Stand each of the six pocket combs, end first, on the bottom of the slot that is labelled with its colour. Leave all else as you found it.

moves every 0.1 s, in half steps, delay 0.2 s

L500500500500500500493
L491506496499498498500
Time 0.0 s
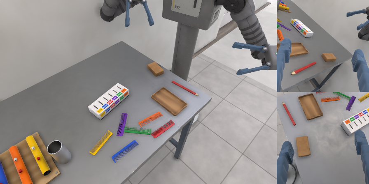C548 R500608458514573433412479458124e446624533 L604621403401507511508466594124e679659466

L476514488496496495475
L449528475493494491500
L423540461490490486460
L402550453489486482470
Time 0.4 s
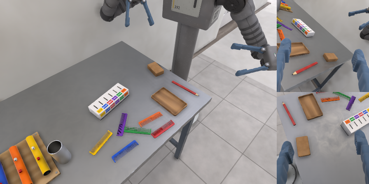C548 R500608458514573433412479458124e446624533 L601622402401509510506467594120e679660466

L392556449488484479477e466512462
L392560447487484477500e463510456
L389560446487484477479
L389560446487484477500
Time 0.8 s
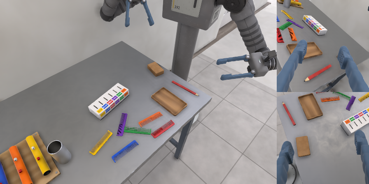C548 R500608458514573433412479458124e446624533 L585631394402519502497473596062e675661460

L389558446488484479479
L391560445490484478500e447504444
L391560445489484476482e440504440
L391560445491484476500e433502438
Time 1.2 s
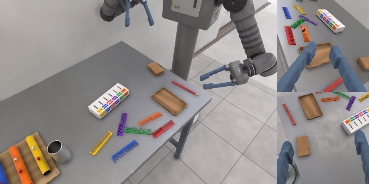C548 R500608458514573433412479458124e446624533 L566641384406532492486481597025e668661451

L392560447491486476497e427498439
L399566450491486476500e424498444
L408574453492486473500e424498453
L415580457494486471500e425500461
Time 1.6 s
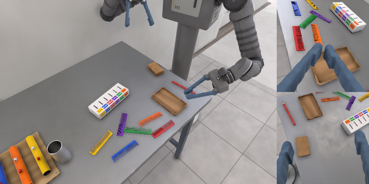C548 R500608458514573433412479458124e446624533 L547652375412544483476488596005e657662440

L422584460494486471500
L434576466495486474500
L449560475497490480500
L468538484499492488500
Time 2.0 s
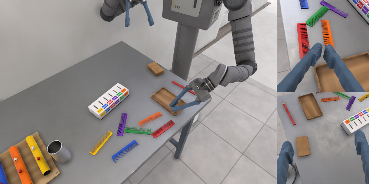C548 R500608458514573433412479458124e446624533 L533665367422558475468497595005e644661432

hold
hold
hold
hold
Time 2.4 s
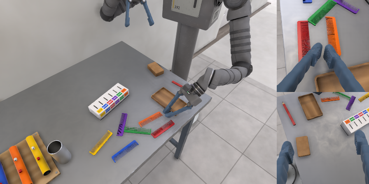C548 R500608458514573433412479458124e446624533 L527672364427563472464500593005e637661430

L500510500
L500520500
L500530500
L498532501
L498526501
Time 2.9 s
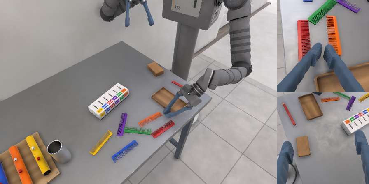C548 R500608458514573433412479458124e446624533 L527673364427563472463500593005e637662430

L498518501
L500508500
hold
hold
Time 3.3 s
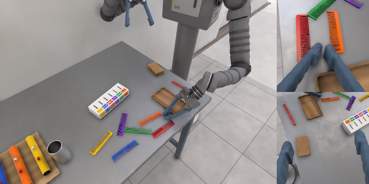C548 R500608458514573433412479458124e446624533 L527677364427562472464500593005e637663432

L503506497
L506506492499502498500
L512506482
L517506472499502498500
L521506463500502500500
L524506458500504500500
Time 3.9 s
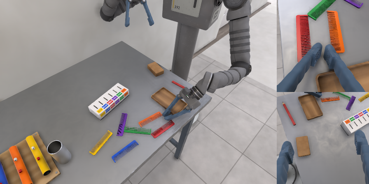C548 R500608458514573433412479458124e446624533 L527677364427562472464500593006e637662431

L522506454e500488484
L521506457499502498500
L515506465499502498500
L513506471499502498500
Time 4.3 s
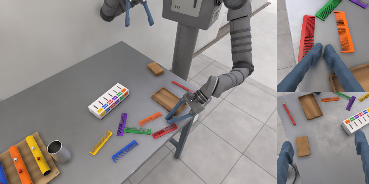C548 R500608458514573433412479458124e446624533 L530677358426562474466500594004e638660429

L507506481
hold
hold
hold
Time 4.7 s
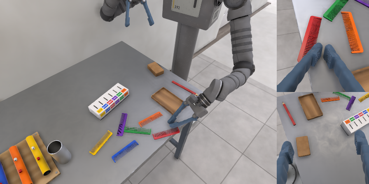C548 R500608458514573433412479458124e446624533 L532677354426563475468500595004e638659427

L504506491
L506506486
L509506479
L509506474
L508506475
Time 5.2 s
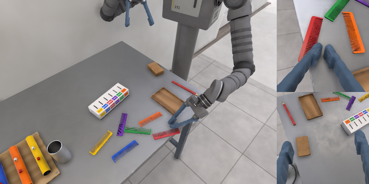C548 R500608458514573433412479458124e446624533 L532677353426563475468500595004e638658426

L506504478
L506496486
L504488493500498500505
L505478496505494505500
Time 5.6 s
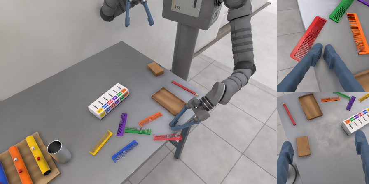C548 R500608458514573433412479458124e446624533 L533677350426563475468499595004e637657425

L508472498512492513505
L513478496518488520500
L519486493524484525507
L521492492528484527500e495524528
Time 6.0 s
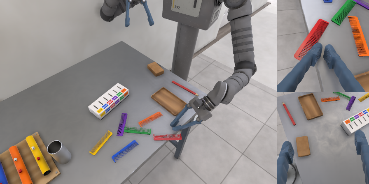C548 R500608458514573433412479458124e446624533 L534674349425561475465496594005e638657424

L520492490531484529500
L520494490533484530500
L520492488533486528504
L520492490533486528500
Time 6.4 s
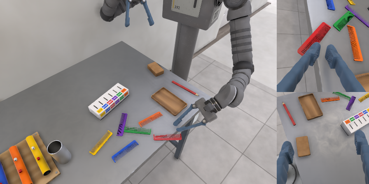C548 R500608458514573433412479458124e446624533 L538672347418553477459476588012e638660428

L520492490535488528500
L520494490535490528500
L520494490535490528505
L520494490536492525500
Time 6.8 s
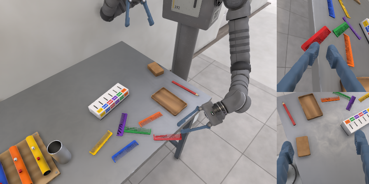C548 R500608458514573433412479458124e446624533 L541671346412543479458452577016e637663431

L522494490536492525500e485506504
L520496490538494525500
L514502492538496525500
L509508493538496525500
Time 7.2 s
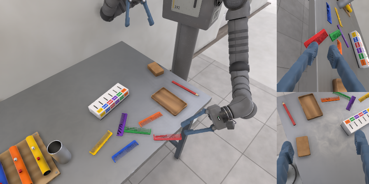C548 R500608458514573433412479458124e446624533 L545670344407532482464431562021e635663432

L507516494538498525500
L503524497538498525500
L503526497539500522500
L501526498539500522500
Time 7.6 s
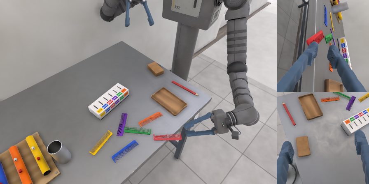C548 R500608458514573433412479458124e446624533 L547671343403521486475414544021e632664432

L501524498539502522500
L501526498539504520500
L503524495538504518500
L503520497531504514500
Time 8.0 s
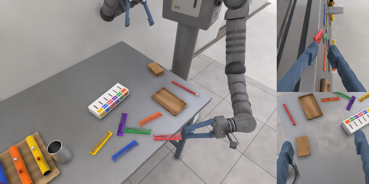C548 R500608458514573433412479458124e446624533 L548676342401510490488403522021e629663430

L501514498524502512500
hold
hold
L500502500
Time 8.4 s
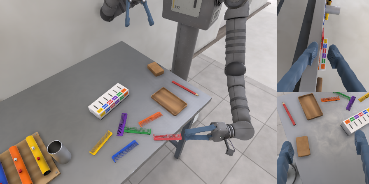C548 R500608458514573433412479458124e446624533 L548679342400501494499400503021e626660426

hold
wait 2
L493500498
L484500494
L470500490
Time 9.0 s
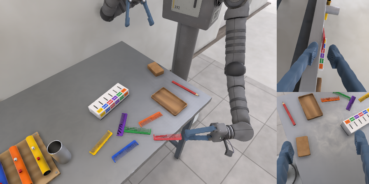C548 R500608458514573433412479458124e446624533 L548680342400500494500400500021e626659426

L461500486
L461500486
L468500488
L481500493
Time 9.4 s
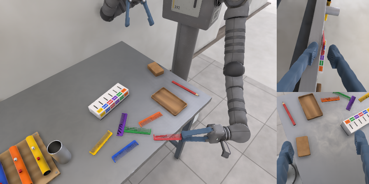C548 R500608458514573433412479458124e446624533 L543680340400500494500400500021e623658424

hold
hold
L500500500500500500479
hold
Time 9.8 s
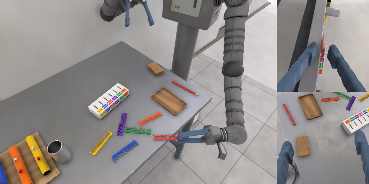C548 R500608458514573433412479458124e446624533 L540680339400500494500400500021e620655421

hold
L500500500
hold
hold
hold
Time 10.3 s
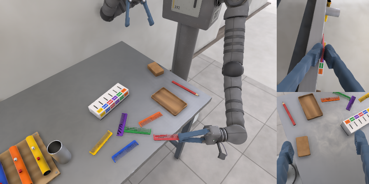C548 R500608458514573433412479458124e446624533 L540680339400500494500400500003e620655421

L500494500
L500488500e496506507
L499478502
L497470505
L491466511
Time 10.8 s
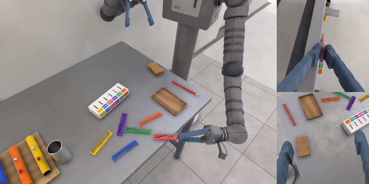C548 R500608458514573433412479458124e446624533 L540678339400500494500400500003e620656421

L485464519
L481472522
L483478519
hold
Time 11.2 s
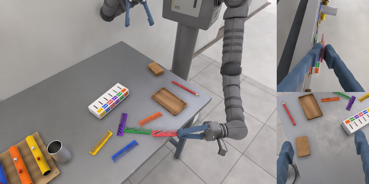C548 R500608458514573433412479458124e446624533 L538673341400500494500400500003e620659425

L495494505
hold
hold
hold
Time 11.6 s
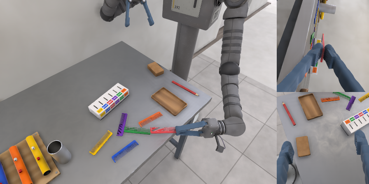C548 R500608458514573433412479458124e446624533 L536671343400500494500400500003e619661428

R496502487497498497495e502510506 L499482502503504503500
R493502469492496492485e506520513 L496458507506510507500
R490504441485494483500e514540519 L493420512507518510500
R486506419479492477474e529562513 L489390520510526514500
R484508405477490469500e545582498 L480376533513532517500
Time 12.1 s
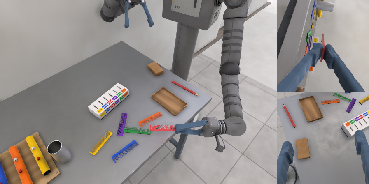C548 R500608455517571432412480457124e447625533 L536666344400498497503400498003e619660427

R481508402476488467477e560588483 L472374547516536520500
R481508402478488465500e565582471 L462382563518538520500
R481508402480488464490e564570463 L455390575520540519500
R483508403481486464500e562556456 L450400582522540519500
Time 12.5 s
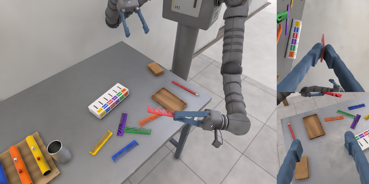C548 R497609439533558426412491453087e453636534 L532646349402487514511401489003e618655421

R484508407484486465490e558542448 L449410585522540519500
R483506409486484464500e555530443 L450432582521540517500
R483506411490484463491 L450450582521542515500
R484506413492484463500 L452470580522540512500
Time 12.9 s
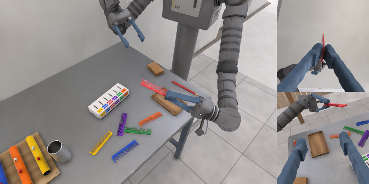C548 R494611422551542425416505446067e463646527 L523629363410474534518405473003e611653420

R486506419492484465497 L453476578522540511500
R488504435494486473500 L462484563519532509500
R490502451497490480500 L473488545514524506500
R494500473499496488500 L487494527
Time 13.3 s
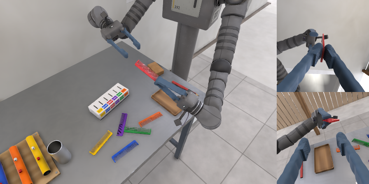C548 R492612407566526430425520437055e470647516 L515623377423461550516411457003e602650420

L493496512502506501500
hold
L500500500
hold
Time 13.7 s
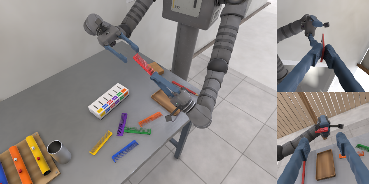C548 R491612403570520432429525434055e472645511 L512622381428457554515414452003e598649420

hold
hold
R508502492500500500497
R517504485500500500495
R529506471
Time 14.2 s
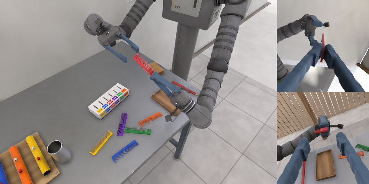C548 R491612403570520432429525434055e472645511 L512622381428457554515414452003e598649420

R539510462500500500494e527502472
R545512454e534502466
R547512454e534500466
R542510459e529498471
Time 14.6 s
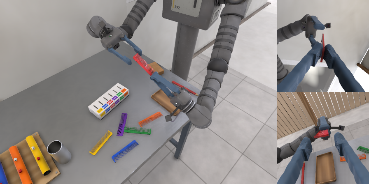C548 R496613398570520432429525434047e475645508 L512622381428457554515414452003e598649420

R536510465502502501497e525498476
R528508473
R518506483
R509504489
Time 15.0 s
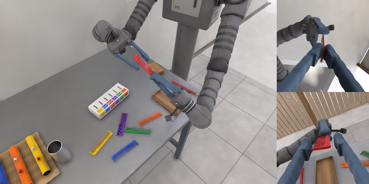C548 R503615391570521432429525434044e480645503 L512622381428457554515414452003e598649420

hold
hold
R498500501500500500478
hold
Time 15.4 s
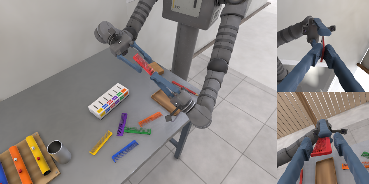C548 R505616389570521432428525435044e482645501 L512622381428457554515414452003e598649420

hold
hold
hold
hold
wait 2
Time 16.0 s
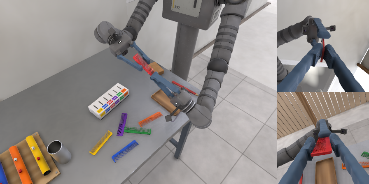C548 R505616389570521432428525435028e482645501 L512622381428457554515414452003e598649420

L500500500500500500510
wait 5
L503502497
L509506493
L520512484
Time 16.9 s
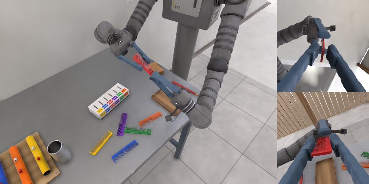C548 R505616389570521432428525435028e482645501 L512622381428457554515414452016e598649420

L530518475
L536520471
L531518477
L521512486
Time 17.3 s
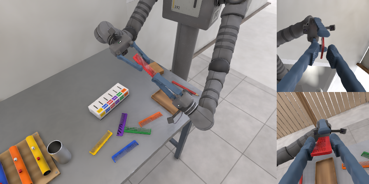C548 R505616389570521432428525435028e482645501 L515623379428457554515414452016e600648418

L510506493
hold
hold
hold
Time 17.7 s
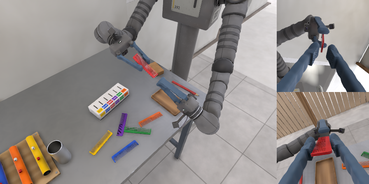C548 R505616389570521432428525435028e482645501 L519626376428457554515414452016e602646416

R496502499501506502500 L496502499494498500500
R489504499504512507500 L493506496487494497500
R478508496510522512500 L487510491476490496500e500490492
R469510494514530515500 L484516488465486495500
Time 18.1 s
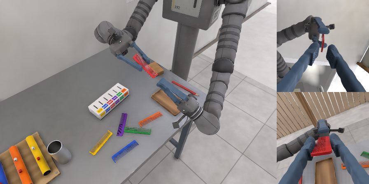C548 R504616389569522430427525436028e482645502 L519626376427458555515413453016e602645415

R463512494517536516500 L482518486459484495500
R461512494519538517500 L479520485457484493500
R459512495521538517500e466482514 L479518485454484492500
R459512495521538515500e450466514 L479520485454486492497
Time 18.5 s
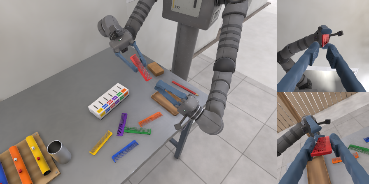C548 R499618388553533422415522452028e480646504 L516629374422471555515405473016e602643413

R457512495523538514500e438452515 L481520485454488492500
R457512495522538512500e435440512 L479520485454490492500
R459512495524538512500e437430505 L481518483454492492500
R460512497526538509500e442420500 L481518483454492490500
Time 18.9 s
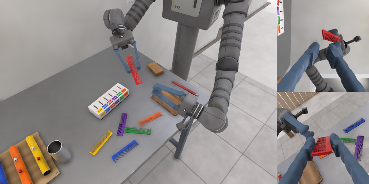C548 R492620387531548418405519475028e473641506 L513632371417490554512401501016e604640411

R458512499527538507500e448412494 L481520483454494490500
R458512499526538505500e455404488 L481520483454496490500
R456514500528538505500e464400483 L481520483454498490500
R456516498528538505500e473398477 L481520483453500488503
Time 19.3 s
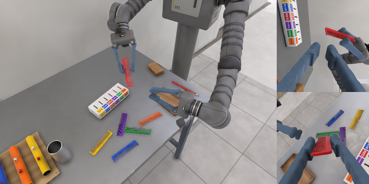C548 R485622386509561421401515500028e463629506 L509635368414510551506404528013e605637409

R454522498530536502500e484402473 L481520483453502488503
R452530501532534502500e496408470 L481520483453502488503
R451538503533532499500e503412468 L478522481453504488503
R449544504535532499500e513416463 L476526480454504490494
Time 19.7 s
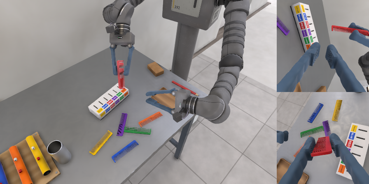C548 R478625386491573432404511524028e458612503 L506639365416529546500416554015e604633406

R447546502534532497500e520418461 L467536480455502494500
R445546503534532495500e529426456 L461546478454498500500
R447544502533530491500 L454554478454496505500
R445544503532530489500 L449558475454496505500
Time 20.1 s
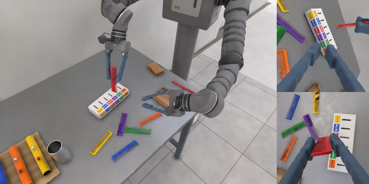C548 R469633386481585452410505544028e459597497 L501644362419545537497434575010e602629405

R447546504532528487500 L449562475454496505500
R450546508527526486500 L447562475453496503503
R460546511518520491500 L449564475451496501503
R466546514511512495500 L447562473452496499503
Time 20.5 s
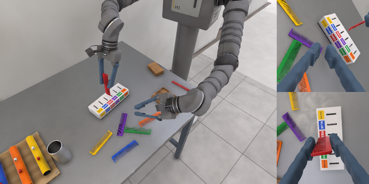C548 R459641386481594473419501559028e468590488 L493654358417551522497457590010e599632407

R478538510504506499500 L447564473451498497503
R489528505 L449560475455498494497e457510525
L459550480463500494500
R500506500500500500500 L469536486472500495500
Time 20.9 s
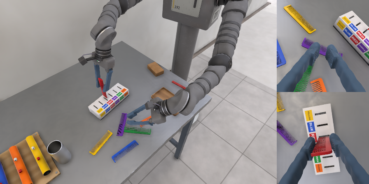C548 R454649388483597481424499565028e473591484 L484665353417556506496484599013e594635411

L483522490
R500500500 L493510496493498498500
L499504498498498499500
L500500500
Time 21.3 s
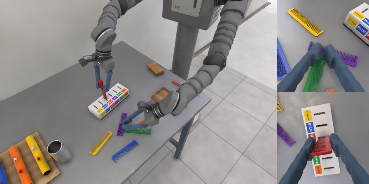C548 R454650388482597481424499565028e473592484 L479671350419558497496499600006e588636414

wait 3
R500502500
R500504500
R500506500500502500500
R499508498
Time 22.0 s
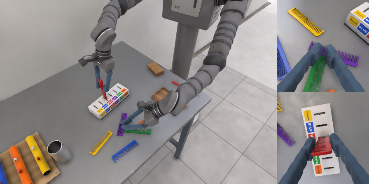C548 R454650388482597481424499565028e473592484 L479671350419559496496500600006e588636414

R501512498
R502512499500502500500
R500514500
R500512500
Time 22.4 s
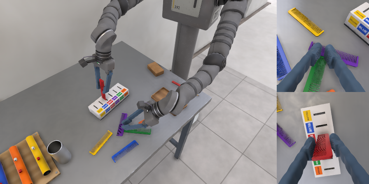C548 R454651388482597481425499566028e474592483 L479671350419559496496500600006e588636414

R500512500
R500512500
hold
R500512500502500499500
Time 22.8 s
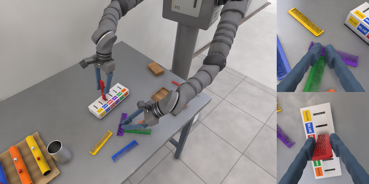C548 R454652388482596481425499566028e474593483 L479671350419559496496500600006e588636414

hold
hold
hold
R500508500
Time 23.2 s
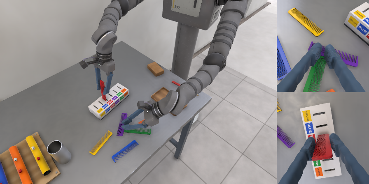C548 R454652388482597481425499566028e474593483 L479671350419559496496500600006e588636414

R501504502
R502498501501500498500
R503492503503500497500
R504490505507500494500
R504490505507500494500
R504496505
hold
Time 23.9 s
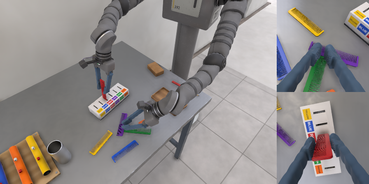C548 R454651388484597483425499566028e475592482 L479671350419559496495500600006e588636414

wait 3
R498502501
R498506501
R498510501
R500510500501500498500
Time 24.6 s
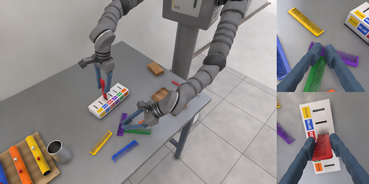C548 R454651389485598485425499566028e476591481 L479671350419559496496500600006e588636414

R500510500
R500510500
hold
hold
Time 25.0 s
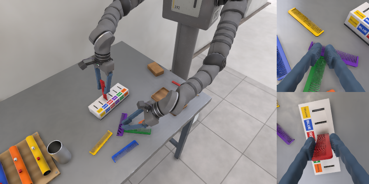C548 R454653389486598485425499566028e477592481 L479671350419559496496500600006e588636414

R500502500
hold
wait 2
R500500500500500500509
hold
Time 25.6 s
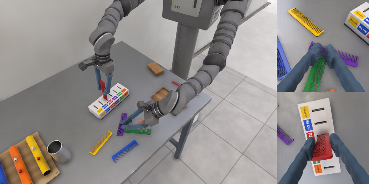C548 R454654389486598485425499566028e477592481 L479671350419559496496500600006e588636414

hold
R499502498
R498504499
R497508497
R496512495
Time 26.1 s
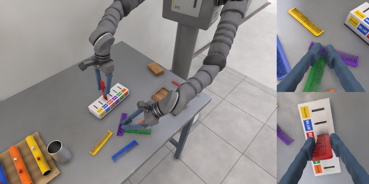C548 R454654389486598485425499566029e477592481 L479671350419559496496500600006e588636414

R496520495
R499528496
R498534499
R498534501
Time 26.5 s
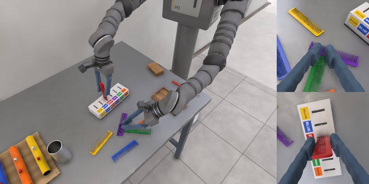C548 R454656388486598486425499566029e479593480 L479671350419559496495500600006e588636414

R500526500
R500518500498500501515
R500510500
hold
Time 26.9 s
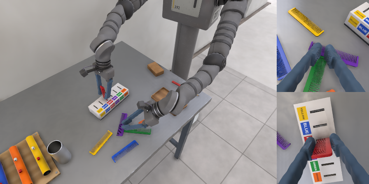C548 R454662388486598485425499566029e480596479 L479671350419559496496500600006e588636414

hold
hold
hold
hold
hold
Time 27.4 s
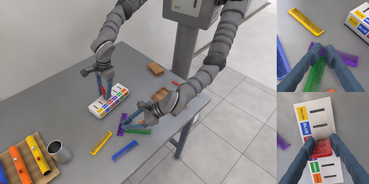C548 R454662388486598485425500566029e479597480 L479671350419559496496500600006e588636414

hold
hold
hold
hold
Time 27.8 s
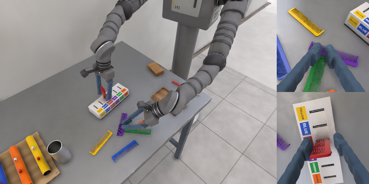C548 R453663388486598485425500566044e479597480 L479671350419559496496500600006e588636414

hold
hold
hold
hold
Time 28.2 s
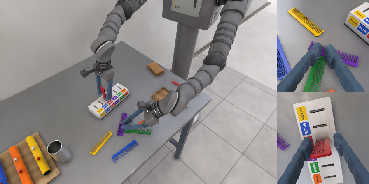C548 R453662388486598485425500566044e479597480 L479671350419559496496500600006e588636414

hold
hold
hold
hold
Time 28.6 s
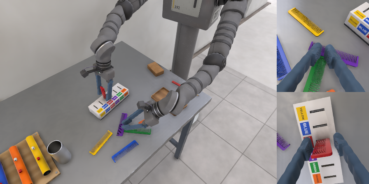C548 R453662388486598485425500566044e479597480 L479671350419559496496500600006e588636414

R500488500 L500508500
R502472501 L500514500
R503448503 L500524500
R504430507 L500528500
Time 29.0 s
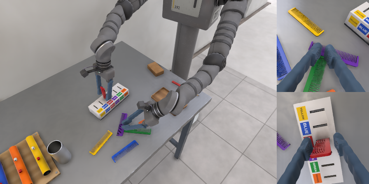C548 R453662388486598485425500566044e479597480 L479672350419559496496500600006e588636414

R505418509 L500524500
R505414511501498502503 L502516499
R506424521495490505500 L510508499
R508434535488482510500 L520504498
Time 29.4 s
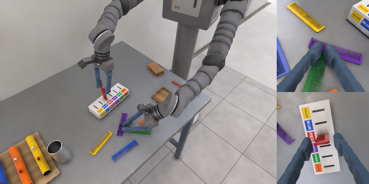C548 R454650389486598484425500566044e476591482 L479676350419559496496500600006e588636414

R506446550481474514500e395504598 L536504496
R509454560477468515500 L546504495
R512458563475466515500 L560504491
R512458565473464514503 L564504490
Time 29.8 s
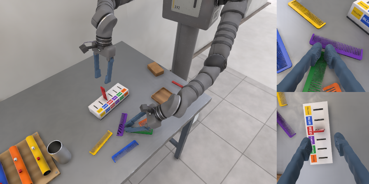C548 R455638395481595475418499558047e464587492 L482676350419558496496500600006e590638414

R512458565470464512500 L568504491
R512460565469464509500 L570504491
R512464563471464506500 L570504491
R512468563471464506500 L570504491e554518501
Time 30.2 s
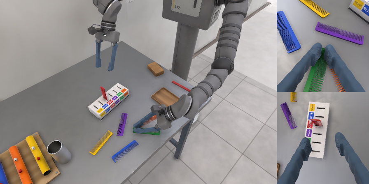C548 R457631406480587455408500540050e448590511 L493676349419558496495500600006e600642414

R512476563470464504500 L570504491e552518502
R513486563469464502503 L568504491
R513492563469464500500 L558504492
R499500502500498500500 L483500507
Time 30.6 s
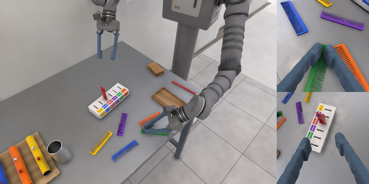C548 R460625417489577437402501519050e440596532 L505676347419558496495500600006e610646414

L464500506500500500500
hold
L490500501
R494500502
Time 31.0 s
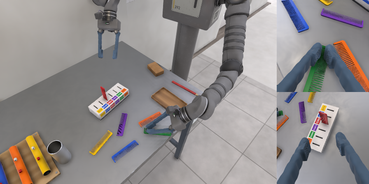C548 R460625417489577437402501518053e439597534 L505676347419558496496500600006e612646414

R499500498
R505502495
R509502489
R513502486
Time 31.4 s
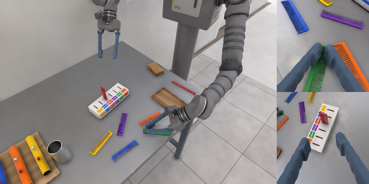C548 R460625417489577437402501518053e439597533 L505676348419558496495500600006e611646414

L500500500
hold
hold
L500500500
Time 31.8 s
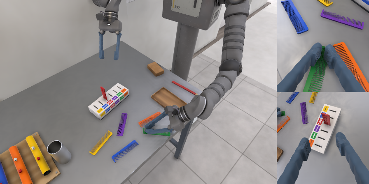C548 R462626415489577437402501518053e440597531 L504676348419558496495500600006e611646414

R500500500
Re506530492
Re512556484
Re519576478
Re524578475
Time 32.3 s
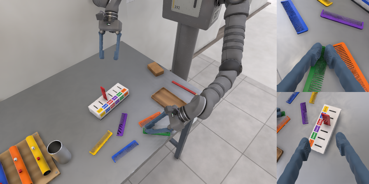C548 R462625415489577437402501518053e440598531 L504676348419558496495500600006e611646414

Re528576473
Re531574470
Re535570469
Re530554475
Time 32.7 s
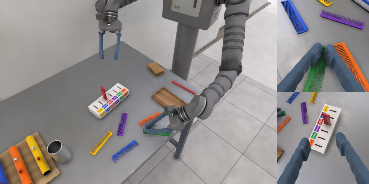C548 R462625415490577437402502518053e444611527 L504676348419558496495500600006e611646414

hold
hold
hold
hold
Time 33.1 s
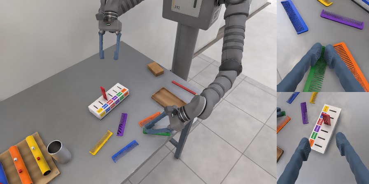C548 R462625415490577437402502518053e449621523 L504676348419558496495500600006e611646414

L498500501
L498502501
L500502500
L508504498
L522504498
L536504496
L546504493
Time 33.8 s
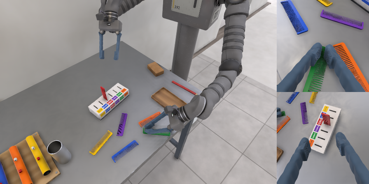C548 R462626415489577437402501518053e449621523 L504676348419558496495500600006e611646414

L548504495
L550504494
L550504494
L542504494
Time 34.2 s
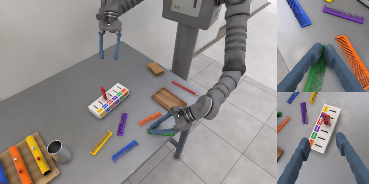C548 R462625415489577437402501518053e449621523 L511676347419558496495501600006e617647414

L530502496
L516494498
L506486500502500499500
L506474500507496502500
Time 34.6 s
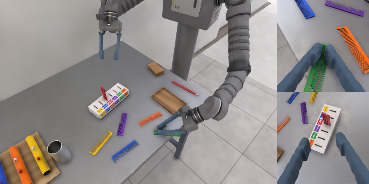C548 R462626415489577437402501518053e449621523 L518676346419558496495501600006e623648414

L510470499514490506503
L522476498522484512500e514516515
L532486497530478517505
L537492498535476519500
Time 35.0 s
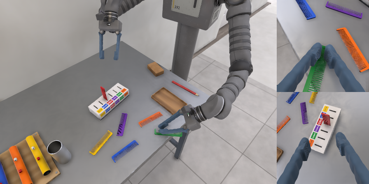C548 R462626415489577437402501518053e449621523 L520673346418558496493497600006e624647413

L540496495536476519500
L540496495536476519500
L540496495536478519504
L541496497539478520500
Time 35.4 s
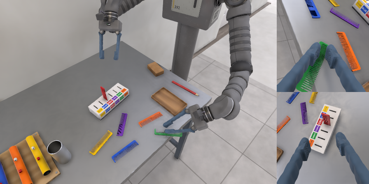C548 R462625415489577437402501518053e449621523 L526671345413550495481477595011e628652418

L540496495539480520500
L540496495539480520500
L540494495539480520505e508524529
L541496497539482520500
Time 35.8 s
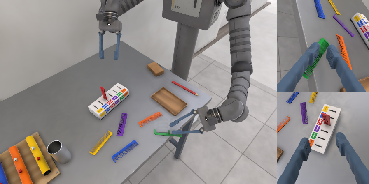C548 R462626415489577437402501518053e449621523 L533670345409540493473454584015e632656422

L539496497539484522500
L538498496539484522500
L536502496539486522500
L528510496541486522500
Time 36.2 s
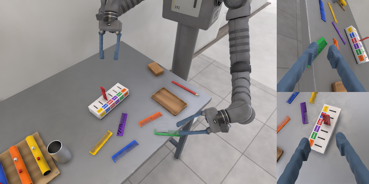C548 R462626415489577437402501518053e449621523 L540669344405531491472432568020e633659427

L520518497541488522500
L514524498541490522500
L512524497541490522500
L510526497541492522500
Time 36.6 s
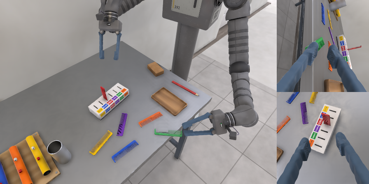C548 R462626415489577437402501518053e449621523 L545671343403520489477415547020e634662430

L510526497541492522500e477512513
L510528497539494522500
L510526497539494520500
L510522497532496518500
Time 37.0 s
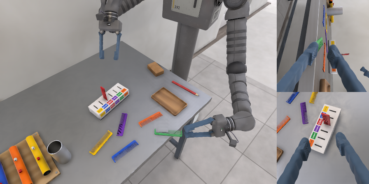C548 R462626415489577437402501518053e449621523 L547675343401510488488403523020e631664432

L506514498525496514500
L504508499
hold
hold
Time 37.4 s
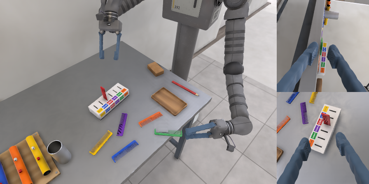C548 R462626415489577437402501518053e449621523 L549679343401501486499400503020e628665433

hold
hold
L492500500
L484500500
L471500500
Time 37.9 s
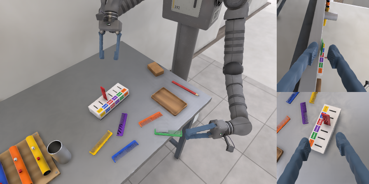C548 R462626415489577437402501518053e449621523 L549679343401500485500400500020e628665433

L463502500
L463502500
L471502500
L484500500
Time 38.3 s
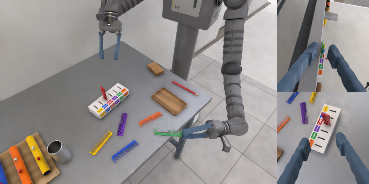C548 R462626415489577437402501518053e449621523 L544679343401500485500400501020e625665433

hold
L498500501
L500500500500500500480
hold
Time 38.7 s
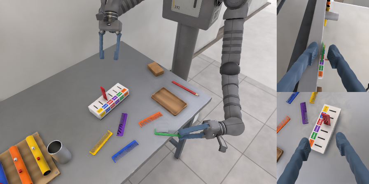C548 R462626415489577437402501518053e449621523 L541680343401500485500400501020e623664432

hold
hold
hold
hold
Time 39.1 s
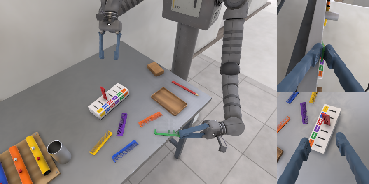C548 R462626415489577437402501518053e449621523 L541680343401500485500400501003e623664432

hold
L500494500
L500488500
L499478502
L497470505
L489464511
L483464519
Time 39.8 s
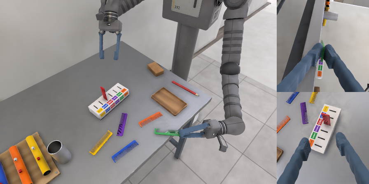C548 R462626415489577437402501518053e449621523 L541678343401500485500400501003e623665433

L481472522e491512519
L485480519
L491488511501502502500
hold
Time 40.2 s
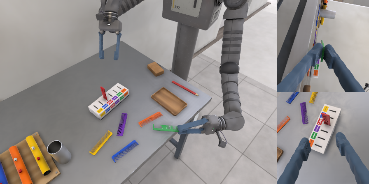C548 R462626415489577437402501518053e449621523 L539672345401500485500400501003e624667436

hold
L500500500500500500500
hold
R502500499500500500503 L500496500
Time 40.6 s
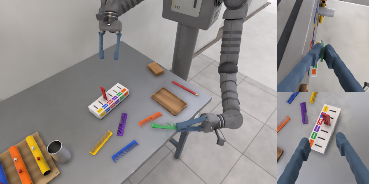C548 R462626415489577437402501518053e449621523 L538671347401499486501400500003e623667437

R507496494496496499503 L497482503505504503500
R513492488491492496503e502510506 L495460505508508506500
R525486478481486491503e503518512 L490424509515516510500
R537478471473480487500e503524518 L487396514522524512500
R545474467470476481500e507532517 L479380521527530513500
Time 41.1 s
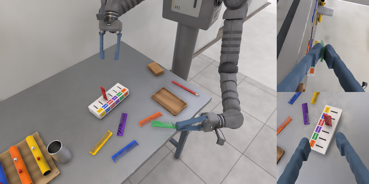C548 R463625414491576436401502516056e449622523 L537668347401498488502400498003e623667436

R549472466469472480500e515540510 L471382529529532515500
R549472466471472477500 L461392538529532515500
R547472466470472475500 L452402545531532514500
R545474467473472472500 L447408548530534512500
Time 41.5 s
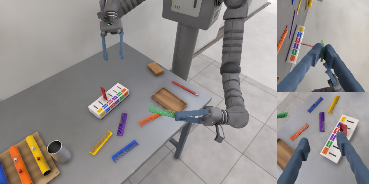C548 R470621409507565424401513502056e450626525 L534649350400492502508402483003e622662429

R545474467475472472500 L446414551530534510500e451472474
R543474469479472471500 L448426550529534508500e448472477
R544474471481470470500 L448442550531534508500
R542474472484470467500 L447460548531534506500
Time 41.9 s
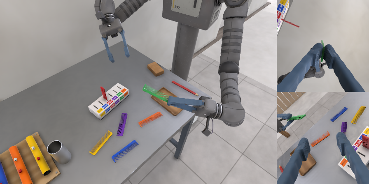C548 R478616403529550419405528483056e455634523 L525633358404482519510407464003e615657423

R540476472485472469500 L448474546530534504500
R533480478489476474500 L448482546530534502500
R525486485493482481500 L452484545528534503500
R512490492497490488500 L461486538523528502500
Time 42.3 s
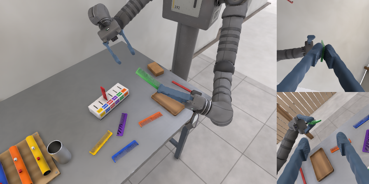C548 R486612398552535422417542464056e461637517 L516624366410473534504416446003e607653421

R505494496498496494500 L470490527516520500500
R502498499 L485496514508512500500
hold
L499500502
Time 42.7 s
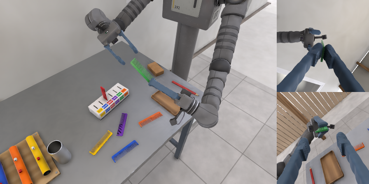C548 R489610396561527425424548456056e463637514 L509622373417466545495425434003e600648418

hold
hold
R507504490500500500497
R519510478500500500493
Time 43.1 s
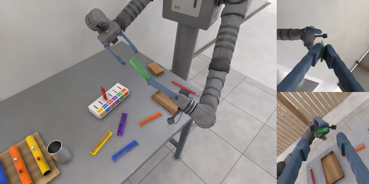C548 R489610396561527425424548456056e463637514 L508622374418466547493426433003e599647418

R536516459502500499500
R545520446502502499489
R549520438e538500452
R546520441502502499488e539502454
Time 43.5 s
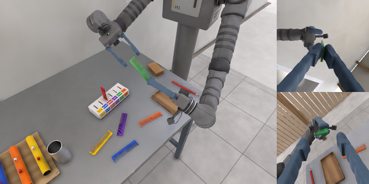C548 R492611393561527425424548456056e465638511 L508622374418466546493426433003e599647418

R535514455
R525510470
R512506484
hold
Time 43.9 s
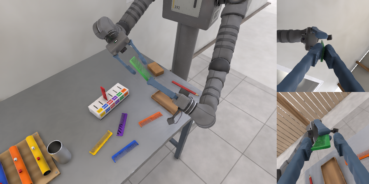C548 R500614383561528425424549457044e471637504 L508622374418466546493426433003e599647418

R501500498
R500500500500500500478
hold
hold
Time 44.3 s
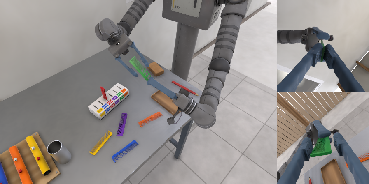C548 R501615381560528425424549457044e473637502 L508622374418466546493426433003e599647418

hold
hold
hold
hold
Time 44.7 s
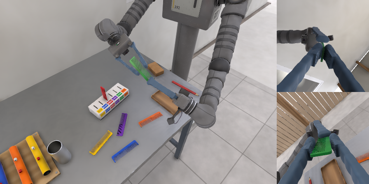C548 R501615381560528425424549457028e473637502 L508622374418466546493426433003e599647418

hold
L500500500502500499516
hold
hold
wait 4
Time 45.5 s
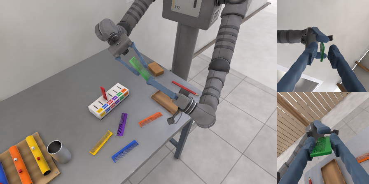C548 R501615381560528425424549457028e473637502 L508622374418465546493426433022e599647418

hold
L512506492
L525512485498500501497
R496502501503504503500 L541520476494498500500
R488504503508508508500 L547524474487494497500
R478510504516516512500 L538524481476490496500
R471514506521522517500 L524522491467488495500e530506496
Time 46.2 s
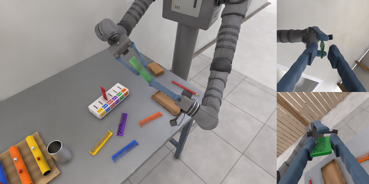C548 R501615381560528425424549458028e472637502 L511623372418466546494426433022e601647417

R465518508526526520500 L510520499460486492500e525508501
R463518508531528520500 L504518501456486492500
R463518508533528520500 L505518503456488492500
R461518509534528517500 L505518503454490492500
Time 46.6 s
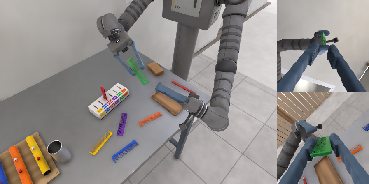C548 R497618382548541423416545472028e468634504 L516627370414476546495416447019e607647416

R461518509533528516500 L507518502456490492500
R461518511535528513500 L505516503454492492497
R461518511535528513500e475420484 L505518503456494490500
R461518511537528513500e475410484 L505518503456496490500
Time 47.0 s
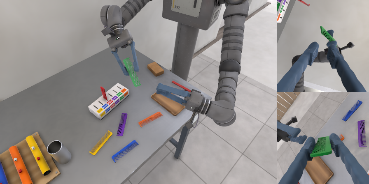C548 R490621383530560426408539495028e463625503 L517630370410493544493405471019e612648415

R461516511536528511500e481402483 L506520500456496490500
R462518513536528509500e490406478 L507520502454498490500
R461520515535530507500e496412478 L507518502453500488500
R462526519534530509500e503422481 L507518502455500488500
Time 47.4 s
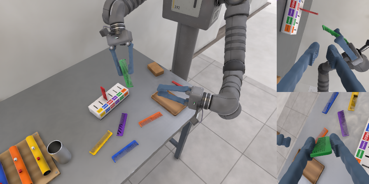C548 R484624385513576437407531518028e460611500 L518634370409510540488401497016e617648415

R462536527532530512500e504436484 L506516500457502487500
R462548534531530514500e503444489 L507518502457504487497
R459558540531532514500 L507518502456506485500
R460562542530532510500 L507520502456508483500
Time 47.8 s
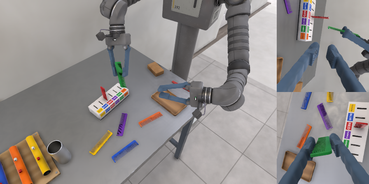C548 R477629388499588452410520539028e459597497 L519637371410527535480405523016e622647413

R461564544529530506500 L507520502456510485500
R462564542528526503500 L505522503457510487500
R467560536521518500500e503500495 L501530504456508492500e515502502
R475552528512512499500e497500503 L496538507455506496497
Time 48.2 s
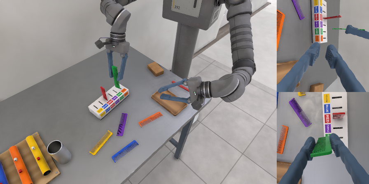C548 R470639395485594470419506558028e461592495 L520640371415544529474416548013e626643411

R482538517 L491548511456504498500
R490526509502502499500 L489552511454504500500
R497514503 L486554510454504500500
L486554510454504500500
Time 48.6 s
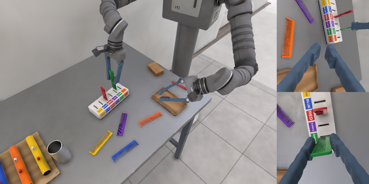C548 R465648400483597480424500565028e461592495 L520646372418554520473433570010e629645412

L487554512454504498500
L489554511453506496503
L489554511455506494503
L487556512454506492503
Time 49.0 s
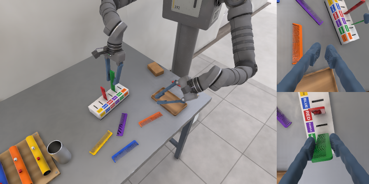C548 R464650401483597481424500565028e460593495 L517656374419558506475455586010e632650416

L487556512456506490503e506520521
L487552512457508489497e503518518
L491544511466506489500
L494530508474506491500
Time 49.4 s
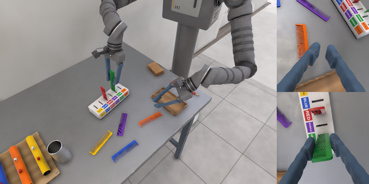C548 R464650401483597481424500565028e460593495 L515665376422562493477482595013e634653420

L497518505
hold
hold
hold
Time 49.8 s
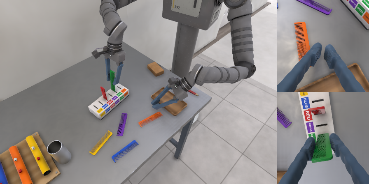C548 R464650401483597481424500565028e460593495 L514671378425564485480500598006e635655422

R500502500507502494500
R500506500512502490500
R500506500517504485500
R500506500517504485500
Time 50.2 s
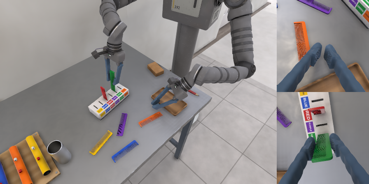C548 R464650401484597483424500566028e461593495 L514672378425564485480500598006e635655422

hold
hold
hold
hold
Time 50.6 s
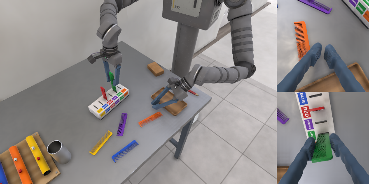C548 R464651401492599491426500567028e466591490 L514672378425564485480500598006e635655422

R498502501
R499504502
R501508502
R501510502
R500512500502500499500
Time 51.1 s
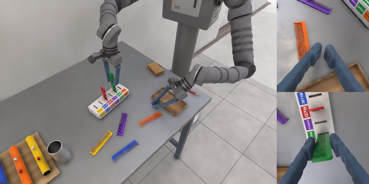C548 R464651401492599491426500567028e466591490 L514672378425564485480500598006e635655422

R500512500
R500510500
R500506500
R500504500
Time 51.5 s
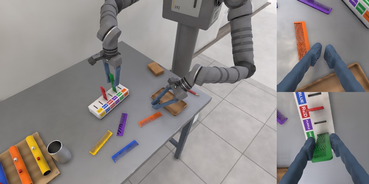C548 R464653401492599492426499567028e466592489 L514672378425564485480500598006e635655422

hold
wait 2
R500506500
R500514500
R500526500
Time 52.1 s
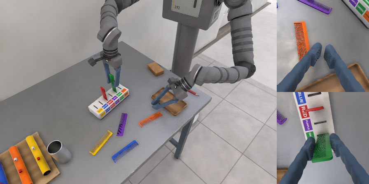C548 R464654401492599492426499567028e466593489 L514672378425564485480500598006e635655422

R500534500
R500538500
R500534500
R502526499
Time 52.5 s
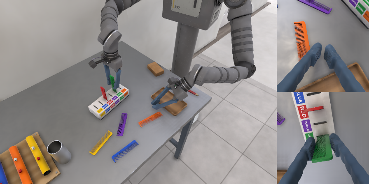C548 R464658401492599492426499567028e466595489 L514672378425564485480500598006e635655422

R502516499498500501516
hold
R500502500
hold
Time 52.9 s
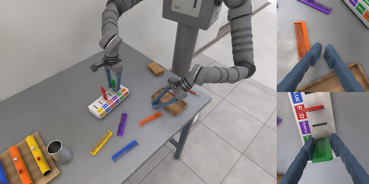C548 R464663401492599492426499567028e467598490 L514672378425564485480500598006e635655422

hold
hold
hold
hold
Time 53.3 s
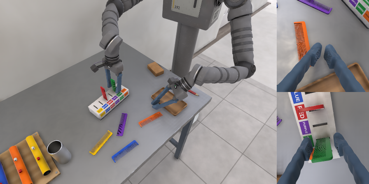C548 R465663401492599491426500567044e466598490 L514672378425564485480500598006e635655422

hold
hold
R500488500 L500508500
R501472502 L500516500
R503448503 L500526500
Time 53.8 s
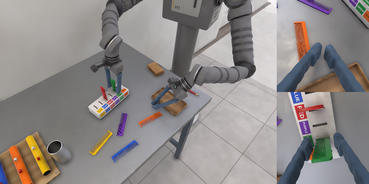C548 R464663401492599491426500567044e466598490 L514672378425564485480500598006e635655422

R503430503 L500530500
R504418505 L500526500
R503414503500498500503 L500518500
R500422500495490504500 L501508496
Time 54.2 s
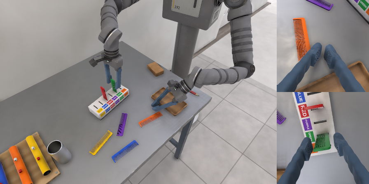C548 R465654401491599491426500567044e465594490 L514676378425564485480500598006e635656423

R498432492490482507500 L506504492
R494442485482472509500 L512504482500506500500
R492448479477468508504 L519504472500510500500
R492452477473464508500 L527504463500516500500
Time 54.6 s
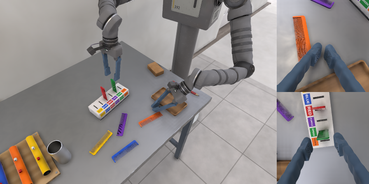C548 R465641401490599487421500562047e463586492 L514677377425564485480500598006e635657424

R492456477473464506500e465514539 L530504458499518498500
R492456479471462502500 L529504456499520496500
R494456479472462497500 L527504455499520498500
R496456478471464494503 L522504452499520498500
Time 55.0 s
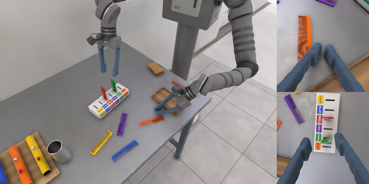C548 R463632397490595469410505543048e458585498 L518677372423564492490500599006e637653421

R502458479471464492500 L518504453499518498500
R514464477468466490500 L515504458499516498500
R527470478467468486500 L512502470499512498500
R539476477467472484500 L507494481
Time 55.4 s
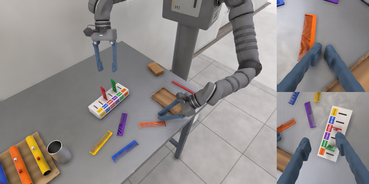C548 R463625394502588453403513521051e453588504 L521677364423564501502500600006e636648416

R545478477467472480503 L500484492
R550480478469472480500 L478470496
R548482480471472477500 L452464493499502502500
R539484483476478480500 L419470485e419486485
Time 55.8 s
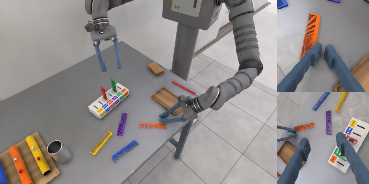C548 R470620390520577439403525500054e451596508 L522676361424564504506500600006e635645413

R528488488483484484500 L394480478501502504500
R517492493 L381492477501502504500
L387500476499502504500
R501500498498498499500 L409502480499502502500
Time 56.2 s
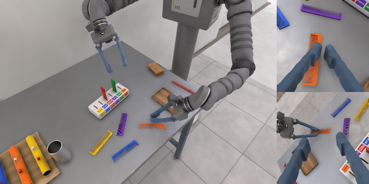C548 R476618387536566433407534484054e451604509 L508671359423563506507500600006e623642410

R500500500 L436504485
L464502489
L484502496
hold
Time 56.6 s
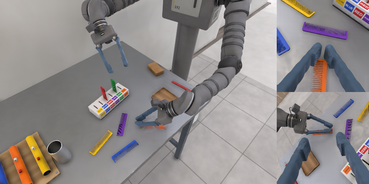C548 R477618387537564433408535483054e451605509 L493672355422562507509500600006e605637408

hold
hold
L498508499501498502500
L498516499
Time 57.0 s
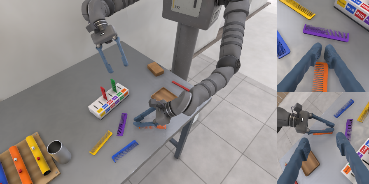C548 R477618387537564433408535483054e451605509 L492672355422562507508500600006e603636408

L496526499500496500500
L496530499500494500500
L496526501
L498518501
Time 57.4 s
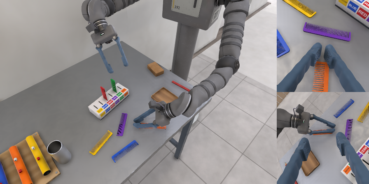C548 R477618387537564433408535483054e451605509 L491675355421562506507500600006e603637409

L504508499
L512504499
L531504498
L551504496
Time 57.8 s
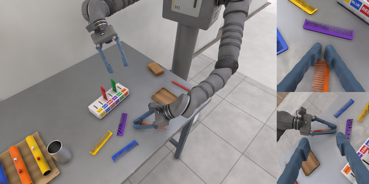C548 R477618387537564433408535483054e451605509 L491677355421561504505500600006e602639410

L569504495
L576504495e565520503
L577504495
L577504495
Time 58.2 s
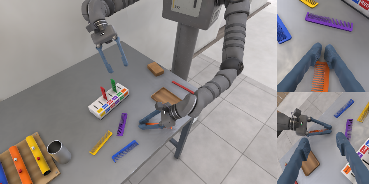C548 R477618387537564433408535483054e451605509 L499677354421561504505500600006e609641410

L579504494
L576504495
L561504495
L547502497
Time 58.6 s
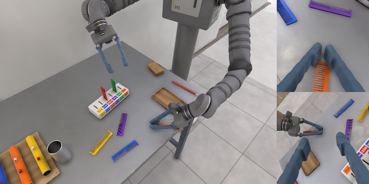C548 R477618387537564433408535483054e451605509 L512677354421561504505500600006e620643411

L529496498
L515486500502500499500
L512478499507494504500
L518472499517488508503
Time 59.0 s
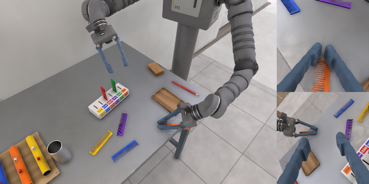C548 R477618387537564433408535483054e451605509 L519677353421562504505500600006e628644411

L532480497526482509500
L545484496531478514505
L551492496535476515500e539528528
L553492498536476517500
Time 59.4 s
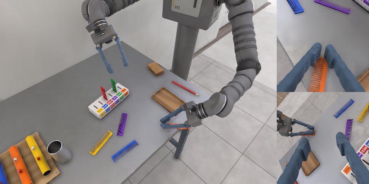C548 R477618387537564433408535483054e451605509 L523673353418558504498490599011e631644412

L551492498538476516500
L553494498538478516504
L553494496540478516500
L553492496540480518503
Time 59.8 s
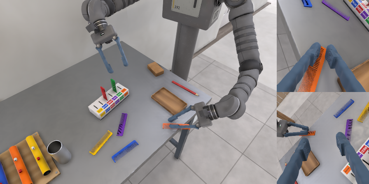C548 R477618387537564433408535483054e451605509 L532672353413548503485468594015e638649417

L553492496540480518500
L553492498540482518500
L553494498540482518500
L553494498540484518504
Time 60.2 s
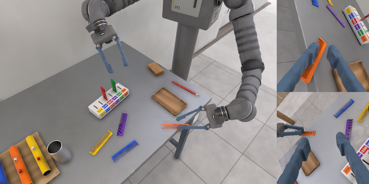C548 R477618387537564433408535483054e451605509 L541670352408538502479445581018e644652421

L549496497542486517500
L545500496542486517500e511518524
L534508497542488517500e500520523
L527518499542488517500
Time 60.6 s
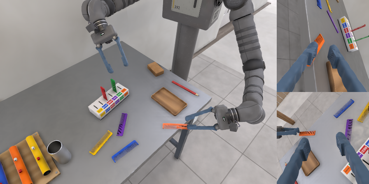C548 R477618387537564433408535483054e451605509 L551669352404528501479425563022e649655426

L520522498542490517500
L516526500543490519500
L516526498543492519500
L516526500543492519500
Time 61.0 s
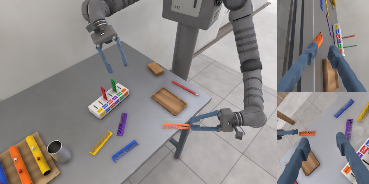C548 R477618387537564433408535483054e451605509 L555672351401517500484410540022e648658430

L516526498542494517500
L516524498542496517500
L512520499535498513500
L508516500526498509500
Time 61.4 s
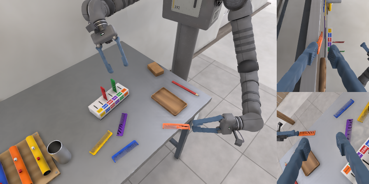C548 R477618387537564433408535483054e451605509 L558677351400506499494401515022e646660432

hold
hold
L500502500502500501500
hold
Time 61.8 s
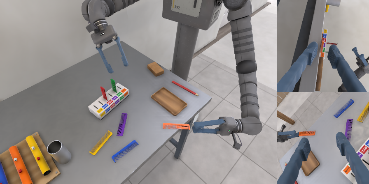C548 R477618387537564433408535483054e451605509 L560679351400500498500400501022e644661432

L500500500500500500500
L498500501
L492500502
L484500502
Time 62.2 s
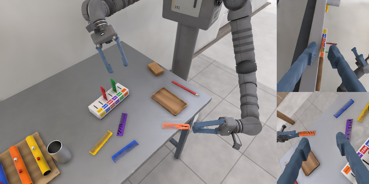C548 R477618387537564433408535483054e451605509 L560679351400500498500400500022e644661432

L471500506
L462500506
L462502506
L470500504
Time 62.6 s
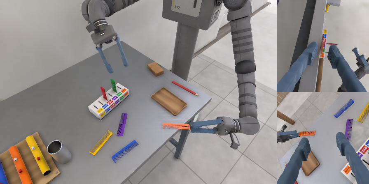C548 R477618387537564433408535483054e451605509 L556679352400500498500400500022e643661432

hold
hold
L498500501
L498500501500500500478
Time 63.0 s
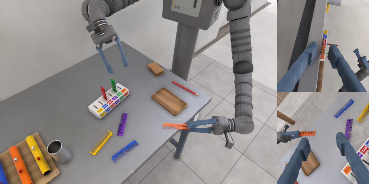C548 R477618387537564433408535483054e451605509 L552680352400500498500400500022e640662432

hold
hold
hold
hold
hold
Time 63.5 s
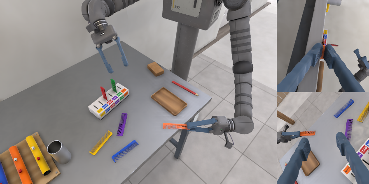C548 R477618387537564433408535483054e451605509 L551680352400500498500400500003e640662432

hold
L500494500
L500488500
L501478502e502504506
L497470505
L491466513
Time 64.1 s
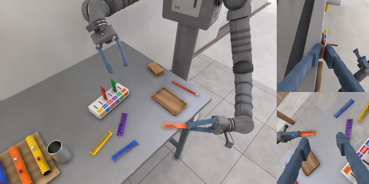C548 R477618387537564433408535483054e451605509 L551678352400500498500400500003e640662432

L483466519
L481472522501500502500
L485478519
L491488511
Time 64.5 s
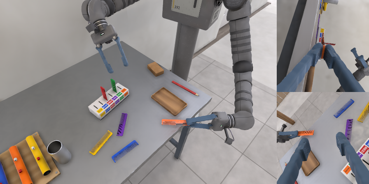C548 R477618387537564433408535483054e451605509 L550673355400500498500400500003e641664434

hold
hold
hold
hold
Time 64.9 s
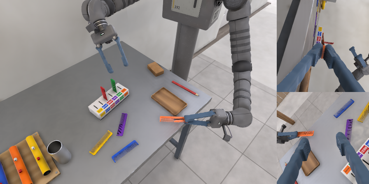C548 R477618387537564433408535483054e451605509 L548670356400500498500400500003e641665436

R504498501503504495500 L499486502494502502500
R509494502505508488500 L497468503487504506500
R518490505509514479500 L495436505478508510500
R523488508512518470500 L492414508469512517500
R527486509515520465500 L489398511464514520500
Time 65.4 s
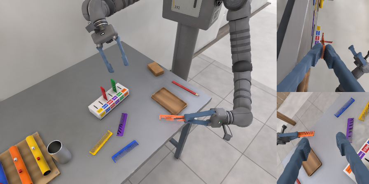C548 R478617387538564433409539486054e451605509 L548667357400498499502400505003e641665436

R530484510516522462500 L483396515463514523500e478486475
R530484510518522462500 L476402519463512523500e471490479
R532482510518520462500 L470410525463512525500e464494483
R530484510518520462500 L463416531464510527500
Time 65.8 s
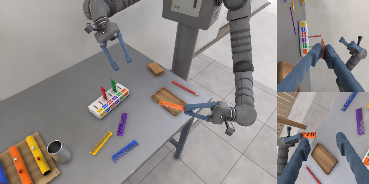C548 R483615389543562434418558501054e452606509 L545650359401488508514404524003e640662432

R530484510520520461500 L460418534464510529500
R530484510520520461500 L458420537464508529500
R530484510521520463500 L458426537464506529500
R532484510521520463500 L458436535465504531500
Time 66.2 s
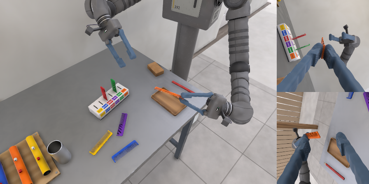C548 R488612391548559435435573519054e452608509 L539636364405476519530415543003e634661429

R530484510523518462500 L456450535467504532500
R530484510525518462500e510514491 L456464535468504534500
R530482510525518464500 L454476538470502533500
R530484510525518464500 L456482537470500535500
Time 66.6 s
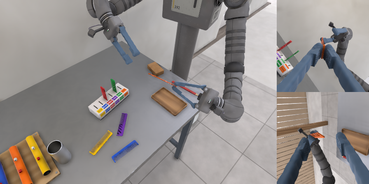C548 R493609393554556437456582535054e453610508 L531625370411464528545433559003e626660427

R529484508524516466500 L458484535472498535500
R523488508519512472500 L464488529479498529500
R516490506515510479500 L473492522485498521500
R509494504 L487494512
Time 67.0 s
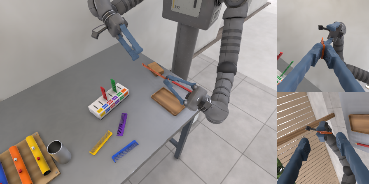C548 R498606394559554440478583552054e455612507 L524622376420452535557455569003e616660427

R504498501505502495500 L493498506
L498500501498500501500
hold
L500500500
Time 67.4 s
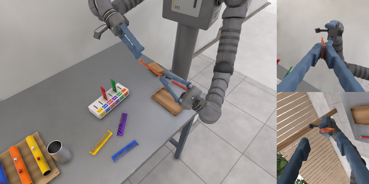C548 R500605395561553440485581557054e455612506 L521621378423448537559462571003e611660427

R500502500
R501508502495502497500
R503516503492504492500
R508526500486506487500
R518532491486506485494
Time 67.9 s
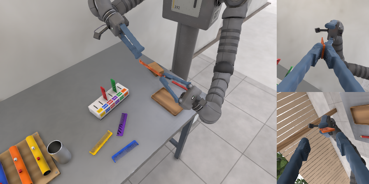C548 R500605395561552440486581556054e455613506 L521621378423449537559463571003e611660427

R532538472489504489500
R544538457494502493491
R548536449
R543532453500502500495
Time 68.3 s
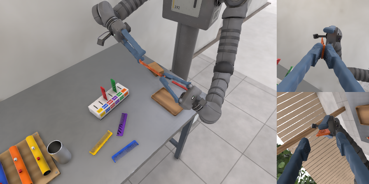C548 R502611394562543435494586551054e458623509 L521621378423449537559463571003e611660427

R532522466
R523514477
hold
R505502495
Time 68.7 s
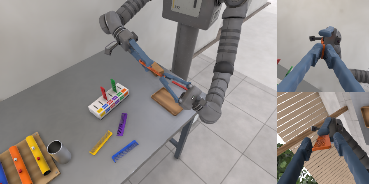C548 R510616386563542434495586550044e463626503 L521621378423449537559463571003e611660427

hold
R500500500498500501478
R500500500
hold
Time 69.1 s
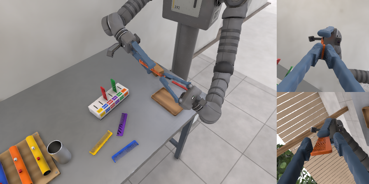C548 R512617384562542434495586550044e464626502 L521621378423449537559463571003e611660427

hold
hold
hold
hold
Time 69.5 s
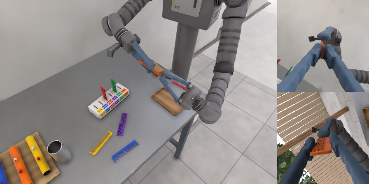C548 R512617384562542434495587549028e464626503 L521621378423449537559463571003e611660427

hold
L500500500500500500516
hold
hold
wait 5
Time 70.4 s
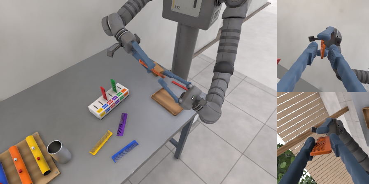C548 R512617384562542434495587549028e464626503 L521621378423449537559463571022e611660427

L511508495
L523516487
R495504504502500506500 L531530477497498497500
R490506507504502513500 L525538472492496492500
R481512514505502526500 L500540471483492484500e512482478
R474514520506502536500 L473538472477488477503
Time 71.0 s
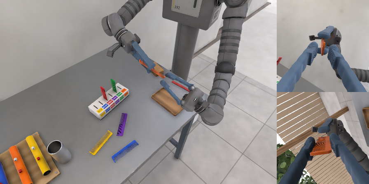C548 R511617384562542434494587550028e464626503 L524623377422449537559463572022e613659426

R467520524509502541500 L451536474473484472500
R464520527512500544500 L441538475471484471506
R464520527516498543500 L439538476470484469500
R464520529519496545500 L439538476470484469508
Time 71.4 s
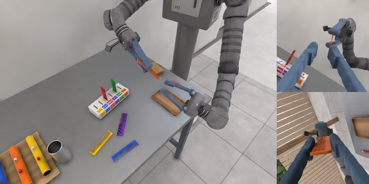C548 R507619387552554434479583552028e460620504 L522630372415463537550465579022e615656422

R463520529520496542500 L441536475472486466500
R463520529522494542500 L439538476472486466500
R463522529525492539500 L435542477472488466500
R461522532527492538500e501434483 L431550482472488466504
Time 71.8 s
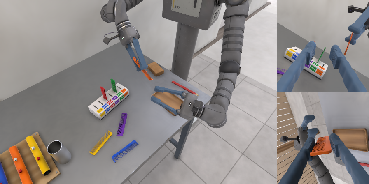C548 R501623392536572441458569559028e455609504 L511636368407485534537471588030e613651418

R462522534529490536500 L424560488472488466500
R459522532529490536500 L419566492474490466503
R454528529526490534500 L415570495476490465500
R447536525523492537500 L415570495476492465500
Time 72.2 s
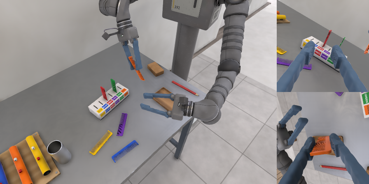C548 R494627397521586454442549565028e455597502 L499645364405509528526480595034e609646414

R438548524519492538500 L416570499476492465500e433468498
R431558521518492541500 L418570496475494463504e425460500
R427564521519492538500 L418570496477494463500
R427566521520494534500 L420566496480496464500
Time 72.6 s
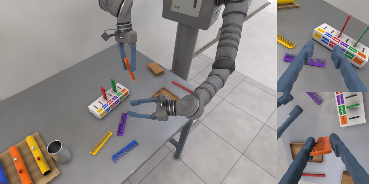C548 R486633402503594467430525567028e456589500 L485657363408532521519490598037e599641413

R439560521517496522500 L435554497484496471500
R455554519512496513500 L454540498488498479500
R475540513 L475524499492498488500
R488530508 L489510499496498493500
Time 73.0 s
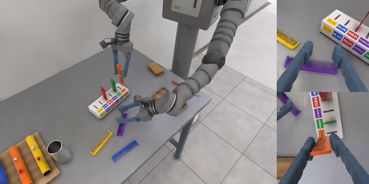C548 R473644405485596478424503565028e457587499 L471668362416552514515498599041e584631413

hold
hold
hold
R500502500
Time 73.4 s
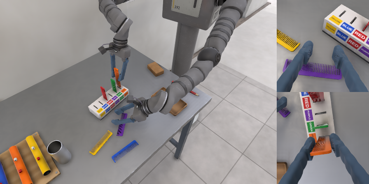C548 R470650407483596480423500564028e456589500 L468671362419557512514500599041e580628414

R500506500500502500500
R498510501
R498512501
R500514500
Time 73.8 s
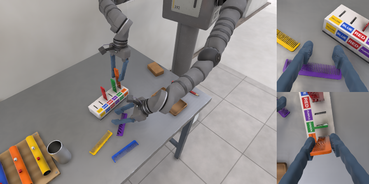C548 R470651407483596480424500565028e456590500 L468671362419557511514500599041e580628414

R500514500
R500512500
R500510500
hold
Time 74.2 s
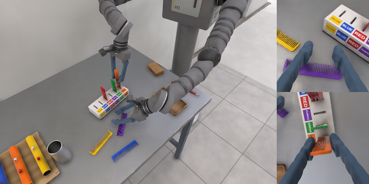C548 R470653407483596480424500565028e456591500 L468671362419557511514500599041e580628414

hold
hold
R500506500
R500514500
R500526500
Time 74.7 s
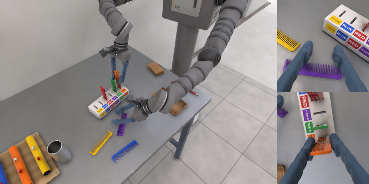C548 R470654407483596480424500565028e456592500 L468671362419557511514500599041e580628414

R500534500
R500538500
R500536500
R500526500
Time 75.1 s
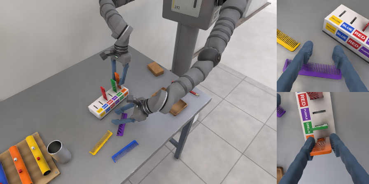C548 R470658407483596480424500565028e456594500 L468671362419557511514500599041e580628414

R500516500500500500516
hold
hold
hold
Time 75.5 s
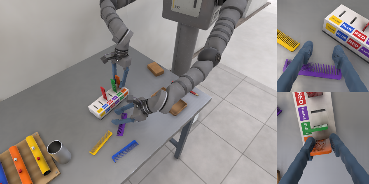C548 R470663407483596480424500565029e457597500 L468671362419557511514500599041e580628414

hold
hold
hold
hold
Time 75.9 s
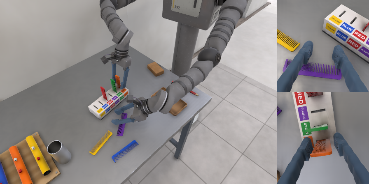C548 R470663407483596480424500565044e457597500 L468671362419557511514500599041e580628414

hold
R501488502 L500508500
R502474501 L500516500
R503450503 L498526501
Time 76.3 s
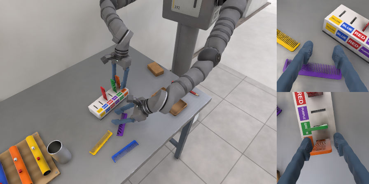C548 R470663407483596480424500565044e457597500 L468671362419557511514500599041e580628414

R503434503 L498530501
R501420504 L500528500
R502418501498500501503 L502520499
R507420490493496504500 L508510498
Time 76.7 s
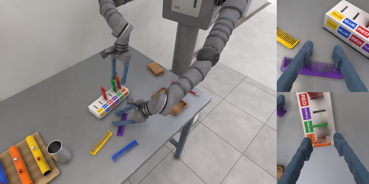C548 R470654408483596480424500565044e456593500 L468676362419557512514500599041e578628414

R509424474488492508504 L516506498
R512430455478486510500 L535506492
R516434439470482511500 L556506491
R518438433465478508500 L570506489
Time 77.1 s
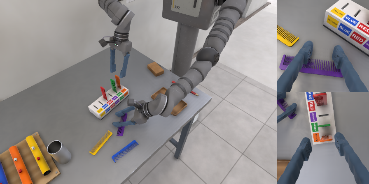C548 R471641405481595475422501563048e456585501 L469677362419557512514500599041e578628415

R517442429462476506504 L576506489
R522448429464474506500e497528503 L578506489
R528458428465472508500e499534498 L578508489501502498500
R533464426467472507500 L578508489e565528494
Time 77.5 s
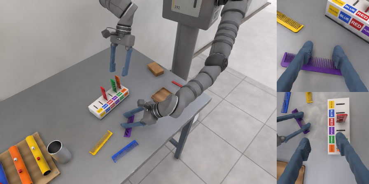C548 R475630394481587454414509551052e456584501 L480676360418557511514501599041e590636413

R532468431467472507500 L580508488
R527474442472476504500 L580510488502502499500
R522482459480482502503 L580510488
R512490476488490501500 L578510489501504498500
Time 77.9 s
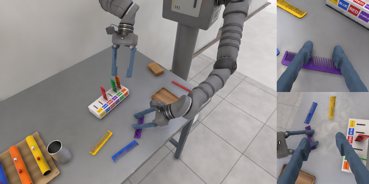C548 R480623382487575435407513534052e456589500 L492676359418557512515501599041e602641412

L580510488
L580510488501504496500
L580510488
L580510488501504498500
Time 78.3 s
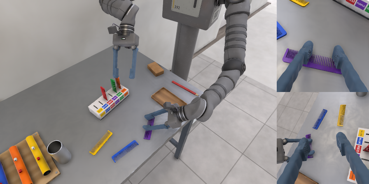C548 R482621378491570429405515527055e457592499 L505676357418556513516501599041e613643411

L577510487
L568512489501504498500e540502501
L552510492
L532512495
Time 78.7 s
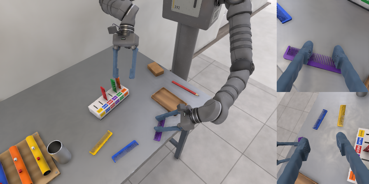C548 R482622378491570429405515527055e457592499 L518676355418556515518500598041e623643410

hold
hold
hold
L504506501
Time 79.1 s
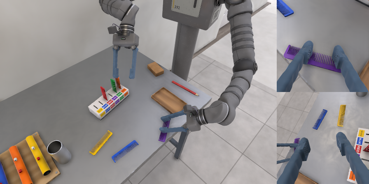C548 R482622378491570429405515527055e457592499 L523676354419556515519500598041e626643410

L502500499
L496494499
L484488496499498498500
L471490492500494500500
R500500500 L464496489500492500500
L468508490500492500500
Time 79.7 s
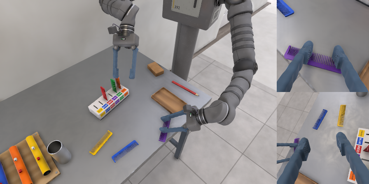C548 R482622378491570429405515527055e457592499 L522675353419557515518500598041e626642410

L479512491
L491516496
L496512499
L502508499
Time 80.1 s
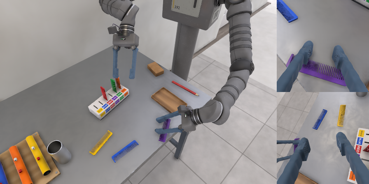C548 R482622378491570429405515527055e457592499 L517676352419557512515500599041e621642410

L508506498
L518506497
L527506494
L538506494
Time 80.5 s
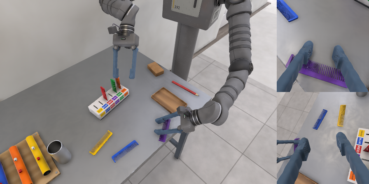C548 R482622378491570429405515527055e457592499 L516677352419557512514500599041e621642410

L542506493
L542506494
L538506496
L531506498
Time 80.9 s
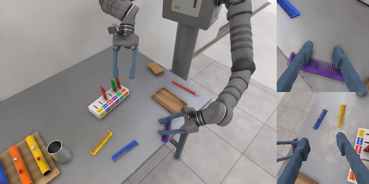C548 R482622378491570429405515527055e457592499 L521677351418556511514500599041e625643410

L524504497
L516496498
L512486497501498498500
L509476495509492502500
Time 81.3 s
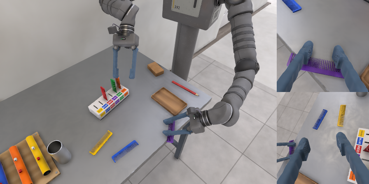C548 R482622378491570429405515527055e457592499 L526677350418556511514500599041e628643410

L510474491518486505497
L515480487527480509500
L517488485534474511494e506518513
L517492485537472513500e505522517
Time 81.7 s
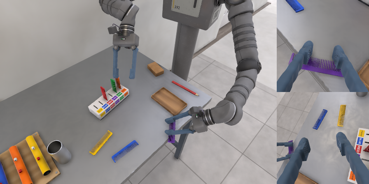C548 R482622378491570429405515527055e457592499 L528674349418556510510496599041e630642410

L516494483539472512492e503522518
L518494483539474512500
L518494483539474512500
L518496484539476514500
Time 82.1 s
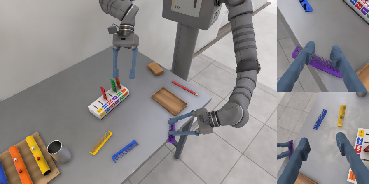C548 R482622378491570429405515527055e457592499 L531672347413548508496475597032e632645412

L518494484539476514495
L520494482539476514500
L520494482539476514500
L520494482540478516500
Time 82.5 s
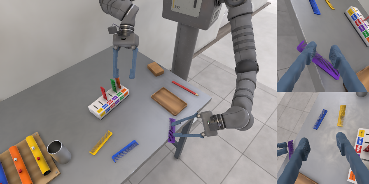C548 R482622378491570429405515527055e457592499 L534671344408539505485453587027e632648415

L518494483540480516495
L518496483540480516500
L516498483540482516500
L513506486542482517500
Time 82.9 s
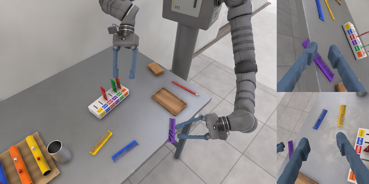C548 R482622378491570429405515527055e457592499 L538670341405530501479432570022e633650417

L507514488542484517500
L504522491542484517500
L502526491541486520500e473518516
L502528491541486520500e471518516
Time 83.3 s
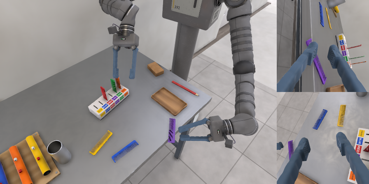C548 R482622378491570429405515527055e457592499 L540670338402520497481415549022e632653419

L500528492541488520500
L502526491543488519500
L502526491541490520500
L502522493534492517500
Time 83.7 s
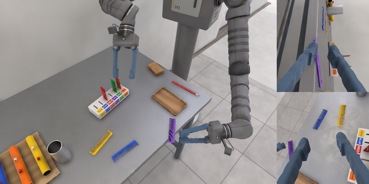C548 R482622378491570429405515527055e457592499 L540675337401510492489404525022e627655421

L501516496527494513500
L499510498
L499504498507498502500
hold
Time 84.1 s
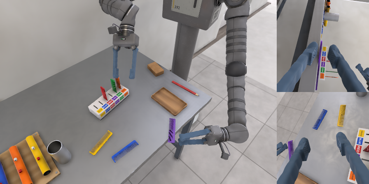C548 R482622378491570429405515527055e457592499 L541679336401501489499400503022e624655421

hold
hold
L494502500
L485502498
L468502498
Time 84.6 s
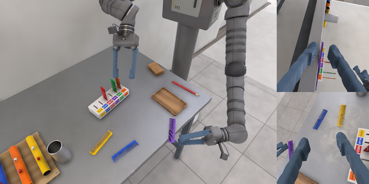C548 R482622378491570429405515527055e457592499 L540679335401500488500400500022e623656421

L460500499
L461500501
L471500500
L483500499
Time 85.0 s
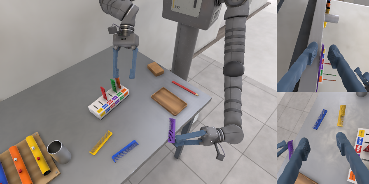C548 R482622378491570429405515527055e457592499 L535680335401500488500400500022e620654420

hold
hold
L500500500500500500478
hold
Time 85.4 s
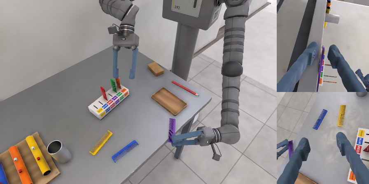C548 R482622378491570429405515527055e457592499 L532680335401500488500400500022e618654420

hold
hold
hold
hold
hold
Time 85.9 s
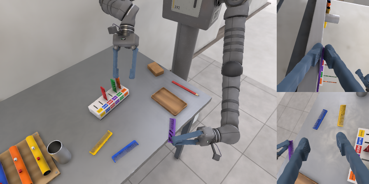C548 R482622378491570429405515527055e457592499 L532680335401500488500400500003e618654420

L500494500
L500488500
L498478501
L495470504
L489464511
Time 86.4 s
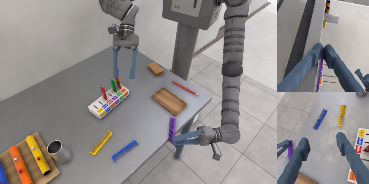C548 R482622378491570429405515527055e457592499 L532678335401500488500400500003e618654420

L483464519
L482472524
L485478519
L491488513
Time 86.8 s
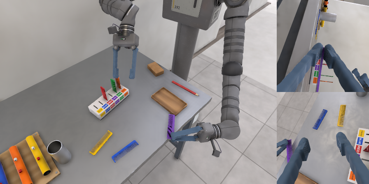C548 R482622378491570429405515527055e457592499 L530673337401500488500400500003e620657423

hold
hold
hold
L496486501506500498500
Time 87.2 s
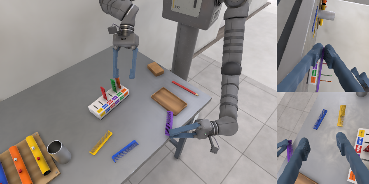C548 R482622378491570429405515527055e457592499 L529670339401500488500400500003e620659425

L492468500513502496500e500500500
L484440502524504491500
L476420505532504489500
L458416507537504485500
L441428510541504484500
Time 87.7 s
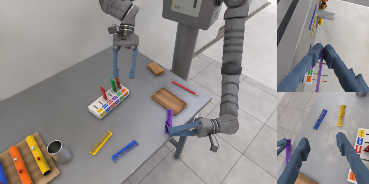C548 R482622378491570429405515527055e457592499 L527666339401503489498400493003e621659425

L421448514541502484500
L407462518543502482500
L400472520543500482500e434462473
L397474518542498480500
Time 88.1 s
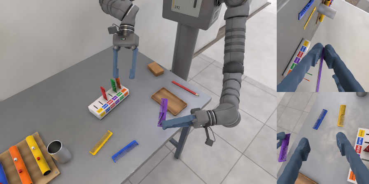C548 R482622378491570429405515527055e457592499 L518653341401513493489405470003e619654420

L395478519540496480500
R499500498 L395480517540496480500
R494502487494500500500 L397484518540494478500
R491504476485500500500 L401486517538494479500
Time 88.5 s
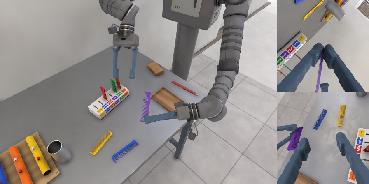C548 R482622378491570429405515527055e457592499 L501649344403525498480417448003e608647415

R487506468479500500500 L419488514530494481500
R489506470479500500500 L439490511521494488500
R492504479485498500500 L467494507512496492500
hold
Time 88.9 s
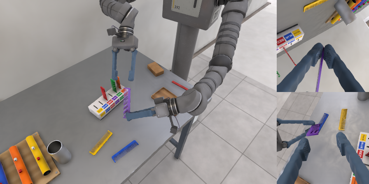C548 R481622374491566425405517526055e457596499 L483646347407536502473434430003e594636411

R499500496496500499500
L500502500
hold
hold
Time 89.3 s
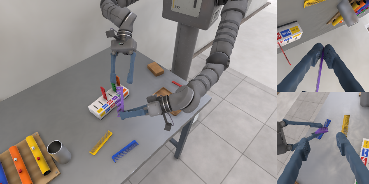C548 R480623372492561421405519524055e457599500 L479645347408539502472439426003e590633411

R499508490500500500497
R495518476500500500493
R494534458
R492544442499502498490 L500500500
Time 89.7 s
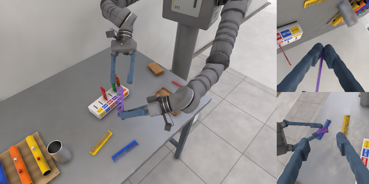C548 R480623371491560421405519525055e457600500 L479645347408539502472439426003e590632411

R493550438
R493546440
R493534454
R496522470
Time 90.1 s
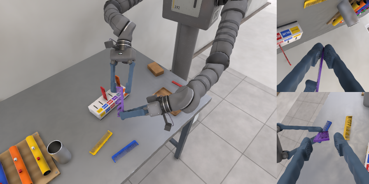C548 R479630362492561421405520525045e463603494 L479645347408539502472439426003e590633411

R498510484
hold
hold
R500500500500502500476
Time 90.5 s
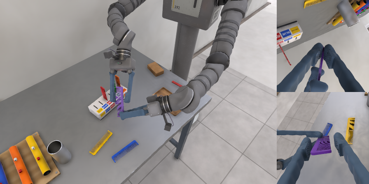C548 R479634356492561421405520525045e468605489 L479645347408539502472439426003e590632411

R500500500
R500500500
hold
hold
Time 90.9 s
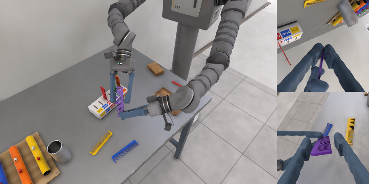C548 R479635356491561421406520526044e469605489 L479645347408539502472439426003e590632411

hold
hold
R500500500500500500504
hold
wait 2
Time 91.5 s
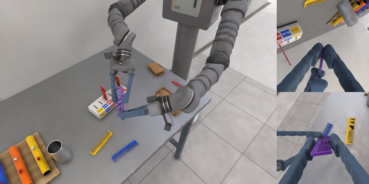C548 R479635356491561421406520526028e469605489 L479645347408539502472439426003e590632411

hold
hold
L500500500500500500516
hold
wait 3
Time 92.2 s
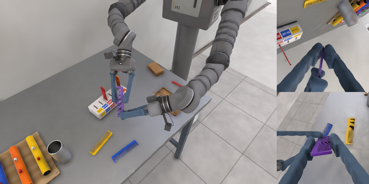C548 R479635356491561421406520526028e469605489 L479645347408539502472439426012e590632411

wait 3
L515494500
R498500501 L529488498498500501497
R493498506506502498500 L545482496494502500500
R488496516512506499500 L546482495485504500500
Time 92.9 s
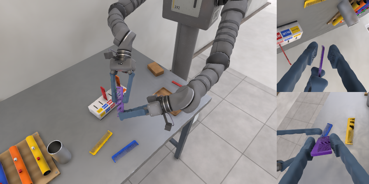C548 R479635356491561421406520526028e469605489 L480645347408539502472439426022e591633411

R477490529522514496500 L531490493475506499500
R470488542530518496500 L512498492465508500500e511510501
R462484548536522494500 L493506491458510499500
R463484552539524491500 L487510489456510498500
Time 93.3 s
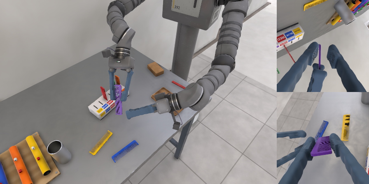C548 R476634359488567426407519532028e468602489 L487642347408540500470432433019e597636410

R464486556539524491500 L485512490455510496500
R471490560539524491500 L485510490455510496497
R480504568540522493500 L485510492455512494500
R489516574542520493500 L485510492453512495496
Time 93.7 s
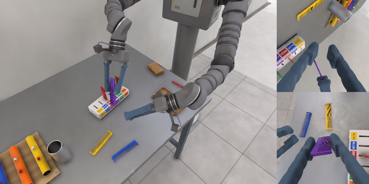C548 R469631368483581445413514548028e470591486 L485644345409541495465418455019e597636410

R497528580542518493500 L487508489453510495500
R500532581539516491500 L487510489455510494500
R493538572533514491500 L487510489457510493500
R484542561523510492500 L485510490456512492500
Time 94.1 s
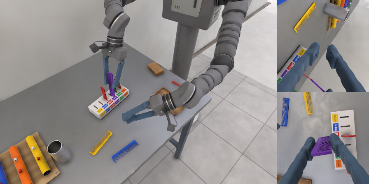C548 R467634381481593467420505560028e472584485 L482646343410542490460410482015e596635410

R472546547513506494500 L485510492456512490500
R465548537 L485512492454512490497
R466548528 L481516493456512490500
R471546521 L480520495456512490500
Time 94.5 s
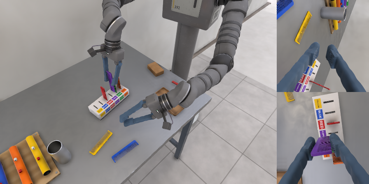C548 R464641391484597480424500565028e470584486 L480647341411544485455411509012e595635410

R481536514 L475522499457512489500
R490524507 L471528502455512488500
R497514503 L469530502457514487500
L469532502456514485503
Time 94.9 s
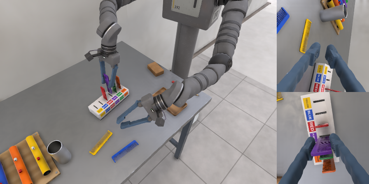C548 R459648394484597481424500565028e465588490 L476651341413545480451420535012e594634410

L468530503457514487503
L468534505456512485497
L468534505458512485500
L468534505458514485500
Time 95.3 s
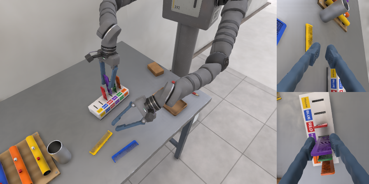C548 R459650395484597481424500565028e465589490 L471656341415546475449437558012e590633411

L468532505458514483500
L469532502458514483493
L468532505458514483500
L468534505460514482500
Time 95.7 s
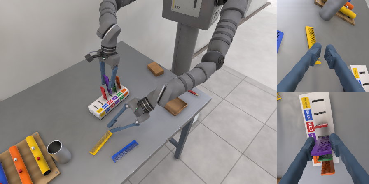C548 R459650394484597481424500565028e465589490 L465662342417548470449459576006e585632413

L468534505459514480500
L470530504461514480500
L476524503468512484500
L484518500478508488500
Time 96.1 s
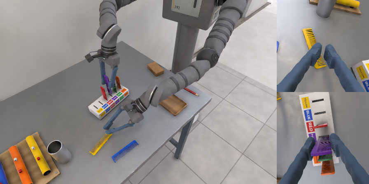C548 R459650394484597481424500565028e465589490 L460668342420549465453485587006e579630416

L490510501488504493500
hold
hold
hold
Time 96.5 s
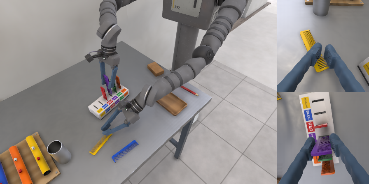C548 R459650394484597481424500565028e465589490 L457671343422550463457500590006e573627418

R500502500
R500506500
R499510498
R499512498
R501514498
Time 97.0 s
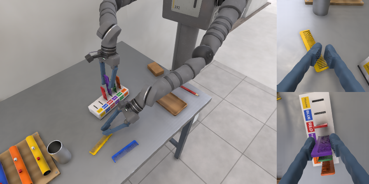C548 R459650394484597481424500565028e465589490 L457671343422550463457500590006e573627418

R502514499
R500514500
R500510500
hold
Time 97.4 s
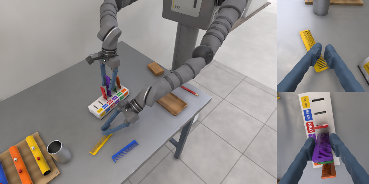C548 R459652394484597481424500565028e465591490 L457671343422550463457500590006e573627418

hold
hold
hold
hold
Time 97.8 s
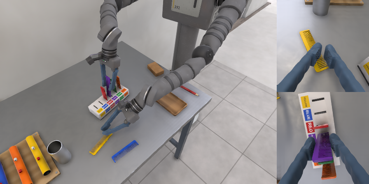C548 R459653394484597481424500565028e465591490 L457671343422550463457500590006e573627418

hold
hold
R498502501
R498498501503498497500
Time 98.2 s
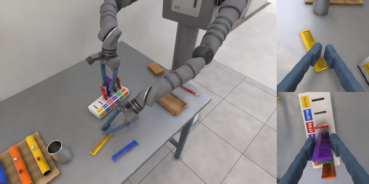C548 R459653394484597481424500565028e465591490 L457671343422550463457500590006e573627418

R498494501510500491500
R500492500517500485500
R500492500520502484500
R502492499518502484500
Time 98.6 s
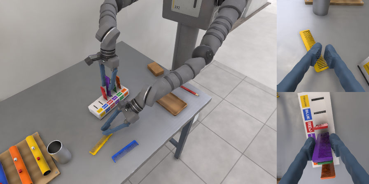C548 R459652394487598484424501565028e466590489 L457671343422550463457500590006e573627418

hold
hold
hold
hold
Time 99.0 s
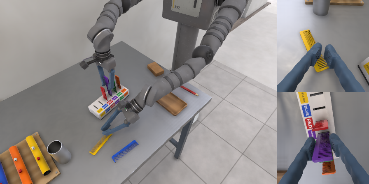C548 R459651394495600493424501566028e477588481 L457671343422550463457500590006e573627418

hold
R501502502
R501506502
R500510500
R500512500
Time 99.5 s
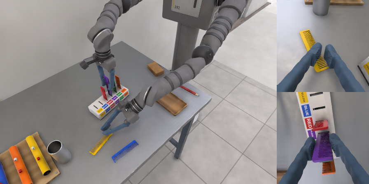C548 R459651394495600493425500566028e477588481 L457671343422550463457500590006e573627418

R500512500
hold
hold
R500502500
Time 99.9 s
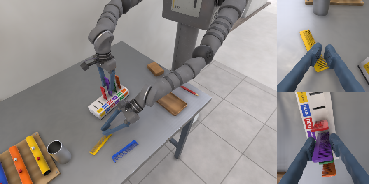C548 R459653394495600493425500566028e477589481 L457671343422550463457500590006e573627418

hold
hold
R500506500
R500514500
R500526500
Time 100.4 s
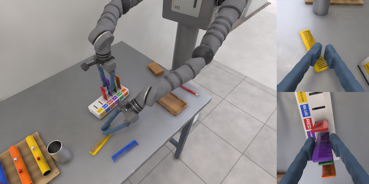C548 R459654394495600493425500566028e477589481 L457671343422550463457500590006e573627418

R500534500
R500538500
R500536500
R500526500
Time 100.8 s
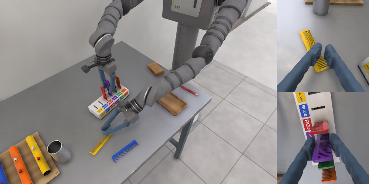C548 R459657394495600494425500566028e477591481 L457671343422550463457500590006e573627418

R500514500500500500516
hold
hold
R500502500
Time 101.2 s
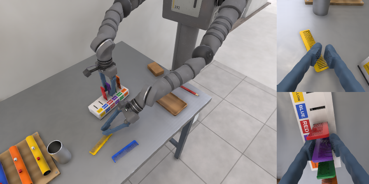C548 R459662394495600494425500566028e477594481 L457671343422550463457500590006e573627418

hold
hold
hold
hold
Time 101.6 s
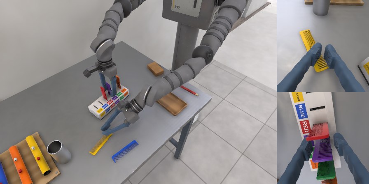C548 R459662394495600494425500566044e478594481 L457671343422550463457500590006e573627418

hold
R500488500 L500506500
R502472501 L501514498
R502448501 L501524498
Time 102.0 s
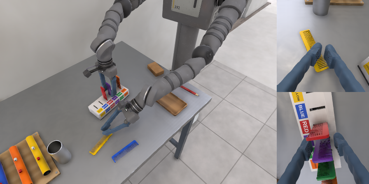C548 R459663394495600494425500566044e478594481 L457671343422550463457500590006e573627418

R503432503 L501528496
R504418505 L501524498
R510416506498500501503 L502518499
R526414503490502503500 L506508507
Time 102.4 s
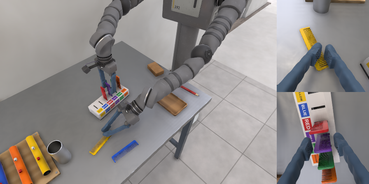C548 R460655395495600493425500566044e476590481 L457674342422550463457500590006e571627419

R546416502482506503505e446472544 L514504515500502500500
R566418500472510497500 L528504532500504500500
R579422499466512491503 L538504546500506500500e586572488
R574428496464514483500 L545504558500506500500
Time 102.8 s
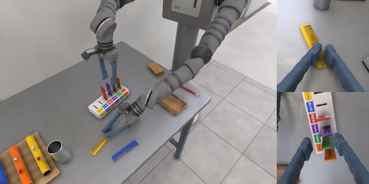C548 R463641395493599489425502566049e470582486 L458676343422550463457500590006e573629419

R560436493468514476500 L548504561502506499500
R545444489472516468500 L550504561502506499500
R534450486478514465500 L548504561502508499500
R527454486483514461500 L548504561500508500500
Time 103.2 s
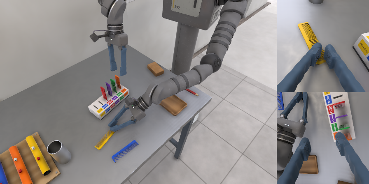C548 R476628395498595469432521570052e460583495 L464676352421550465460501592006e588640417

R523458487487512462503 L548504561500508500500
R518466491493510467500 L548504559
R512476492495506474500 L545504558502506499500
R507486496498504484500 L536504548502506499500
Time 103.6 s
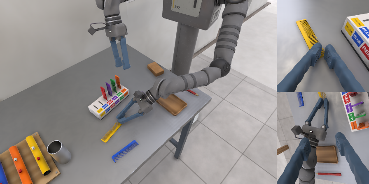C548 R481619393515590458445543572052e458587498 L472676362419550468463501593006e601648418

L526500534
L514492519
L501486512501500498500
L484484509502494493500
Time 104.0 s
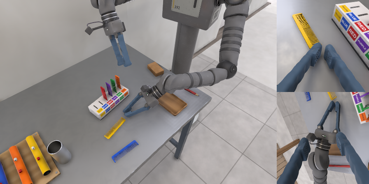C548 R483616392524586456453550572055e457589498 L479676371419550470466500594006e610652419

L463480517506488490500e462456469
L455486519507484488500e461408434
L462492513505482488500e461370413
L478500504503484489500e467378428
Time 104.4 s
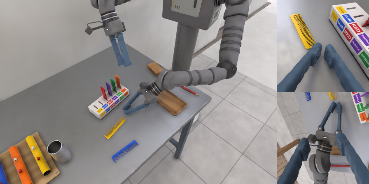C548 R483616392525586456453550572055e457589498 L477674373421553469464500593006e608650418

Le478422458
L498502499503496495500
hold
hold
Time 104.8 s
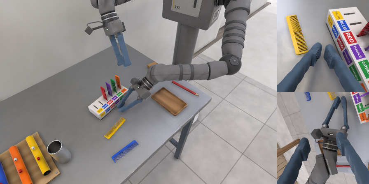C548 R483616392524586456453550573055e457589498 L472673375427558463455501589006e602632406

R500500500
L501500502
L500500500
L494500487
L484500467501502502500
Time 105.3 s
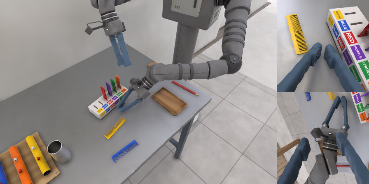C548 R483616392524586456453550572055e457589498 L472673375428559463455500589006e602630405

L470498438499506502500
L459498412499510502500
L452498395499512502500
L451500391499512504500
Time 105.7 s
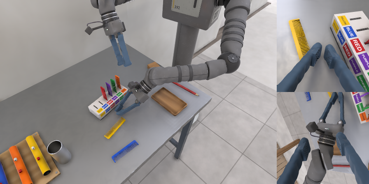C548 R483616392524586456453550572055e457589498 L469673368427558465457500590006e599629405

L459504406497508505500
L470512430497506505500
L482518459
L495518481
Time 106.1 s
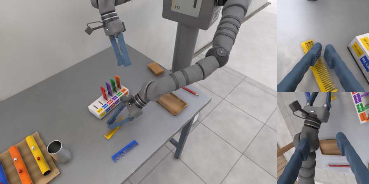C548 R483616392524586456453550573055e457589498 L461674351424557469463500593006e586622408

L508512498
L523508508500502500500
L544504517500506500500
L561504524500510500500
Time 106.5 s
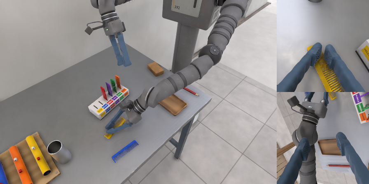C548 R483616392524586456453550572055e457589498 L460676347423556470464500593006e579622411

L573504529500510500500
L578504532500512500500
L578504534502512499500
L578504534502512499500
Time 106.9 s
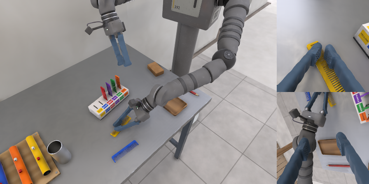C548 R483616392525586456453550572055e457589498 L470676351421555473468501595006e593625405

L576504535502512499500
L576504533502512499500
L566504527502510499500
L552504523502508499500
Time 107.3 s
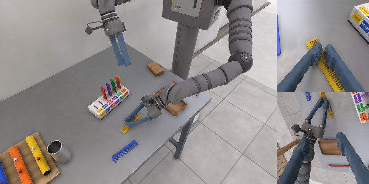C548 R483616392525586456453550572055e457589498 L483676357420555478474501597006e610626401

L531504514
hold
hold
L502504501
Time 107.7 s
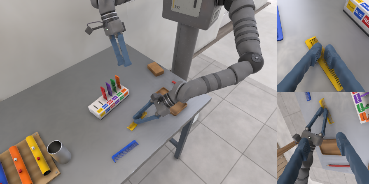C548 R483616392525586456453550572055e457589498 L491676360419556482478500598006e621626400

hold
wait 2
L501496502
L502490508
L504484528501496496500
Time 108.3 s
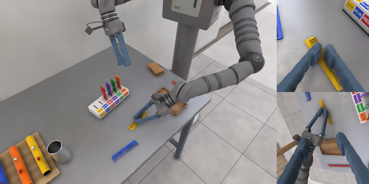C548 R483616392524586456453550572055e457589498 L491676361419556482478500598006e622626400

L506482550502492493500
L509490576503490489500
L514502586503488489500
L512514571502488491500e508512506
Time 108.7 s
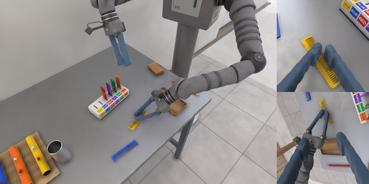C548 R483616392525586456453550572055e457589498 L492674365420557481477500597006e624625400

L508522550502492493500e502512506
L503522526501496496500
L501516512
L504510501
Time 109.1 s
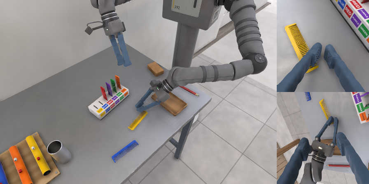C548 R483616392525586456453550572055e457589498 L494676377425562476470500595006e626627401

L509506493500502500500
L521506486502506499500
L533506476501512498500
L541506470499516498500
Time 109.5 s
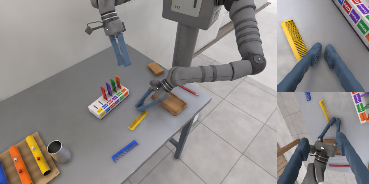C548 R483616392524586456453550572055e457589498 L494677378425562476470500595006e626628402

L546506464499520496500
L545506460499522498500
L543506455499522498500
L541506453499522498500
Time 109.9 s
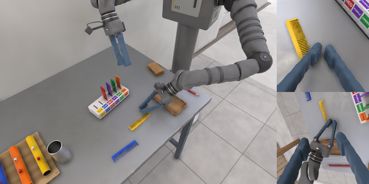C548 R483616392524586456453550572055e457589498 L499677375424562483478500598006e631624400

L537506448499522498500
L534506445499522498500
L529506446499522498500
L526506443499522498500
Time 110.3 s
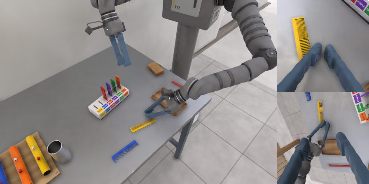C548 R483616392524586456453550572055e457589498 L506677368422562494492500600006e634620399

L520506447500522500500
L516506454500518500500
L513504465498512499500
L510496476498506499500
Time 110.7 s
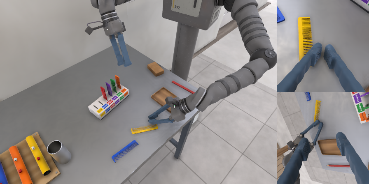C548 R483616392524586456453550572055e457589498 L509677360422563505505499600005e631621399

L504486484
L479474491501500502500
R500500500 L450464491501498504500
L415470486502494506500
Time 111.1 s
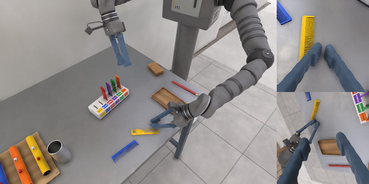C548 R483616392524586456453550572055e457589498 L511677355423563508511500599006e628620398

L391480481500492508500
L380490480500490508500
L384498481500490508500
L406500485500492506500
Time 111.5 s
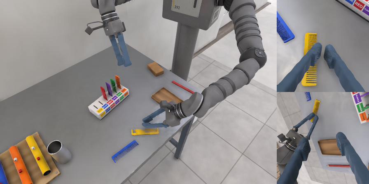C548 R483616392524586456453550573055e457589498 L499672353421561507509500600006e617619398

L433502490499494504500
L462502492
R500500500 L482502497498496501500
L495500497
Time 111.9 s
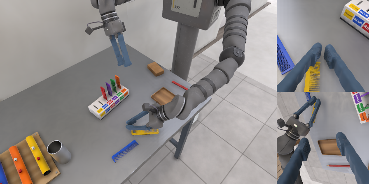C548 R483616392524586456453550573055e457589498 L482672350418558505505499600006e597619402

hold
hold
L504504493500496500500
L508508485500490500500
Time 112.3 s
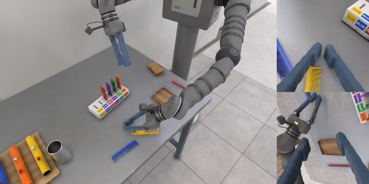C548 R483616392524586456453550572055e457589498 L480672350418558503503500600006e595619402

L512520482500488500500
L511530487500490500500
L508532492
L503524497
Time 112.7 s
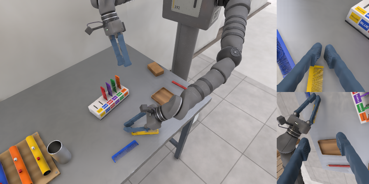C548 R483616392524586456453550572055e457589498 L481673348418558499499500600006e596620402

L506512498
L511506501
L529504500
L546504500
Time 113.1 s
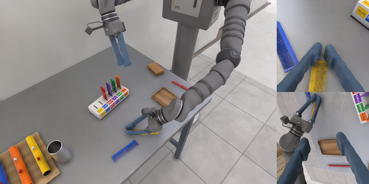C548 R483616392524586456453550572055e457589498 L482677347418557497497500600006e596622403

R500500500 L563504501
L569504501
L573504502500500500500
L573504502
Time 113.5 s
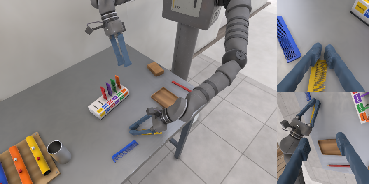C548 R483616392525586456453550572055e457589498 L488677347418557497497500600006e604623401

L573504502
L575504502
L575504502
L571504501
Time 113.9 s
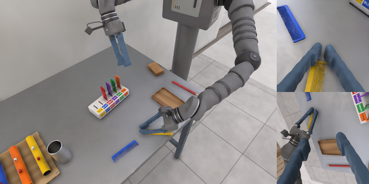C548 R483616392525586456453550572055e457589498 L500677348418557496496500600006e619624400

L559504502
L544502500
L525496501
L513488501502500501500
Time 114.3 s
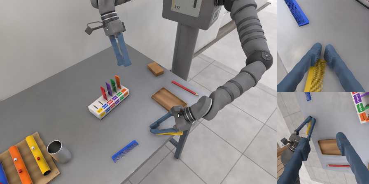C548 R483616392525586456453550572055e457589498 L511677348418557496496500600006e630623400

L512478499509496504500
L518472499517490508503
R500500500 L533476499524484512500
L543486498532480516505
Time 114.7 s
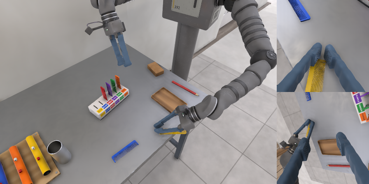C548 R483616392525586456453550572055e457589498 L515676348418557497495499600006e634623400

L551492498535478519500
L553492498536478519500
L553492498536480519500
L553492498538482518505
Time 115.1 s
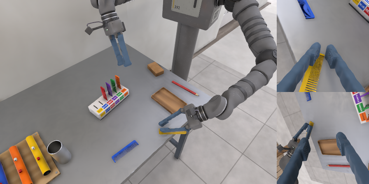C548 R483616392525586456453550572055e457589498 L521673348414551497485481597011e642624402

L553494498538482518500
L554492499540484518500
L554492499540484518500
L554492499541486520504
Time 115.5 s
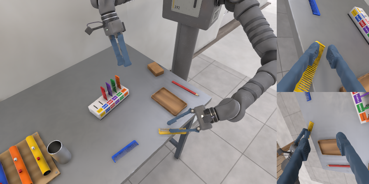C548 R483616392525586456453550572055e457589498 L531671348409541496478458588016e650627405

L553494498541486520500
L553494498540486518500
L549496499540488518500
L545500498540488518500
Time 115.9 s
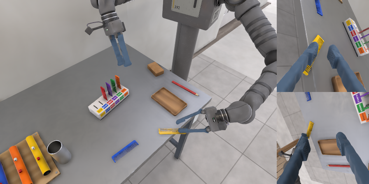C548 R483616392525586456453550572055e457589498 L540670348405532497476436573020e657629409

L537510498541490520500
L527518499543492519503
L519524501543492519503
L516524498542492517503
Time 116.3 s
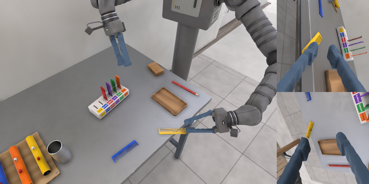C548 R483616392525586456453550572055e457589498 L548670347403522496479418553020e662631413

L515528500542494517500
L516526498542496517500
L516528500542496517500
L515526500540498518500
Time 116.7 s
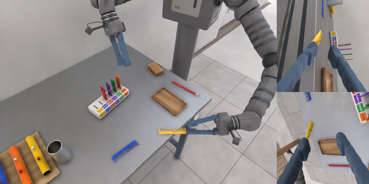C548 R483616392524586456453550572055e457589498 L552674347401512496487405530023e660636415

L510520499533498516500
L508514500524498512500
L504508499
hold
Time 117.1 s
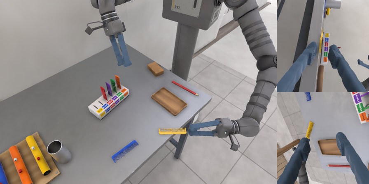C548 R483616392524586456453550572055e457589498 L554678347400502496498400506023e655641416

hold
L500500500
hold
L500500500
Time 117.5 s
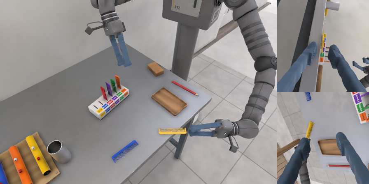C548 R483616392524586456453550572055e457589498 L555679347400500496500400501023e654642416

L494500500
L483500499
L470500496
L460500492
L460502492
L469500494502500499500
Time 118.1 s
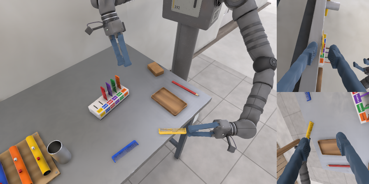C548 R483616392524586456453550572055e457589498 L551679347400500496500400501023e652642416

hold
L493500498
hold
L500500500500500500477
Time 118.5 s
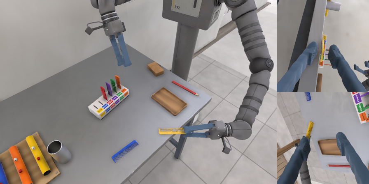C548 R483616392524586456453550572055e457589498 L547679346400500496500400500023e648643415

L500500500
hold
hold
hold
hold
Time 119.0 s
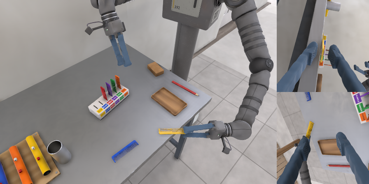C548 R483616392524586456453550572055e457589498 L547679346400500496500400500021e647643414

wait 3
L500496500
L500488500e511488495
L501478502
L497470505
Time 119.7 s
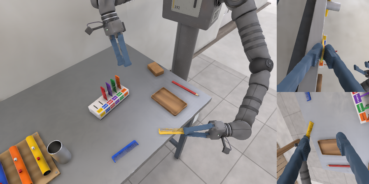C548 R483616392524586456453550572055e457589498 L546679346400500496500400500003e647643414

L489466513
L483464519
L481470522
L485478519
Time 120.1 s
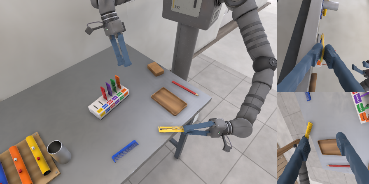C548 R483616392525586456453550572055e457589498 L546675346400500496500400500003e651641414

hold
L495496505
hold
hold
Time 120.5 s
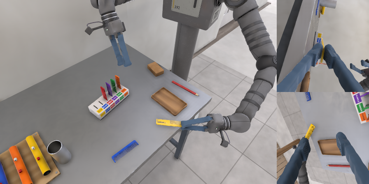C548 R483616392525586456453550572055e457589498 L543671350400500496500400500003e654640415

L500500500
L500496500498500501500
R499498498499504496500 L498482501497502503500
R501498496499508490500 L495460504493504506500
R502496491499514482500 L489424505486506510500
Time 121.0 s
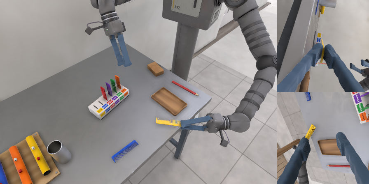C548 R483616392524586456453550572055e457589498 L543671350400500496500400500003e654640415

R503494489499520473500 L482396511481508514500
R503492487499522467500 L469384517478510519500
R503492487500524465500 L455384525477510521500
R502492485502524464500 L435392535476510525500
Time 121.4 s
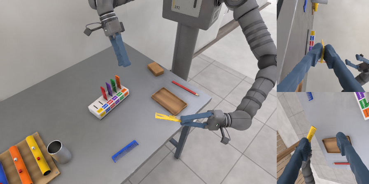C548 R483615391529584454463554575055e457591498 L541660351400495499505400507003e656638414

R504492484504522463500 L422400541474510526500
R504490484504522463500 L413412545475508528500
R503492487506520463500 L406424549475508528500
R503492487508520462500 L401442553473506530500
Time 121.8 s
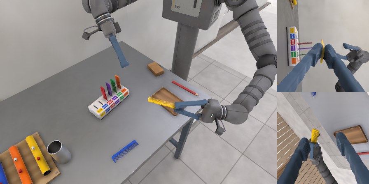C548 R484614388539577450486559580055e458596498 L531641356402482507519404521003e651638412

R503492487508518462500 L401456553474506532500
R503494489508514469500 L415472545479504529500
R502496493506510478500 L435482535485502521500
L464492519
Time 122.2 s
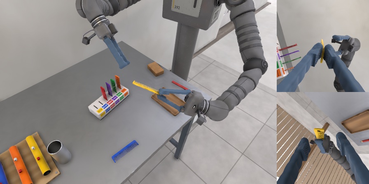C548 R484612386550570448509555583055e460598497 L515629364407467515536413534003e636643411

L484496509
hold
hold
hold
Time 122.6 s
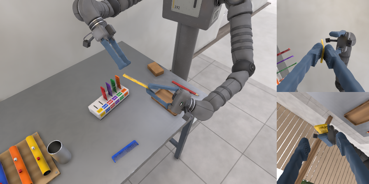C548 R485612385554566448518551584055e461599496 L506627369410460519544420540003e626646413

R506508492500500500497
R516518483500500500494
R531536470
R541548461
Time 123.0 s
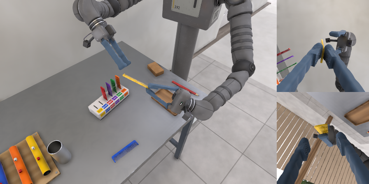C548 R485612384554566448518551584055e461600496 L506627369410460519544419540003e626646413

R544554458
R541550460498500501495
R531538470
R521526479e523518485
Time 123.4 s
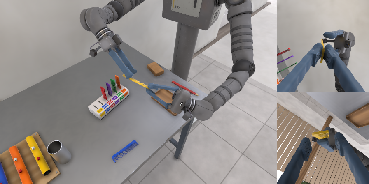C548 R492620378555566449518551584044e465602491 L506627369410460518544419540003e626646413

R509514489
hold
hold
R500500500500500500478
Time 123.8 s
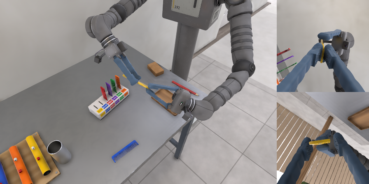C548 R496625375555566448517552584044e470605488 L506627369410460518544419540003e626646413

hold
hold
hold
hold
hold
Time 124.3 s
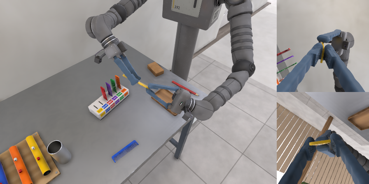C548 R496625375555566448517552584028e470605488 L506627369410460519544419540003e626646413

hold
hold
L500500500500500500516
hold
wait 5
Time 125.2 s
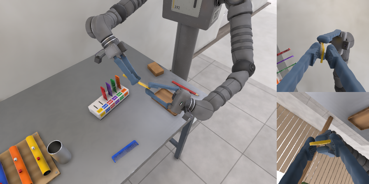C548 R496625375555566448517552584028e470605488 L506627369410460519544419540022e626646413

hold
L513506496
L527514492498500501497
R494502500497500505500 L541524482496496499500
R487504499496498514500 L543530475493490496496
R473506501492494523500 L524532466485482492500
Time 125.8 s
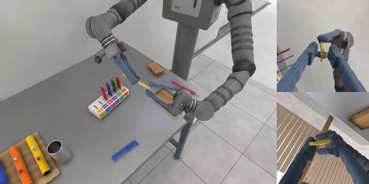C548 R495625375555566448517552584028e470605488 L508628368410460519544419540022e627646413

R465508501490490532500 L501530460480474487500
R454512500488488539500 L481528453475470484500
R454512500489486543500 L474528451474468480500
R452514501492484544500 L472528452473468478500
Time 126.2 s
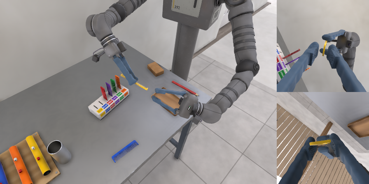C548 R492626375548569447509557582028e468604489 L513633363407465513537421549018e632646413

R451514501495484543500 L472528452473468478496
R449514502497482542500 L474528451473468477500
R451514501499482542500 L473528449475468476495
R451512501501480541500 L473528447474468474500
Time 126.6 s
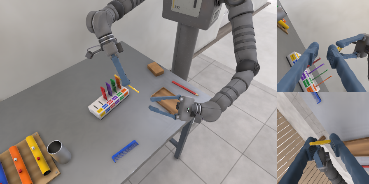C548 R484628375535577446486561578028e466601490 L508638355403478500517427567018e631646413

R451514501503478541500 L471530450476470474500
R450514499503480541500 L468536453477472469500
R449514496503482541500 L465538458476476467500
R450512491499486542500 L462544461478480465500
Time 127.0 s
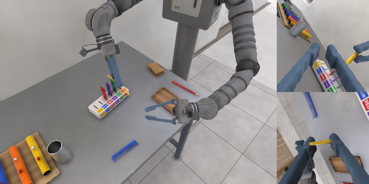C548 R475631375522583449463555575028e467595489 L503643346402491484493438578013e630644411

R453512488498488544500 L461546463477484463497
R455512488500490546500 L459548466478486460500
R455512488503490547500 L459548466480486460496
R454514486509490545500 L459550466480488458500
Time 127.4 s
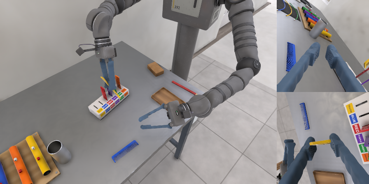C548 R466633374505587451443543570028e468592488 L497650339404508472472453584013e626637406

R454514486512492544500 L459550464482490457500
R455512488516492541500 L461550463483492455500
R456514492519492538500 L461550459485492454500
R456520498517492531500 L463550456485494454500
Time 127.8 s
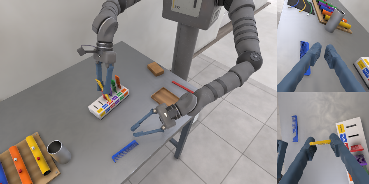C548 R459635371485587453430523567028e472589484 L489659334410526464457471586008e617622399

R456526506515494523500 L463548456487494454500
R455538519 L467538466489496461503
R457544525 L473526477494498471503
R461548525 L484516488497498482503
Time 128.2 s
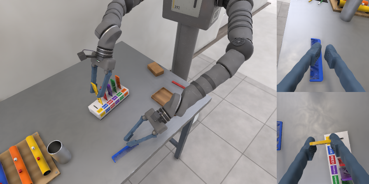C548 R451639370470587461424503565028e481587479 L483668327421544458449491586008e597605398

R471544521500500500500 L491510496500498492503
R482538516 L498506501499500496497
R490526509 L500504500
R497514503
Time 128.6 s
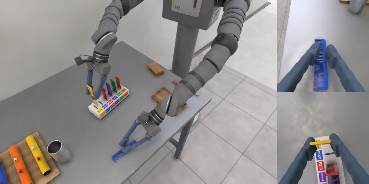C548 R444646374468587462424500565028e476591482 L479671324427553456448500585011e585603402

hold
hold
hold
hold
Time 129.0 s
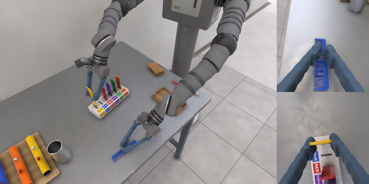C548 R443650375467587462424499565028e475593483 L479671324428553456448501586006e585604402

hold
R500502500
R500504500
R502508499
R502512499
R502514499
R500514500
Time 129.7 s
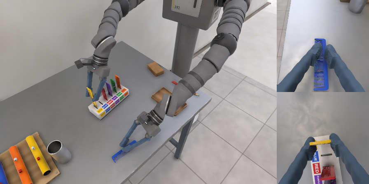C548 R443651375468587462424500565028e475594483 L479671324428553456448501586006e585604402

R499512498
R500510500
R500506500
hold
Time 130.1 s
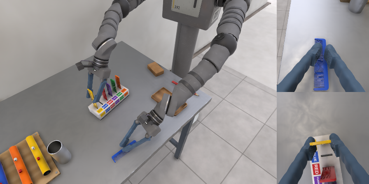C548 R443653375467587462424499565028e475595483 L479671324428553456448501586006e585604402

hold
hold
R500506500
R500514500
R500526500
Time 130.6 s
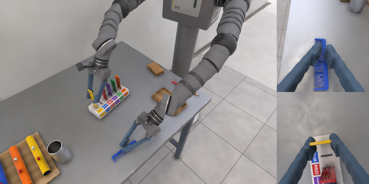C548 R443654375467587462424499565028e475595483 L479671324428553456448501586006e585604402

R500534500
R500538500
R500534500
R500526500
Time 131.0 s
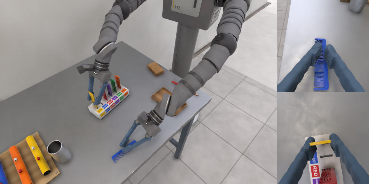C548 R443658375468587463424499565028e476597482 L479671324428553456448501586006e585604402

R500516500500500500516
hold
R502502499
hold
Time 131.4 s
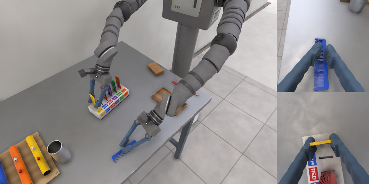C548 R443662375467587463424499565028e476600482 L479671324428553456448501586006e585604402

hold
hold
hold
hold
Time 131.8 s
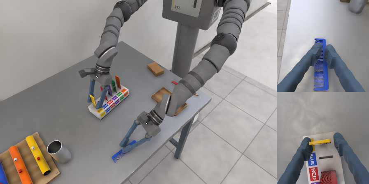C548 R443662375467587463424499565044e476600482 L479671324428553456448501586006e585604402

hold
hold
hold
hold
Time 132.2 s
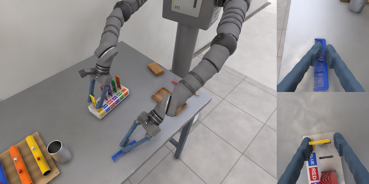C548 R443662375468587463424499565044e476600482 L479671324428553456448501586006e585604402

R500488500 L500506500
R501472502 L500514500
R501448502 L498524501
R503430503 L498528501
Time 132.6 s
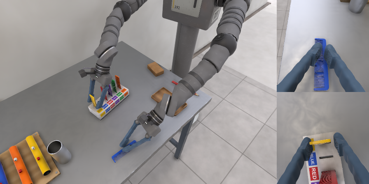C548 R443661375467587463424499565044e476600482 L479672324428553456448501586006e585604402

R504416505 L501526502
R508414506497500497503e477462515 L502516501
R519422507491502490500 L510508506500502500500
R529432508486506481504 L520504513500504500500
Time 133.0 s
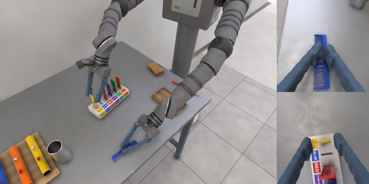C548 R444649376467587462424500565044e474594483 L479676324428553456448501586006e584609404

R541442511482510472500 L538504525500510500500
R549448511480510464500 L554504539502514499500
R551454513480512458500 L563504547502518499500
R551456513483512455503 L566504550502518499500
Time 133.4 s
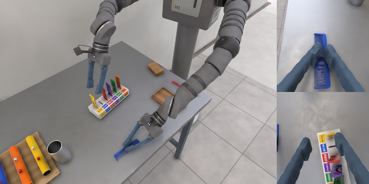C548 R449638378476587456427514567048e467590488 L483676326426553458451501587006e589607401

R549458513486514456500 L567504552501520498500
R545462512488514456500 L568504551501520498500
R539466512489516455500 L568504551501520498500
R536468511491516455500 L568504551502520499500
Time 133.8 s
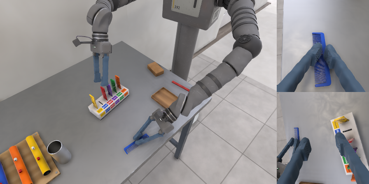C548 R458630380494585448439538570051e461591495 L494676334422552465460501592006e605602395

R534468509494518456500 L568504551502520499500
R534470509496516455503 L568504551502520499500
R532470512500516456500 L568504551502520499500e588516504
R532470512502514456500 L568504551501520498500e586514509
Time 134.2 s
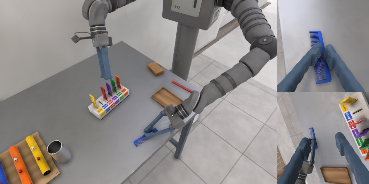C548 R464624382511582444459555573051e458594498 L505676343419552474470500595006e622602394

R532470512506514455500 L568504551499520498500e582516512
R530474510508512456500 L565504548500520500500e577518516
R526478509509510464500 L553504541500516500500e564518515
R519484507508506475500 L540504530502512499500e547514512
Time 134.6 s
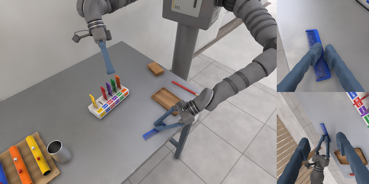C548 R470619384527578444482561577054e457596499 L516676352417553483480501598006e637604395

R511490503504504486500 L524504518e527510507
Le514506504
L505502503500502500500
hold
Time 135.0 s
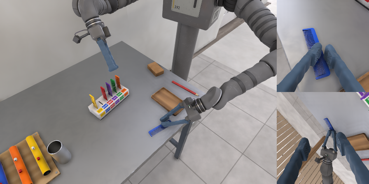C548 R473616385536576446494560580054e458596498 L523676356416553488486500599006e646607397

hold
L501496502
L500492506501502496500
L500488523501508489500
L500488535501512483500
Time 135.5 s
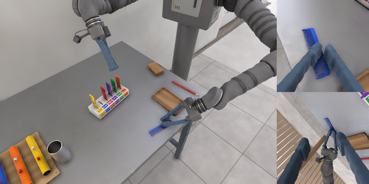C548 R473616385536576446494560580054e458596498 L523676357416553489487500599006e646607397

L501502541501512481500
L501514535501510483500
L502520522
L501516510
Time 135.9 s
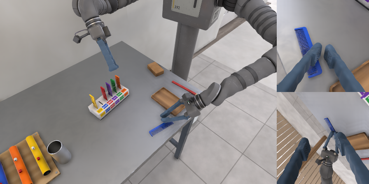C548 R473616385536576446494560580054e458595498 L523675362420559494492500600006e645599396

L502510499
L504504493500504500500
L512504482500508500500
L521504471500512500500
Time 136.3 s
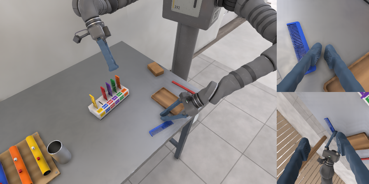C548 R473616385536576446494560580054e458595498 L523677364422563496495500600006e643598395

L528504461499516498500
L532504458500520500500
L531504454500520500500
L528504453500522500500
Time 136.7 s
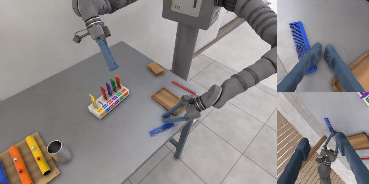C548 R473616385536576446494560580054e458596498 L526677361422563501501500600006e644602396

L522504452500522500500
L520504453498520501500
L516504460501516502500
L510502470500512500500
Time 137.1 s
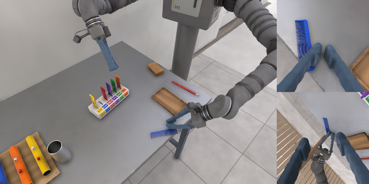C548 R473616385536576446494560580054e458595498 L530677354423563511514500599006e640606396

L507496481
L504488493499500498500
L504478499506492500500
L506472500514486504503
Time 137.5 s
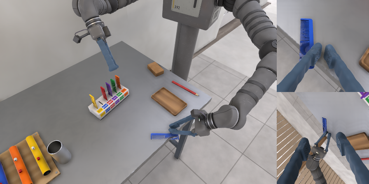C548 R473616385536576446494560580054e458595498 L532677348424562518523499597006e634608395

L510480497522478506500
L513486494529474508504
L516492491534470509500
L516492491534470511504
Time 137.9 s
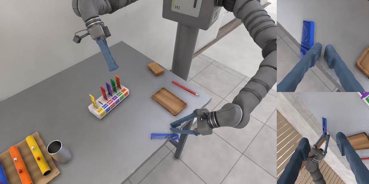C548 R473616385536576446494560580054e458596498 L533673348422560517516493599006e638607395

L518494491534470511500
L519494493534472511500e527508509
L516494491537472513500
L518492491537472513504
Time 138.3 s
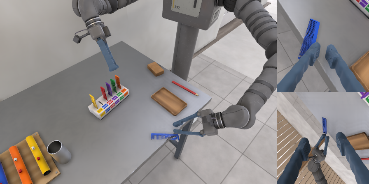C548 R473616385536576446494560580054e458596498 L536672347416552513499474597012e643609397

L518494491537474514500
L518494491537474514500
L518494491537476514500
L518492491537476514505
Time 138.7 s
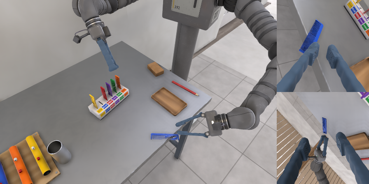C548 R473616385536576446494560580054e458596498 L539671345410543509487453587016e647611398

L518494491537478514500
L518494491538478516500
L516498491540480516500
L512502492540480516500
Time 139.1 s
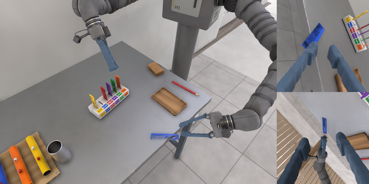C548 R473616385536576446494560580054e458596498 L542670344406533505480434572021e651614400

L509510493540480516500
L505520495538482518500
L503524495539482520500
L502526493539484520500
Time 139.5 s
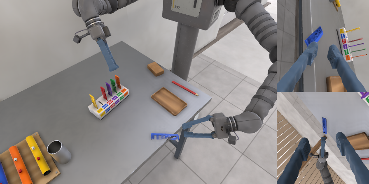C548 R473616385536576446494560580054e458596498 L545670342403524500480417552021e653617402

L503526495541484520500
L503524495541484520500
L503526495539486520500
L503524495537488521500e478532510
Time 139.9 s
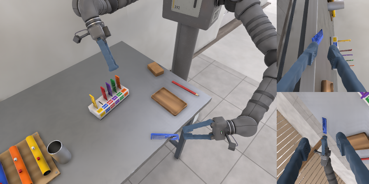C548 R473616385536576446494560580054e458596498 L545674341401513494486405529021e651624404

L501522496530490519500
L501514496522492512500
L499508498512496507500
hold
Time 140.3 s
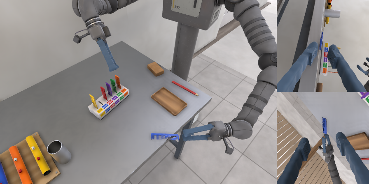C548 R473616385536576446494560580054e458596498 L546678340401502489497400506021e648630406

hold
hold
L494500500
L483500499
L468500497
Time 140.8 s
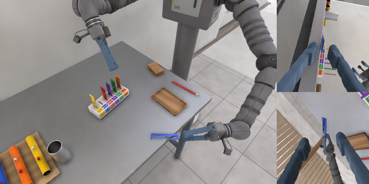C548 R473616385536576446494560580054e458595498 L546679340401500487500400501021e647632407

L457500495
L460502497
L468502498
L483500499
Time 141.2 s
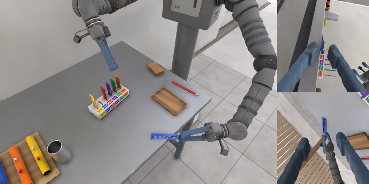C548 R473616385536576446494560580054e458595498 L541679340401500487500400501021e643632406

hold
hold
L500500500500500500479
hold
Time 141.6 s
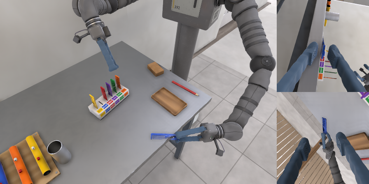C548 R473616385536576446494560580054e458595498 L537680339401500487500400501021e640633406

hold
hold
hold
hold
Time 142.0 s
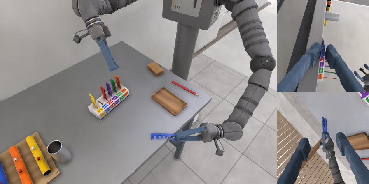C548 R473616385536576446494560580054e458595498 L537680339401500487500400501004e640633406

hold
L500494500
L500488500
L498478501
L495470504
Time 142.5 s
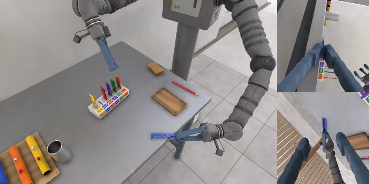C548 R473616385536576446494560580054e458596498 L537679340401500487500400501003e640633406

L489464511
L485464519
L481472522
L485480519
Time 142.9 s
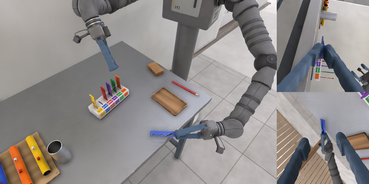C548 R473616385536576446494560580054e458596498 L536674340401500487500400501003e644631405

L491488513
hold
hold
L500500500
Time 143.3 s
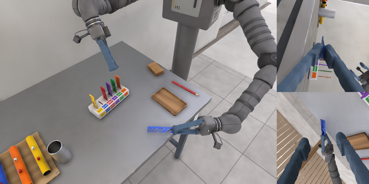C548 R473616385536576446494560580054e458596498 L533671343401500487500400501003e647629405

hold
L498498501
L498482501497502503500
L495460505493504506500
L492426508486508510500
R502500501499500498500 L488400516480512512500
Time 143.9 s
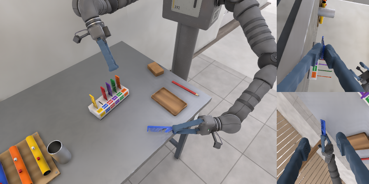C548 R473616385536576446494560580054e458595498 L533670344401500487500400501003e647629405

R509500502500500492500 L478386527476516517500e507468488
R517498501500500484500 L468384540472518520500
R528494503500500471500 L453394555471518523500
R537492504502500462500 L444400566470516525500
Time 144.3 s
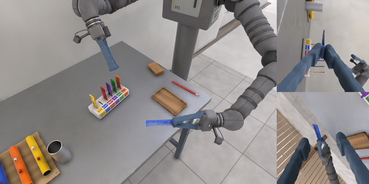C548 R473616385537575446495560580054e458596498 L531655346401492493507401511003e650625404

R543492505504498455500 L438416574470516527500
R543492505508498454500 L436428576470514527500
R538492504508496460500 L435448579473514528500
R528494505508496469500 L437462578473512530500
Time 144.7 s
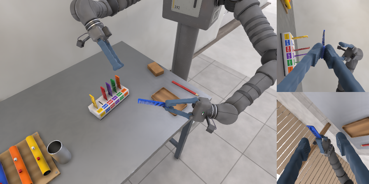C548 R479615386551567447507559581054e458600498 L522637356402479506522406527003e647624403

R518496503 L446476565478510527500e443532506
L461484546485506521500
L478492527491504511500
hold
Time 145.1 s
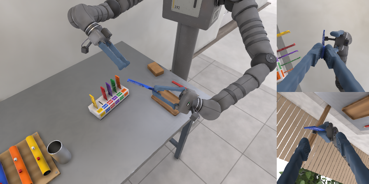C548 R484614387565558451516553584054e461602496 L511630369408465518539417539003e637630403

hold
hold
L498500501499504498500
L498500501497508497500
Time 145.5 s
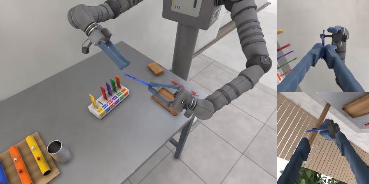C548 R485614387566558451516552584054e461602496 L508629373410461521544421542003e634631403

L498500501493516491500
L499500502491520490500
L499500502489520491500
L499500502492516492500
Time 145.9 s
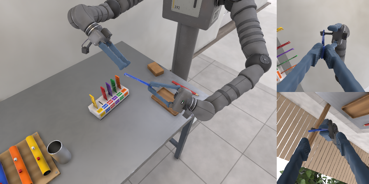C548 R485614387565558451516552584054e461602496 L508629373411464527544420541003e632629402

hold
hold
hold
hold
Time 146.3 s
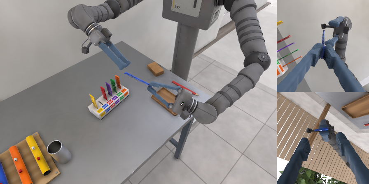C548 R485614387565558451516552584054e461602496 L508629373412469536544420541003e628625400

R509508493
R518518484500500500494
R536532473
R546542464500500500491
R552548463
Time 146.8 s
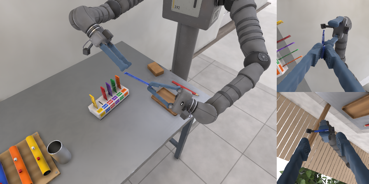C548 R486615385565558451516552584054e462602495 L508629373412469536544420541003e628625400

R548544464498500501497
R537534471
R526522480
R514512490500500500500
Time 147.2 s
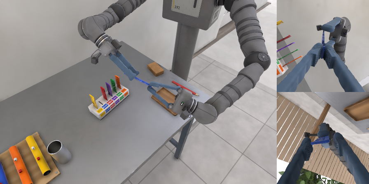C548 R495623379566558451516553584044e467606491 L508629373412469536544420541003e628625400

hold
hold
R500500500500500500477
hold
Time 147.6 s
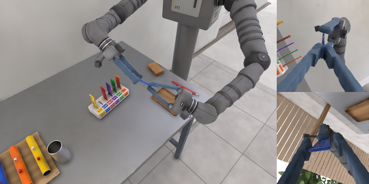C548 R497625377566558451516553584044e469607489 L508629373412469536544420541003e628625400

hold
hold
hold
hold
hold
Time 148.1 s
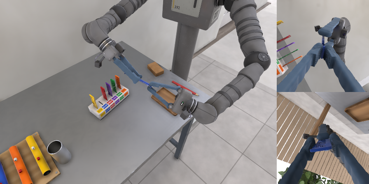C548 R497625377566558451516553583028e469607489 L508629373412469536544420541003e628625400

R500500500500500500504
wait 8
L500500500500500500516
hold
hold
hold
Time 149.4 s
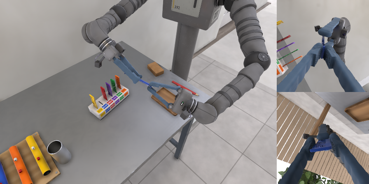C548 R497625377566558451516553583028e469607489 L508629373412469536544420541003e628625400

hold
hold
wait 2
L515506494
L533510484500500500503
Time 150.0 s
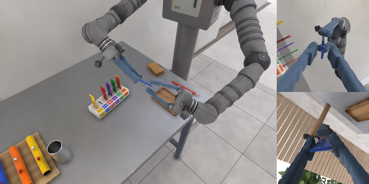C548 R497625377566558451516553583028e469607489 L508629373412469536544420541022e628625400

R496500501497500505500e500504500 L563516472497500497500
R490500503496498514500e497502503 L583516464495500491507
R483500505494498524500 L598510458493500483500
R475500507493496535500 L600500457492502479500
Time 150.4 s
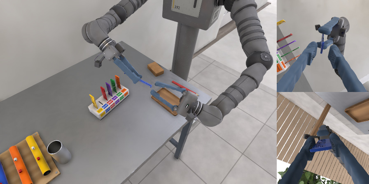C548 R497625377565558451515554583028e469607489 L514630370412471536544420542029e630625400

R471502508495494541500 L585494464490502480500
R467502509496492545500 L565496473491502484500
R467502509498492544500 L537498485495500489500
R467500509500490544500
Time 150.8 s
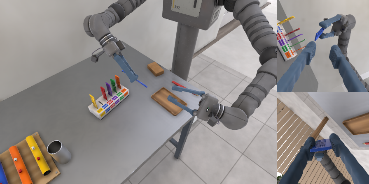C548 R493625379553568450501559581028e467605491 L531631363409482537534418545029e642618399

R467502509504488543500
R465502510507486542500
R465502510510484543500
R464500512512484542500
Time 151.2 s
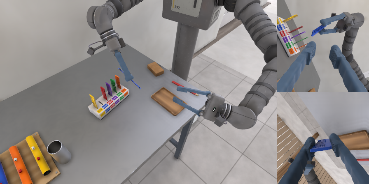C548 R487626380537580453481557580028e465599491 L534630362408486538531417546029e645616399

R464502512513482540500
R461504509513482538500
R457510502508480537500
R450516493504480538500
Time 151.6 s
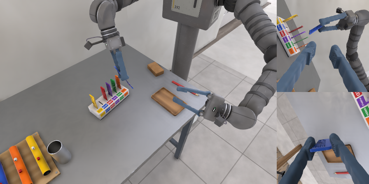C548 R481626382521590461460544580028e467589489 L534630362408486538532417546029e645616399

R446524486501480541500
R443528483499482542500
R441530481502482543500
R441530483506482542500
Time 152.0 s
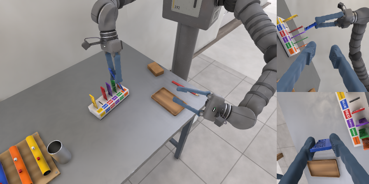C548 R472629381504594465442531575028e470584486 L534630362408486538532417546029e645616399

R443532481513480540500
R444532485517482537500
R446534492516484529500
R447536504512490521500
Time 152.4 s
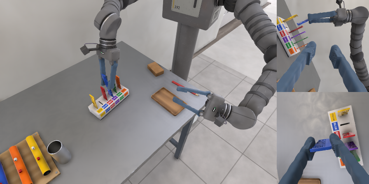C548 R462635377485594468428512569028e475583482 L534630362408486538532417546029e645616399

R450542516508494512500
R455546523
R461548525
R469546523
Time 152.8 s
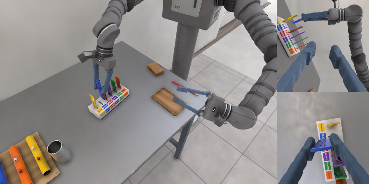C548 R453641378476593474423498564028e483585477 L534631362408486538532417546029e645616399

R481538514
R491528507
hold
hold
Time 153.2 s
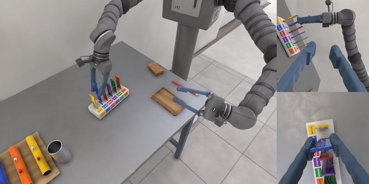C548 R448649381476593474423498564028e477589481 L534630362408486538532417546029e645616399

hold
R500502500
R500504500
R500508500
R500510500
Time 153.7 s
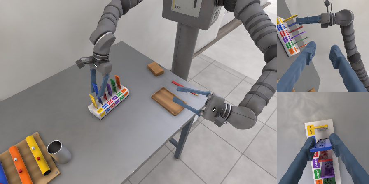C548 R448650382476593474423498564028e476590482 L534631362408486538532417546029e645616399

R500512500
R500512500
R501512502
R501512502
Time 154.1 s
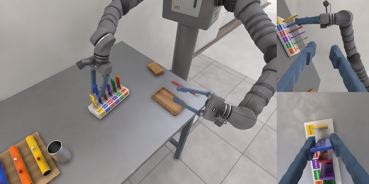C548 R448652382476593474423498564028e476591482 L534631362408486538532417546029e645616399

R500510500
R500508500
hold
hold
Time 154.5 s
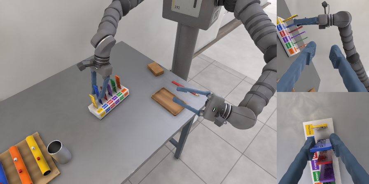C548 R448654382476593474423498564028e476592482 L534630362408486538532417546029e645616399

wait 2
R500506500
R500514500
R500526500
R500534500
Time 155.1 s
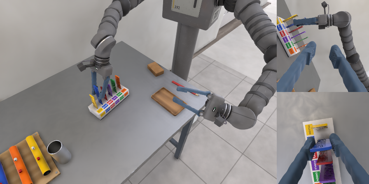C548 R448654382476593474423498564028e476592482 L534630362408486538532417546029e645616399

R500538500
R500536500
R500526500
R500516500500500500516
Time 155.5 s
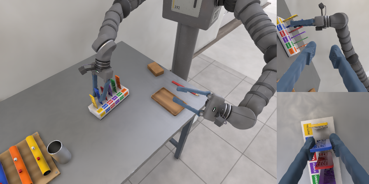C548 R448659382476593474423498564028e476595482 L534630362408486538532417546029e645616399

hold
hold
R500502500
hold
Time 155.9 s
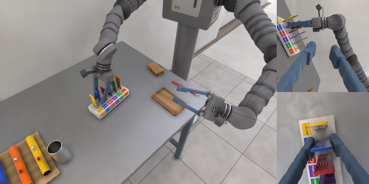C548 R448663382476593474423498564028e477597481 L534630362408486538532417546029e645616399

hold
hold
hold
R500488500
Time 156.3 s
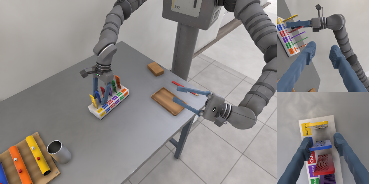C548 R448663382476593474423498564044e477597481 L534630362408486538532417546029e645616399

R501474502
R501452504
R503434503
R503420503
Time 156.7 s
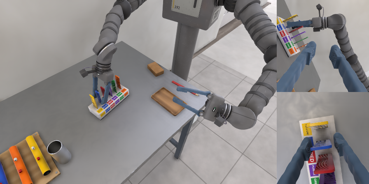C548 R448661382476593474423498564044e477596482 L534631362408486538532417546029e645616399

R504416507500500500504
R503416518497500503500e461464530
R501418533491500507509
R501420554487500512500
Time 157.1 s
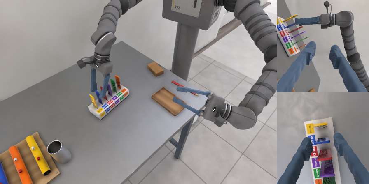C548 R449649383476593473423498564044e474589483 L534631362408486538532417546029e645616399

R498424567483500515500
R499438565483500515500
R499456550488500510500
R500476529493500506500
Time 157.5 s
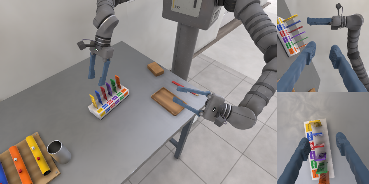C548 R449635390470589467423498564053e461584495 L534630362408486538532417546029e645616399

R499490513499500502503
hold
hold
hold
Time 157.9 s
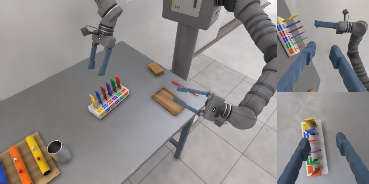C548 R449629397465586462423498564053e454582503 L534630362408486538532417546029e645616399

hold
hold
hold
hold
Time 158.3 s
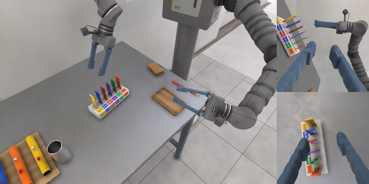C548 R449629397465586462423497564056e454581503 L534631362408486538532417546029e645616399

hold
hold
hold
hold
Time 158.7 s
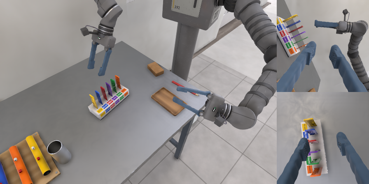C548 R449629397465586462423497564056e454581503 L534631362408486538532417546029e645616399

done
